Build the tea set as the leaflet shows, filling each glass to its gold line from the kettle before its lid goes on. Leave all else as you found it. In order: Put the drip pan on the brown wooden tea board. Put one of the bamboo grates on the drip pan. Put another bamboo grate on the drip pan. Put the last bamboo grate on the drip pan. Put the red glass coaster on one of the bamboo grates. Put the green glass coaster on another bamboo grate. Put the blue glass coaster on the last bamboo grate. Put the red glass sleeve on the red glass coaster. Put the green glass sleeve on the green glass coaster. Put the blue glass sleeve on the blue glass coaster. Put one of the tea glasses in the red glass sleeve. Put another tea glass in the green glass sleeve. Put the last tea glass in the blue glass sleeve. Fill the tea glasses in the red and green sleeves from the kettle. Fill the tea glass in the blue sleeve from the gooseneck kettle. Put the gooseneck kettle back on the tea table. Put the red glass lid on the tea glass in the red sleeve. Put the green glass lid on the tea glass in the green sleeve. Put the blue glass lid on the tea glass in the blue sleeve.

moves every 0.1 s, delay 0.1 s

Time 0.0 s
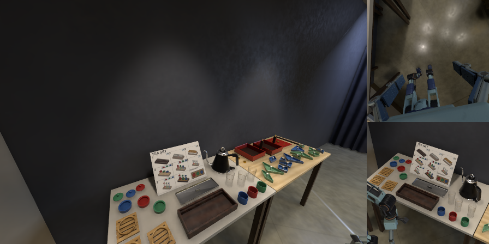C518 R635622291500600500584500446138e570517243 E532518

hold
E496510
E487535
E475568
E465595
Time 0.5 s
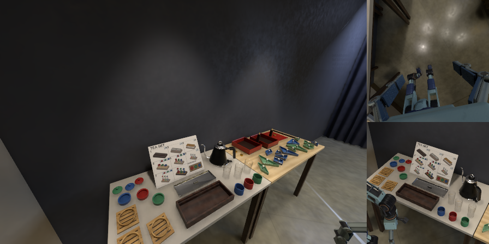C520 R634621294500600500585500447138e569516244 E531520

E460607
E464598
E474569
hold
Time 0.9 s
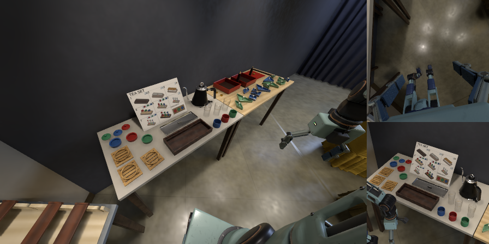C547 R620611319500600500593500463138e565505260 E521547

hold
hold
hold
hold
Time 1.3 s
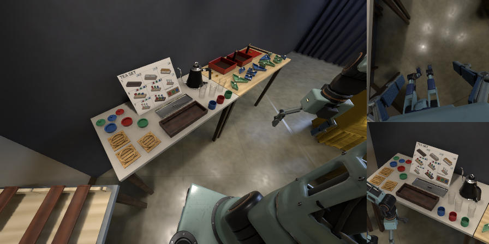C551 R617609325500600500594500466138e564504263 E519552

hold
R498499500500500500460
R488494502500500500460
R476488504500500500460
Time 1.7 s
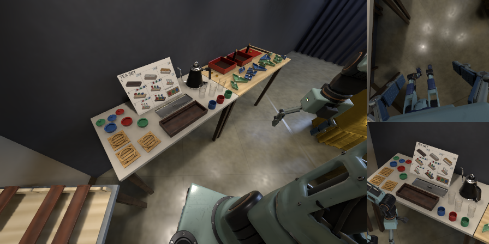C552 R617609325500600500594500466137e564504263 E519552

R464481505500500500460
R457477505500500500460
R453475507500500500460
R454476507
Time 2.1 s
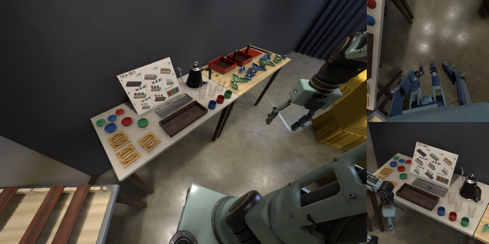C552 R600600327501600500594499466079e554501259 E519552

R454476507
R456478506
R465482504
R476488503
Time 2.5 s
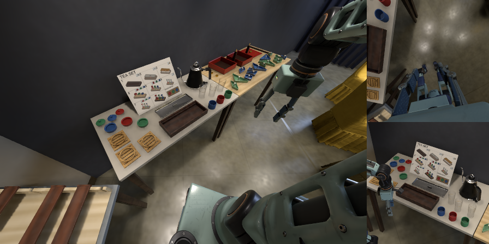C552 R581590330501600500594499466061e544499254 E519552

R488494502500500502500
hold
hold
hold
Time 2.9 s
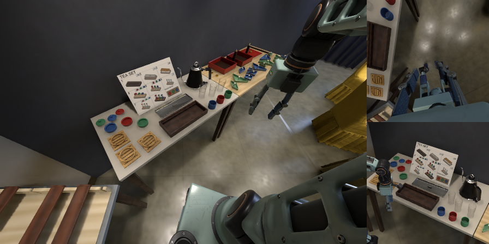C552 R576588331500600500594500466061e541499252 E519552

hold
B503500505
B509499514
R500500501 B516498524
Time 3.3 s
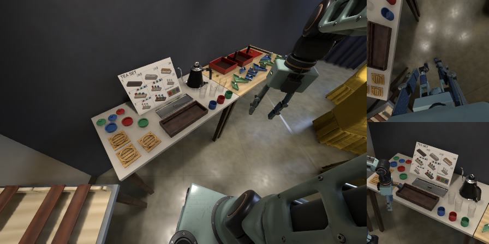C551 R576588331500600500594500466061e541499252 E519552

B522497534
B528497544
B533497552
B537497559
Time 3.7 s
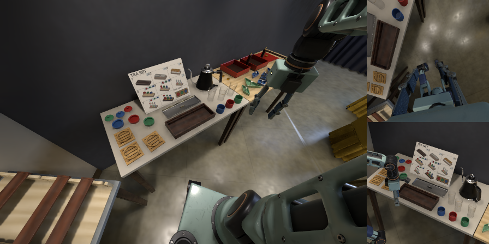C551 R576587331500600500594500466061e541499250 E519552

B541497566
B545496571
B548496574
B549497577
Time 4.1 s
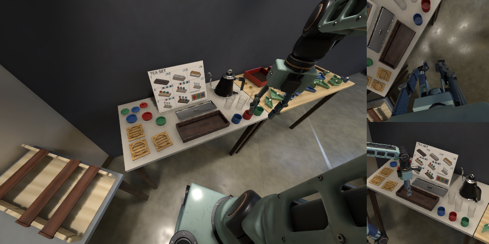C552 R576588331500600500594500466061e540499250 E519552

B550497580
B551497581
B551496579
B549496576
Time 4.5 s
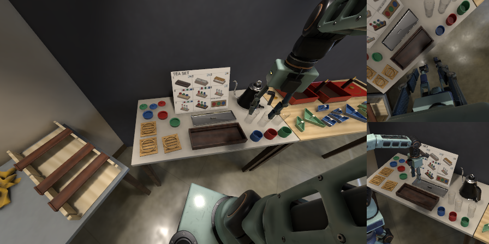C552 R576588331500600500594500466061e541499252 E519552

B546497572
B543497568
B539497562
B534497555
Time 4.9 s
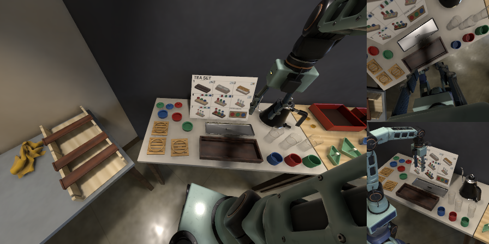C552 R576588331500600500594500466061e540499250 E519552

B529497547
B524498539
B518498529
B512498519
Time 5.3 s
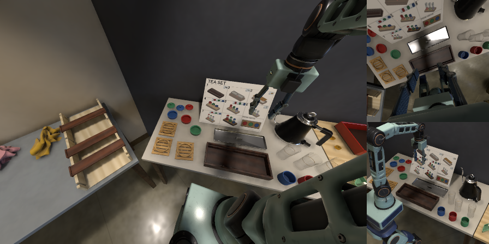C552 R576588331500600500594500466061e541499252 E519552

B506499509
hold
hold
hold
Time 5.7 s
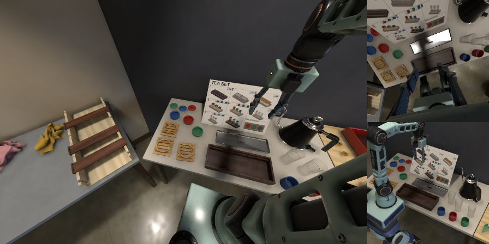C552 R576588331500600500594500466061e541499252 E519552

hold
hold
hold
R500502500
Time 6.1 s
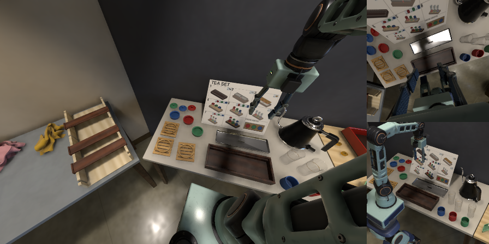C552 R576588331500600500594500466061e541499252 E519552

R500507500e500507500
R500513500e500514500
R500517500e500519500
R500522500e500520500
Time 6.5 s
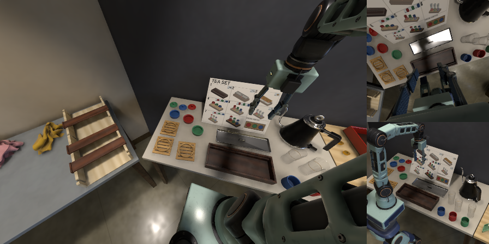C552 R576588331500600500594500466061e541498252 E519552

R500527500e501521501
R500525500e501521501
R500520500e500521500
R500519500e499521499
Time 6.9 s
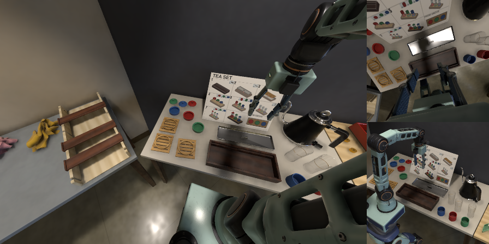C552 R576589331500600500594500466061e542498252 E519552

R500520500e500521500
R500521500e500521500
R500522500e500521500
R500522500e500521500
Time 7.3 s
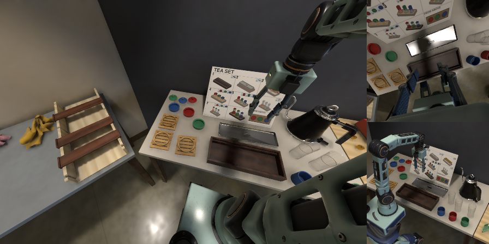C552 R576589331500600500594500466061e541498252 E519552

R500521500e500521500
R500520500e500521500
R500520500e500521500
R500521500e500521500
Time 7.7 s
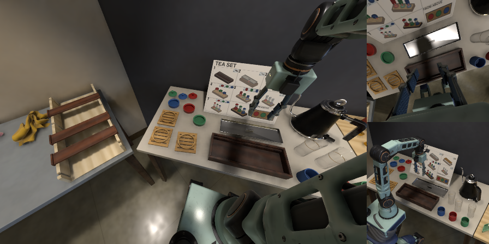C552 R576589331500600500594500466061e542498252 E519552

R500521500e500521500
R500521500e500521500
R500519500e499521500
R500515500e499521499
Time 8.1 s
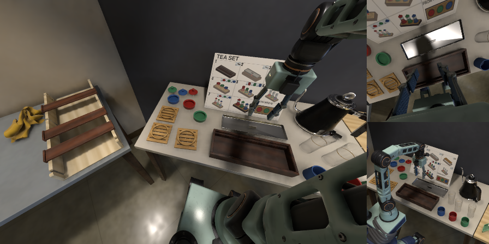C552 R576589331500600500594500466061e542497252 E519552

R500509500e499515499
R499504500
hold
hold
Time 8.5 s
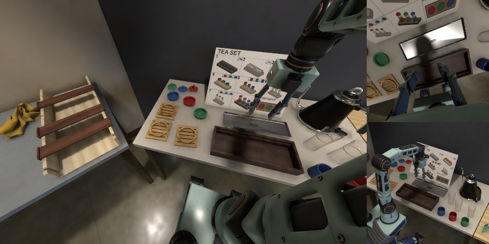C552 R576587331500600500594500466061e541499252 E519552

hold
hold
R503497502
R506497504500499500500
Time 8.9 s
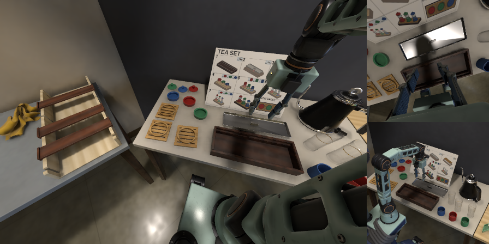C552 R576587331500600500594500466061e541499252 E519552

R512513508500498500500
R517532512500498500500
R520541515500498500500
R520541515500497499500
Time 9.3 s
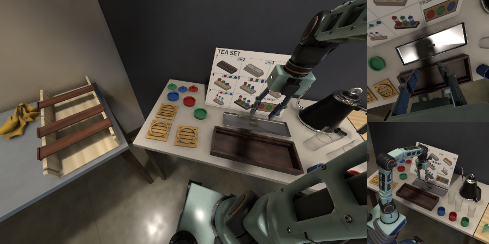C552 R582596335500600500595500468061e547499257 E519552

R519540514500497499500
R518538513500497500500
R513530510
R508520506501499499500
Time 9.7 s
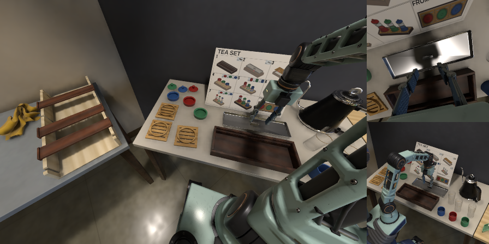C552 R590612341499600499596501473061e559503267 E519552

R503510502
hold
hold
hold
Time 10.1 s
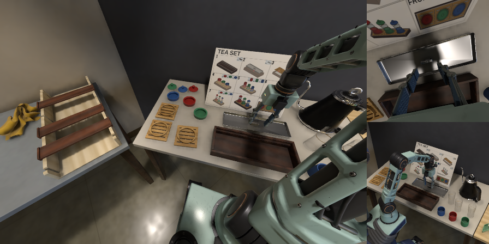C552 R592616342500600500596500473061e562505270 E519552

R502505508500499500500
R504509515
R504513513
R502512507
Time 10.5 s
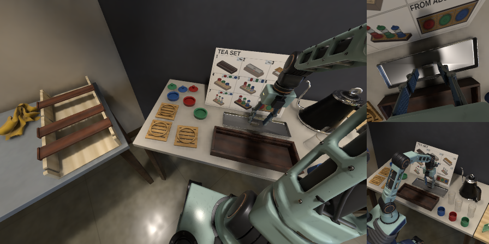C552 R593619346500600500597500474061e564506273 E519552

R501512503
R500511501
R500507500
hold
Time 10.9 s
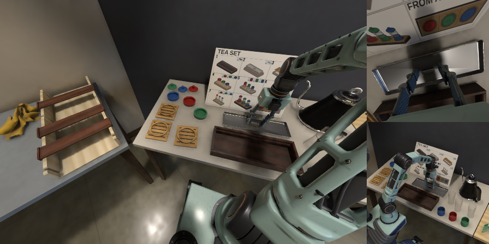C552 R593624347500600500597500474061e567508276 E519552

hold
R500500500500499500471
hold
R500500500500500500500
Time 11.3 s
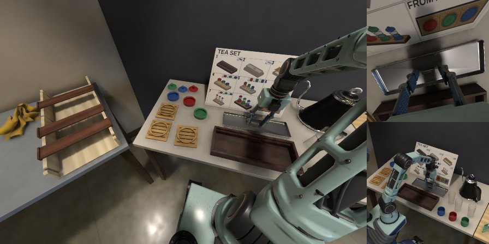C552 R593624347500600500597500475057e567508276 E519552

hold
hold
hold
R500498500
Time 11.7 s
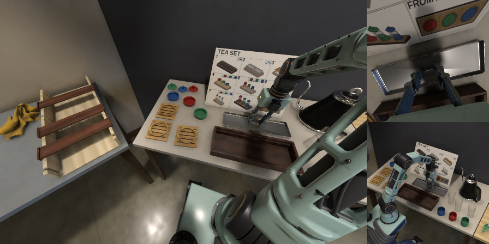C552 R593624347500600500597500475039e567508276 E519552

R500488500500500500490
R500475500
R500462500
R499454500
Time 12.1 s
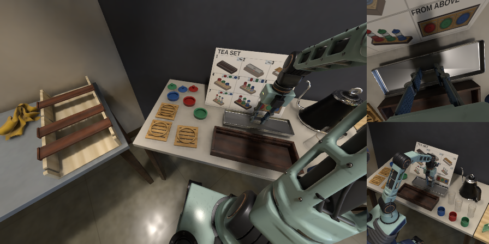C552 R593617347500600500597500475039e565507274 E519552

R499450500
R499450499
R495456491
R489463480
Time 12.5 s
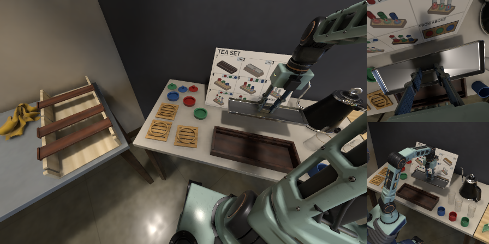C552 R593598347500600500597500475039e559504269 E519552

R483480468
R480500461500501500500
R481518463
R483530469
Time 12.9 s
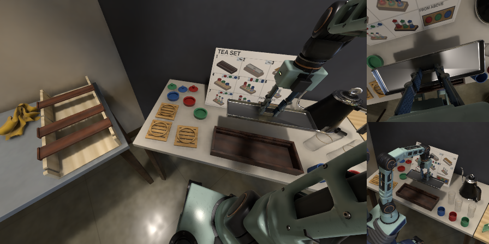C552 R585590332501600501596500474039e547499257 E519552

R486537475499501501500
R489537479
R493531486
R496522493
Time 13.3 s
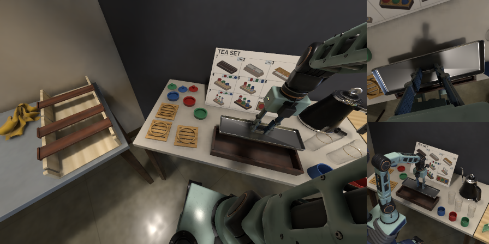C552 R579606322500600500596500473039e541499251 E519552

R499511497
R500503499
hold
hold
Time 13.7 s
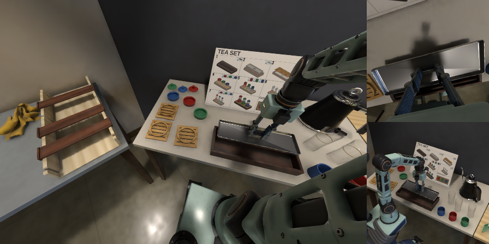C552 R579611321500600500596500473039e542499252 E519552

hold
hold
hold
hold
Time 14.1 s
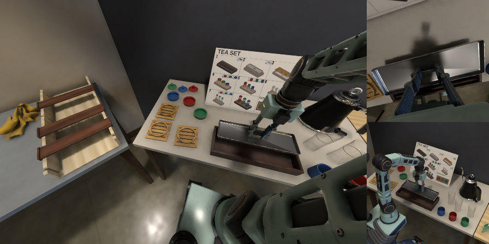C552 R579611321500600500596500473039e542499252 E519552

hold
hold
hold
R497500488e496500489
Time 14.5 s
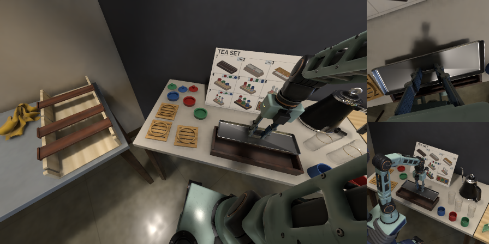C552 R579611321500600500596500473039e542499252 E519552

R494501478e492500480
R492502474
R494504480
R498508490
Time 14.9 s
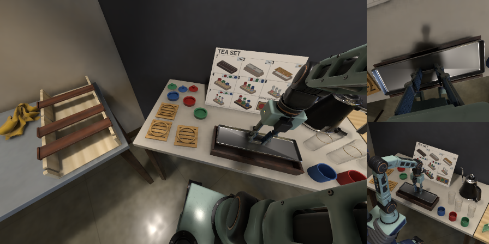C551 R576611313500600501596500473039e539498246 E519552

R500510497
R500513499
R500516500
R500517500
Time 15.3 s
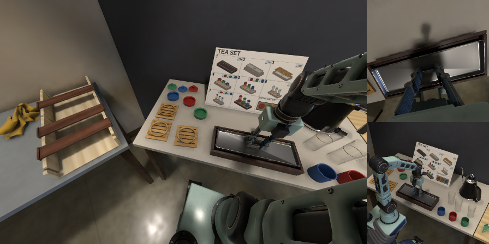C552 R576617311500600500596500473039e539498246 E519552

R500515500
R500508500
hold
hold
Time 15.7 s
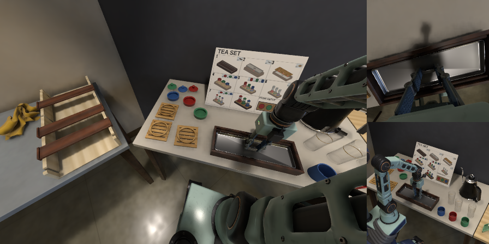C552 R576622311500600500596500473039e542499250 E519552

R500501500
R500501500500500500513
hold
hold
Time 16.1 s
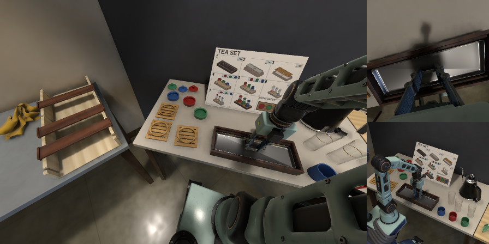C552 R576622311500600500596500473042e542499250 E519552

hold
hold
hold
hold
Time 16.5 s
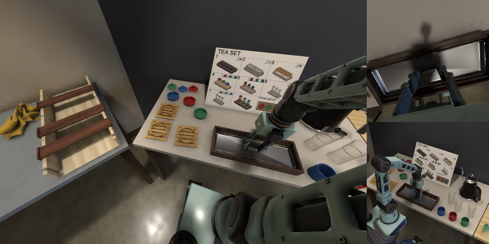C552 R576622311500600500596500473052e542499250 E519552

hold
R500496500500500500540
R500484500500500500540
R496474501500501500540e496499482
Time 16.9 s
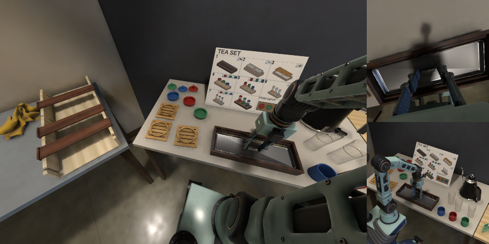C552 R576621311500600500596500473058e541498249 E519552

R483472504500504500540
R469477509500507501530
R458487511500511500500
R450494513499514500500
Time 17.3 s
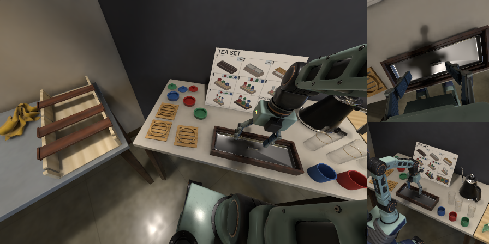C552 R567610314500600500594500465106e539499241 E519552

R446497514499514501500
R446498515500514501500
R445498514500514501500
R446498514500514501500
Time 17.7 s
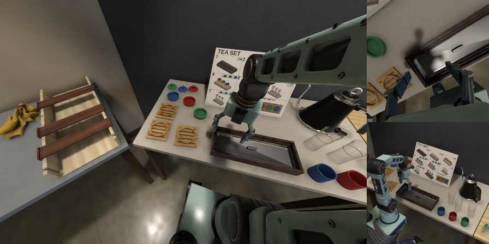C552 R544608320501600500584499446106e537499241 E519552

R446498515500514501500
R446498515501514501500
R446498515501514501500
R449502514500513501500
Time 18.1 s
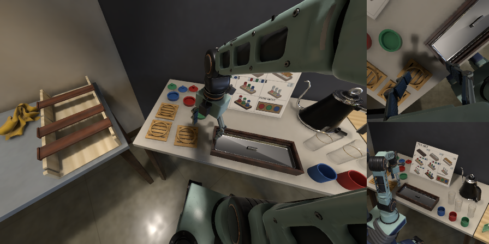C552 R520607326501600500571499429106e537498248 E519552

R459514511500511501500
R472524508500508501500
R486527505
R495523502
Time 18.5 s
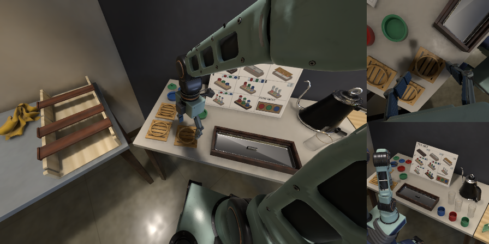C552 R504614331501600499560499420106e536500261 E519552

R500512500
R500503500501500501500
hold
hold
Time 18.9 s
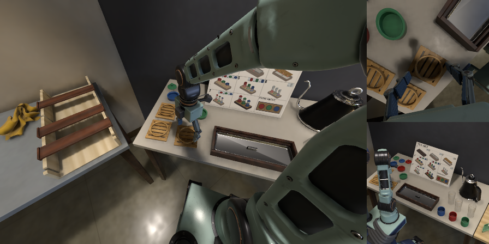C552 R504619331500600500560500420106e536500265 E519552

R500507499
R499513497500499500500
R499515498
R499512499
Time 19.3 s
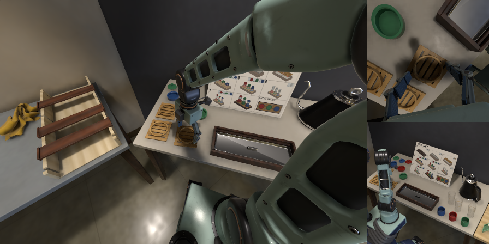C552 R504622330500600500560500420106e536501266 E519552

R500507500
hold
hold
R500500500500500500478
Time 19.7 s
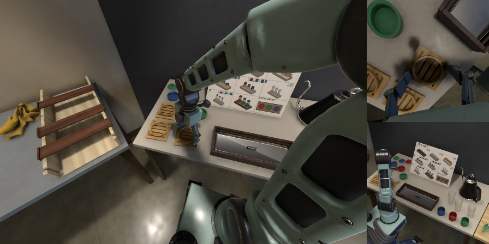C552 R504625330500600500560500420106e536501268 E519552

hold
hold
hold
hold
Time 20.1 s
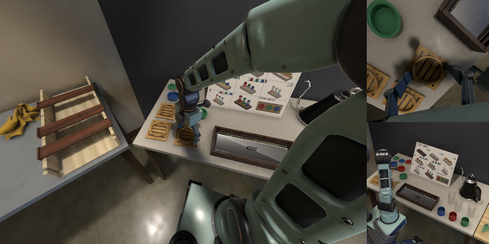C552 R504625330500600500560500420106e536501268 E519552

hold
hold
hold
hold
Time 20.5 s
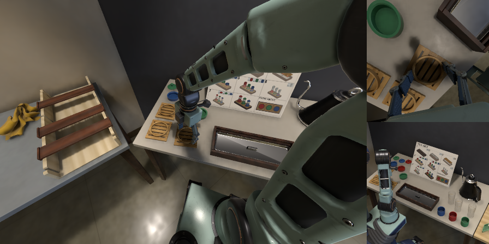C552 R503625330500600500560500420090e536501268 E519552

hold
R500498500500500500490
R500486500
R502473499
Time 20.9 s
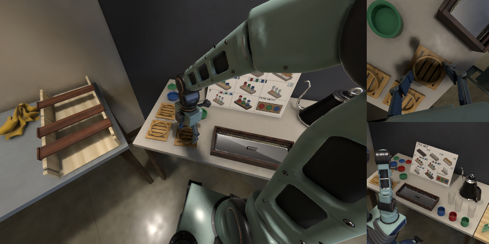C552 R504624330500600500560500420090e536501267 E519552

R515468496500501500500
R529471493499503500500
R542481489499504500500
R549491488500504500500
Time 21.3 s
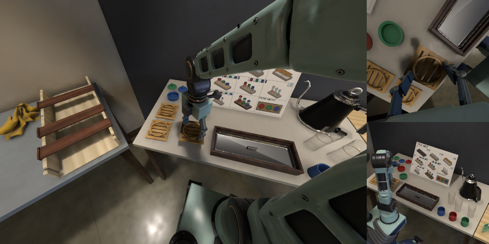C552 R512611328500600500558500419090e537499256 E519552

R553496487500504500500
R554496486499505499500
R552497487499505499500
R550498488500504499500
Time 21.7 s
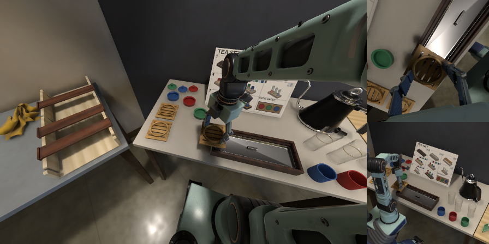C552 R532609322499600500553501415090e537498244 E519552

R537503490500503499500
R522508494
R510508498
hold
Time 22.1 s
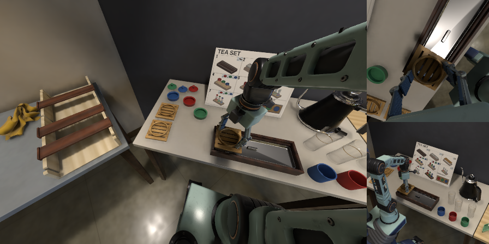C552 R549611318499600500549500413090e537499241 E519552

hold
hold
R504504499
R508508498
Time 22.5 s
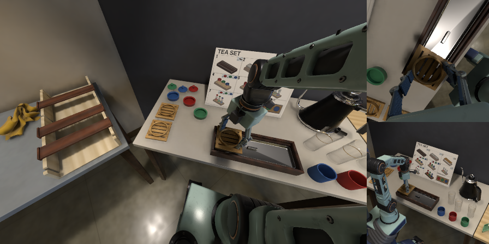C552 R550611318500600500550500413090e537499241 E519552

R506510498
R502509499
R500509499500500499500
R500508500
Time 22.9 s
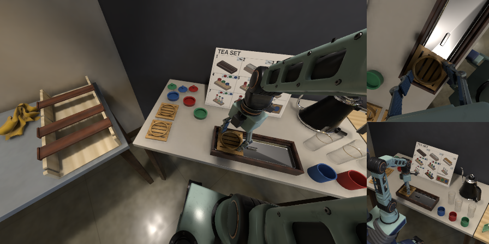C552 R552615317500600500549500413090e538498243 E519552

R500505500
hold
hold
hold
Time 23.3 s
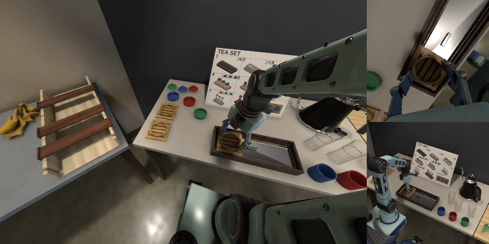C552 R552617317500600500549500413090e538498245 E519552

R500500500500500500510
hold
hold
hold
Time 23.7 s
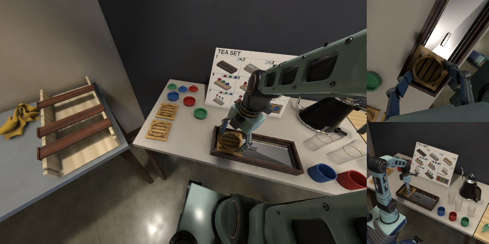C552 R552617317500600500549500413100e538498245 E519552

R499493500500500500506
R497481501
R485478504
R465489510500499500500
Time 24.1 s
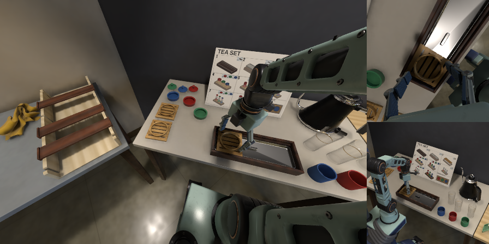C552 R551613317500600500549500413106e537498242 E519552

R451499514
R448503514499499500500
R448503514500498501500
R448503514
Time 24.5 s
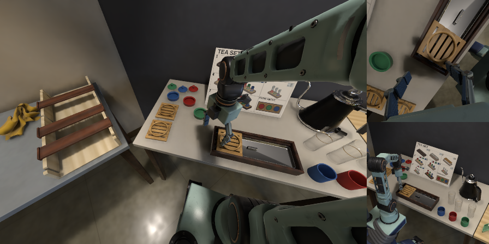C552 R530611323501600499551499414106e537498246 E519552

R448503514500499501500
R448503515500499501500
R448503515500499501500
R447503514501498501500
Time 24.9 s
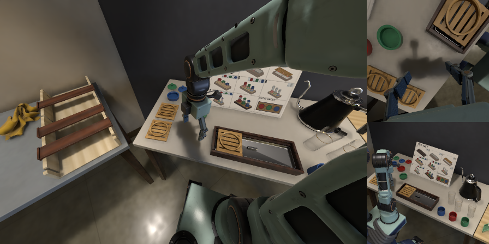C552 R510612329501600499552499415106e537499257 E519552

R447503514
R448503514500499501500
R448503515500499500500
R448504515501498500500
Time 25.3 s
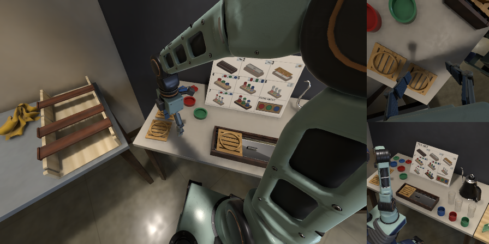C552 R484613336501600499554499416106e533503272 E519552

R458507511
R475514507
R490514504
R498507502
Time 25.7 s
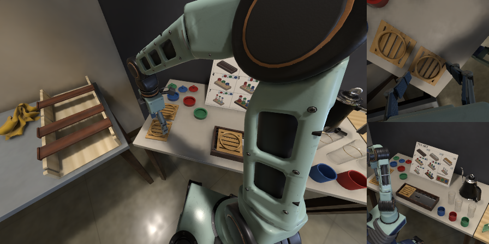C552 R469618340501600500555499417106e526508285 E519552

hold
hold
R500500500
R499504498
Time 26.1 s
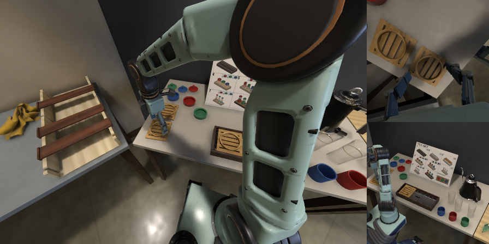C552 R469619341500600500555500417106e525509286 E519552

R499510496500499500500
R499514496
R500513498
R500509500
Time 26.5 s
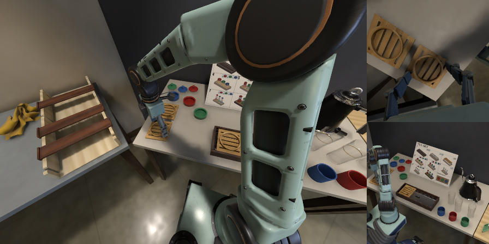C552 R468623339500600500556500417106e525509286 E519552

hold
R500501500
R500500500500500500478
hold
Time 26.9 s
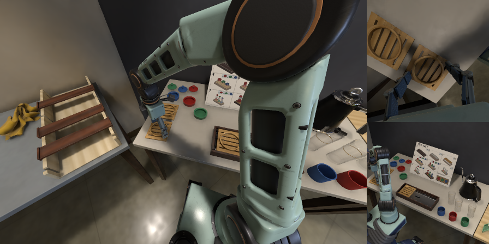C552 R469625339500600500556500417106e524510287 E519552

hold
hold
hold
hold
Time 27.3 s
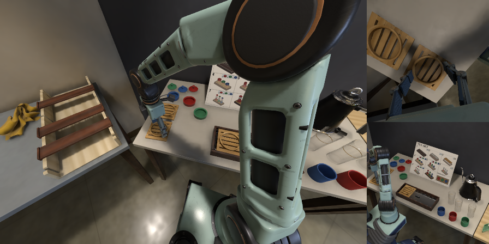C552 R468624339500600500556500417090e524510287 E519552

R500499500
R500488500500500500490
R502475499
R513468496
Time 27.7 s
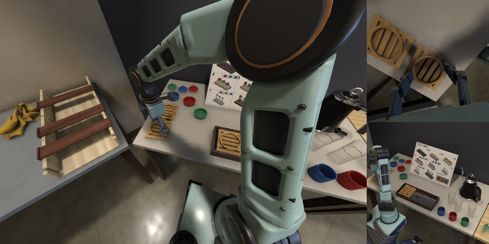C552 R469621339500600500556500417090e525509286 E519552

R525470493499501500500
R538481490
R547492488499501500500
R551498487500501500500
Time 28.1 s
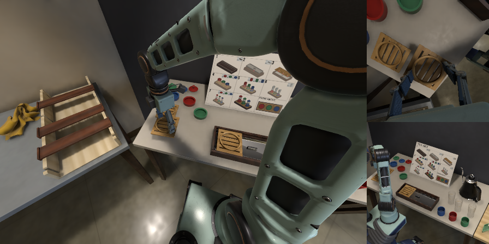C552 R479611336500600500555500417090e531504275 E519552

R551499487
R550498487499501499500
R551498487499502499500
R551498487
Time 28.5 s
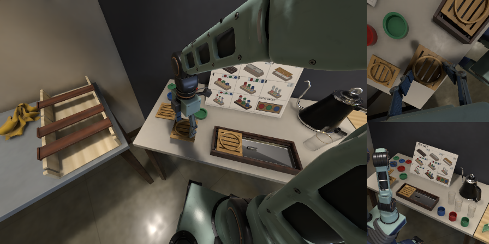C552 R504610330500600500554500416090e536500260 E519552

R550498487500501499500
R550498487
R550498487500501500500
R551498487
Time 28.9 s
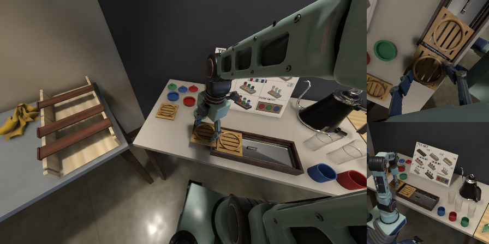C552 R526609324499600501553501415090e537498247 E519552

R551498487499501499500
R550499487499502498500
R550499487
R551498486500501499500
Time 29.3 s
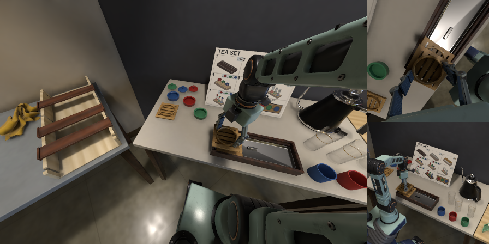C552 R548609318499600500551500414090e537499240 E519552

R551498487
R550499488500501499500
R547500489
R535504491499501499500
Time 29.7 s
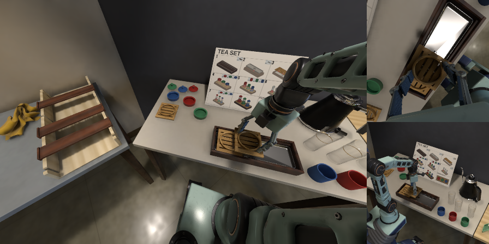C552 R570608312499600501550501413090e537499239 E519552

R520509495
R509507499
hold
R500500500
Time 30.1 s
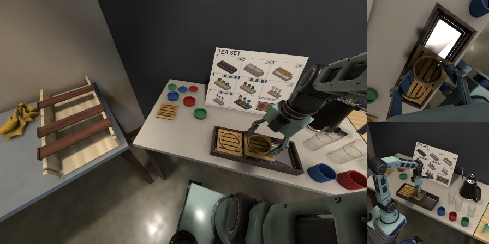C552 R578611309499600500549500413090e539498243 E519552

hold
R500501500
R501505500
R501510500
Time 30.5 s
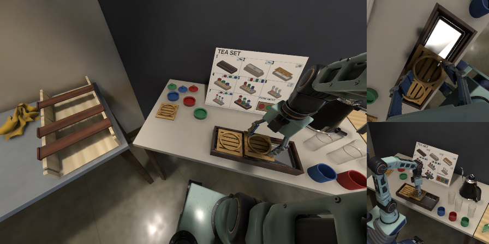C552 R578611310500600500550500413090e539498243 E519552

R500511500
R500510501
R500509500
R500508500
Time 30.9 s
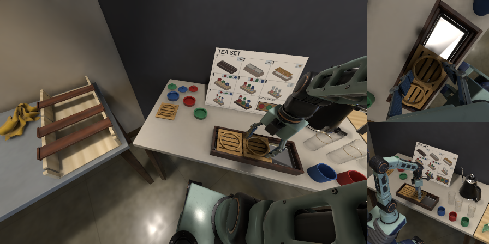C552 R578616310500600500550500413090e540498246 E519552

hold
R500502500
hold
hold
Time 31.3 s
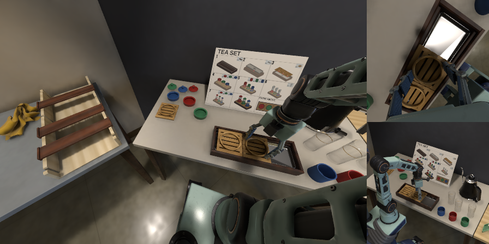C552 R578617310500600499549500413090e541498247 E519552

R500500500500500500500
hold
hold
hold
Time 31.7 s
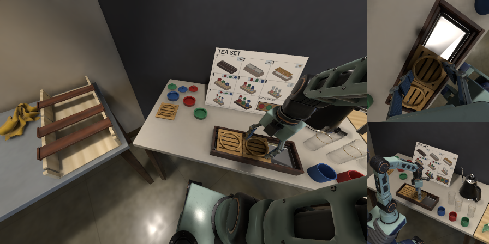C552 R578617310500600499549500413090e541498247 E519552

R500500500500500500510
hold
hold
hold
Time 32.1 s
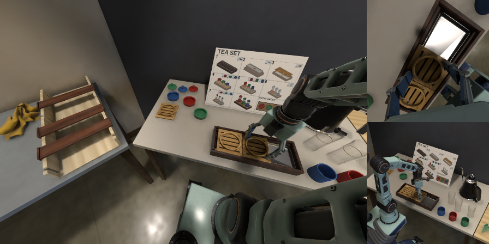C552 R578617310500600499549500413100e541498247 E519552

R500496500500500500506
R498484501
R490479506
R474487516
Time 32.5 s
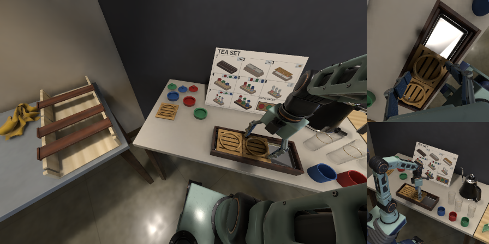C552 R577613310500600500549500413106e540498245 E519552

R461497525500499500500
R456501528
R455502528
R454502528
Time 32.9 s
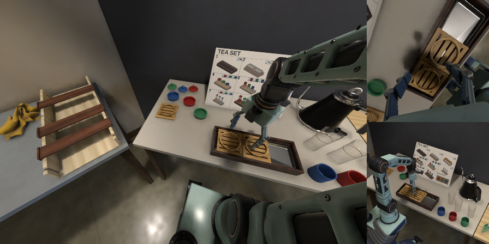C552 R563611319501600500550499413106e539498246 E519552

R455501528
R455501528
R455502529
R455502529
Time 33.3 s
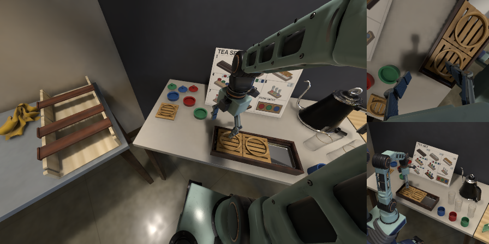C552 R543612332501600499550499413106e540499255 E519552

R455502528
R455502528501499500500
R455502529
R455502529
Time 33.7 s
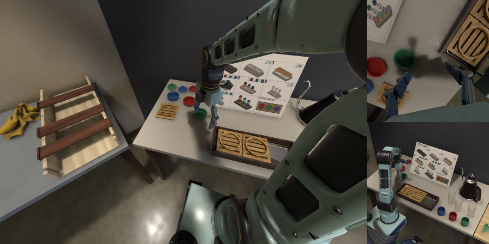C552 R521613346501600500551499414106e539501268 E519552

R455502528
R455501528
R455501528
R455502529501499501500
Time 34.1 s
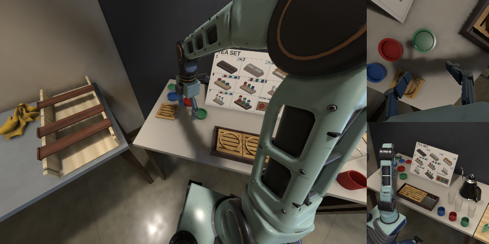C552 R504613357501600499550499414106e534507283 E519552

R455503528
R455502528
R461505524
R476512515
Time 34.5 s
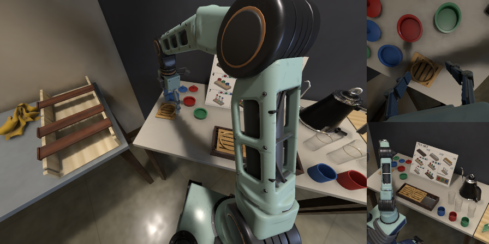C552 R482614371500600499551499414106e526516297 E519552

R490515507501499500500
R497509502
hold
hold
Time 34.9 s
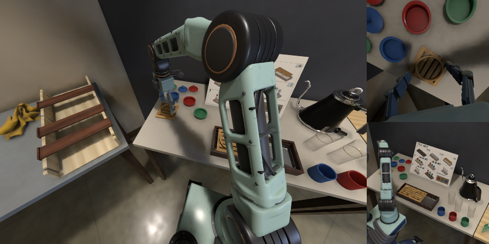C552 R478619374501600500552499414106e522521303 E519552

hold
R500506497
R499513495
R499515497500499500500
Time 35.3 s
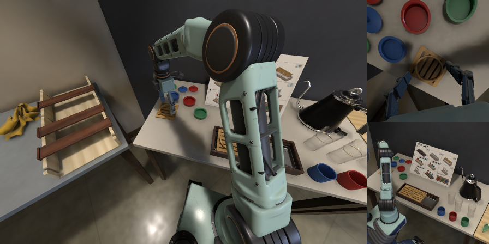C552 R478620373500600500552500414106e522521303 E519552

R500512499
R500507500
hold
hold
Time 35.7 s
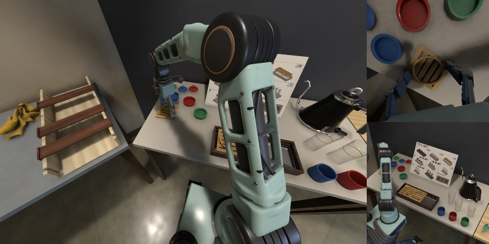C552 R477625372500600500552500415106e521522303 E519552

R500500500500500500478
hold
hold
hold
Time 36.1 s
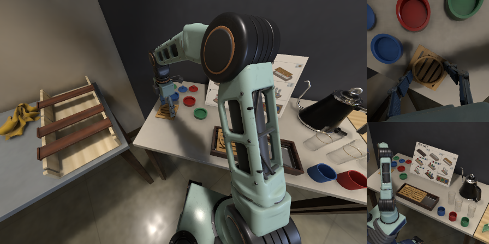C552 R477625373500600500552500415091e521522303 E519552

hold
hold
R501498499
R500486499499500500490
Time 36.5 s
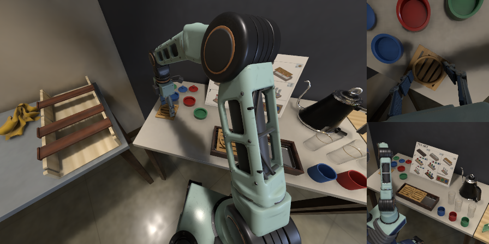C552 R477625372500600500552500415090e521522303 E519552

R502473499
R514468493
R528473485
R540483479500501500500
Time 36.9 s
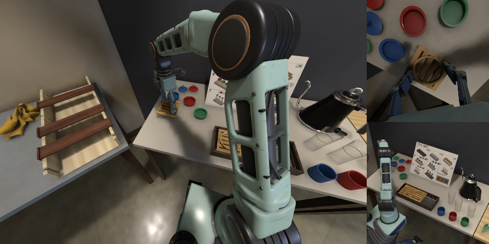C552 R480616371500600500552500415090e523518299 E519552

R546493475
R549498474
R549498474
R548499474499501500500
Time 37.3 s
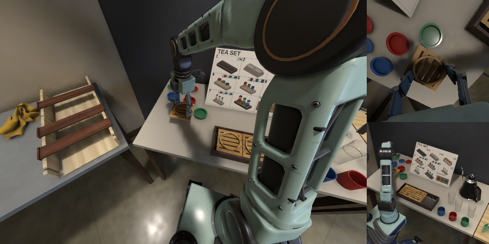C552 R501611359500600501552501415090e532508286 E519552

R548499474
R548498474
R548498473
R549498474
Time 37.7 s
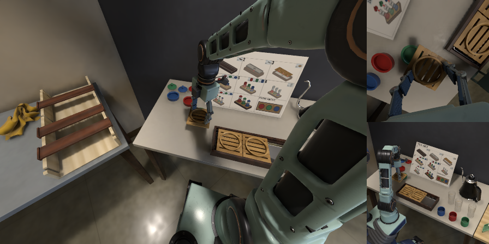C552 R523610347500600500551501414090e538502271 E519552

R548498474499501500500
R549499474
R549499474500501499500
R549499474
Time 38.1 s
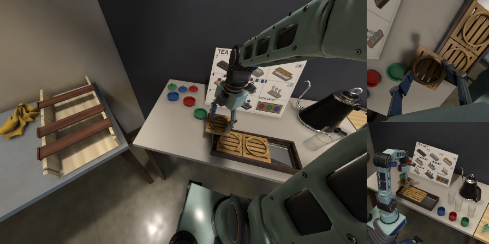C552 R541610337499600500551501414090e540499259 E519552

R548498474
R549498474
R548498474
R549499474499501499500
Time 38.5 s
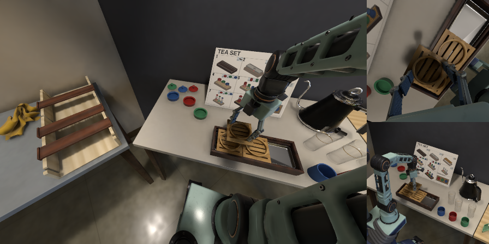C552 R565609324500600501550501414090e540498250 E519552

R548499474
R548498474
R549498474
R549499475
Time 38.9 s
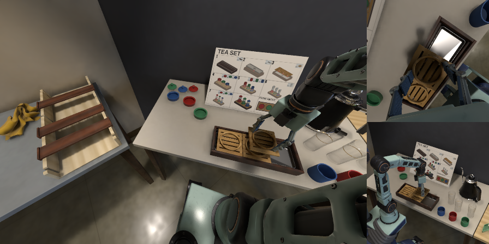C552 R586608312500600500550500413090e541498247 E519552

R546500476500501499500
R534505482
R520509490
R509507496
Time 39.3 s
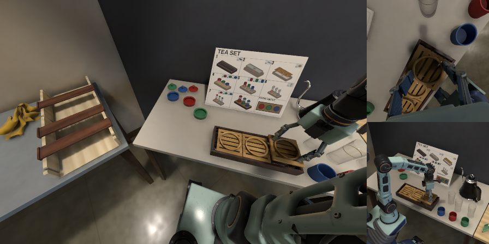C552 R603610303499600501549501413090e545499250 E519552

hold
R500500500
hold
hold
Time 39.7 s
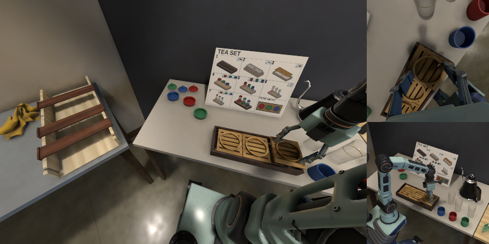C552 R604611302500600500549500413090e546499251 E519552

hold
R501505501
R501510501500499500500
R501511501
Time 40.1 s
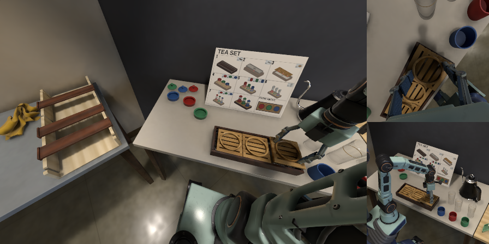C552 R605613302500600500549500413090e546499252 E519552

R500509500
R500509500
R500511500
R500512500
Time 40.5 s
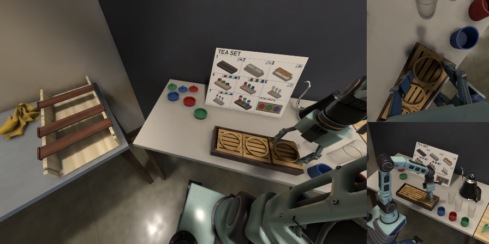C552 R605615303502600499549498413090e548499254 E519552

hold
hold
R500508499502500502500
R500506500502500500500
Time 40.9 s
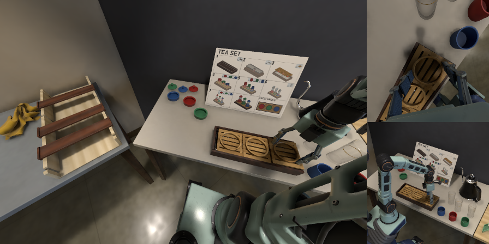C551 R605615303504600498549496413090e547499254 E519552

R500504499501500498500
R500502499501500497500
R500499499500500497500
R500497500500500497500
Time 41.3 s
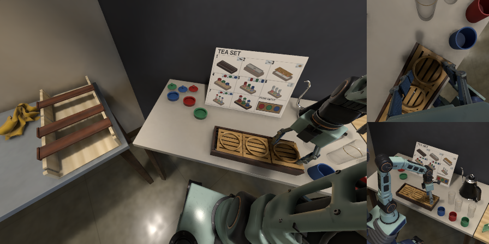C552 R604615302509600498549494413090e545499252 E519552

hold
R500499500500500499500
hold
hold
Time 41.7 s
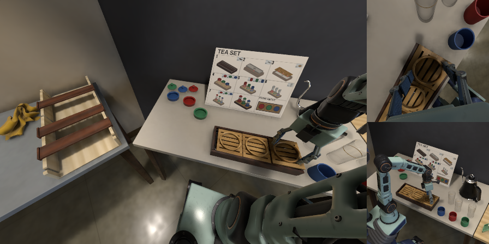C552 R604614303511599498549492413090e544499250 E519552

R498501501
R496502501
R495502501
R495500501
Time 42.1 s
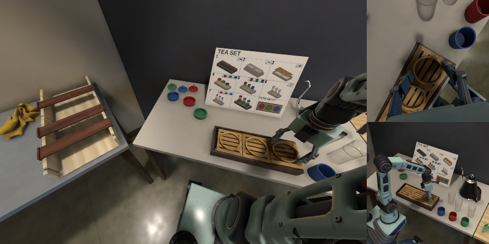C552 R603615303511599497549492413090e544499250 E519552

R495500502
R495500501
R497500501
hold
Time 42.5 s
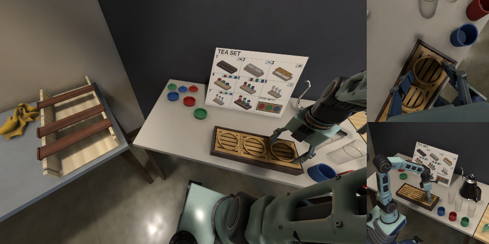C552 R601615303512599498549492413090e544499249 E519552

hold
hold
R501501500500500502500
R502503499501500504500
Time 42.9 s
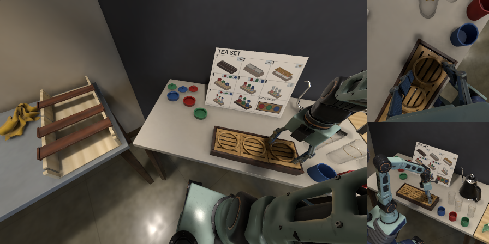C552 R601615304511599498549492413090e544499249 E519552

R502504499502500505500
R502503500502499505500
R502503500501499505500
R502503499501500504500
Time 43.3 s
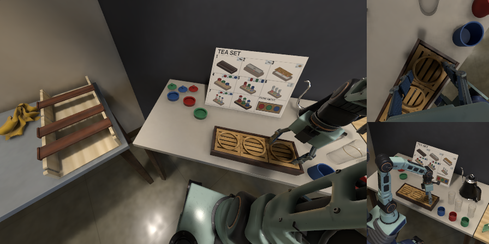C552 R602617303504600500550498413090e546499252 E519552

R501502499
R500501500500500501500
hold
hold
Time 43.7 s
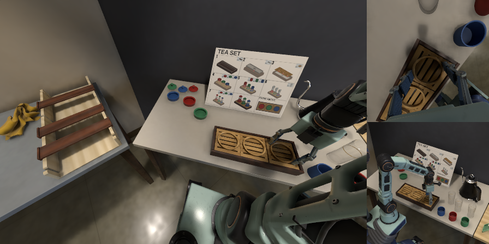C552 R603617303500600500550500413090e547499254 E519552

R500501500501500500510
hold
hold
hold
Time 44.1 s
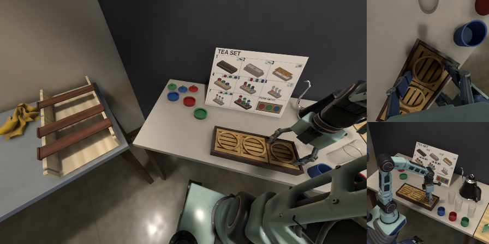C552 R602618303500600500550500413100e547499254 E519552

R500498500
R499487501
R496477504
R482482516
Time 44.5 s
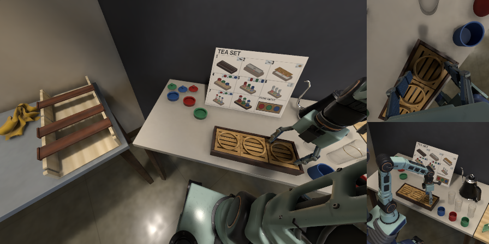C552 R602614303500600501550500413100e546499252 E519552

R469494529
R463500535
R462501536499500501493
R461502536
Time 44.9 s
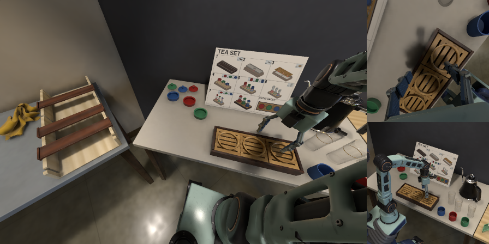C552 R589611316501600500550500413100e544499252 E519552

R462502536
R462501535
R462501536
R462501536
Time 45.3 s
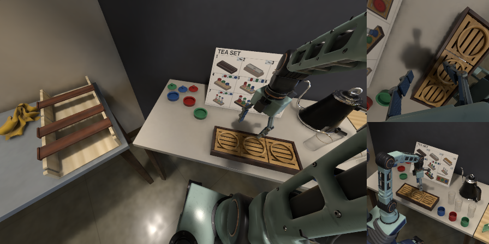C552 R573611332500600499550499413093e544499258 E519552

R462501536
R462501535
R462501535
R462501536
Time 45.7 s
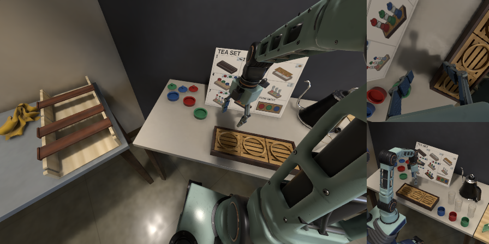C552 R556612348500600499549499413093e544501269 E519552

R462501536
R462501536
R462501536501499500500
R462502536
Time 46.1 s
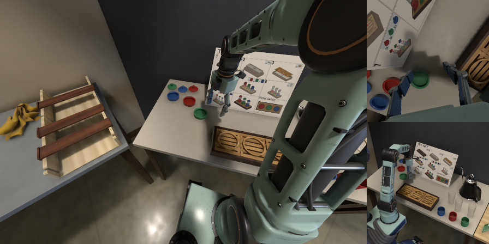C552 R541612362500600500549500413093e542506282 E519552

R462501536
R462501535500500500500
R462501536
R462502536501500500500
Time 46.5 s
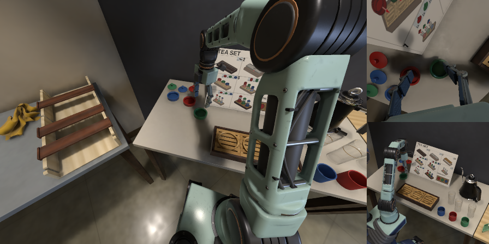C552 R523613379500600499550499413093e537513296 E519552

R465504532
R476510522
R489515511
R497511504
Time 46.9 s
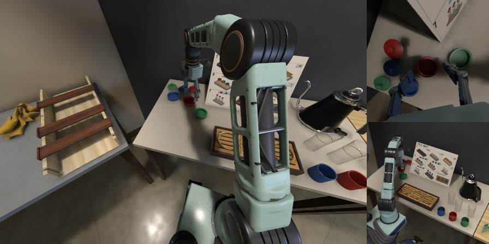C552 R510616391500600499550499413093e531524308 E519552

hold
hold
hold
R499507498
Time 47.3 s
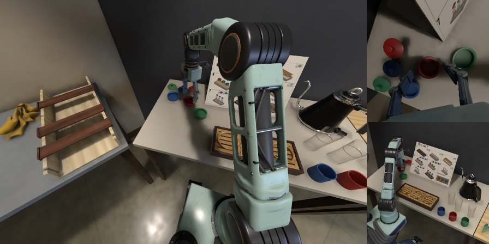C552 R510618392500600500550500413093e530525309 E519552

R499513496
R500515497
R500512499
R500507500
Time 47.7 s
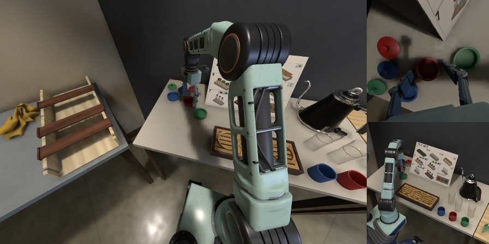C552 R510622391500600500550500413093e530525309 E519552

hold
hold
R500500500500500500478
hold
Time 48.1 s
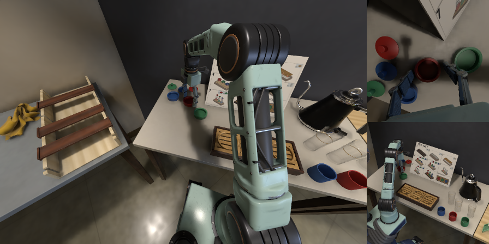C552 R509624391500600500550500413093e530526310 E519552

hold
hold
hold
hold
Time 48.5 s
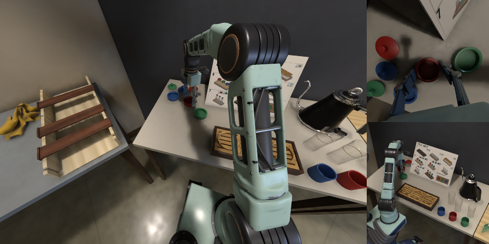C552 R509624391500600500550500413076e530526310 E519552

R500498500500500500492
R501487499
R503476495
R512478480
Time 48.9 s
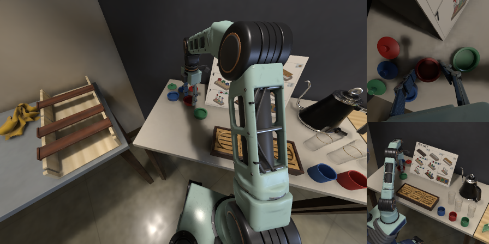C552 R510620390500600500550500413076e530525309 E519552

R521487463
R525491455
R525491454
R525493455
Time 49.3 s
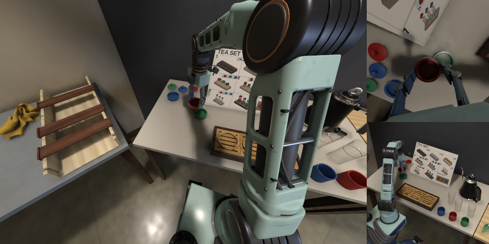C552 R518614374500600501550501413076e534514296 E519552

R526493455
R526493454
R526492454
R526492454
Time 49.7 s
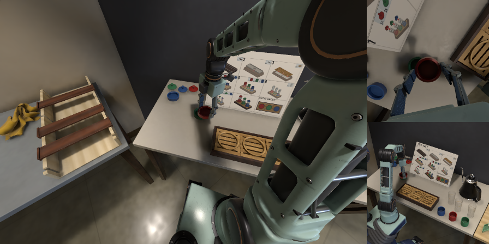C552 R529611354500600501550501413076e538504277 E519552

R525493455
R525493455
R525493455
R525492455
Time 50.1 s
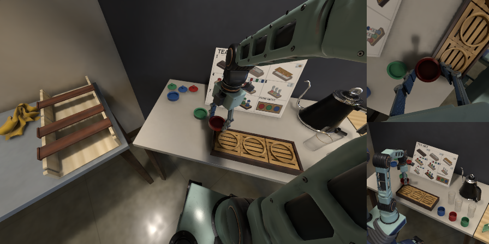C552 R540608334500600501550501413076e539499257 E519552

R524494458499500501500
R517501470
R510507482
R505506493
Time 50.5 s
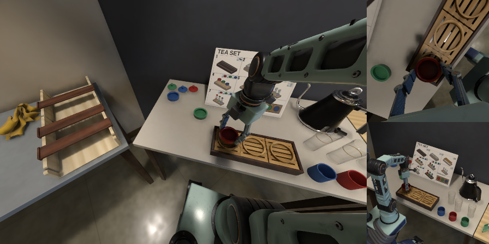C552 R549608319499600501550501413076e539499240 E519552

hold
R500500500
hold
R500500500
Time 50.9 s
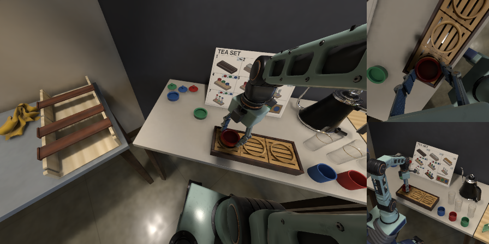C552 R550609317500600500550500413076e539499240 E519552

R500504500
R500508500
R500509501
R500508501
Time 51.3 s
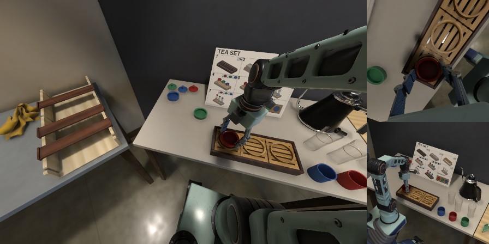C552 R550611317500600500550500413076e539499241 E519552

R500508500
R500507500
hold
R500501500
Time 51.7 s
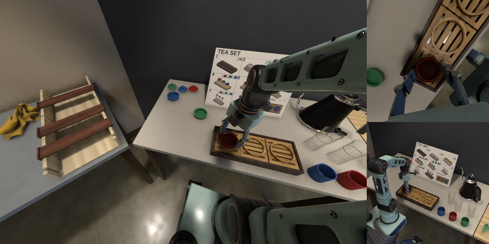C552 R550614318500600500550500413076e539498243 E519552

hold
hold
R500500500
hold
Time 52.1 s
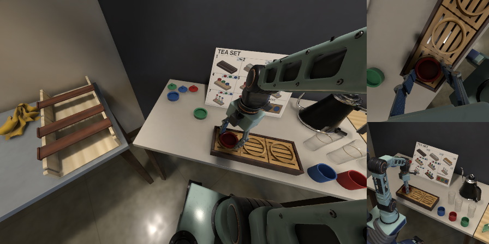C552 R550614318500600500550500414076e539498243 E519552

hold
hold
R500500500500500500511
hold
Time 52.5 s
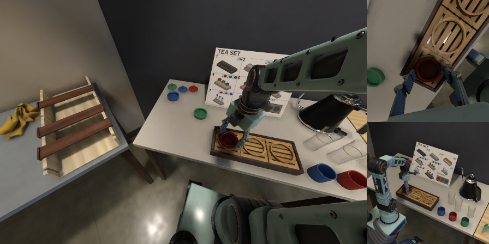C552 R550614318500600500550500413076e539498243 E519552

hold
hold
hold
hold
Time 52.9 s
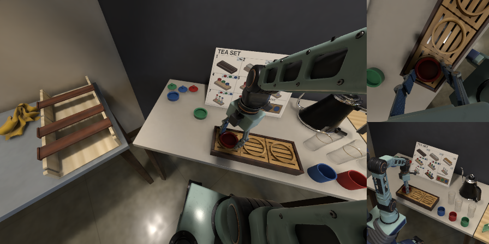C552 R550614318500600500550500414076e539498243 E519552

hold
hold
R500496500500500500506
R499486501
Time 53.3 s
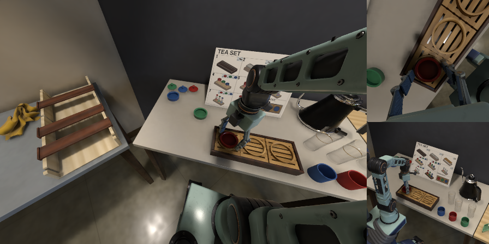C552 R550614318500600500550500414089e539498243 E519552

R495481507
R487488523
R480498537
R477504542
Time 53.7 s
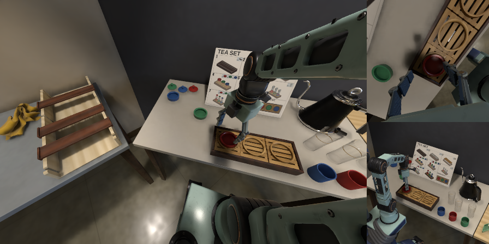C552 R546608324500600500550500413093e539498244 E519552

R477505543
R476505544
R476505544
R476506543501500500500
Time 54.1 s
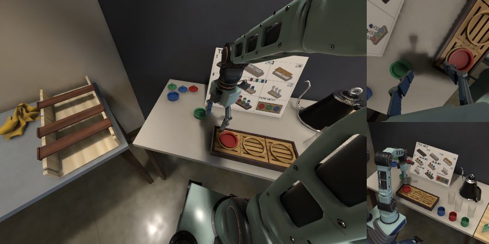C552 R535610343500600499550499413093e540500263 E519552

R477506543
R477506542
R480508536501500500500
R489514521
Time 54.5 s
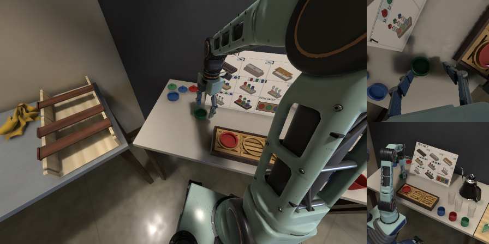C552 R526613362500600499550499413093e538506281 E519552

R496515509
hold
R500502500
hold
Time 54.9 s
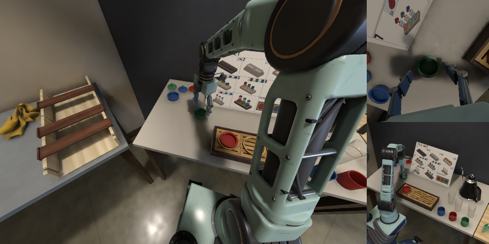C552 R524617366500600499550500413093e537509288 E519552

hold
R501507500
R502514500
R501515500
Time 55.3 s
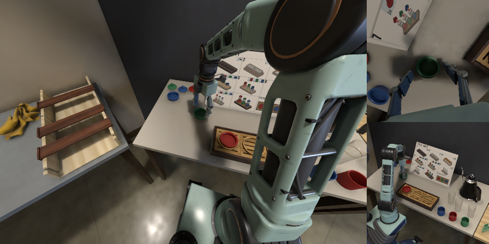C552 R524620365500600500550500413093e537509288 E519552

R500512500
R500507500
hold
hold
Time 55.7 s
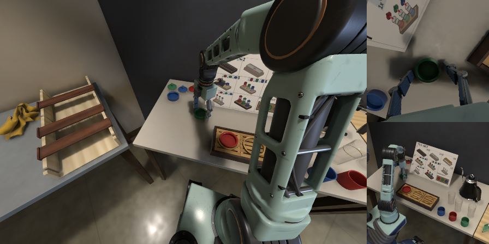C552 R524624365500600500550500413093e537510290 E519552

R500500500500500500478
hold
hold
hold
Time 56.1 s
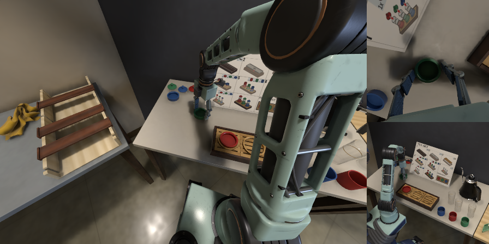C552 R524624365500600500550500413078e537510290 E519552

hold
hold
R500497499500500500494
R501486498
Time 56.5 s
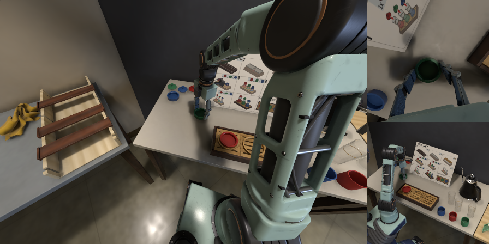C552 R524624365500600500550500413075e537510290 E519552

R504474495
R517472483
R529477469
R535480463
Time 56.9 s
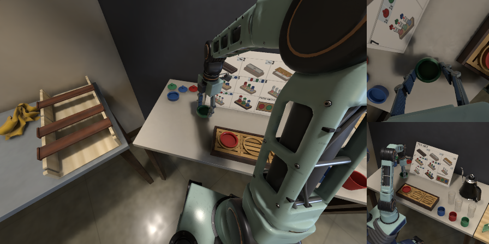C552 R529614360500600500550500413075e538507283 E519552

R536482462
R537486462
R537489461
R538493460
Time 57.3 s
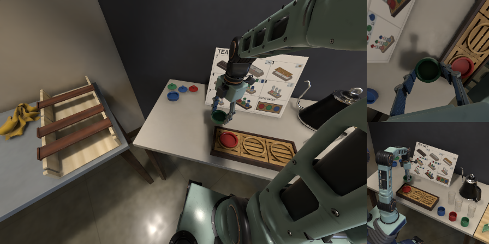C552 R543608345500600501550501413075e541500265 E519552

R538496460
R538498460
R538499459
R538500460500500500500
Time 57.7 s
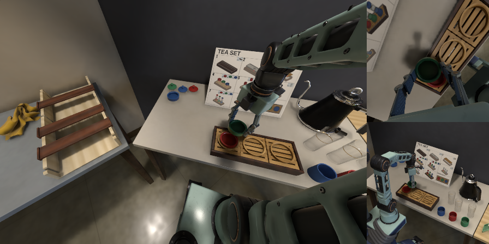C552 R561605325500600500550500414075e540498249 E519552

R536501463
R526506473
R516510484
R507508493
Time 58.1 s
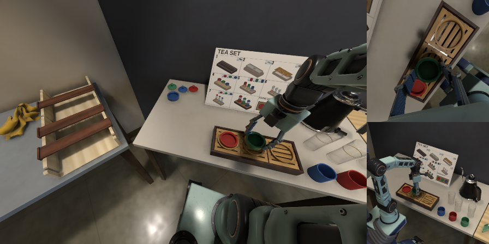C552 R574607311499600501550501413075e539499240 E519552

hold
hold
hold
R501504501
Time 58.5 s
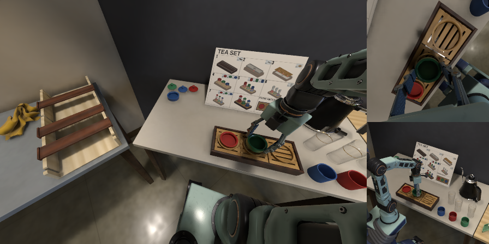C552 R575609310500600500550500414075e539499240 E519552

R502509501
R502510501
R501509500
R500508500
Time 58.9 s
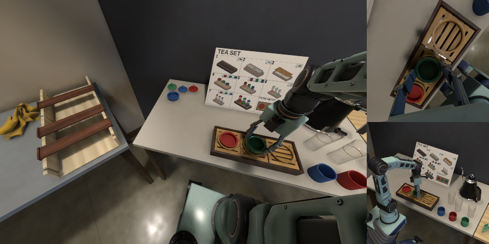C552 R576612311500600500550500414075e540498242 E519552

R500507500
hold
R500501500
hold
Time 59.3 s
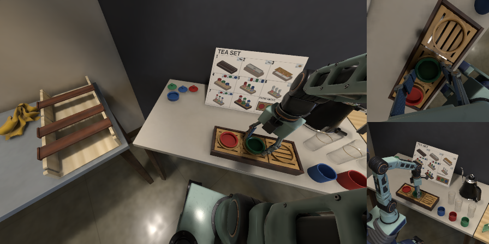C552 R576614311500600500550500414075e540498244 E519552

hold
R500500500500500500500
hold
hold
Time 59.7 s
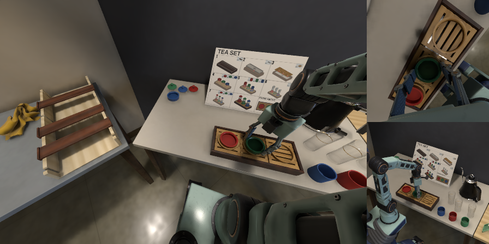C552 R576614311500600500550500414075e540498244 E519552

hold
R500500500500500500512
hold
hold
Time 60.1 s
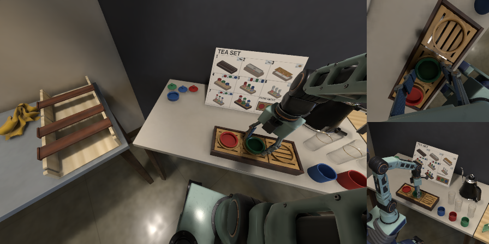C552 R576614311500600500550499414077e540498244 E519552

hold
R500495500500500500506
R498484501
R491480508
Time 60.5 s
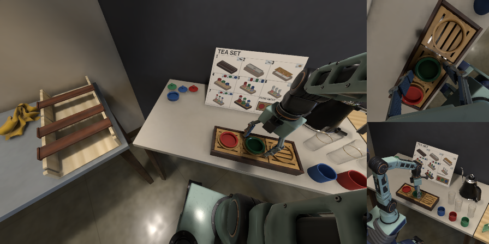C552 R576612310500600500550499414093e540498244 E519552

R478488522
R467498533
R463502537
R462502538
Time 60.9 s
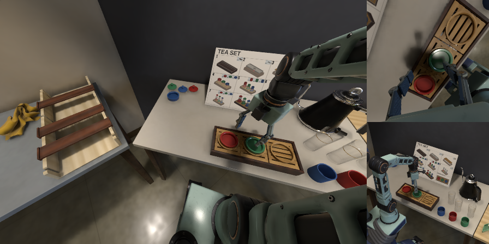C552 R565608321501600499550499414093e540498245 E519552

R462502538
R463503537
R463503537
R463502537
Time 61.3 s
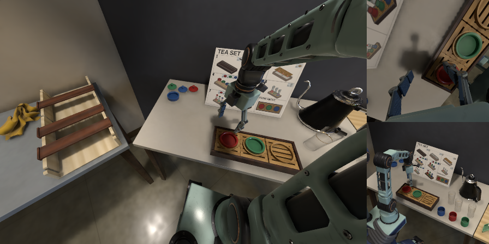C552 R549609338501600499550499413093e541499258 E519552

R463502537
R463502538
R463503537
R462503538
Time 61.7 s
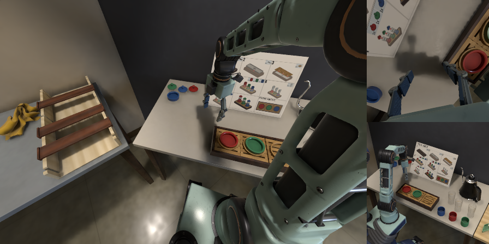C552 R535610352501600499550499413093e540503273 E519552

R463502537
R463502537501500500500
R463502537
R462503537
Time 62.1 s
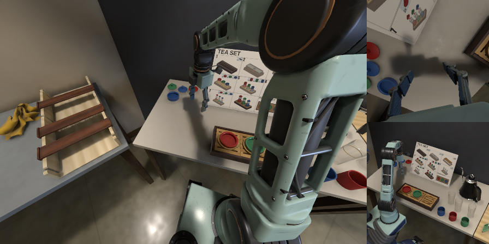C552 R516611371501600499550499413093e536509289 E519552

R462503538
R463503537
R462503538
R462502538
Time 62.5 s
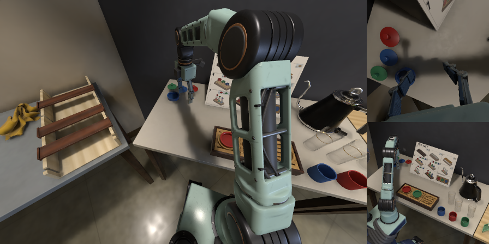C552 R502612385500600499550499413093e528521304 E519552

R462503537
R467506532
R480513520
R492514509
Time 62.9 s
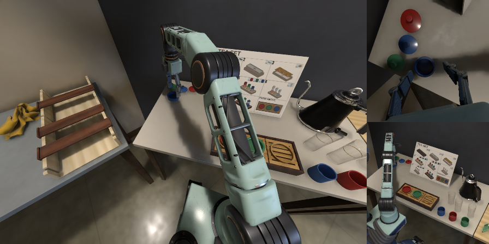C552 R486614401500600499549499413093e518540319 E519552

R498508503
hold
R500500501
hold
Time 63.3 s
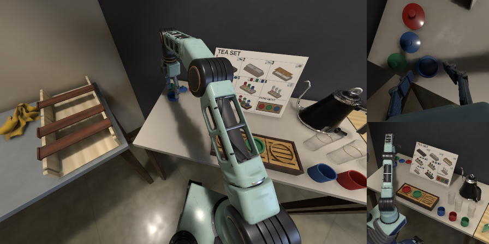C552 R484618403500600499549500413093e516545321 E519552

R500502500
R500509500
R501514500
R501515500
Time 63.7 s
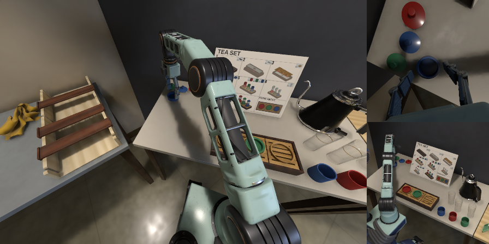C552 R484620403500600500549500413093e516545321 E519552

R500510500
R500505500
hold
R500500500
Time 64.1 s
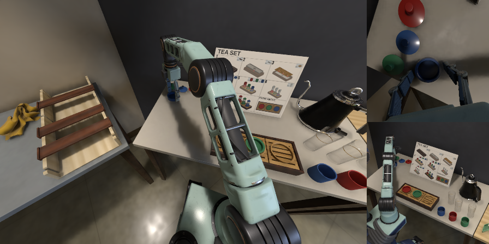C552 R485624403500600500549500413093e516545321 E519552

R500500500500500500478
hold
hold
hold
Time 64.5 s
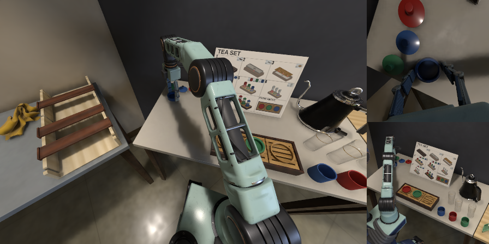C552 R485624403500600500549500413077e516545321 E519552

hold
hold
R500495500500500500492
R500482500
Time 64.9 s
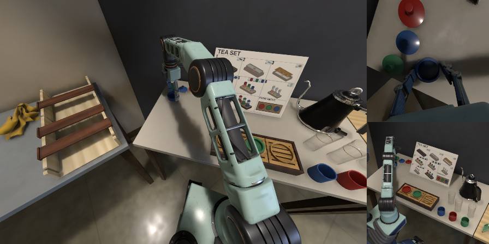C552 R485624403500600500549500413076e516545321 E519552

R503469497
R513464489
R524469480
R535483472
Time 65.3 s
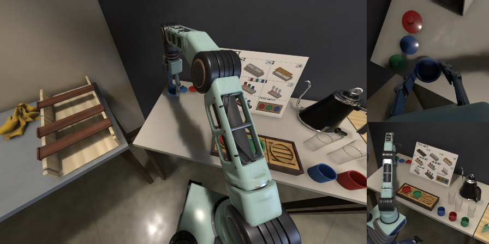C552 R488611400500600500550500413076e518539318 E519552

R541495467
R543499464
R542498464
R543498464
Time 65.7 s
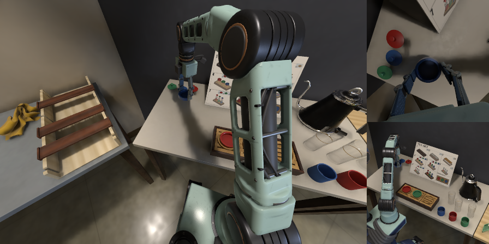C552 R505609385500600501550501413076e528521304 E519552

R543498465
R542499465
R542499465
R543498464
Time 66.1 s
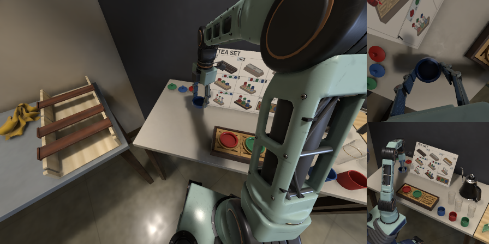C552 R524608370500600501550501413076e536509289 E519552

R543498464
R542498465
R541498466
R542499465
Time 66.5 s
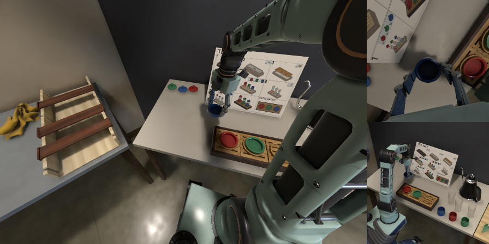C552 R542607354500600501550501413076e541503274 E519552

R542499464499500500500
R542498465
R541498466
R542499465
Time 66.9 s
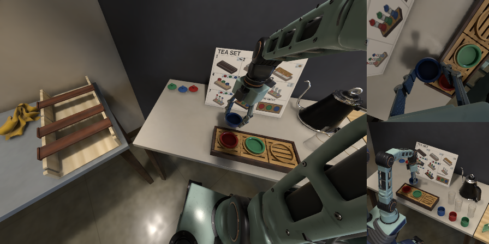C552 R558607340500600501550501413076e543500261 E519552

R542499465
R542498465
R542498465
R542498465
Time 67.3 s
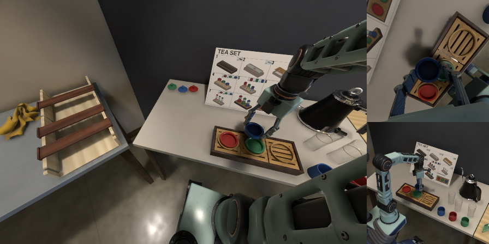C552 R577606325500600500550500414076e543499252 E519552

R542499466
R542499465
R537501469
R525506479
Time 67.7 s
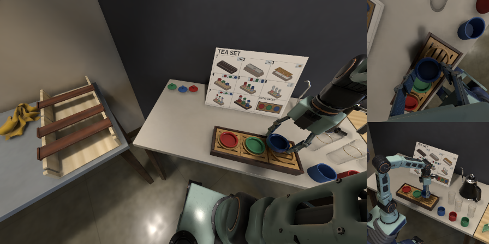C552 R597606307500600500550500413076e543499248 E519552

R514509490500501499500
R505506496
hold
hold
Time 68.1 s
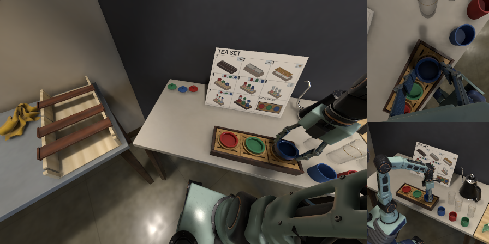C552 R602609302500600500549500413076e544499249 E519552

R500500501
R500502501
R501506501
R501510501
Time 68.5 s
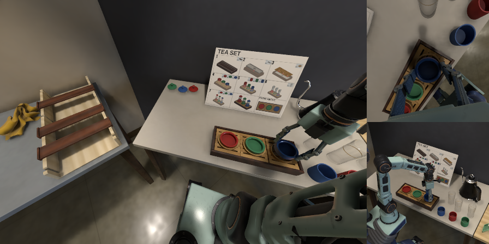C552 R602609303500600500550500413076e544499249 E519552

R501510501
R500508500
R500507500
R501506500
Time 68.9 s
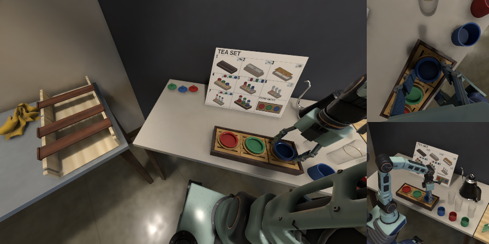C552 R602613303500600500550500413076e546499252 E519552

hold
R500502500
hold
hold
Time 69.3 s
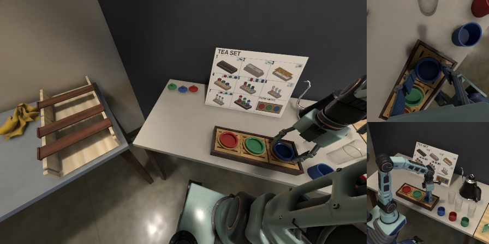C552 R603614303501600500549499413076e546499252 E519552

R500500500500500500500
hold
hold
hold
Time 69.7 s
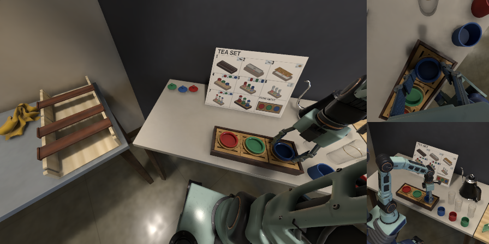C552 R603614303501600500549499413076e546499252 E519552

R500500500500500500511
hold
hold
hold
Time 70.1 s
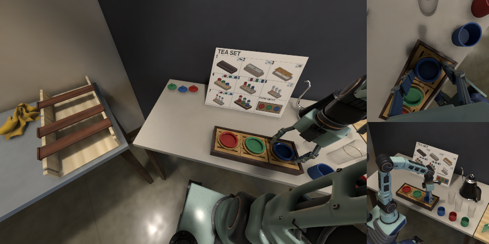C552 R603614303501600500549499413087e546499252 E519552

R500497500
R502487499
R507479496500499501500
R525483488
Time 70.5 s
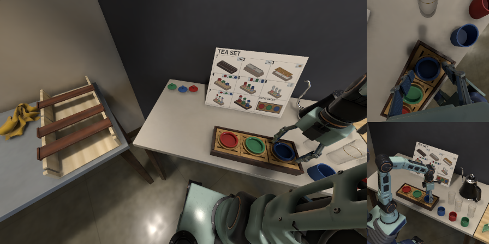C552 R603612303501600500549499413087e546499251 E519552

R541492481500500500500
R549496477
R548497477500500500491
R549497477
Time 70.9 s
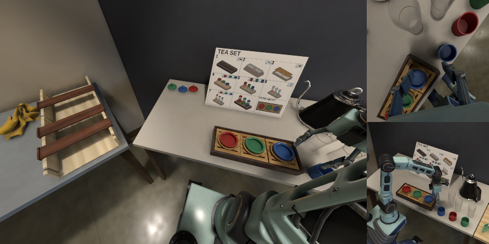C552 R618607296500600500550500413087e550499254 E519552

R550497476
R549497476
R549498477
R548498477
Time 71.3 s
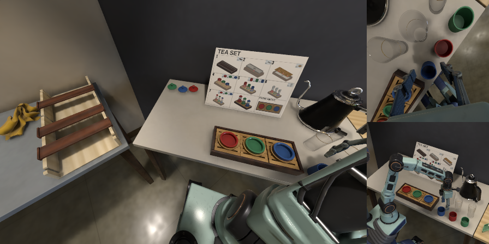C552 R642605284499600500550501413078e561503262 E519552

R544499479
R530507486500500498500
R515514493
R505510498
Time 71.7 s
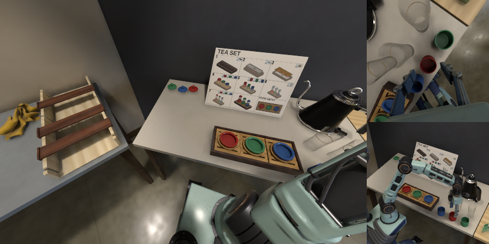C552 R658607276499600500550501413078e574508267 E519552

hold
hold
R500500500
R500502500
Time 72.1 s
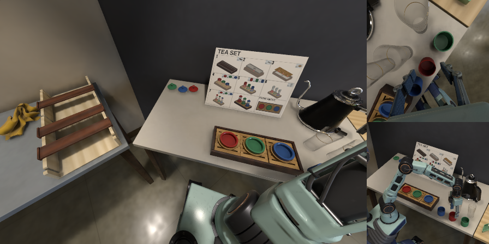C552 R658609276500600500550500413078e576509267 E519552

R498509501
R496515502
R497517501
R499516500
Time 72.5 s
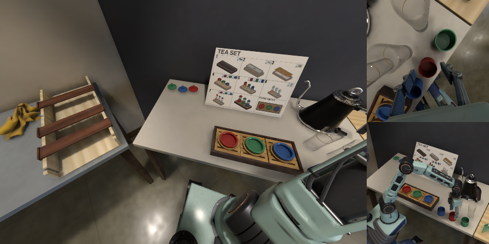C552 R658612276500600500550500413078e576509267 E519552

R500515500
R500513500
R500507500
hold
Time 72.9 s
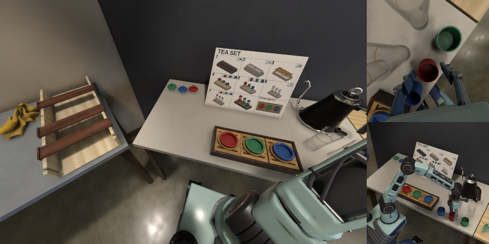C552 R657619276500600500550500413078e578510269 E519552

R500500500500500500476
hold
hold
hold
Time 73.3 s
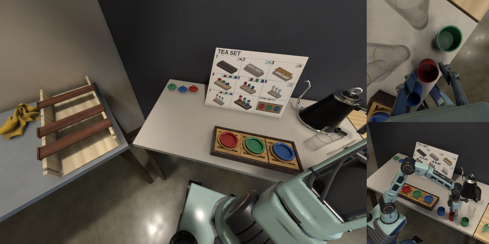C552 R657620276500600500550500413063e578511269 E519552

hold
hold
R500500500500500500493
R500491500500500500504
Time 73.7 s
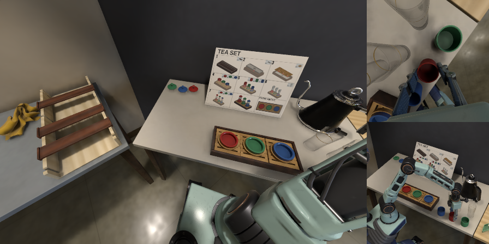C552 R657620276500600500550500413059e578511269 E519552

R499477500
R494465502
R487458505
R474466510
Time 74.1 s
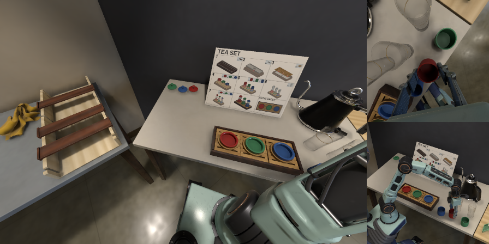C552 R656609277500600500550500413059e574508267 E519552

R459483515
R450495519
R448498520
R448499519
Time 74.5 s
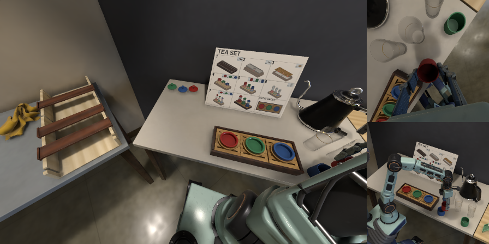C552 R641601283501600500550499413059e560502260 E519552

R449499519
R449499519500500502500
R448499519
R448499519
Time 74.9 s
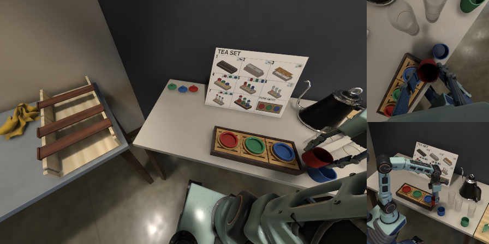C552 R615601292501600500550499413059e547499250 E519552

R449499519
R449499519
R449498519e492501481
R449498519e496501483
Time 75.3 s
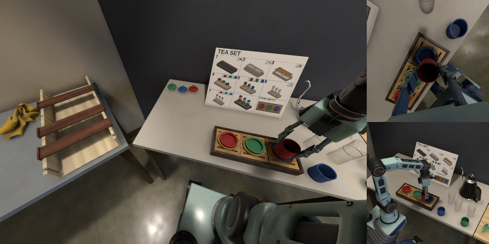C552 R593600301501600500550499413059e539499240 E519552

R449499519e499501487
R448499520e499501492
R449498520e499501497
R449498520
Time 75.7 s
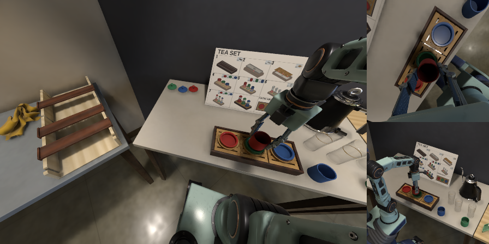C552 R571600310501600500550499413059e537499234 E519552

R449498519
R459502516
R475508510
R487509506500500502500
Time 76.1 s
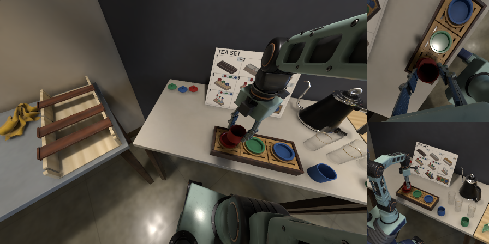C552 R552600317501600500550499413059e537499235 E519552

hold
hold
hold
R500505500
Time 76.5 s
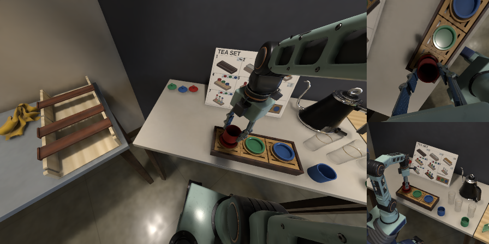C552 R550602318500600500550500413059e537499237 E519552

R500511500
R501512500
R501510500
R500509500
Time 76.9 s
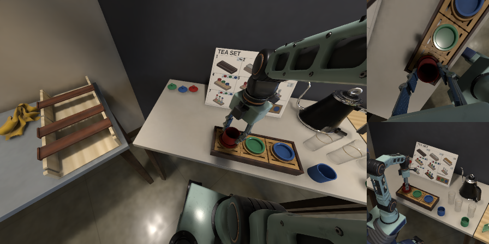C552 R550606318500600500550500413059e538499238 E519552

R500509500
R500505500
hold
hold
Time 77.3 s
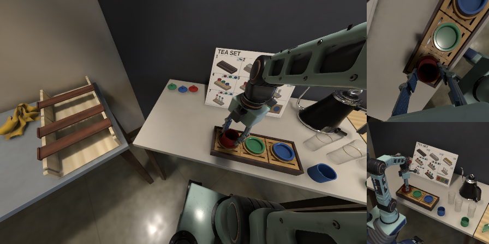C552 R550609318500600500550500413059e538499240 E519552

R500500500500500500514
hold
hold
hold
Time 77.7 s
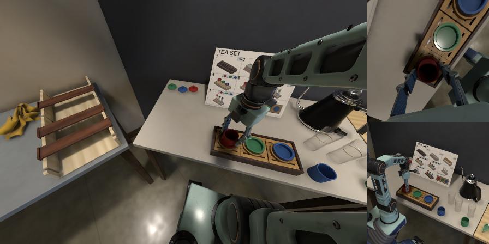C552 R550609318500600500550500413073e538499240 E519552

R500493500500500500506
R500481500
R508475497
R524479491
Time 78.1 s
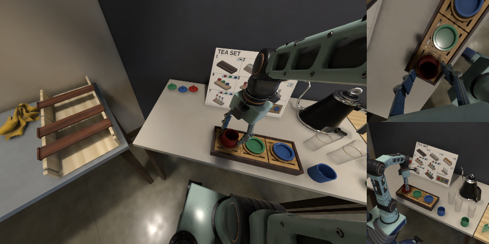C552 R550603318500600500550500413079e537499238 E519552

R538488487
R546496484
R550501482
R552503481
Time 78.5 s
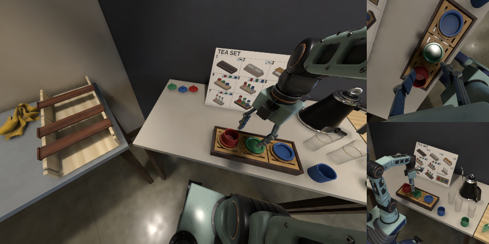C552 R567599311499600500550501413079e537499234 E519552

R551503482
R550503482
R551503482
R552503482
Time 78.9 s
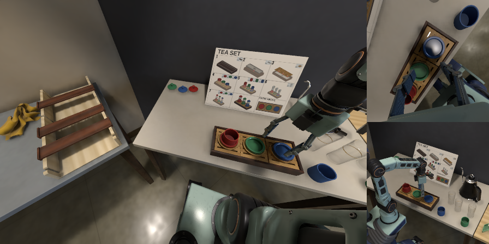C552 R589600303499600500550501413079e539499237 E519552

R552502483
R552502483
R552503482500500498500
R551503482
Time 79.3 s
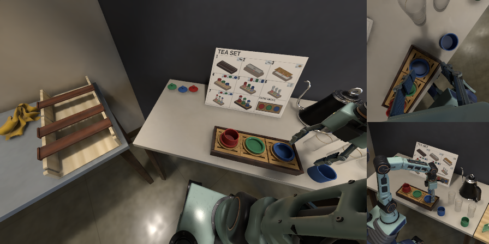C552 R609601296499600500550501413079e544499247 E519552

R551502482
R551502483
R552502483
R552502482
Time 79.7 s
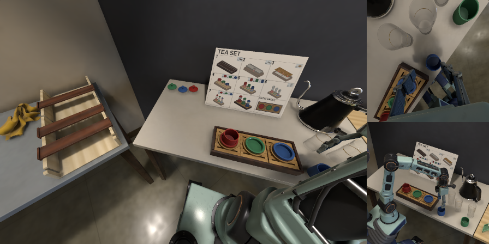C552 R631602288499600500550501413079e555501259 E519552

R552502482
R551502482
R551503483
R551503483
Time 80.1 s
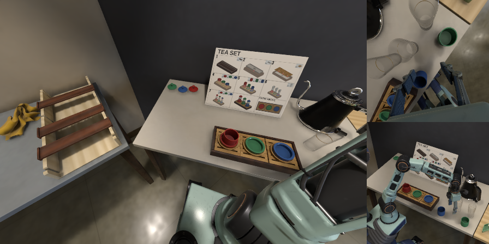C552 R656603278499600500550501413079e571507268 E519552

R551503483500500498500
R550502482
R540507486
R524514492
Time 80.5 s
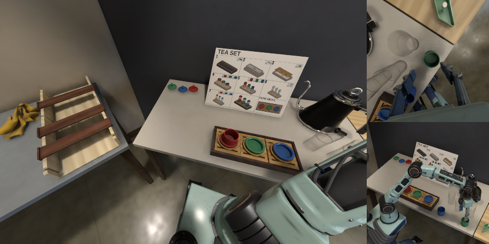C552 R678604270499600500550501413079e589518271 E519552

R510514497
R503507500
hold
R500500500
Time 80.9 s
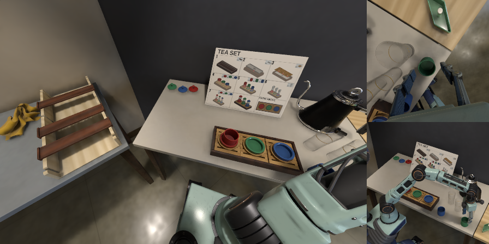C552 R682609269500600500550500413079e596523270 E519552

hold
R499504500
R497511501
R497517502
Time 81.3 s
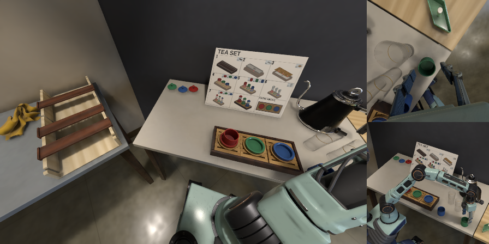C552 R682610269500600500550500413079e596522270 E519552

R498518501
R499516501
R500515500
R500511500
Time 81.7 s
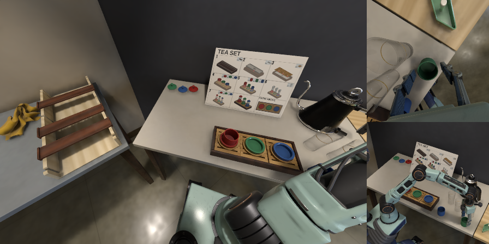C552 R681618269500600501550500413079e596523271 E519552

R500505499
hold
R500500500
R500500500499500500476
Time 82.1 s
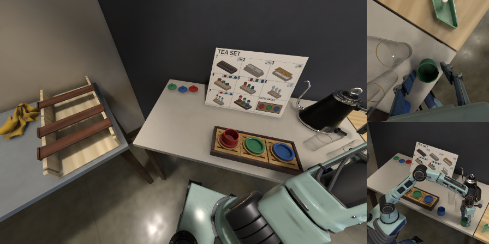C552 R681620269500600500550500413079e597524272 E519552

hold
hold
hold
hold
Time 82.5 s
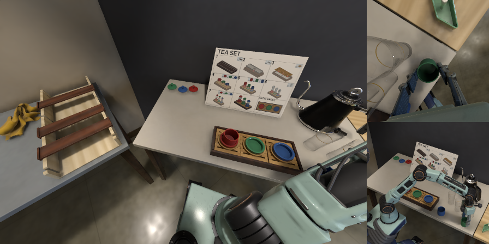C552 R681620269500600500550500413059e597524272 E519552

hold
R500492500500500500493
R500479501500500500504e496497501
R496466502
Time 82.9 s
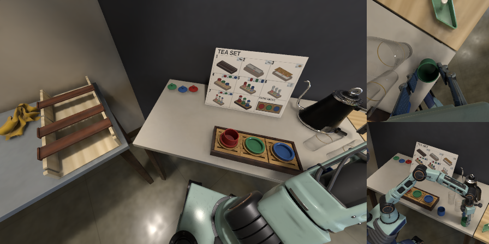C552 R681618269500600500550500413059e596524272 E519552

R489458504
R477463507
R462480514501500501500
R452494518
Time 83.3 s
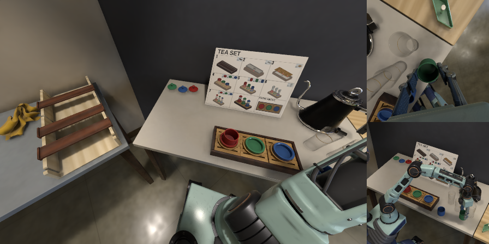C552 R674602272501600500550499413059e589517271 E519552

R448498519
R449498519
R449499519
R449499519
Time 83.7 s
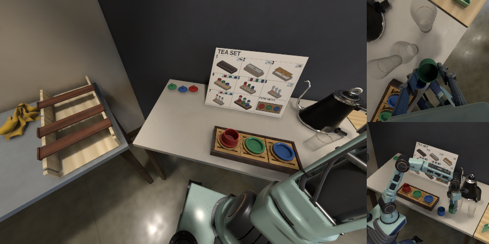C552 R652601281501600500550499413059e570507268 E519552

R450499519
R449498519
R449498519
R449499519500500502500
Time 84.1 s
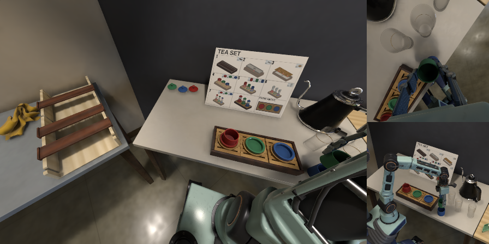C552 R630600289501600500550499413059e554501259 E519552

R449499519
R449499519
R449498519
R450498519
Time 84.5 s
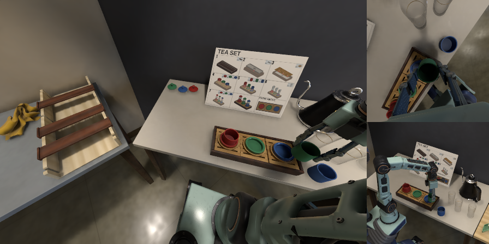C552 R608600298501600500550499413059e544499247 E519552

R450498519
R450498519
R450499519
R458502516
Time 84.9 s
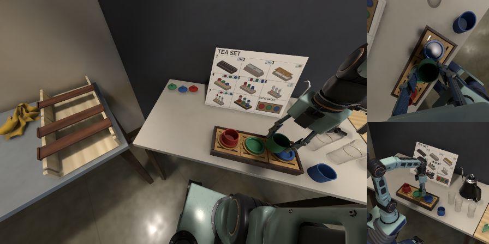C552 R586599306501600500550499413059e539499238 E519552

R473507510
R486509505
hold
hold
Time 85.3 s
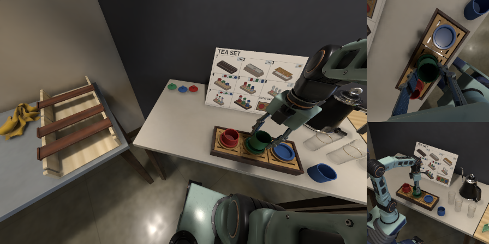C552 R575601310501600500550500413059e538499237 E519552

R500500500
hold
R500503501
R501508501
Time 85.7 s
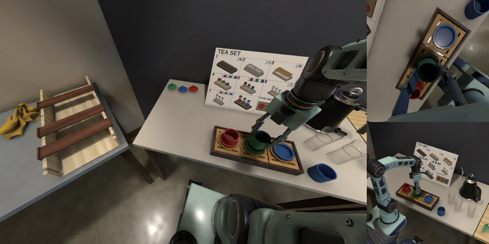C552 R575602310500600500550500413059e538499237 E519552

R501512501
R501512501
R501510500
R500509500
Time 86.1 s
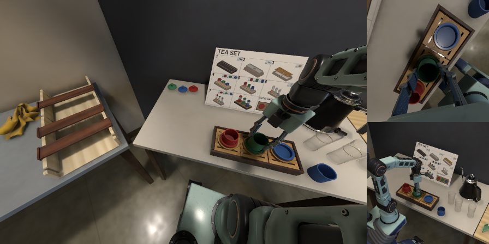C552 R576606311500600500550500413059e539499239 E519552

R500507500
hold
hold
R500501500500500500514
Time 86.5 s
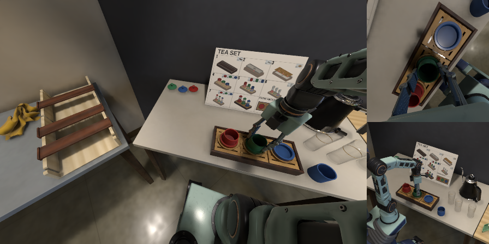C552 R576609311500600500550500413059e539499241 E519552

hold
hold
hold
R500498500500500500506
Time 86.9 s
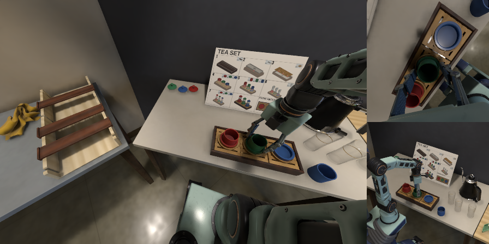C552 R576609311500600500550500413073e539499241 E519552

R500488500
R502478499
R513477494
R526483488
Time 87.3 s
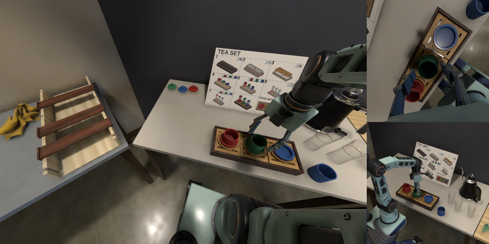C552 R577602310501600500550500413079e539499238 E519552

R536493483
R543501480
R546505479
R546505479
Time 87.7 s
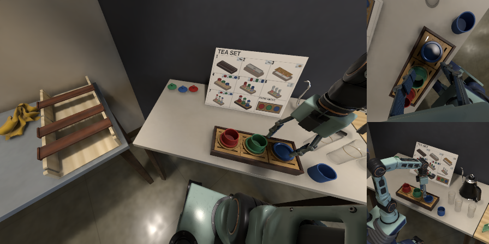C552 R593600302500600500550500413079e539499239 E519552

R546505478
R546505478
R545505479
R546505479
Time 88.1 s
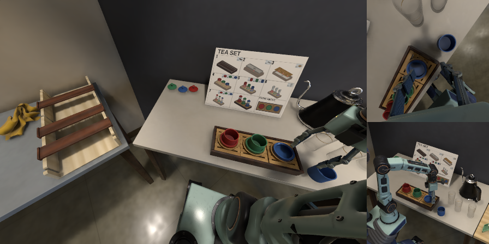C552 R613602292499600500550500413079e544499247 E519552

R545505480
R542507480
R529512486
R513515494
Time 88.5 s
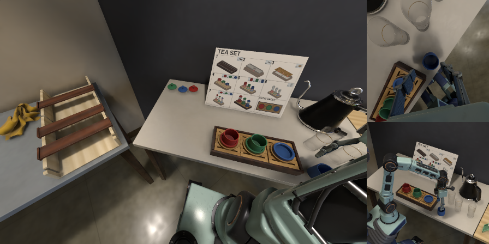C552 R631605283499600500550500413079e554500257 E519552

R504510499
R500504500
hold
hold
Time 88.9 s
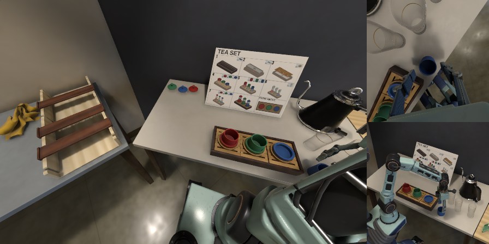C552 R633609283499600500550500413079e557501261 E519552

R500508500
R500515500
R500517501
R500516500
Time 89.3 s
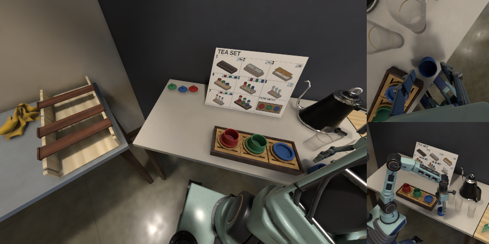C552 R633613283500600500550500413079e558502262 E519552

R500515500
R500513500
R500507500
hold
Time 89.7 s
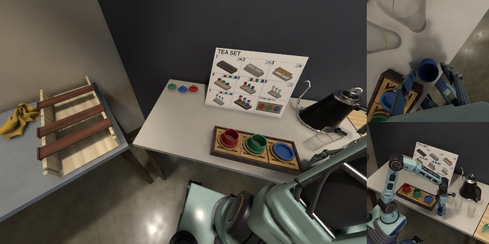C552 R633619283499600500550500413079e560503264 E519552

hold
R500500500500500499476
hold
hold
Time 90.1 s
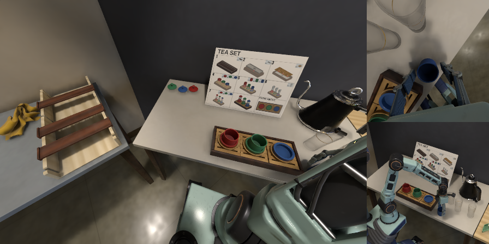C552 R633619283500600500550500413076e560503264 E519552

hold
hold
R500500500500500500493
R500498500
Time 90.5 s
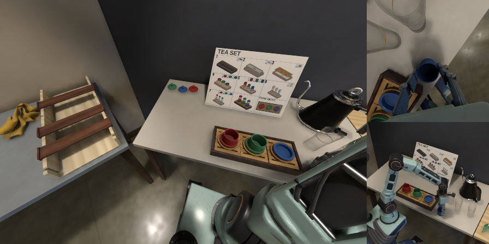C552 R633619283500600500550500413059e560503264 E519552

R500488500
R499476501
R496464503
R490460506500500501500
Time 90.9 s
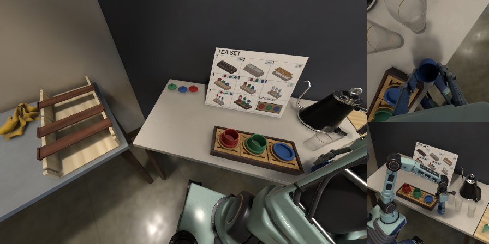C552 R633614283501600500550500413059e558502262 E519552

R477469514
R465483522
R459492526
R458495526
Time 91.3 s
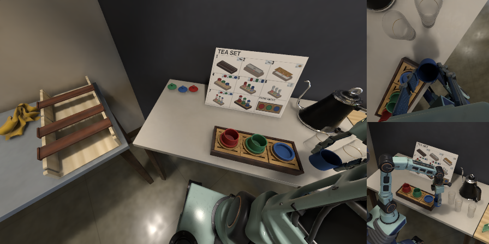C552 R624601289501600500550499413059e549499253 E519552

R459496526
R461497524
R472503517
R484509510
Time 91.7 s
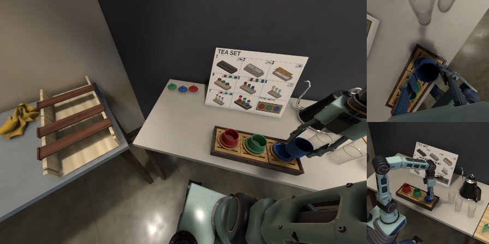C552 R605599301501600500550499413059e543498246 E519552

R494508505
hold
hold
hold
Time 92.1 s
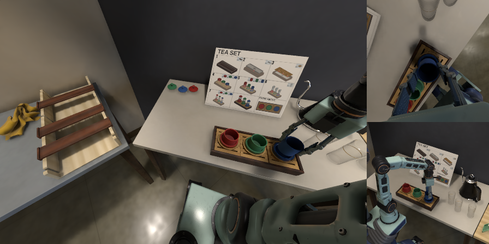C552 R602602303500600500550500413059e543498246 E519552

R501505499
R501511499
R501512499
R501510500
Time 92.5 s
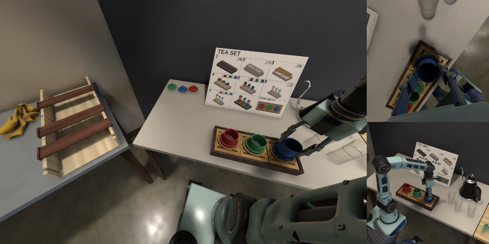C552 R602605303500600500550500413059e544499247 E519552

R500510500
R500509500
R500505500
hold
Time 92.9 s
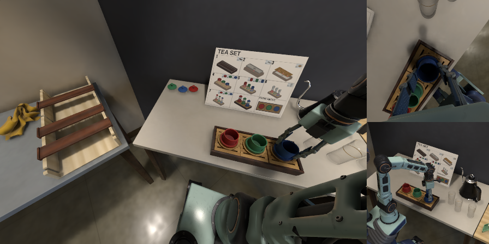C552 R603609303500600500550500413059e545499249 E519552

hold
R500500500500500500514
hold
hold
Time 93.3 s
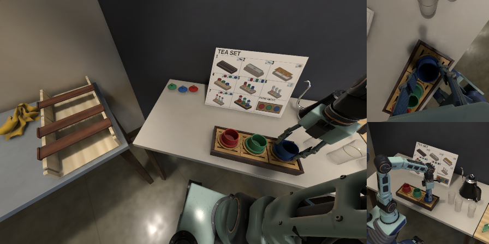C552 R602609303500600500550500413065e545499249 E519552

hold
R500498500500500500507
R500487500
R503475501
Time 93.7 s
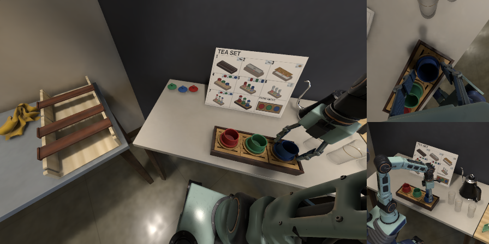C552 R602608303500600500550500413080e545499249 E519552

R516471504500503500500
R532475509500507501500
R544482512500510501500
R550486514500512500500
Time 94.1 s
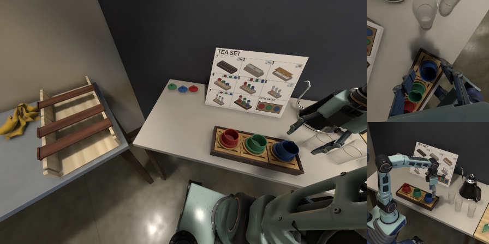C552 R612596305500600500544500410080e546499250 E519552

R552488515499512499500
R553489515500511499500e527513542
R552489514500511499500
R548491513500511499500
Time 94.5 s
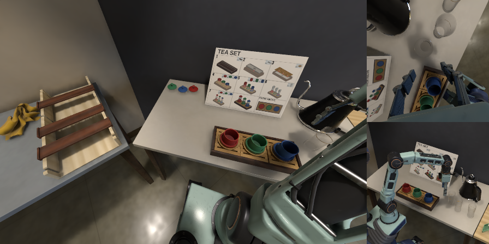C552 R632592310499600500529500404080e557503268 E519552

R534501509500508499500
R519511505501504499500
R508510502501502499500
R502504501
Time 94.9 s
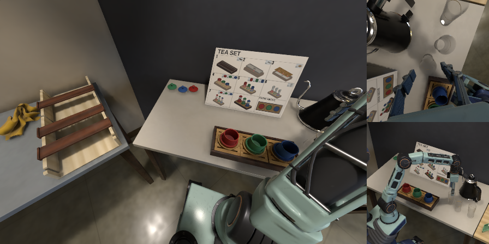C552 R647592314500600500517500402080e567509278 E519552

hold
hold
R500508499
R500515498
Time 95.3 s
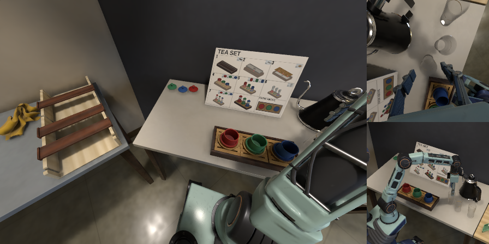C552 R647593315500600500517500401080e568510279 E519552

R500518499
R500517500
R500515500
R500513500
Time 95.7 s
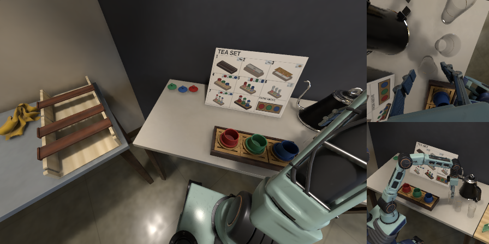C552 R647600314500600500517500401080e568510280 E519552

R500508500
hold
hold
R500500500500500500473
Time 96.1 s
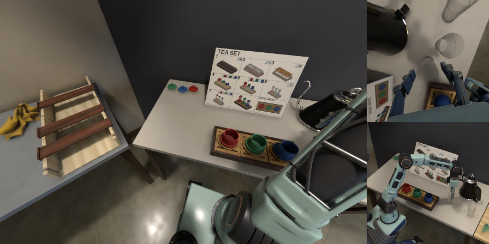C552 R647603314500600500517500401080e569511280 E519552

hold
hold
hold
hold
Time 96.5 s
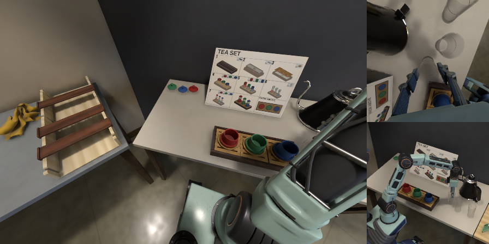C552 R647603314500600500517500401058e569511280 E519552

hold
R500498500
R500486500500500500493
R500471500500500500504
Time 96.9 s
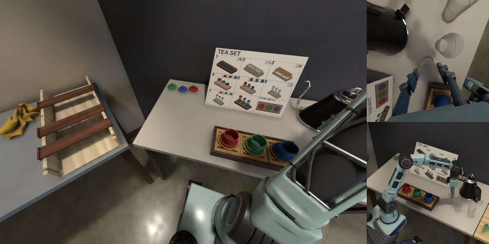C552 R647603314500600500517500401058e569511280 E519552

R500457500
R500449500
R500446500
R499445500
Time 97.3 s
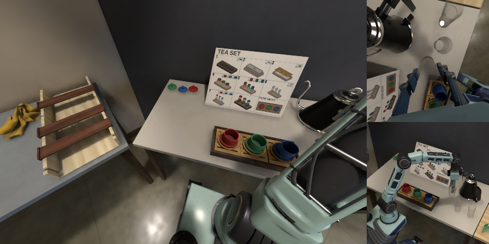C552 R647583314500600500517500401058e567509278 E519552

R499445500
R497447500
R488451501
R477455501
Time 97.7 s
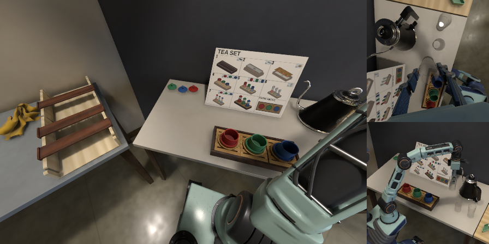C552 R647562314500600500517500401058e568509277 E519552

R463467501
R452482501
R446492501
R445497501
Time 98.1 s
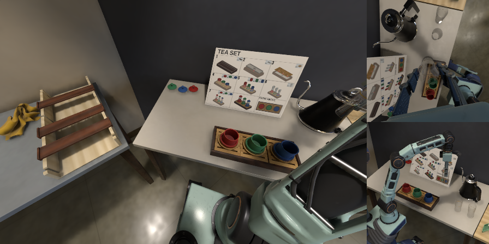C552 R629548315501600500517500401058e560504271 E519552

R446500501
R446500501
R447500501
R446500501500500502500
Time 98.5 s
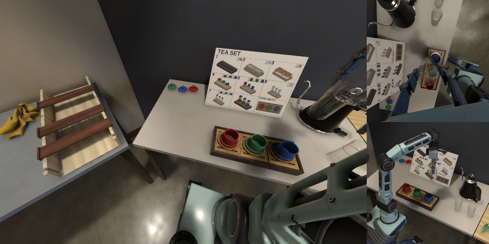C552 R605547316502600500517500401058e547499255 E519552

R445500502
R446499502
R446499502
R446500501
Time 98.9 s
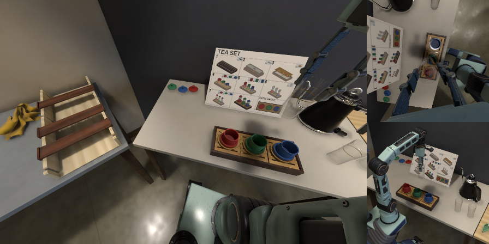C552 R581547317501600500517500401058e541498242 E519552

R446503501
R448506502
R456515502
R466524501
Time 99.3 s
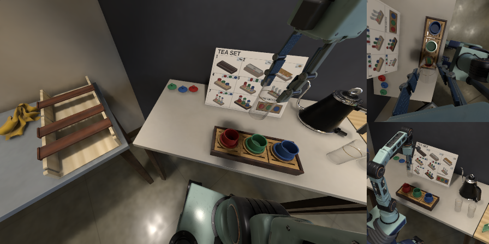C552 R558550318501600500517500401058e539499234 E519552

R478531501
R488534501e503501496
R495536501
R498535500
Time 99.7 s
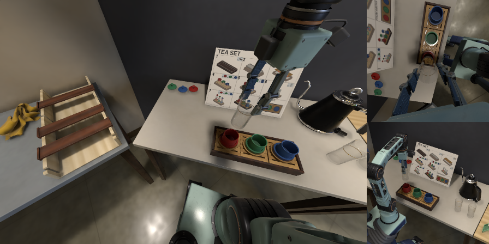C552 R550564318500600500517500401058e539500231 E519552

R500531500500500500500
R500524500
R500513499
R500504499
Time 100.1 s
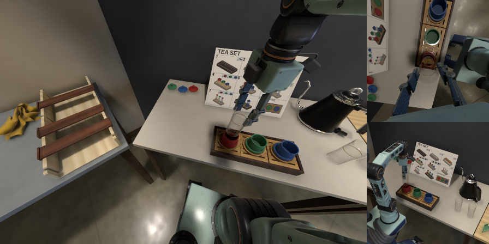C552 R549576318500600500517500401058e539500230 E519552

hold
hold
R501505500
R502511499
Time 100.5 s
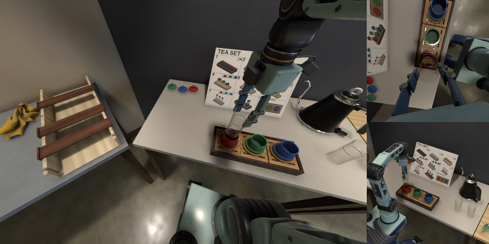C552 R550577318500600500517500401058e539500230 E519552

R502514499
R501514500
R500517500
R500519500
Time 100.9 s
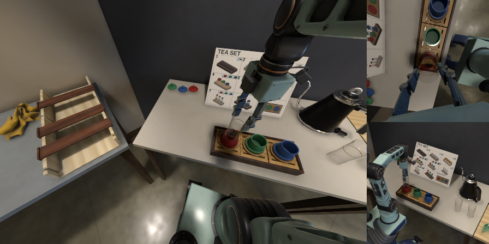C552 R550584318500600500517500401058e539500231 E519552

R500518500
R500516500
R500510500
hold
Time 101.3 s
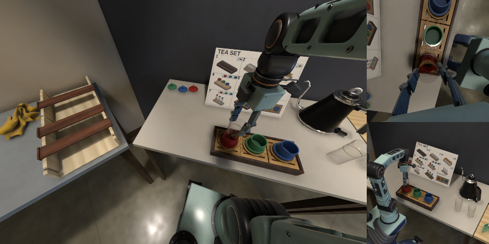C552 R550591318500600500517500401058e539499233 E519552

hold
R500500500500500500514
hold
hold
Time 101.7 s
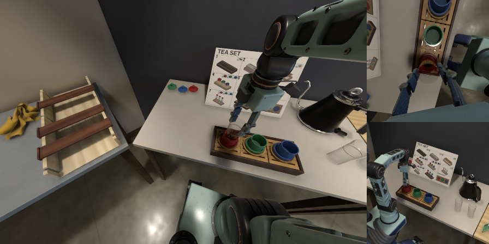C552 R550591318500600500517500401061e539499233 E519552

hold
hold
hold
R500493500500500500508
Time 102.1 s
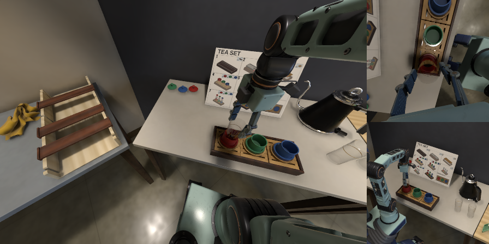C552 R550591318500600500517500401072e539499233 E519552

R500481500
R507475499
R521476497
R535485495
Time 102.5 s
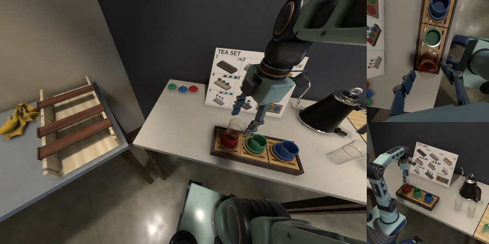C552 R553583317500600500517500402080e539500231 E519552

R546496493
R552503492
R553504492
R553504492
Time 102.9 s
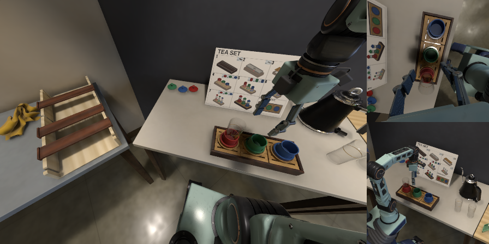C552 R573582314499600500517500401080e539499233 E519552

R553504492
R554504492
R553504493
R553504493
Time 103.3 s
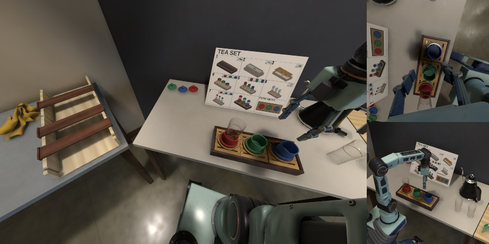C552 R596583310499600500517500402080e542499241 E519552

R553504492
R553503492
R553503493
R554504493
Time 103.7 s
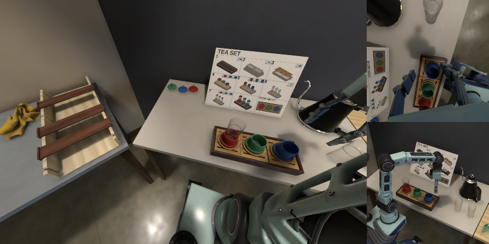C552 R619585306499600500517500402080e548499255 E519552

R553504492
R553503492501500498500
R553503492
R553504493e535519528
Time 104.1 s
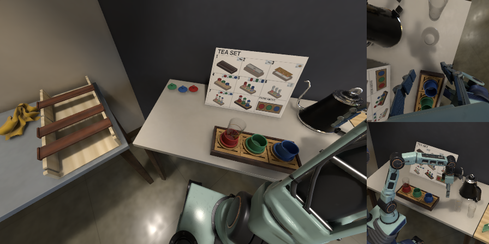C552 R640586303499600500517500402080e560504269 E519552

R552504494
R542508495
R525515496
R510514499
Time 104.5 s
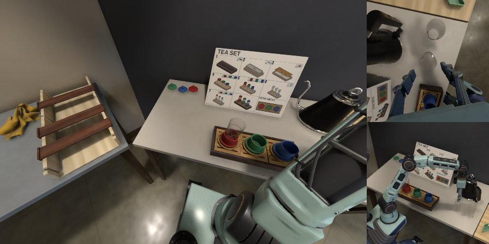C552 R662590299499600500517500401080e576513279 E519552

R503507500
hold
hold
hold
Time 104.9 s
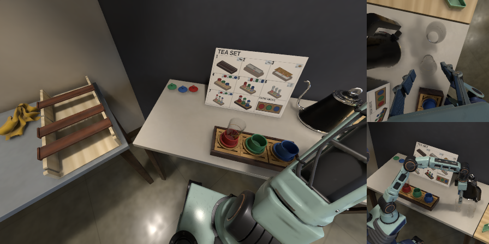C552 R664593299500600500517501401080e578515280 E519552

R499508500
R499515499
R499518500
R500517500
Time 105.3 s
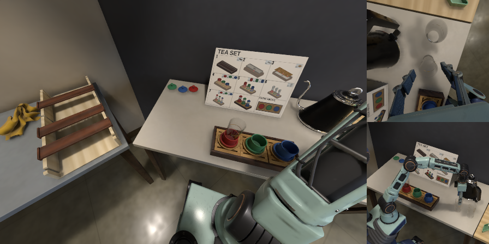C552 R663597299500600500517500401080e578515280 E519552

R500516500
R500514499
R500508499
hold
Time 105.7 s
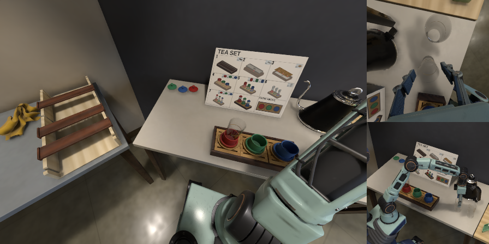C552 R663603299500600500517500402080e579515281 E519552

hold
R500500500499500500473
hold
hold
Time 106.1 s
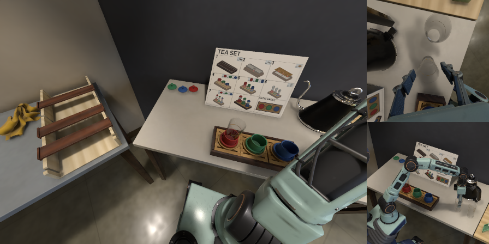C552 R663604299500600500517500402077e579516281 E519552

hold
hold
hold
R500498500
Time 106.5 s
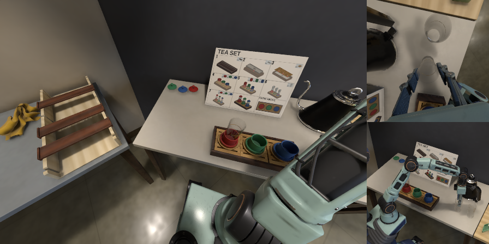C552 R663604299500600500517500402057e579516281 E519552

R500487500500500500495
R500473500
R499460500
R497453501
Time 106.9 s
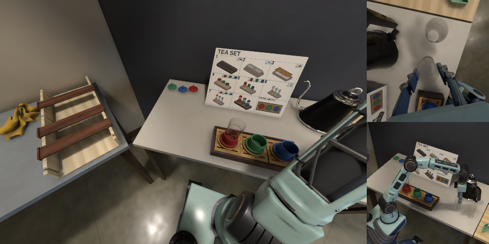C552 R663596299500600499517500401056e578515280 E519552

R486454502
R474462503
R461475505
R452488505
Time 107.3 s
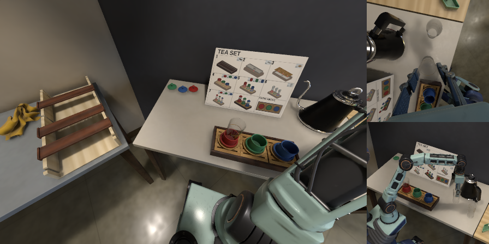C552 R655578300501600500517500401056e572510276 E519552

R449496506
R449498506
R449499506
R448498506501500502500
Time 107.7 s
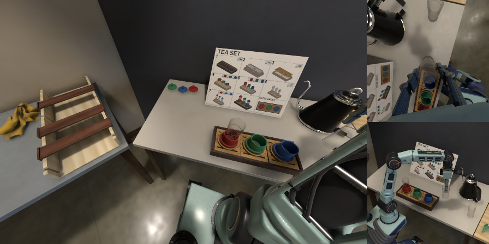C552 R633576303501600499517499402056e556502265 E519552

R449498505
R448498506
R449498506
R449498506
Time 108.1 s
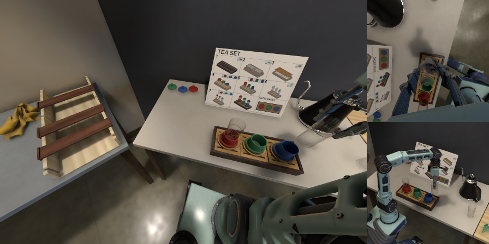C552 R611575306501600500517500401056e545499249 E519552

R448498506
R448498506
R450497506
R453498506
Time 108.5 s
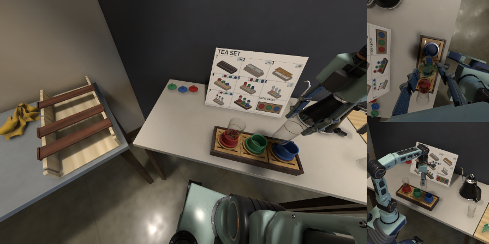C552 R588574309501600501517500401056e540499235 E519552

R466504504
R481509502499500501500
R492507502
R497503501500500501500
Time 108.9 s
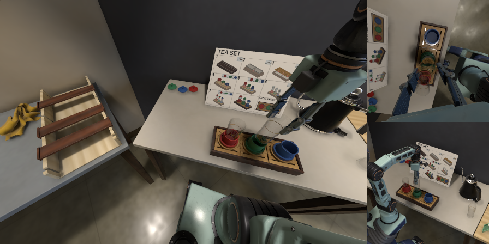C552 R576576310501600500517500402056e538500230 E519552

R500500500
hold
R501500500
R501505501
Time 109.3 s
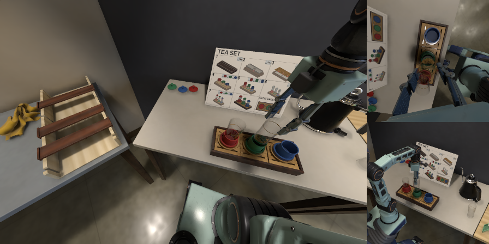C552 R575577310500600500517500401056e538500230 E519552

R502511501
R501515500
R500516499
R500517500
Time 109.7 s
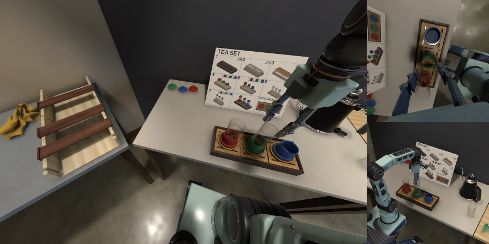C552 R576582310500600500517500401056e539500231 E519552

R500518500
R500518500
R500516500
R500510500
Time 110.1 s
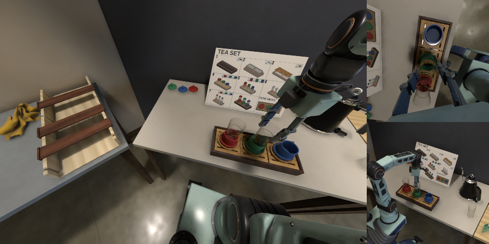C552 R576590310500600500517500402056e539499233 E519552

hold
hold
R500501500500500500515
hold
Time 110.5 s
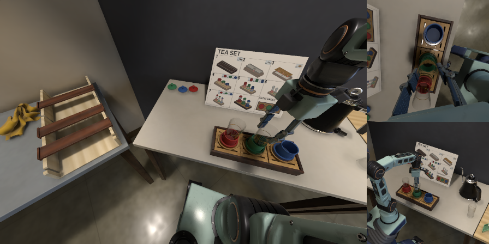C552 R576591310500600500517500401056e539499233 E519552

hold
hold
R500498500500500500508
R500487500
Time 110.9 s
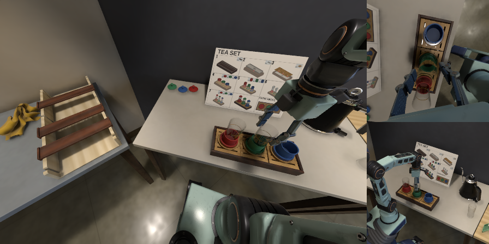C552 R576592310500600500517500401073e539499233 E519552

R502476499e502501493
R514474497
R529480496
R542491494
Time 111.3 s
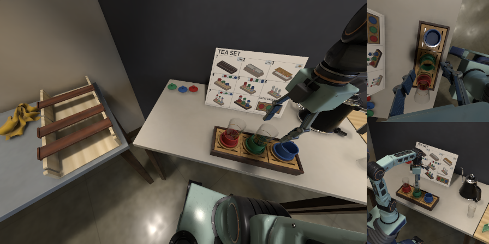C552 R580582310500600500517500402080e540499232 E519552

R550500492
R553504491
R553504492
R554504492
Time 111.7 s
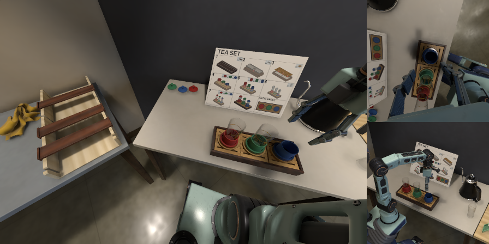C552 R599582306499600500517500401080e542499240 E519552

R554503492
R553503492
R553504491500500498500
R554504491
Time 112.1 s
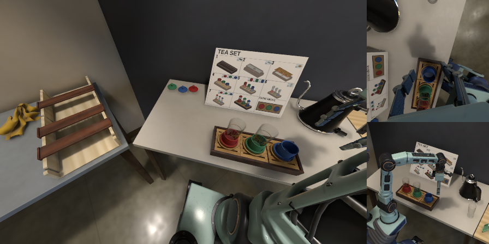C552 R622583302499600500517500402080e549500256 E519552

R554503492
R554504492
R553504492
R553503492
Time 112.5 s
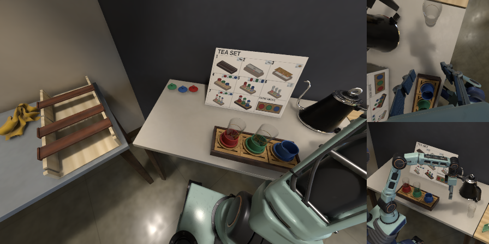C552 R648585298499600499517500402080e563505271 E519552

R554503492
R553504492
R553504492500500498500
R553504492
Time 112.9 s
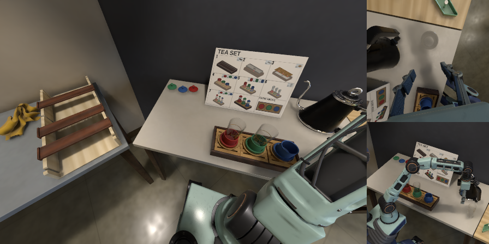C552 R671587294499600500517500401080e583517279 E519552

R550506493
R534512495
R517516498
R506511500
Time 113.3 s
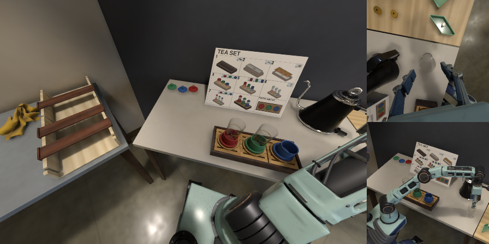C552 R689591290499600500517500401080e602532277 E519552

hold
hold
hold
R500507500
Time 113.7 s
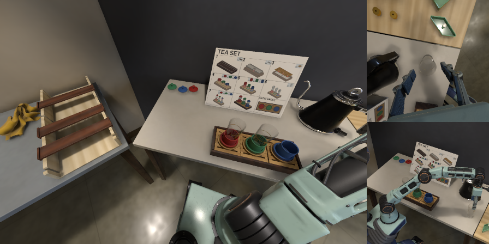C552 R690593290500600500517500401080e603533277 E519552

R500515501
R499518501
R500517500
R500515500
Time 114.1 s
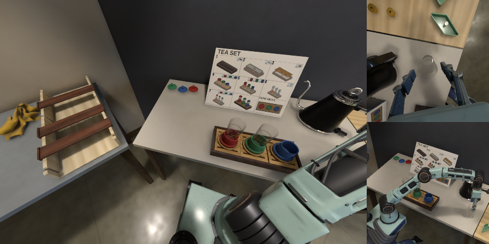C552 R690599291500600500517500401080e602533278 E519552

R500513500
R500507500
hold
hold
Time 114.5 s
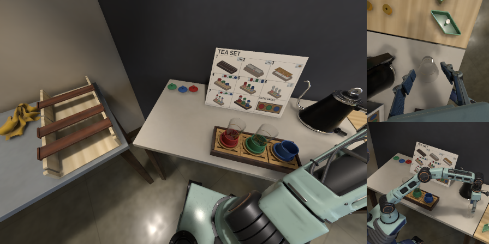C552 R690603291500600500517500401080e602533279 E519552

R500500500500500500473
hold
hold
hold
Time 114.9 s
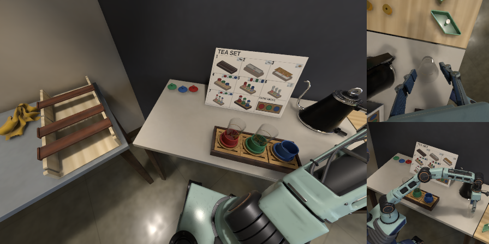C552 R690603291500600500517500401067e602533279 E519552

hold
hold
R500498500
R499488500500500500494
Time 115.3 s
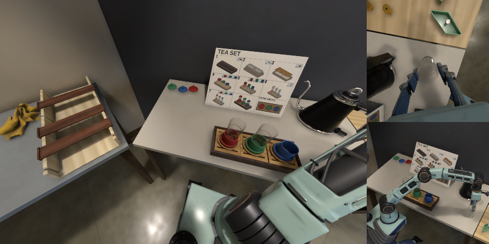C552 R690603291500600500517500401057e602533279 E519552

R495477501
R479476502e479482504
R462481505
R453484506
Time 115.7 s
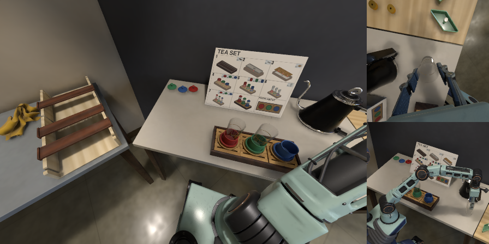C552 R683595292500600500517500401057e598529279 E519552

R452485505
R452487505
R451487505
R451487505
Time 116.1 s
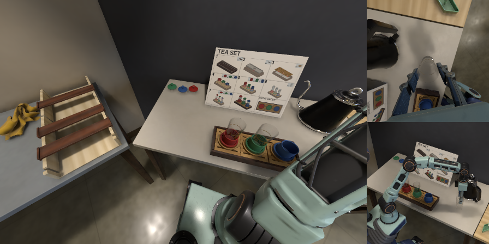C552 R665590294501600500517500402057e578514278 E519552

R451487505
R451487506500500502500
R452487506
R451488506
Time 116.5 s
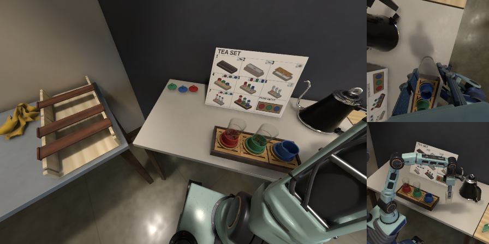C552 R641583297501600500517500402057e560504269 E519552

R451487506
R452487506
R451487506
R452487506
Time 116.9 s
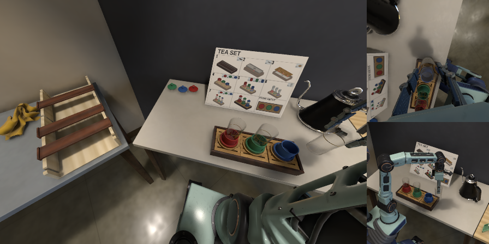C552 R620578300501600500518499402057e548499253 E519552

R456489506
R468497504
R481504503
R492505501
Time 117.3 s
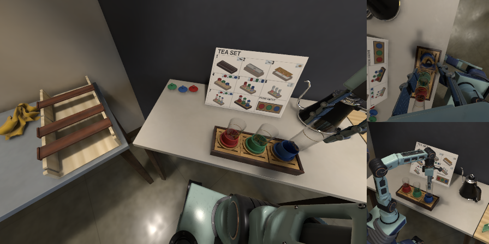C552 R603575302501600500517500402057e542499239 E519552

R498502501500500501500
hold
hold
R501505500
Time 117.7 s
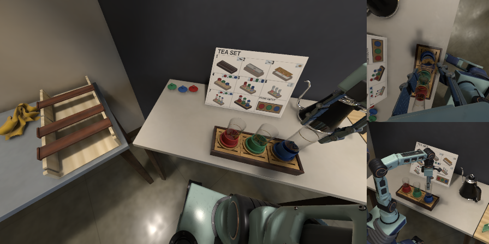C552 R602576302500600500517500402057e542499239 E519552

R502510500
R502511500
R501510500
R500512500
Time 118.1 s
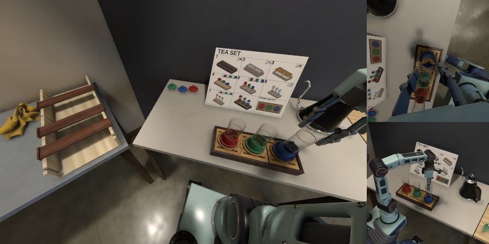C552 R603580303500600500517500402057e542499240 E519552

R500515500
R500515500
R500515500
R500514500
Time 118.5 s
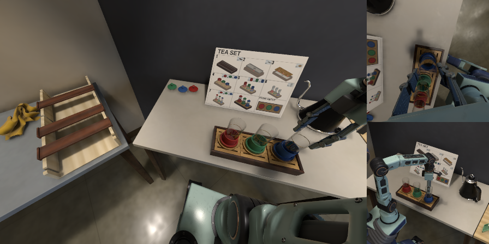C552 R603586302500600500517500402057e542499241 E519552

R500513499
R500508499
hold
hold
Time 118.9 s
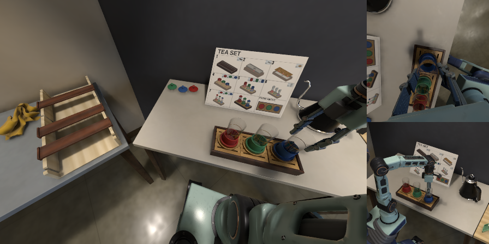C552 R603591303500600500517500402057e543499242 E519552

R500500500500500500500
hold
hold
hold
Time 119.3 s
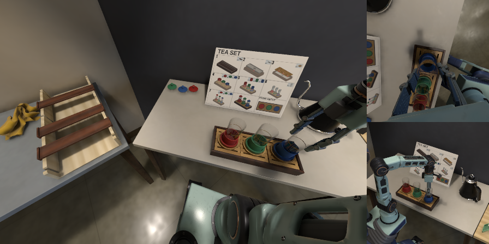C552 R603591302501600500517500402057e543499242 E519552

R500500500
hold
hold
hold
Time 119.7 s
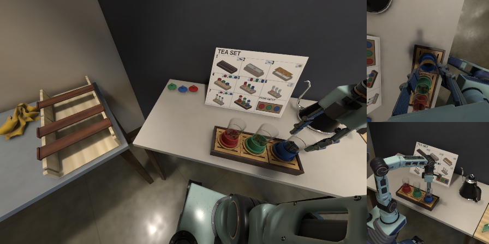C552 R603591302501600500517500402057e543499242 E519552

R500500500500500500515
hold
hold
hold
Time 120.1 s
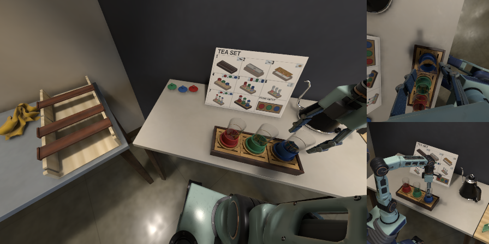C552 R603591302501600500517500402072e543499242 E519552

hold
R500493500
R501482500
R507476500503501497500
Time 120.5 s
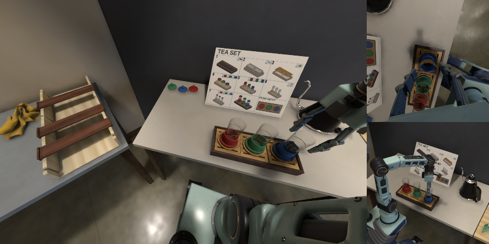C552 R603590302501600500517500402072e542499241 E519552

R516477501507502493500
R528485502510502489500
R540493504511502487500
R548501504511503487500
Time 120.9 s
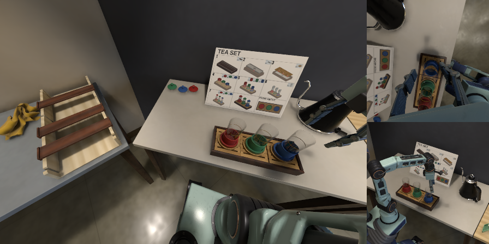C552 R612580303513599511516509402072e541499235 E519552

R553505504511503486500
R555508505511502486500
R556510506511502487500
R556513506511502488500
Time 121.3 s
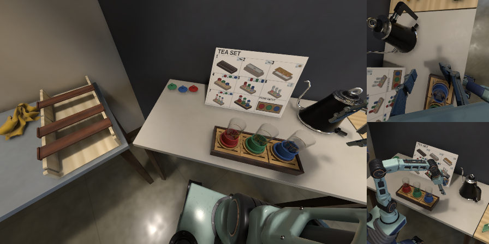C552 R635583305532591526515522404072e542499237 E519552

R554514506511502488497
R551513506510502487500
R546512505509503488500
R542512505508503489500
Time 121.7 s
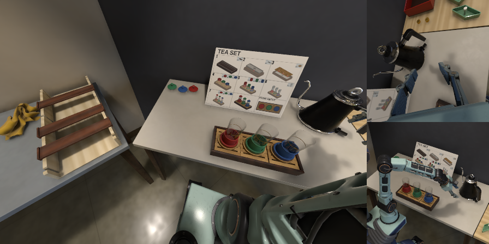C552 R658588308547580538518533407069e548499250 E519552

R538512505508502489500
R534512505508502490500
R531511505507502490500
R528511506507502490500
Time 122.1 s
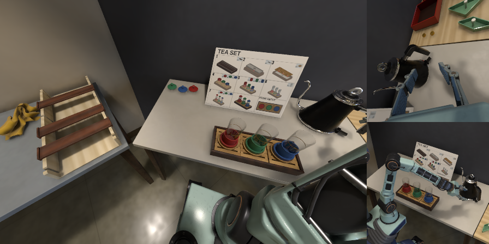C552 R671593310557570544520541411069e557501261 E519552

R524511506508502491500
R523511506508502491500
R522512508509502489500
R520513510511502487500
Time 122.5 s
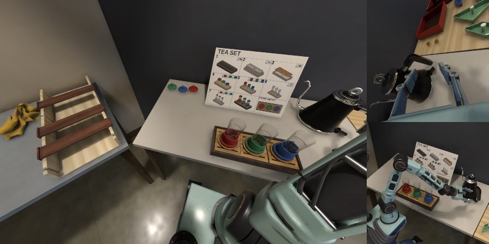C552 R684599313567554550523548416069e566505268 E519552

R516512510511502486500
R509511507509503487500
R503507506507502490500
R500503502
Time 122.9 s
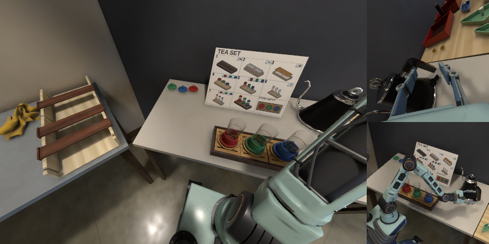C552 R689604317577534554530555422069e576514280 E519552

hold
hold
hold
hold
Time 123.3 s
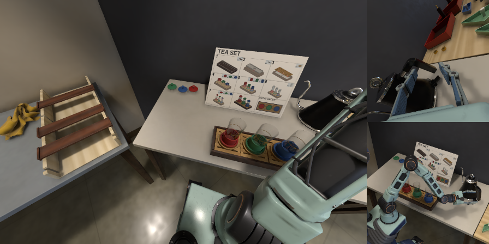C552 R689604317578531555532556423069e577516283 E519552

R506502507500498500500
R512504514500497500500
R515505515500498500500
R515505513500499500500
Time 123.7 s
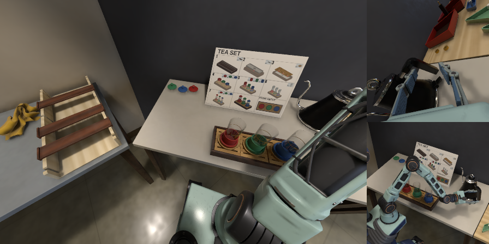C552 R692606321576531557534556424069e579518284 E519552

R516506512
R515505512
R509499509
R504494505
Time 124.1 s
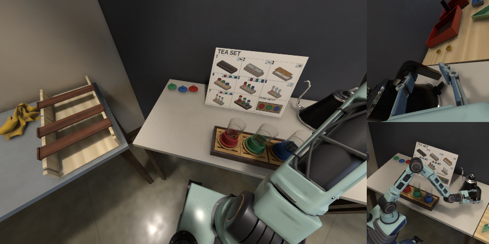C552 R699608326576531557534556425069e584523288 E519552

R501495502
hold
hold
R500496500501500499484
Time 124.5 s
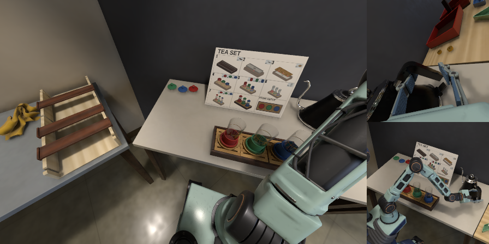C552 R699607327576531557534556424069e584523288 E519552

hold
hold
hold
R499499500501500501497
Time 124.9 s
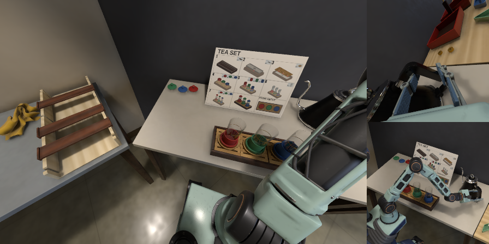C552 R700606327576530557535555424053e584523288 E519552

R499493500
R499486499
R499477499502498501496
R499473499503496501509
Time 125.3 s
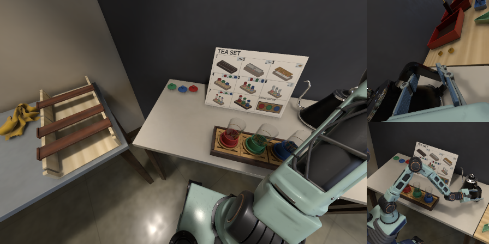C552 R699604326576531556535553423053e582521287 E519552

R498473501505490503500
R498474501505485503500
R496477501505483503500
R492481504505482504500
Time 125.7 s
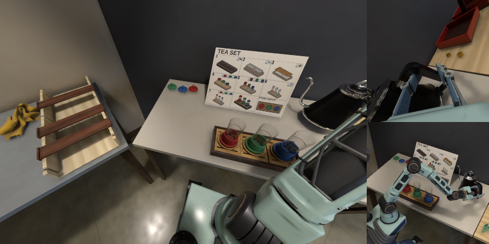C552 R699594327565531569549552430053e582518281 E519552

R489485507504483504500
R488486508503483503500
R485486510503483503500
R483487511502483503500
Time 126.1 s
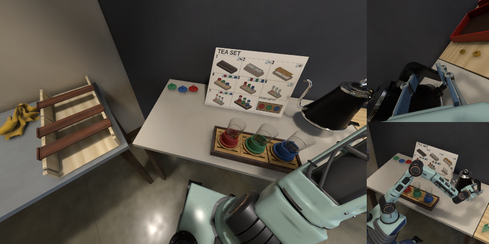C552 R695588330544531584566552446053e588519276 E519552

R480487513502483503500
R478486513502483502500
R474487515502483502500
R472487516501483501500
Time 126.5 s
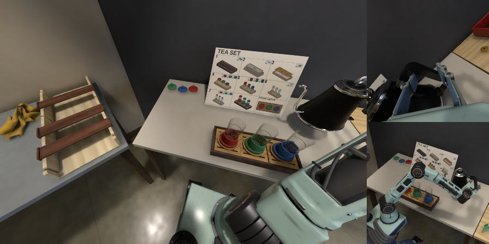C552 R686583336522531593580549465053e592522274 E519552

R469487517501483501500
R467487517501483501500
R464488519502482501500
R462488520501483501500
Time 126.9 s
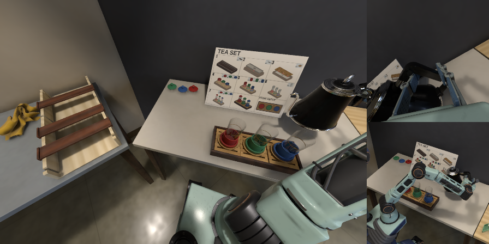C552 R673579344498531595589544487053e593522275 E519552

R460488519501484500500
R456488519501483500500
R454489519501483500500
R452490520501484500500
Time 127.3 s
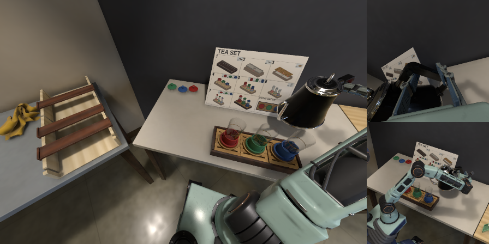C552 R655575353476530592592537512053e591522276 E519552

R450491519502485500500e488496510
R449492518501486500500
R448493517501487501500
R449493514501488501500
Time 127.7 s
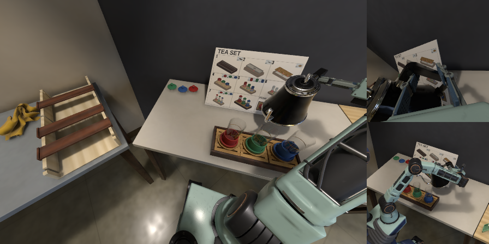C552 R634573362459529586590529533053e585519280 E519552

R454496510500492501500
R461497505499497501500
R470498502
R480498501498499504500
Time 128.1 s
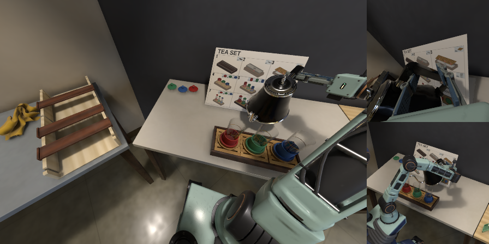C552 R615572367453527584588523542053e576513279 E519552

R491498500
hold
hold
R500498498497500505500
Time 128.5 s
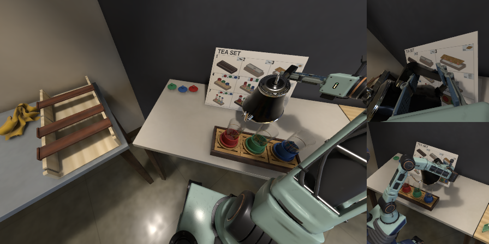C552 R611572367452527583587524543053e573511278 E519552

R500498498496500505500
R500498499496500505500
hold
hold
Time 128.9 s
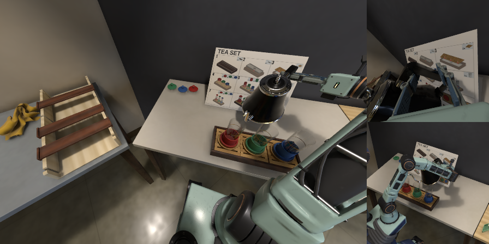C552 R611572367451528583587526542053e573512278 E519552

R499497498498500505500
R499497498497500505500
R499495498498500503500
R497491498500500500500
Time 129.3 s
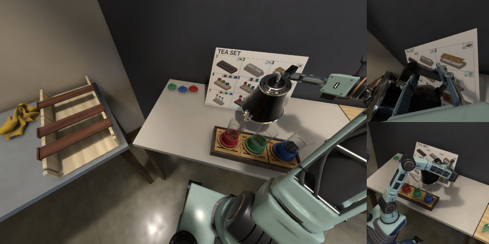C552 R611572367451527583586527542053e574512278 E519552

R496489497501500499500
R495488496502500499500
R496488496502500499500
R496488497501500499500
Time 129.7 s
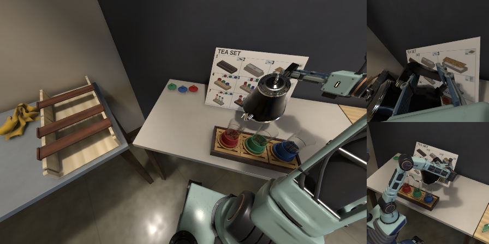C552 R610568366453526585588518543053e571510275 E519552

R497491498500499501500
hold
R500497499499500503500
hold
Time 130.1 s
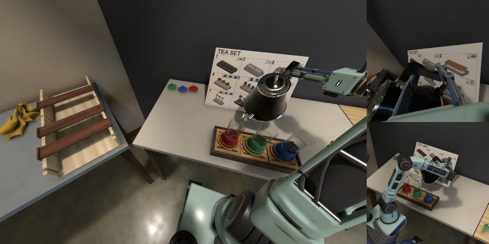C552 R609566366453525585588514544053e569509274 E519552

hold
R499494498499500502500
R498490497501500499500
R496485496502500497500
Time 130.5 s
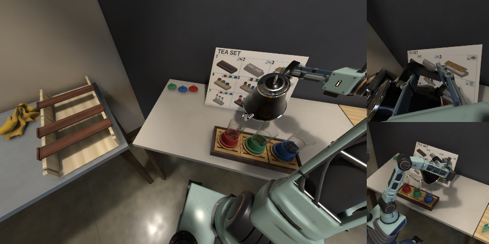C552 R609566366454525585589512544053e569508273 E519552

R495482495503500497500
R493480493504500497500
R493478493504500496500
R491477492504499496500
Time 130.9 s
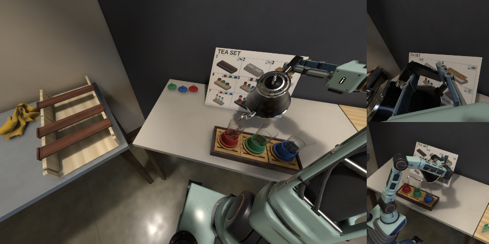C552 R606558364457522588590498544053e565505269 E519552

R491476491504499496500
R492479492504499497500
R493484494503500498500
R496491497
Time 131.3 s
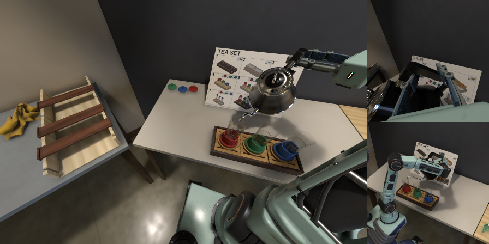C552 R603550361459519589589486544053e559502263 E519552

hold
hold
hold
R500497499499500502500
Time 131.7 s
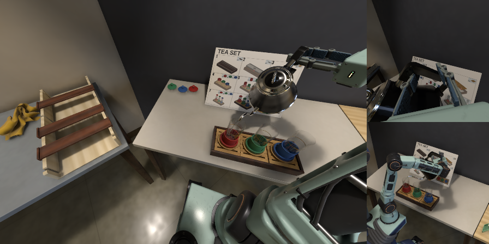C552 R602549361459519589589485544053e558502262 E519552

hold
R500497498499500502500
hold
hold
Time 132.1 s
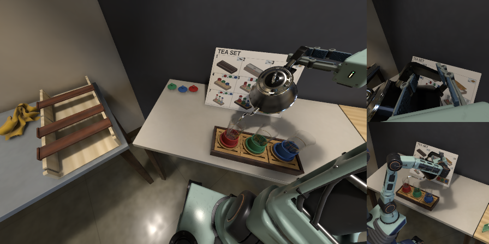C552 R602549360459519589588484544053e558502262 E519552

R499497499499500502500
hold
hold
hold
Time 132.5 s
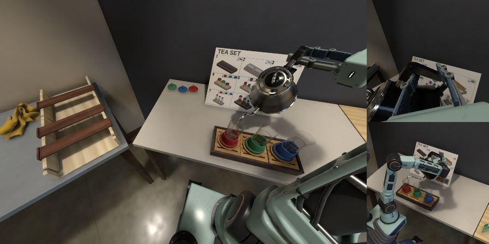C552 R602549360459519589588484544053e558502261 E519552

hold
hold
R500498499499500502500
hold
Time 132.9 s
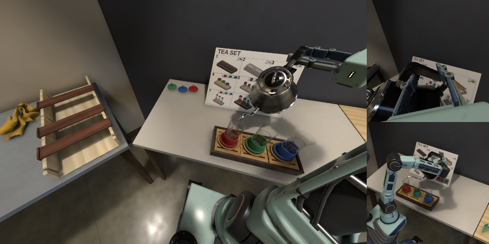C552 R602549360459519589588484544053e558502261 E519552

hold
hold
hold
hold
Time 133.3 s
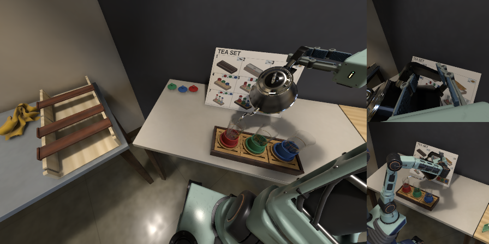C552 R602549360459519589588484544053e558502261 E519552

hold
hold
hold
hold
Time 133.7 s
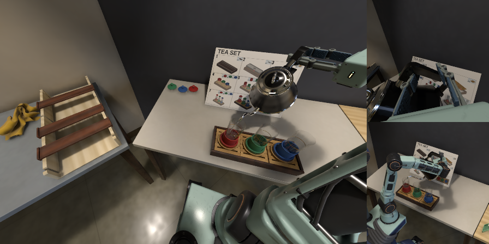C552 R602549360459519589588484544053e558502261 E519552

hold
hold
hold
hold
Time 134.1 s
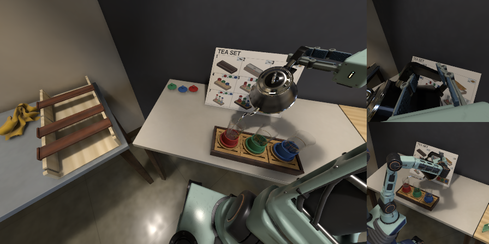C552 R602549360459519589588484544053e558502261 E519552

hold
hold
hold
hold
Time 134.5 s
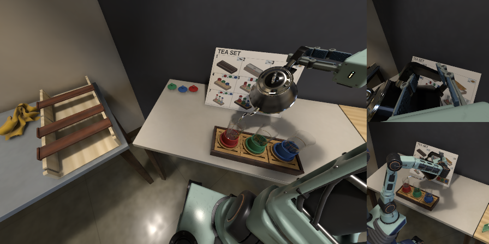C552 R602549360459519589588484544053e558502261 E519552

hold
hold
hold
hold
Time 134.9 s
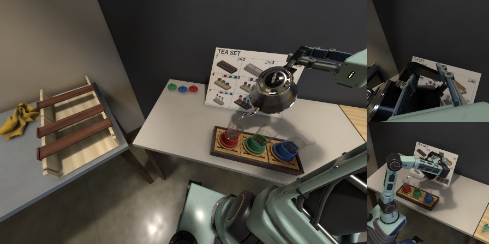C552 R602549360459519589588484544053e558502261 E519552

hold
hold
hold
hold
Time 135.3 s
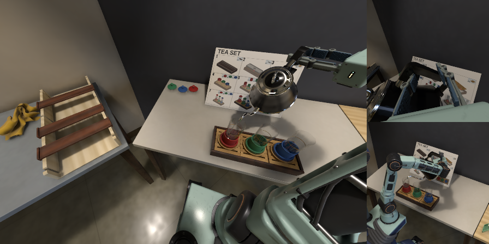C552 R602549360459519589588484544053e558502261 E519552

hold
hold
hold
hold
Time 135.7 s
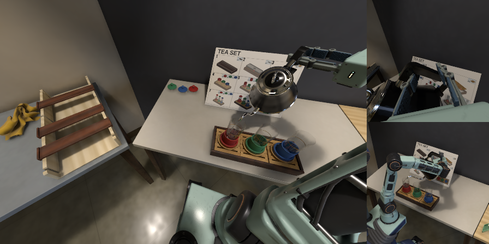C552 R602549360459519589588484544053e558502261 E519552

hold
hold
hold
hold
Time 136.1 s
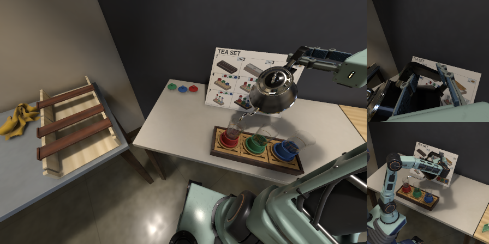C552 R602549360459519589588484544053e558502261 E519552

hold
hold
hold
hold
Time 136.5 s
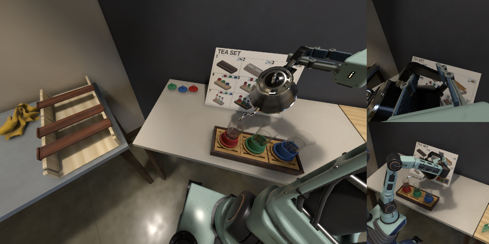C552 R602549360459519589588484544053e558502261 E519552

hold
hold
hold
hold
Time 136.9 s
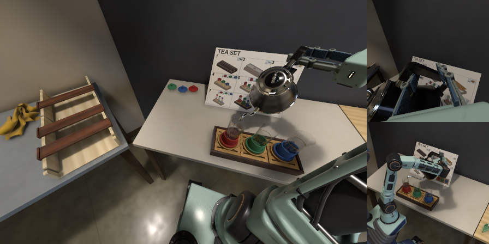C552 R602549360459519589588484544053e558502261 E519552

hold
hold
hold
hold
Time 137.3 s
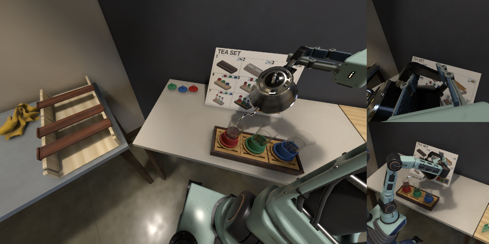C552 R602549360459519589588484544053e558502261 E519552

hold
hold
hold
hold
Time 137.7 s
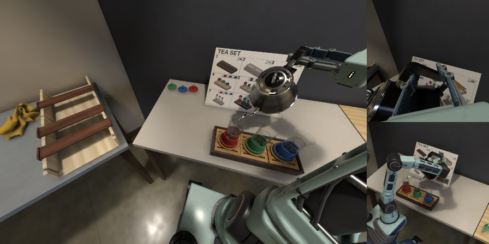C552 R602549360459519589588484544053e558502261 E519552

hold
hold
hold
hold
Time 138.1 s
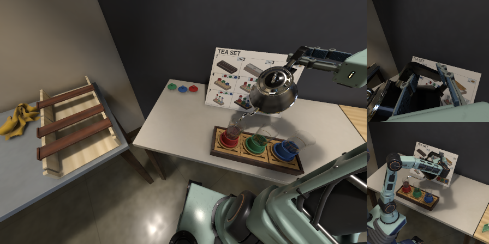C552 R602549360459519589588484544053e558502261 E519552

hold
hold
hold
R501499499
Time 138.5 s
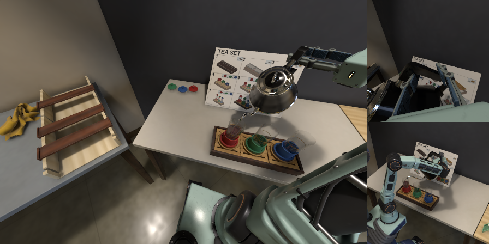C552 R602549360459519589588484544053e558502261 E519552

R505507503496500505500
R509516507493500509500
R510520508492500511500
R508520506492500511500
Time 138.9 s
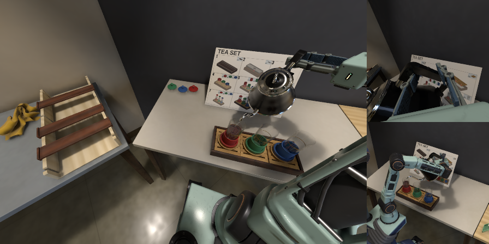C552 R605554363457521588589493545053e561503265 E519552

R507519505491501510500
R507517504492501510500
R510505501495501507500
R515493498497500504500
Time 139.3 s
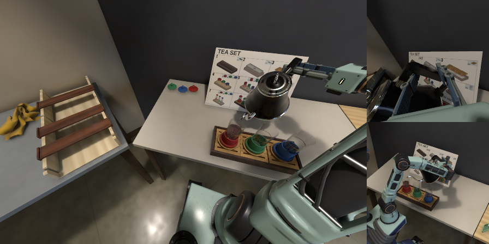C552 R608563365455524586589508544053e567507271 E519552

R522487494
R529490493e515509509
R534494491e519512510
R534498490
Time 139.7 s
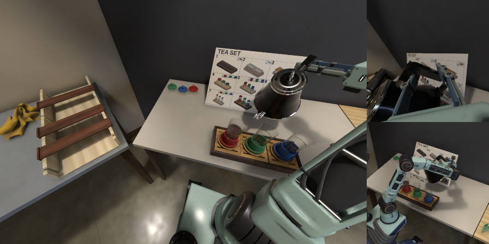C552 R619559363454525586589509545053e572510274 E519552

R531502490
R526505490
R518507492
R510506494
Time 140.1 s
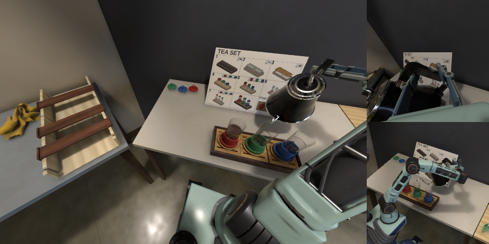C552 R632561358455524586589508545053e582515276 E519552

R503503497
hold
hold
R499497499497500503500
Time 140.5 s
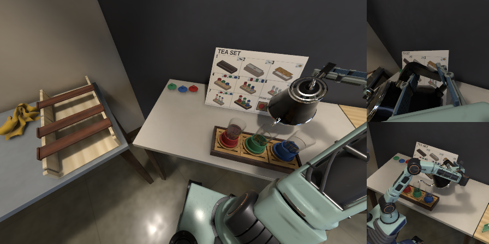C552 R634563358455524586589508544053e584517277 E519552

hold
hold
R499493498500500501500
R498489497502500499500
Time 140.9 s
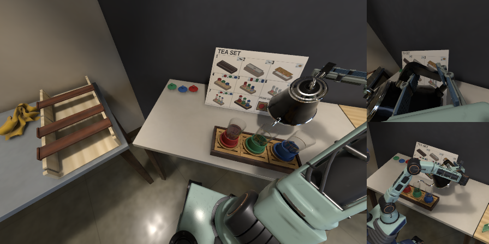C552 R634563358455525586589508544053e584517277 E519552

R496484496503500497500
R495482496503500497500
R493478494504499496500
R491477492504499495500
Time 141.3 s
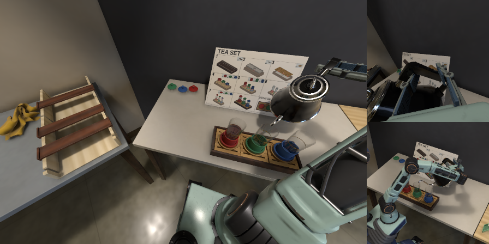C552 R632557356457522588590497544053e581514274 E519552

R490475491505500495500
R489475491505500495500
R491480492504499497500
R493485493502499498500
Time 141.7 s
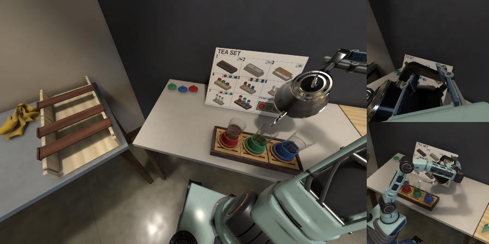C552 R628547353460518590588483543053e575509270 E519552

R496491496
R498495498500500500500
R500498499500500501500
R500498499
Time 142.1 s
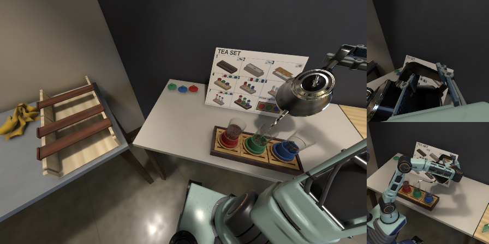C552 R626545352460518590587479544053e572508268 E519552

hold
hold
hold
hold
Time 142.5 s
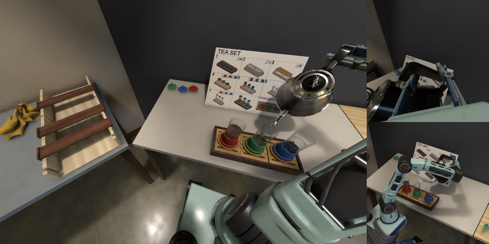C552 R626545352459517590588479544053e573508268 E519552

hold
hold
hold
hold
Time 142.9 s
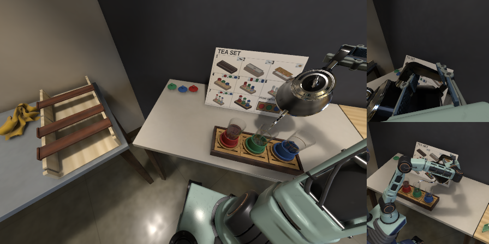C552 R626545352460517590588479544053e573508268 E519552

hold
hold
hold
hold
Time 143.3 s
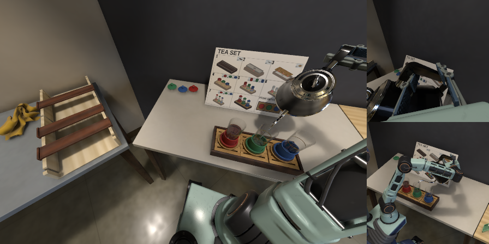C552 R626545352460517590588479544053e573508268 E519552

hold
hold
hold
hold
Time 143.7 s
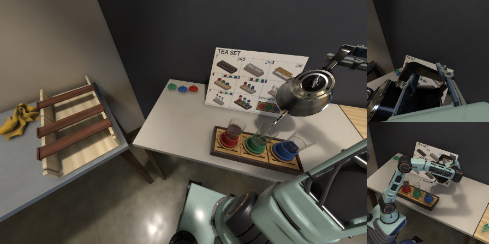C552 R626545352460517590588479544053e573508268 E519552

hold
hold
hold
hold
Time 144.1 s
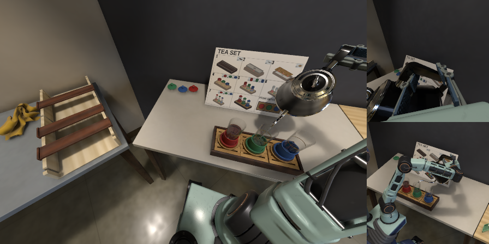C552 R626545352460517590588479544053e573508268 E519552

hold
hold
hold
hold
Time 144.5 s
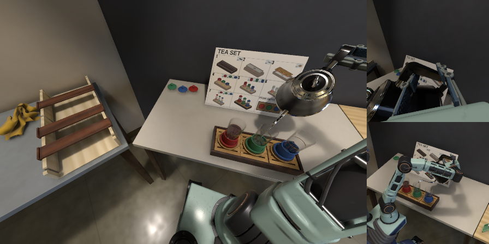C552 R626545352460517590588479544053e573508268 E519552

hold
hold
hold
hold
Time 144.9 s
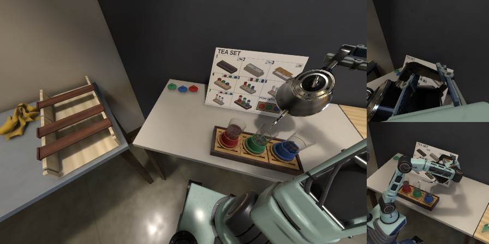C552 R626545352460517590588479544053e573508268 E519552

hold
hold
hold
hold
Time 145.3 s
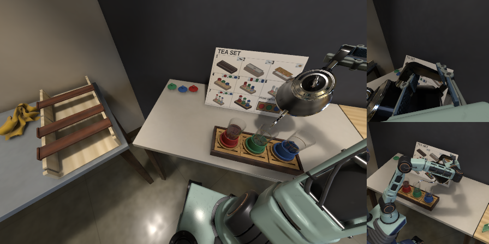C552 R626545352460517590588479544053e573508268 E519552

hold
hold
hold
hold
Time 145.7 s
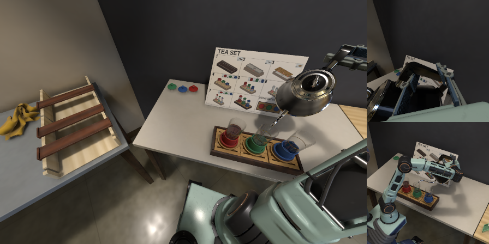C552 R626545352460517590588479544053e573508268 E519552

hold
hold
hold
hold
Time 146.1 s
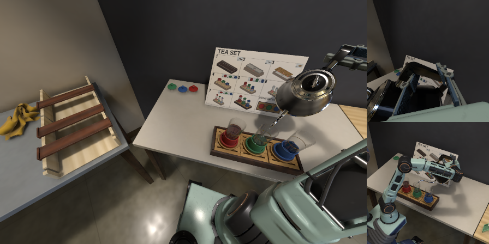C552 R626545352460517590588479544053e573508268 E519552

hold
hold
hold
hold
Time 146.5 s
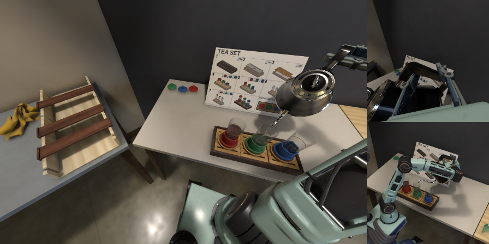C552 R626545352460517590588479544053e573508268 E519552

hold
hold
hold
R500498499500500501500
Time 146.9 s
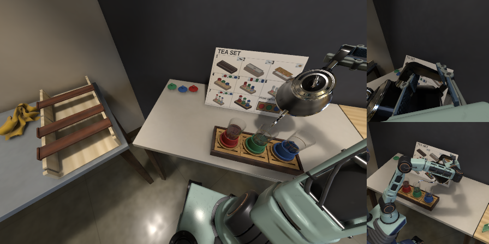C552 R626545352460517590588479544053e573508268 E519552

hold
hold
R499497499
hold
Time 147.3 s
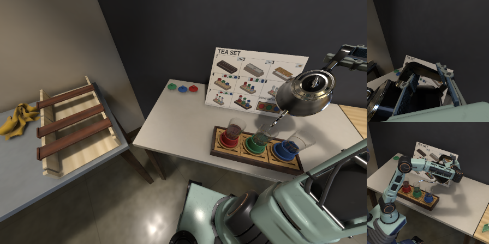C552 R627545352460517590587478543053e573508268 E519552

hold
hold
hold
hold
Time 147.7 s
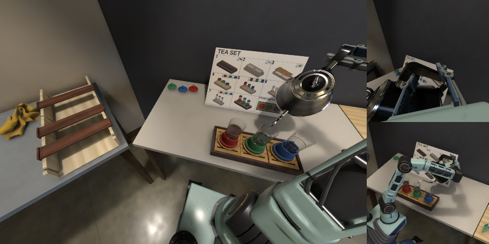C552 R626545352460517590587478543053e573508268 E519552

hold
hold
hold
hold
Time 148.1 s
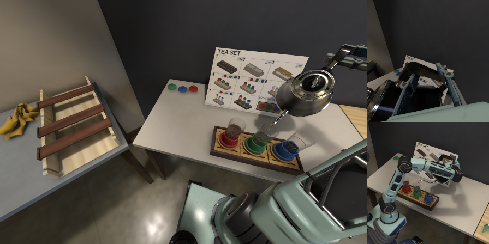C552 R626545352460517590587478543053e573508268 E519552

hold
hold
hold
hold
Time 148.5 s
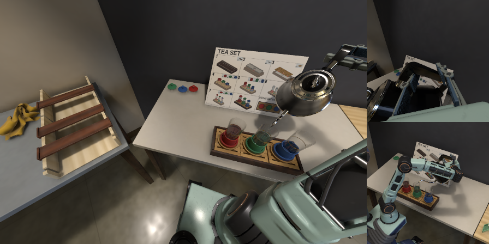C552 R626545352460517590587478543053e573508268 E519552

hold
hold
hold
R500499500498500502500
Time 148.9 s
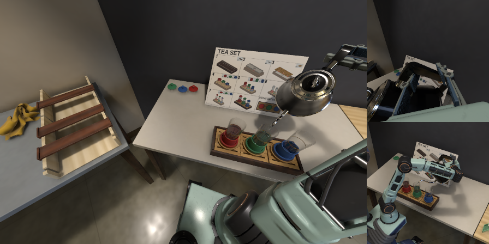C552 R626545352460517590587478543053e573508268 E519552

R505507504496500505500
R510516508493500509500
R511521509492500510500
R509519507492501510500
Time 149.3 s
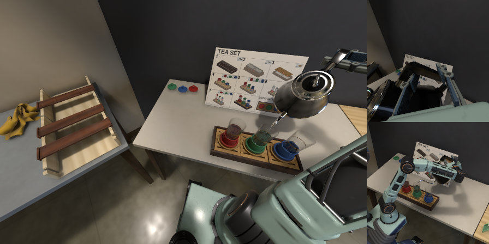C552 R629550354458520588589488545053e576510270 E519552

R508518506492501510500
R508516505492500510500
R511507502495500507500
R515493499e509508506
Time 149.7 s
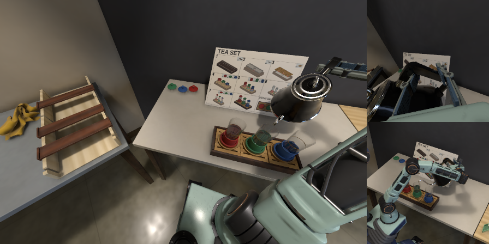C552 R633558357455523586589503545053e582515274 E519552

R522488495498501502500
R529491493
R535494490
R535498489
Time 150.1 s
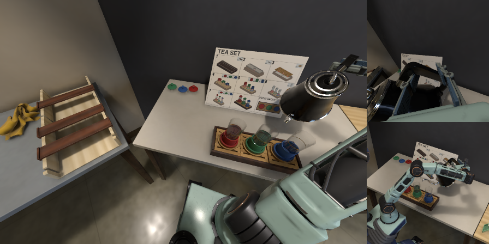C552 R645555355455524586589504545053e589520276 E519552

R531502490
R527505490
R518506492
R510506494
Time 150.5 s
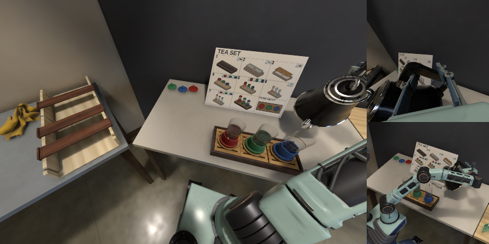C552 R658557350456523587589503545053e601530275 E519552

R504503497
hold
hold
hold
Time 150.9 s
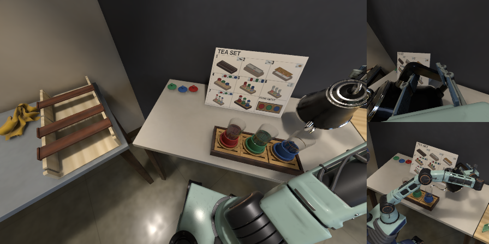C552 R660559349456523587590503544053e604533274 E519552

hold
R497494498499500501500
R495489497501500499500
R493484495503499497500e492490492
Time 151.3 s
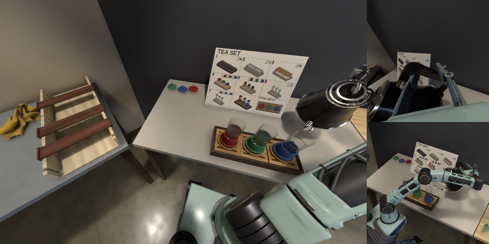C552 R659558349457523587590502544053e603532274 E519552

R492482494504499495500e491487490
R491479491505500495500
R490477490505500495500
R489476490504499495500
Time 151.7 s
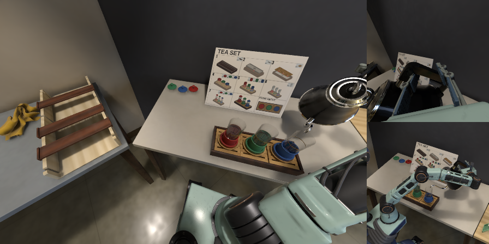C552 R656551347459519589589488544053e599526271 E519552

R488476490504499494500
R489480491504499495500
R492485493504500497500
R496491496
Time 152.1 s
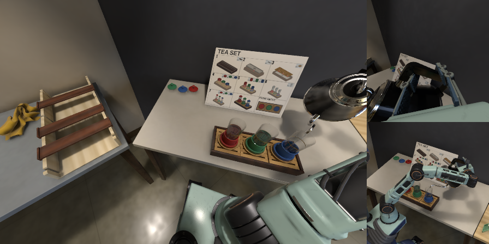C552 R651542343460517590587475543053e593519268 E519552

R498495498
R499498499499499501500
hold
R499498499500500501500
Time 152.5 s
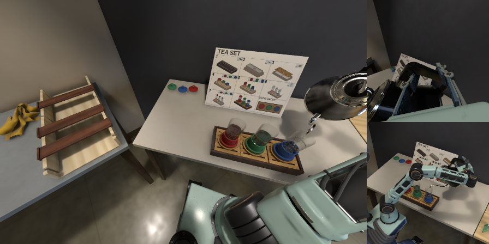C552 R651541342460516590586474543053e592518267 E519552

hold
hold
hold
hold
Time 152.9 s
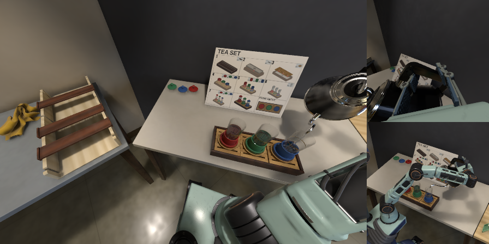C552 R651541342460516590586473543053e592518267 E519552

hold
hold
hold
hold
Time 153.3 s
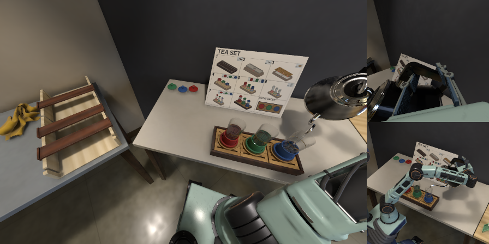C552 R651541342460516590586473543053e592518267 E519552

hold
hold
hold
hold
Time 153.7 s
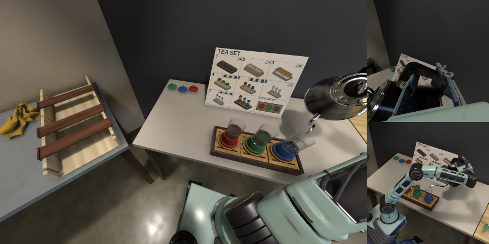C552 R651541342460516590586473543053e592518267 E519552

hold
hold
hold
hold
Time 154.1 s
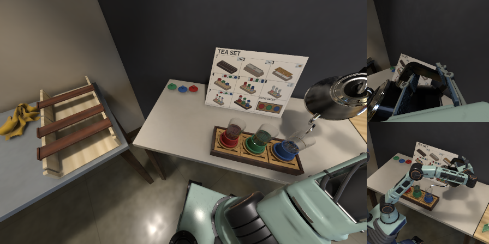C552 R651541342460516590586473543053e592518267 E519552

hold
hold
hold
hold
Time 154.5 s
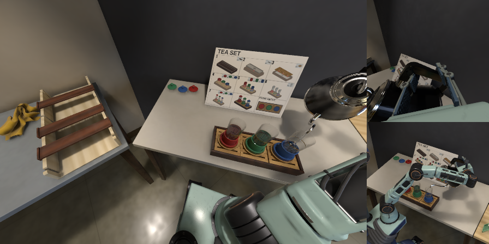C552 R651541342460516590586473543053e592518267 E519552

hold
hold
hold
hold
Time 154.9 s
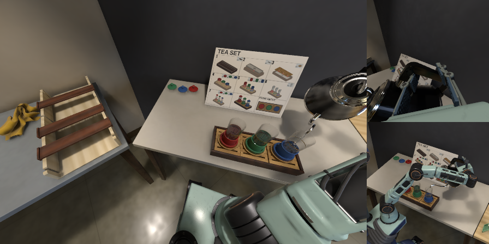C552 R651541342460516590586473543053e592518267 E519552

hold
hold
hold
hold
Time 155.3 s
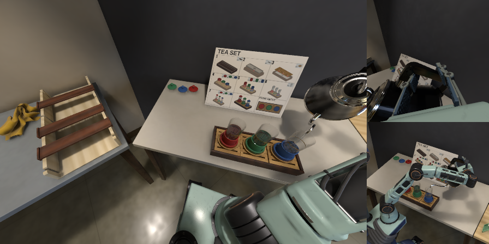C552 R651541342460516590586473543053e592518267 E519552

hold
hold
hold
hold
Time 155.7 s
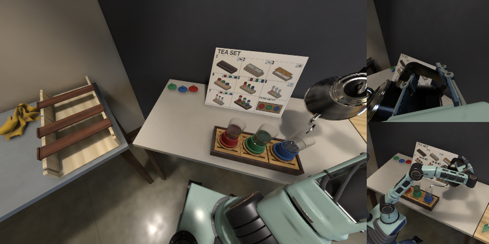C552 R651541342460516590586473543053e592518267 E519552

hold
hold
hold
hold
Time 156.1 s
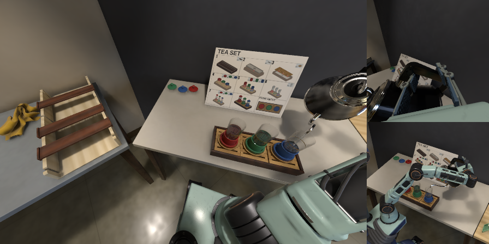C552 R651541342460516590586473543053e592518267 E519552

hold
hold
hold
hold
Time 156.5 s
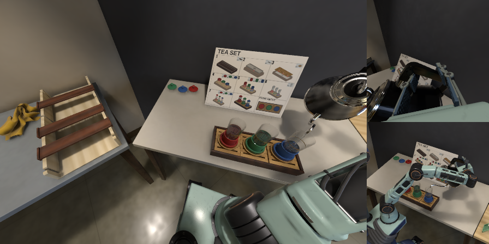C552 R651541342460516590586473543053e592518267 E519552

hold
hold
hold
hold
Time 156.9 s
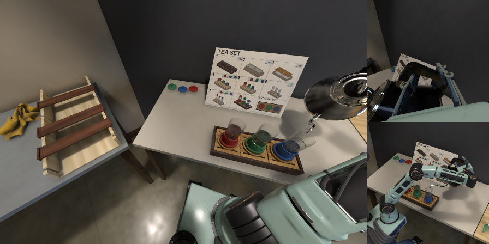C552 R651541342460516590586473543053e592518267 E519552

hold
hold
hold
hold
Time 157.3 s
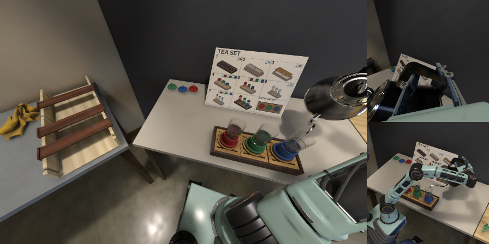C552 R651541342460516590586473543053e592518267 E519552

hold
hold
hold
hold
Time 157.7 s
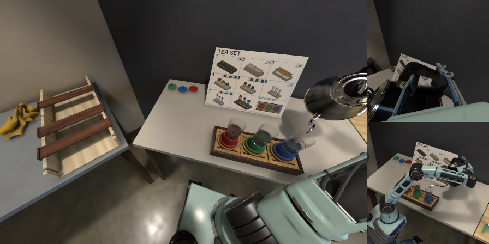C552 R651541342460516590586473543053e592518267 E519552

hold
hold
hold
hold
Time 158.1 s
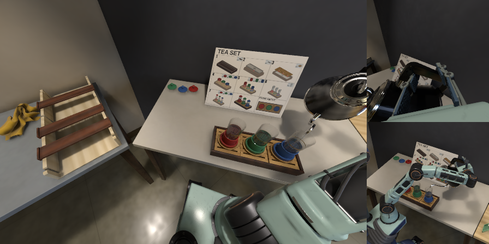C552 R651541342460516590586473543053e592518267 E519552

hold
hold
hold
hold
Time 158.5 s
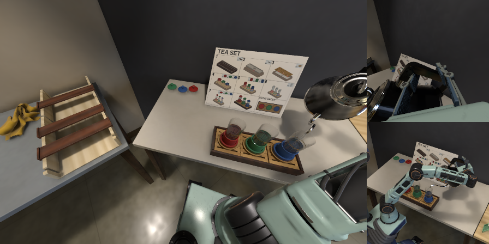C552 R651541342460516590586473543053e592518267 E519552

hold
hold
R501499501
R506508505496500505500
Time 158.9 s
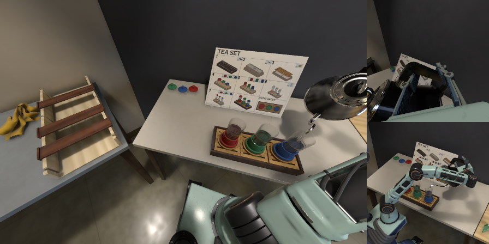C552 R651541342460516590586473543053e592518267 E519552

R511517509493500508490
R512520510492500510500
R511519509492501510500
R509519508492501511510
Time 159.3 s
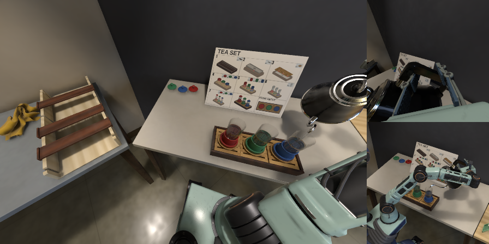C552 R655547346458519589588484545052e597524269 E519552

R508519507492501511505
R507518505494501507500
R503510502497500503500
R500500500498500502497
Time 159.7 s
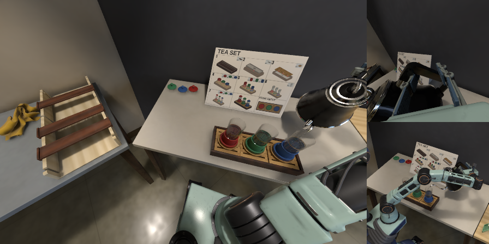C552 R659557349457523587589499545053e603530272 E519552

hold
R499499499
hold
hold
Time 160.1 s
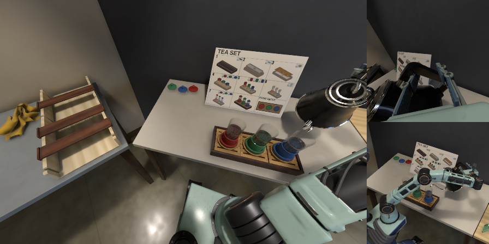C552 R659557349457523587589499545052e603531272 E519552

hold
R499500499500500500500
hold
R500499500
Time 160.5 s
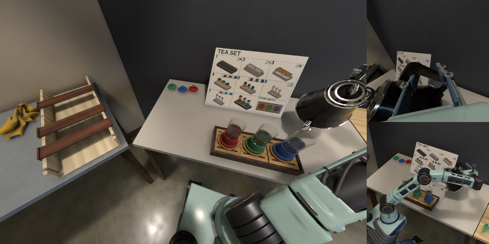C552 R659558349457523587589498545052e603530272 E519552

hold
hold
hold
R499497499497500504500
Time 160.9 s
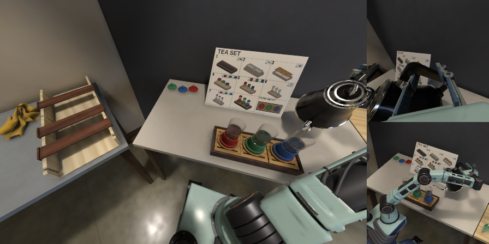C552 R659558349457523587589497545052e603531272 E519552

R499496499496500507500
hold
hold
hold
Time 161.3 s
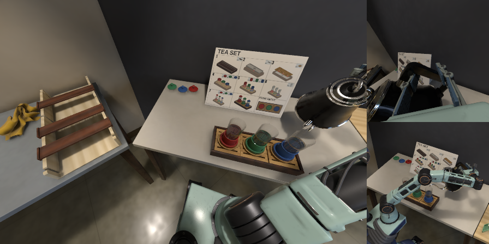C552 R659558349456523587589503545052e604531272 E519552

R509500504496500505500
R519502507493500508500
R528506506492505511500
R532507502493510511500
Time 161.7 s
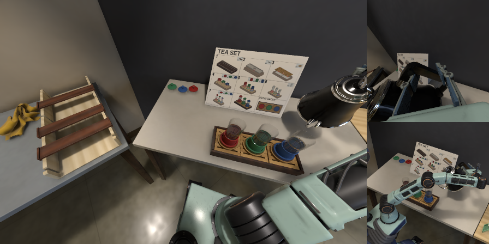C552 R665559351455525586589511544052e608538273 E519552

R532506498493514510500
R532508495494516510500
R528507492495516509500
R527509491495517509500
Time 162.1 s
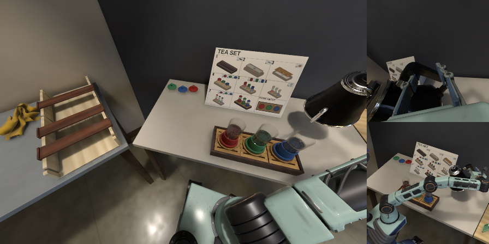C552 R677562351467527591593524527052e614544271 E519552

R525510489496517509500
R522509488497517509500
R520510487497517509500
R518509487498517509500e487485503
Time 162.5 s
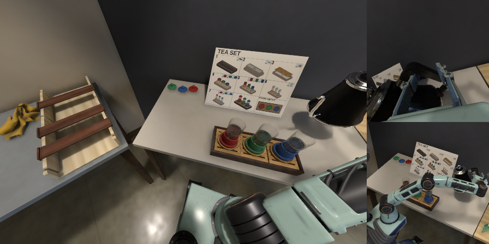C552 R690569346491529595594535498052e610538269 E519552

R517510486498517509500
R515511486499517509500
R513511486499517509500
R511512486500517509500
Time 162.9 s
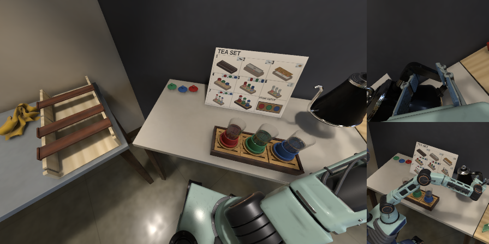C552 R697574340513530595587543474052e604530270 E519552

R509512486501517508500
R507513486501517508500
R505513487501517508500
R503513487502517507500
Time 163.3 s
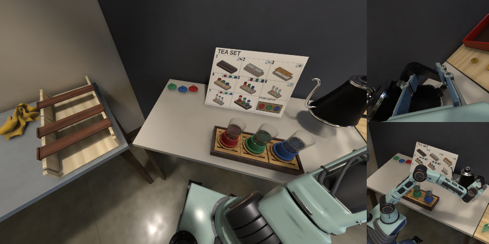C552 R701581334536531588574549453052e597524270 E519552

R501514488502517507500
R499515489503517507500
R497516489503517506500
R496516490503517505500
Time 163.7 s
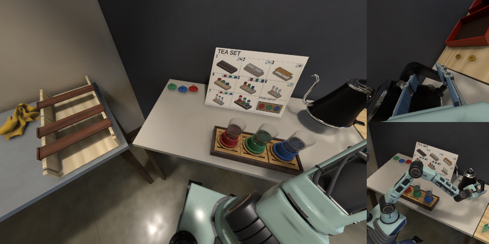C552 R702589330557532576556553436052e589518272 E519552

R494517492503518504500
R492519493503517503500
R493520496502511503500
R496519497502506503500
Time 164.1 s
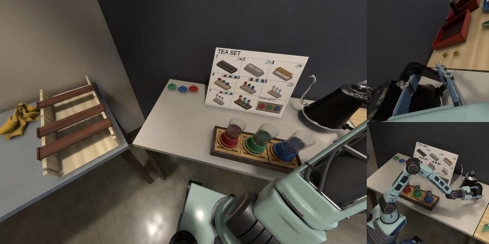C552 R699598326574532559538553424052e583516277 E519552

R498514499503503503500
R498509500
R499506500
R499506499504500502518
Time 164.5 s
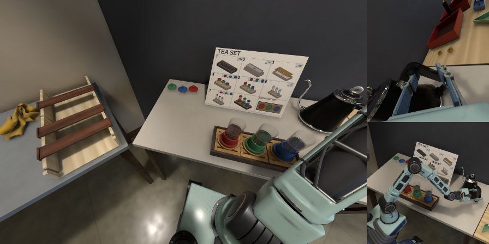C552 R699605326576533556534553422052e583518281 E519552

R499509499503500502500
R500511499
hold
R499503499
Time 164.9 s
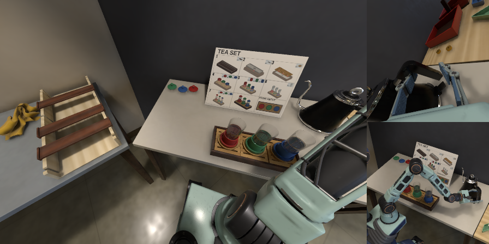C552 R699608326576532557534556424070e586521283 E519552

hold
hold
hold
hold
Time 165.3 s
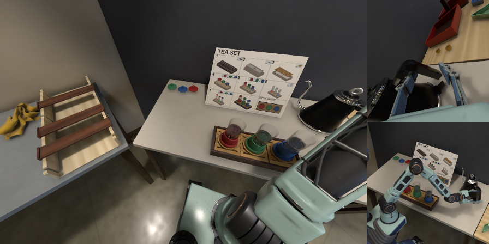C552 R699608326576532557533556424070e586521283 E519552

hold
hold
R500501501
hold
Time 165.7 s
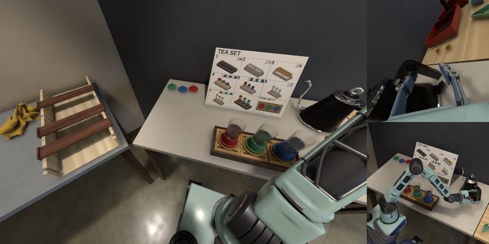C552 R699608326575533557533556424070e586521282 E519552

hold
hold
R491496493
R481492485
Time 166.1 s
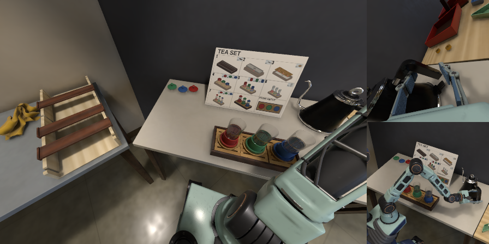C552 R698608326575533557533556424070e586521283 E519552

R474486482500499500500
R470484485498496501500
R467479493496491502500
R467477501494487502500
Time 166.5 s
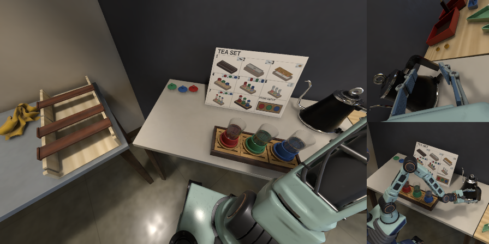C552 R686602319573534559536555424070e578513276 E519552

R468479506492484503500
R470482509491483503500
R471483511491483502500
R470485512491483502500
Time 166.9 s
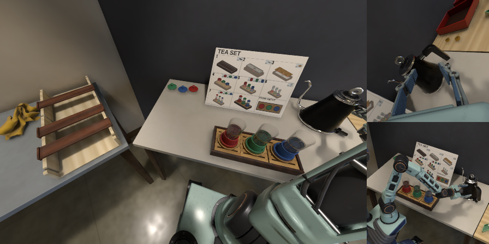C552 R673593322557544570551547428070e568505265 E519552

R469486513491484501500
R468486514490484501500
R465487515489484501500
R464487515489484501500
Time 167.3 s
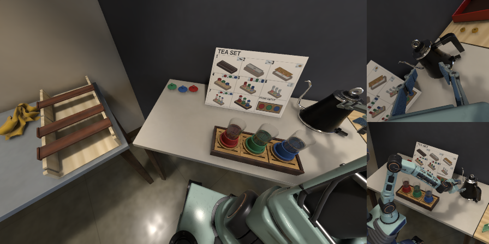C552 R659587328539555574567538436070e560502259 E519552

R460488517489485500500
R457489518488486500500
R454489520488487500500
R453490520487489500500
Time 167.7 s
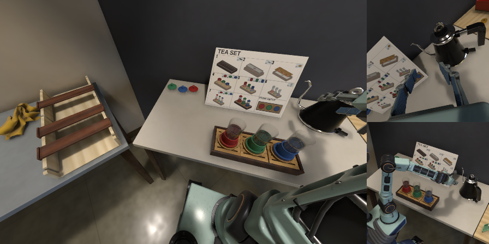C552 R644582334525566571578529445070e552500254 E519552

R452493520487492500500
R451493521488494500500
R451495521488496500500
R451497520488498500500
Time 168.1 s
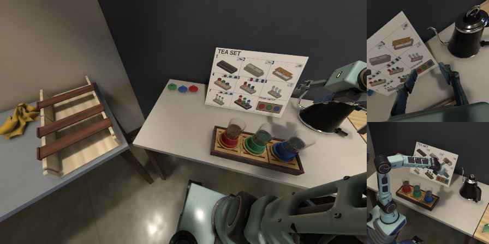C552 R620578344517579558585518451070e545499249 E519552

R451498521488500500500
R451499521489501501466
R452501522490502502500
R452502522490503502500
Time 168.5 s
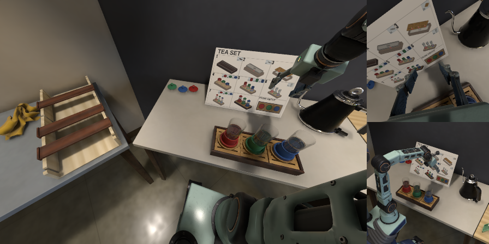C552 R599577354517588544585510449067e542498248 E519552

R451503522491503501500
R452503523492504501500
R453505523493504502500
R453507523493504502500
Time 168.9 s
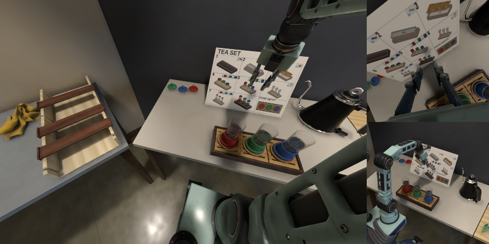C552 R578578364517594531582504443036e543499257 E519552

R453508524494503502500
R453508525495503502500
R454510525496502502500
R455512526497502501500
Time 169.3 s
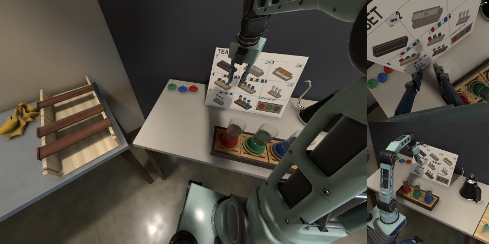C552 R560581373516596522579501439036e543502270 E519552

R456513528498501501500
R457515529
R459516530
R461518530
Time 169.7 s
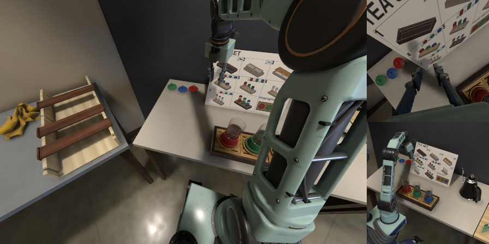C552 R538588387515597518578499437036e540508286 E519552

R463520532
R465522535501500500500
R470525537
R476527538
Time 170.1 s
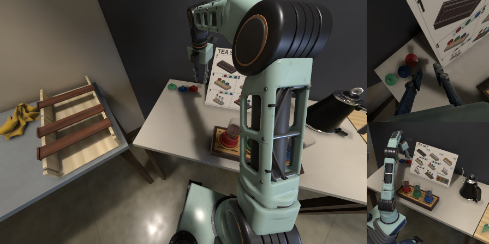C552 R522597402515597518578499437036e533518302 E519552

R484528539
R490528538
R497523531
R501516522501499500500
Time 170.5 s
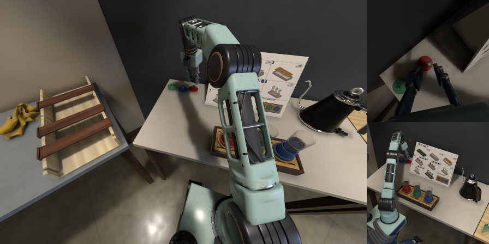C552 R516609418515597518577499437036e527536318 E519552

R502507512
hold
hold
hold
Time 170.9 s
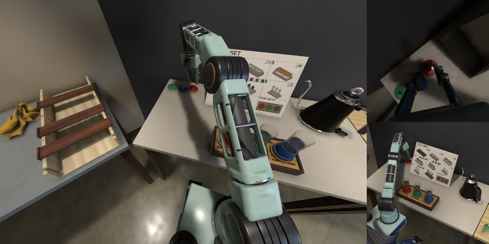C552 R517612422515597518578500437036e526545324 E519552

R500508499
R501516499
R501517499
R501513499
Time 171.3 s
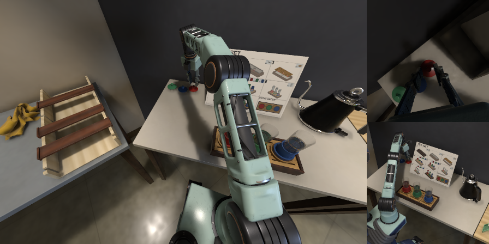C552 R517616422515597518578500437036e527544323 E519552

R500511500
R500511501
R500507500
hold
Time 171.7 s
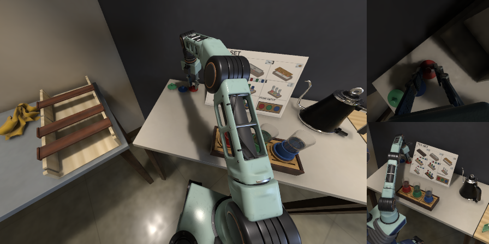C552 R517621422515597518578500437036e527544323 E519552

R500499500
R500500500500500500473
hold
hold
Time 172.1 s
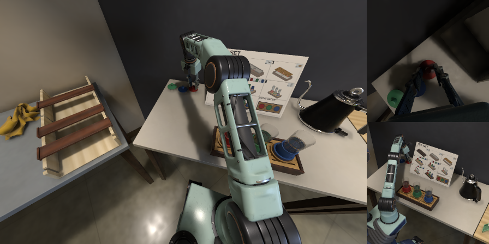C552 R517621422515597519578500437036e527544323 E519552

hold
hold
hold
R500498500
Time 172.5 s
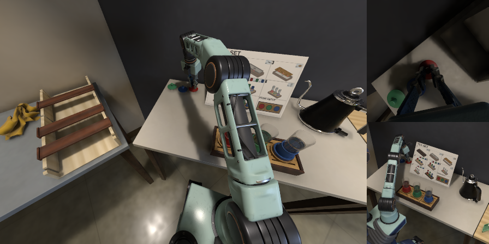C552 R517621422515597519578500437016e527544323 E519552

R500486499
R501473496500501500500
R505464483500503500500
R510463469500505500500
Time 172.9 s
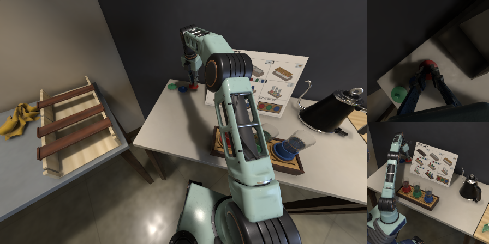C552 R518615421515597519578500437016e527542322 E519552

R513461462500506500500
R513462462499506500500
R514464461499506500500
R514464461499506500500
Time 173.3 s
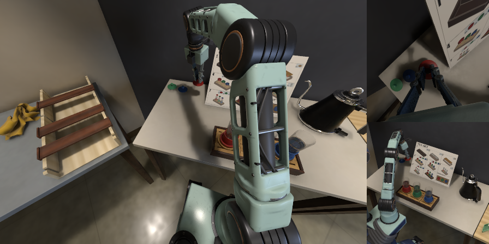C552 R522597404517597518572501430016e530524308 E519552

R513466459499507500500
R513469458499507500500
R515472455499507500500
R516476453499507500500
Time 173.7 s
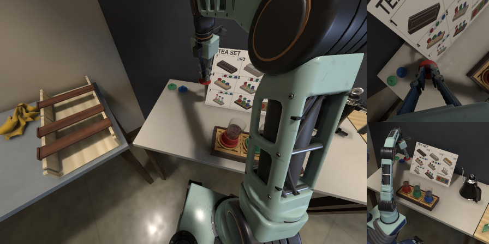C552 R528583386518597517565501424016e533511290 E519552

R516481452498508500500
R516484450498508500500
R516489450499508500500
R516492448499509500500
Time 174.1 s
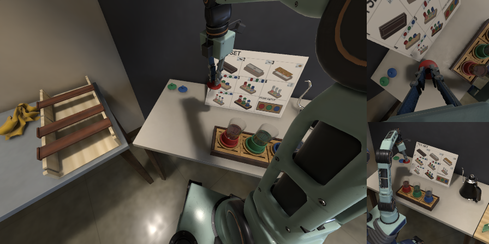C552 R535575365520597514556501417016e536502271 E519552

R517496448499509500500
R517499448499508500500
R517500448498508500500
R516500448498508500500
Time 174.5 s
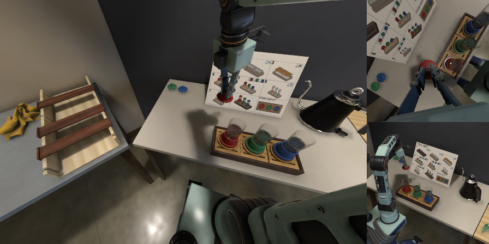C552 R542573342521597512545501411016e539498249 E519552

R516500449499508500500
R515501451499508500500
R511505465499506500500
R506510480499504500500
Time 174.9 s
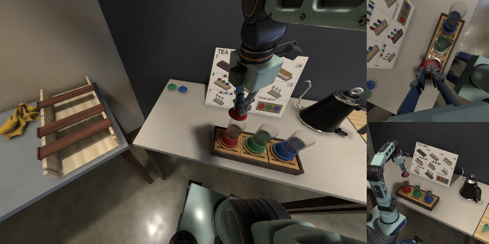C551 R547574323522597510536501407016e540500228 E519552

R503508492
hold
R500499500
hold
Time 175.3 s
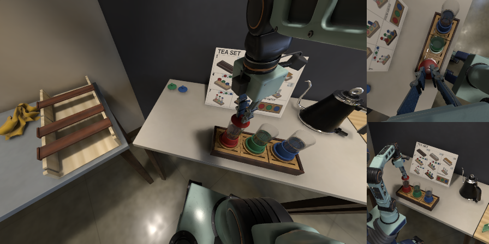C552 R549576317523597508533500405016e540501224 E519552

hold
hold
R500506502
R500511503
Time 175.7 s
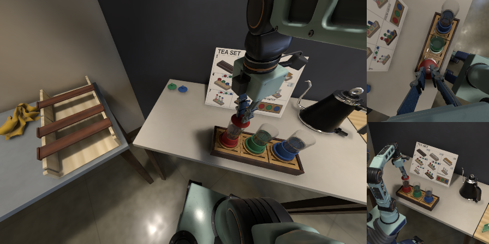C552 R549576317523597508533500405016e540501224 E519552

R500512502
R500510500
hold
R500502500
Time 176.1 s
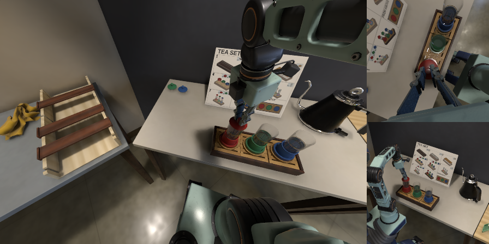C552 R549581318523597508533500405016e540501225 E519552

hold
hold
R499501500500500500513
hold
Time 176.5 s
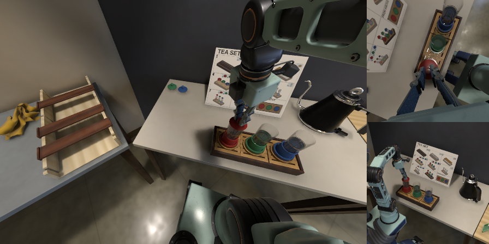C552 R549581318523597508533500405016e540501225 E519552

hold
hold
hold
hold
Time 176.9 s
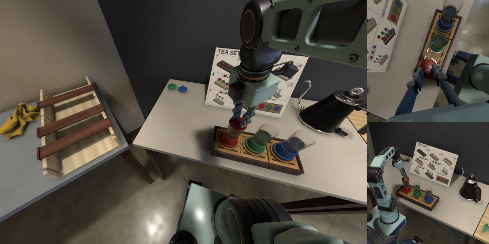C552 R549582318523597508533500405030e540501225 E519552

R500492500500500500506
R500479501
R494479510500497500500
R483493528500492500500
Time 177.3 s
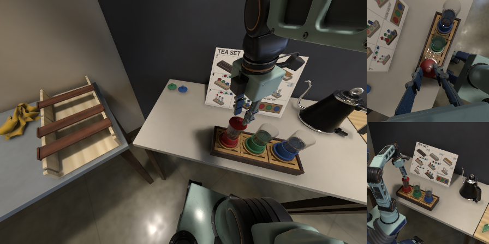C552 R549576319523597509533501406036e539501225 E519552

R475506542501489499500
R472512545501488498500
R471514544502487498500
R472515545502487499500
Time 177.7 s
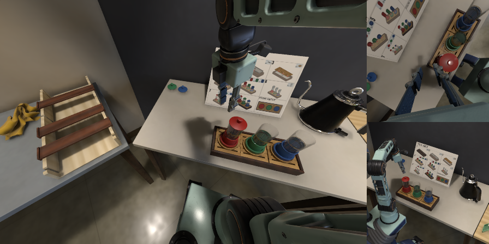C552 R538578336523597513548500412035e539499239 E519552

R472514545502488499500
R472514545503488499500
R472514545503487499500
R472514546502487500500
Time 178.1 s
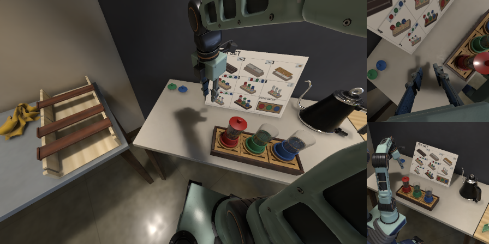C552 R526585355522596519563501423036e537499257 E519552

R471514546502487499500
R471514546503487499500
R471514545503487499500
R472514545503487499500
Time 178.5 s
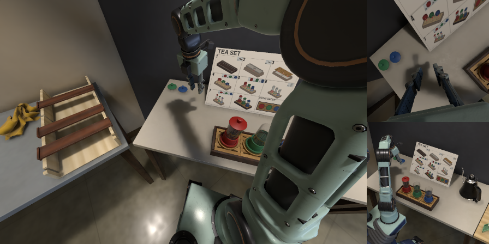C552 R514591375519595524577501436035e533504276 E519552

R472514546503487499500
R471514546502487499500
R471514546502487499500
R471514546503487500500
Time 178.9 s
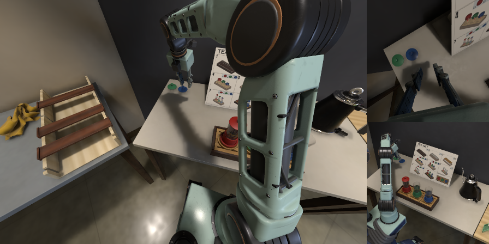C552 R501597395516595529587500452036e528513294 E519552

R471514545503487500500
R471514545503487499500
R471514546503487499500
R470514546503487499500
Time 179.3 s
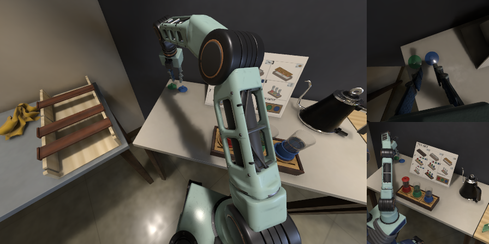C552 R489603414511594533595500469036e521528310 E519552

R476516537502489499500
R486520522502494499500
R494515510502497500500
R498506504
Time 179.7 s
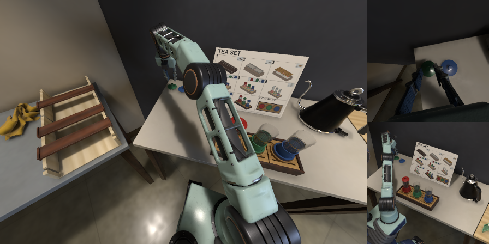C552 R481611427508593536598499480036e513548322 E519552

R500502501
hold
hold
R501507501
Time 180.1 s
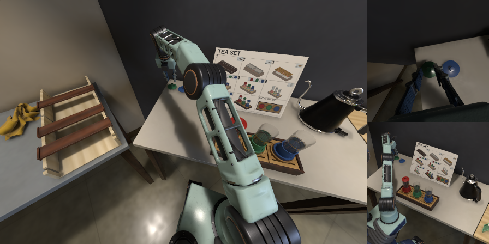C552 R481612428507593536598500481036e513548322 E519552

R501515501
R500517500
R500514500
R500511500
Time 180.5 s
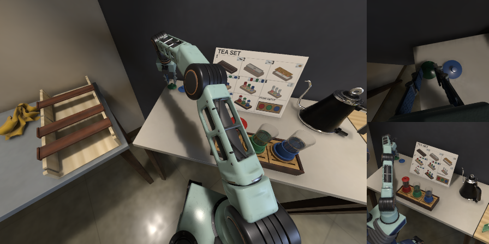C552 R481617428507593537598500481036e514549323 E519552

R500510500
R500506500
hold
hold
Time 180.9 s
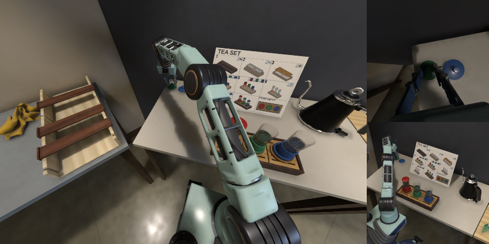C552 R481621428507593537598500481035e514549323 E519552

R500500500500500500474
hold
hold
hold
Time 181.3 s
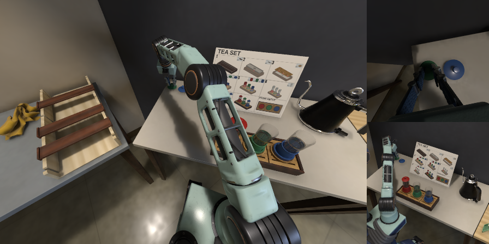C552 R481621428507593537598500481025e514549323 E519552

hold
hold
hold
hold
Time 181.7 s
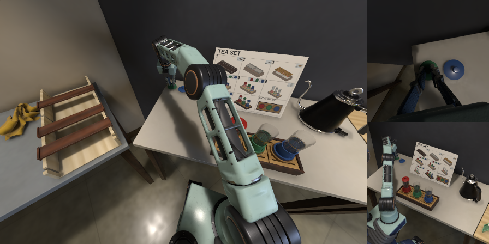C552 R481621428507593537598500481017e514549323 E519552

Re496498498
hold
R500491499
R501477498
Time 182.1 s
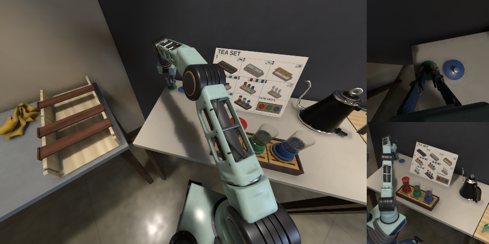C552 R481621428507593536598500481017e513549322 E519552

R509467489500498500500e507473485
R522467475500495500500
R530467466500494501500
R531467463499494501500
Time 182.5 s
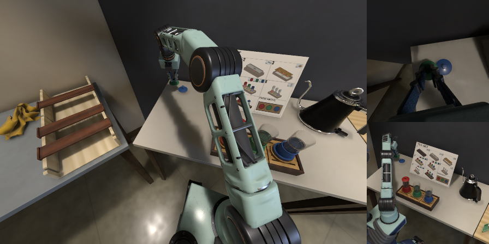C552 R487608421505592538599500486017e517537316 E519552

R530469463498494500500
R530470464498494499500
R530470464499493499500
R530470464499493500500
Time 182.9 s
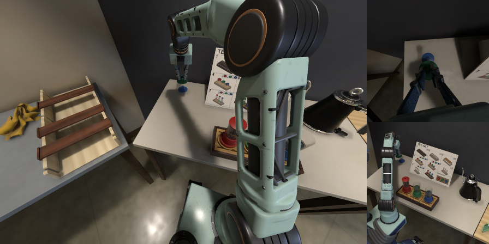C552 R500594405501592538600500496017e529516299 E519552

R530470463499493500500
R531472462498493500500
R532476461498493500500
R534479460499493500500
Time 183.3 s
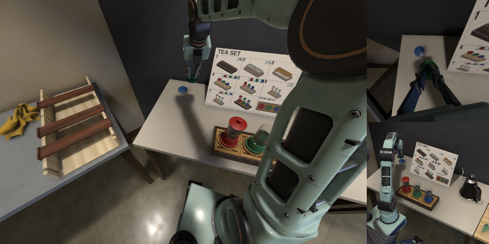C552 R513581388497592538600500507017e537505280 E519552

R533482460499492500500
R534485459499492500500
R535489458499492500500
R535493457499492500500
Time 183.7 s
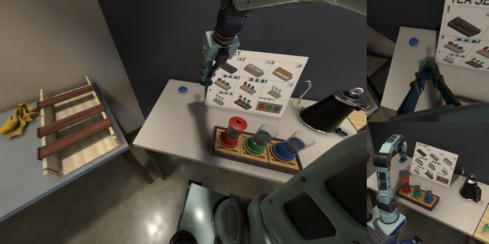C552 R528574370493592538598500518017e539499259 E519552

R535496457499492500500
R536498457499492500500
R535499458499492500500e498502469
R535500457498491500500
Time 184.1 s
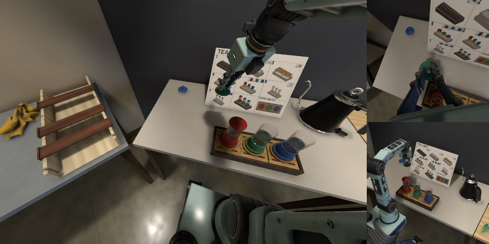C552 R541573354489592537596500528017e536499241 E519552

R535499457499491499500
R536500458499492499500
R536500458499492500500
R536500458499491500500
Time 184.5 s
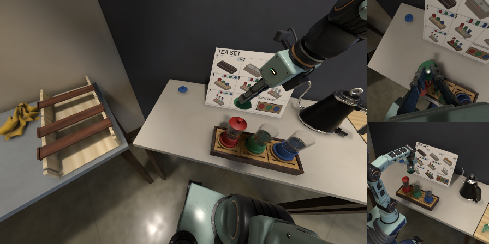C552 R558573332484592535591500541017e535500228 E519552

R536499457499492499500
R535500458499492499500
R529504466499493500500
R520509478499496500500
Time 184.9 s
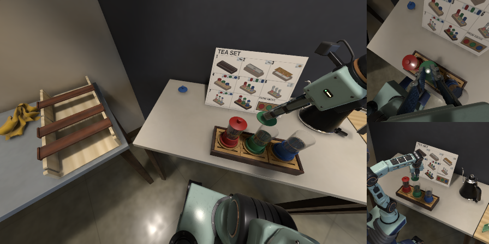C552 R573573314480592533585500552017e534502221 E519552

R510509489498498499500
R504504496
hold
hold
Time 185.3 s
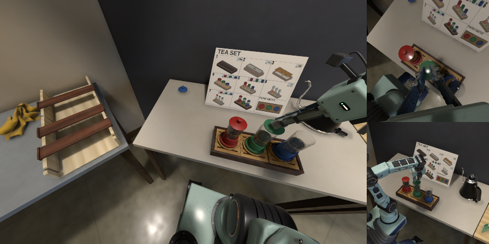C552 R577576309479593531584500554017e534502220 E519552

R500500501
R499505501
R499510502
R500510502
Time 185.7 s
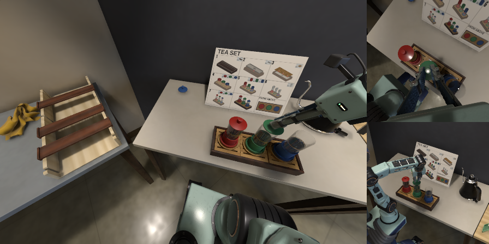C552 R576578309479593531584500555017e534502221 E519552

R500508501
R499507500
R500506500
R500504500
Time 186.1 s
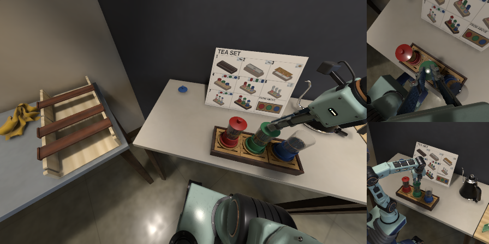C552 R576581310479593531584500555017e535502221 E519552

hold
R500501500500500500500
hold
R500501500500500500513
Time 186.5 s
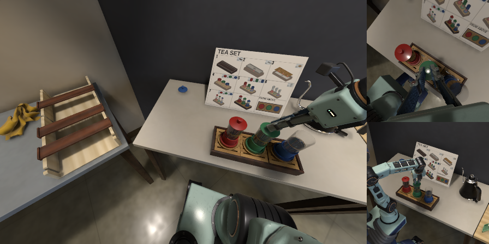C552 R576581310480593531584500555017e535502221 E519552

hold
hold
hold
R500498500500500500506
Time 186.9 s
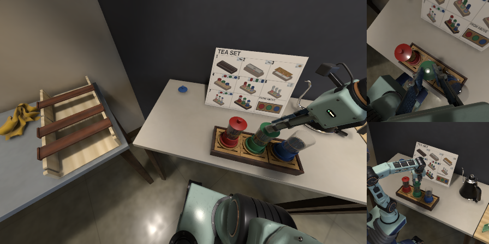C552 R576582310480593531584500555030e535502221 E519552

R500487500
R498476503
R487479518499500500500
R476488534498500499500
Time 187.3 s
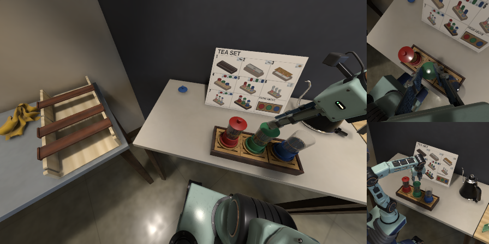C552 R576576310480593531584500554036e534502221 E519552

R470496543498500499500
R469499544498500499500
R469500544498500499500
R469500544499500499500
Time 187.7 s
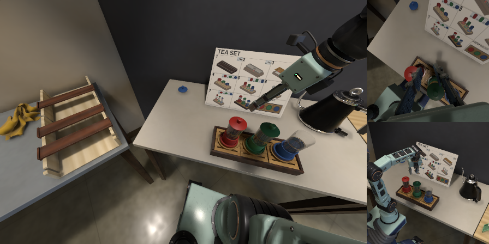C552 R563573330481594527584501554036e537500230 E519552

R468500544499500499500
R469501545499500499500
R469501544499500499500
R469501544499500499500
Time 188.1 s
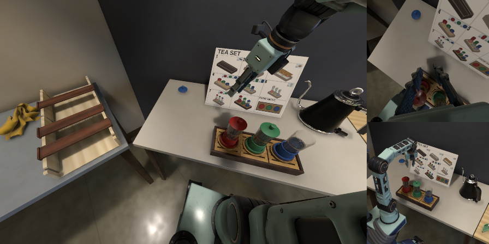C552 R549573349483595525584501554036e540498244 E519552

R469504544499500498500
R469507544499500499500
R469510543499500499500
R470513543499500499500
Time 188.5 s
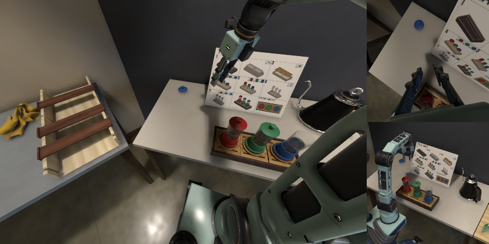C552 R536575368485597522584501555036e541500263 E519552

R470516542499500499500
R471519542500500499500
R472522541500500498500
R473524539499500498500
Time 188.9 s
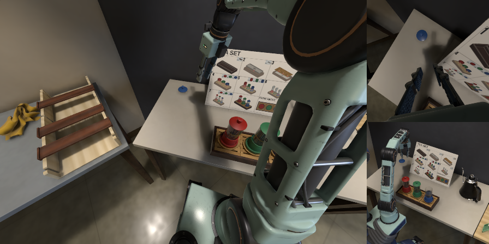C552 R523583387487597519584501555036e539507283 E519552

R473527538
R474529538500500499500
R473529538500500499500
R473529538499499499500
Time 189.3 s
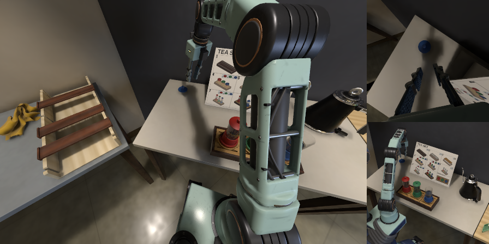C552 R511595403489598516584500554036e534519303 E519552

R474529537499499499500
R476529534500500499500
R484527523
R493523511501500500500
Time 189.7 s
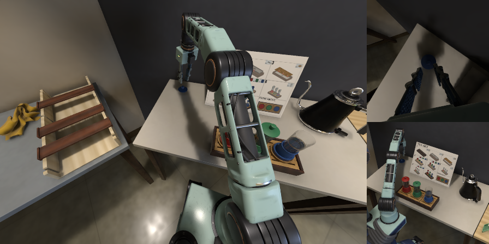C552 R500607418490599514584500555036e526541321 E519552

R499512504
hold
hold
hold
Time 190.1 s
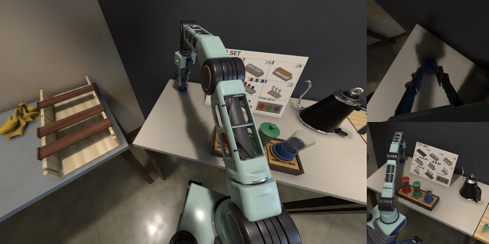C552 R500612420490598515584500555036e525546324 E519552

hold
R500507502
R500515503
R501517502
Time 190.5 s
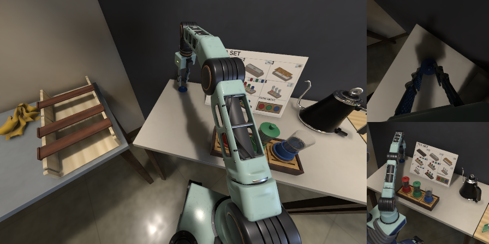C552 R500614421490598515584500555036e525546324 E519552

R501513501
R500511501
R500511500
R500507500
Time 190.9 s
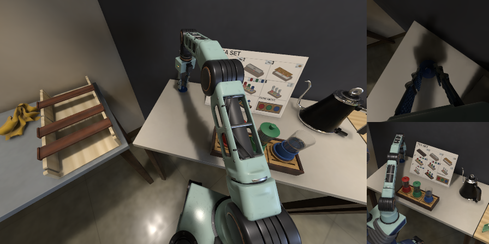C552 R500620421490598515584500555036e525547325 E519552

hold
hold
R500500500500500500474
hold
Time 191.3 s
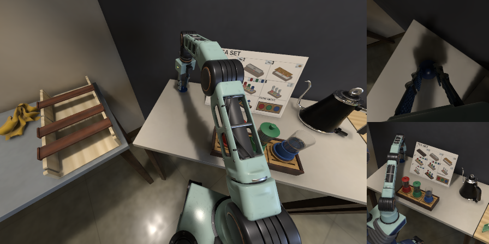C552 R500621421490598515584500555036e525547325 E519552

hold
hold
hold
hold
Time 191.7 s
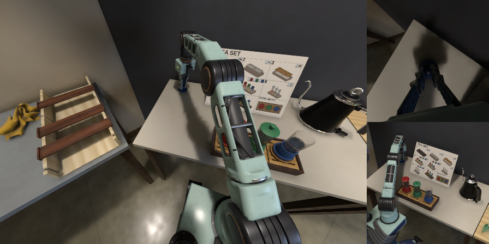C552 R500621421490598515584500555017e525547325 E519552

R500497499
R501486499
R503474496
R514468485
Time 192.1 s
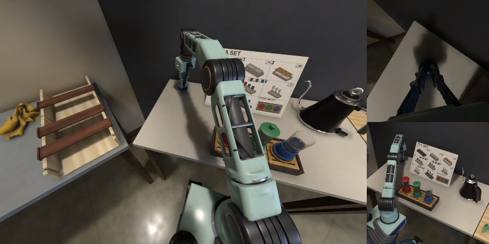C552 R500617421490598515584500555016e525547324 E519552

R525468473
R530469467
R530471466499500500500
R530471466
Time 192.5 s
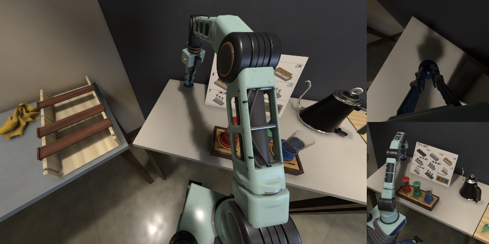C552 R510604409490598516584500555016e531530314 E519552

R530470466
R530471466
R530471466
R531472466
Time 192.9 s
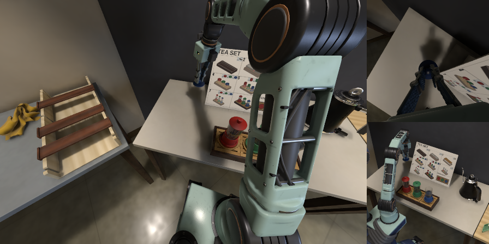C552 R521593396490598516584500555016e537515298 E519552

R531474465
R532477464
R533479463
R534482462
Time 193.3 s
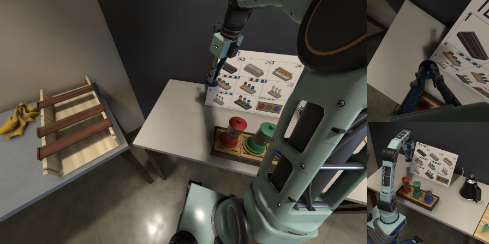C552 R537580378491598516584499555016e542506282 E519552

R534485461
R535488461499501501500
R535492461
R535495460499500500500
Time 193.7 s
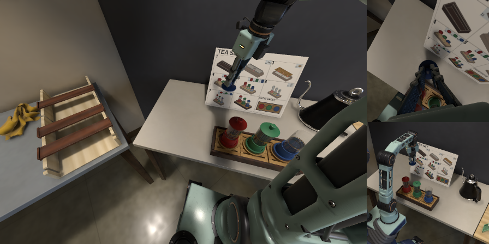C552 R552574361490598516584500554016e543501265 E519552

R535497460
R535499460
R536500460
R536499460
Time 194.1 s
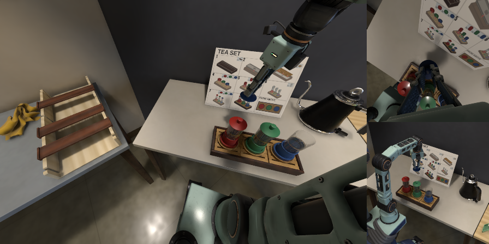C552 R567574343490598515584500555016e542499252 E519552

R536500460
R535500460
R535500461
R535500461
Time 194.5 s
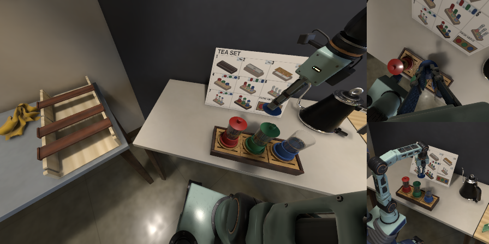C552 R582573325490598515584500555016e540498243 E519552

R535500460
R535500461
R533501463
R525506473
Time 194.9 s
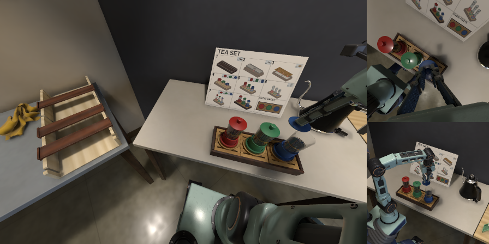C552 R597574308490598515584500555016e539499239 E519552

R514510485
R505508494
hold
hold
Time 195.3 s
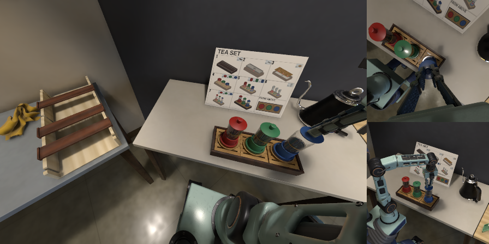C552 R603577302490599514584500555016e539499239 E519552

hold
hold
hold
R500505502
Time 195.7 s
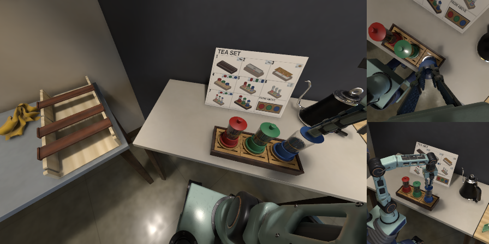C552 R603577302491599514584500555016e539499239 E519552

R500510503
R500511503
R499509501
R500507500501500500500
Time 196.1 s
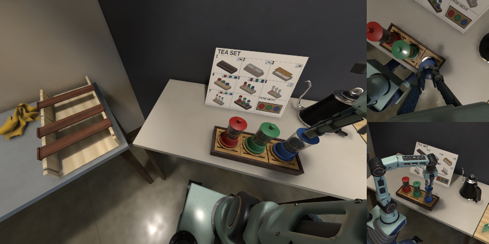C552 R603580303490599514584500555016e540499240 E519552

R500506500
R500504499
hold
hold
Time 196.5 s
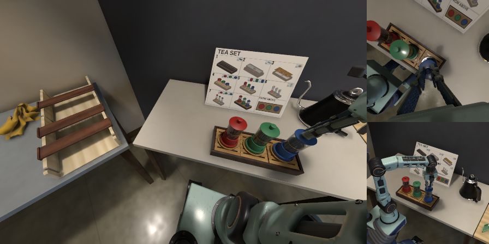C552 R603582303491598515584499555016e540499240 E519552

R500500500500500500500
hold
hold
hold
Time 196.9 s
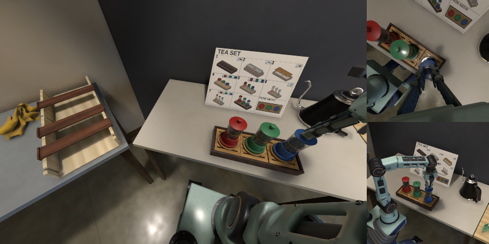C552 R603582303491598515584499555016e540499240 E519552

R500500500500500500513
hold
hold
hold
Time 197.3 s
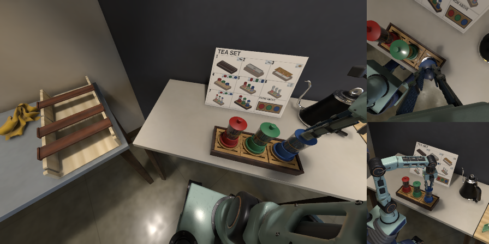C552 R603582303491598515584499555029e540499240 E519552

R500499500500500500540
R500492500499500500540
R500481500499500500540
R500467499500500501533
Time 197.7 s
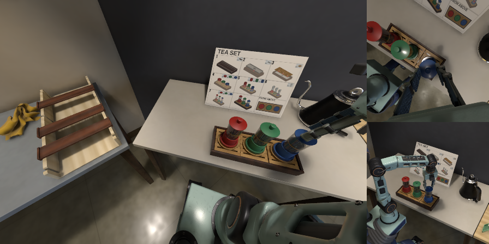C552 R603579303491599514584500555054e539499240 E519552

R501456499
R502453497
R502454496
R503462496
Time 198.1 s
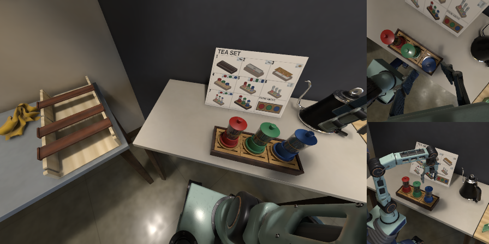C552 R603561302491598515584500554080e539499239 E519552

R502473497
R501487498
R501495499
hold
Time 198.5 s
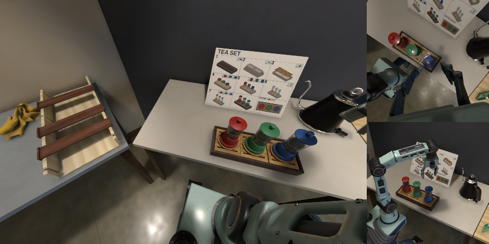C552 R604551301490598515584500554080e540499240 E519552

hold
hold
hold
hold
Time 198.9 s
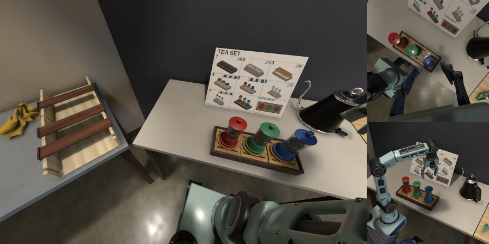C552 R604551301490598515584500554080e540499241 E519552

hold
hold
hold
hold
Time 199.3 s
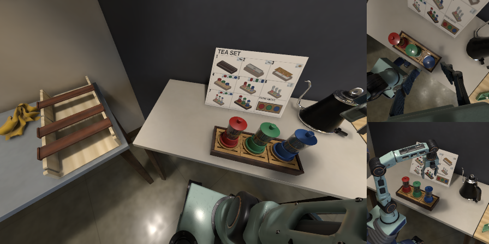C552 R604551301490598515584500554080e540499241 E519552

hold
hold
hold
hold
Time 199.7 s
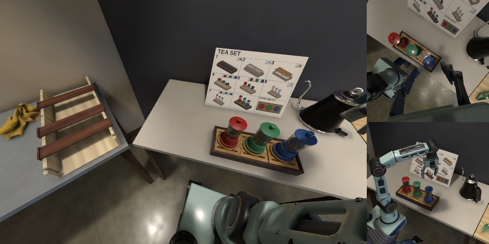C552 R604551301490598515584500554080e540499241 E519552

hold
hold
hold
hold
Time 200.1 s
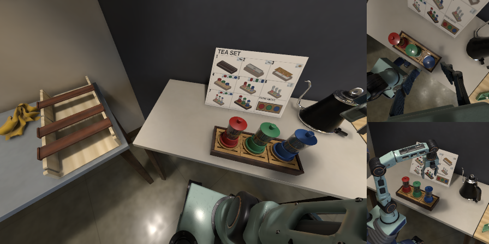C552 R604551301490598515584500554080e540499241 E519552

done
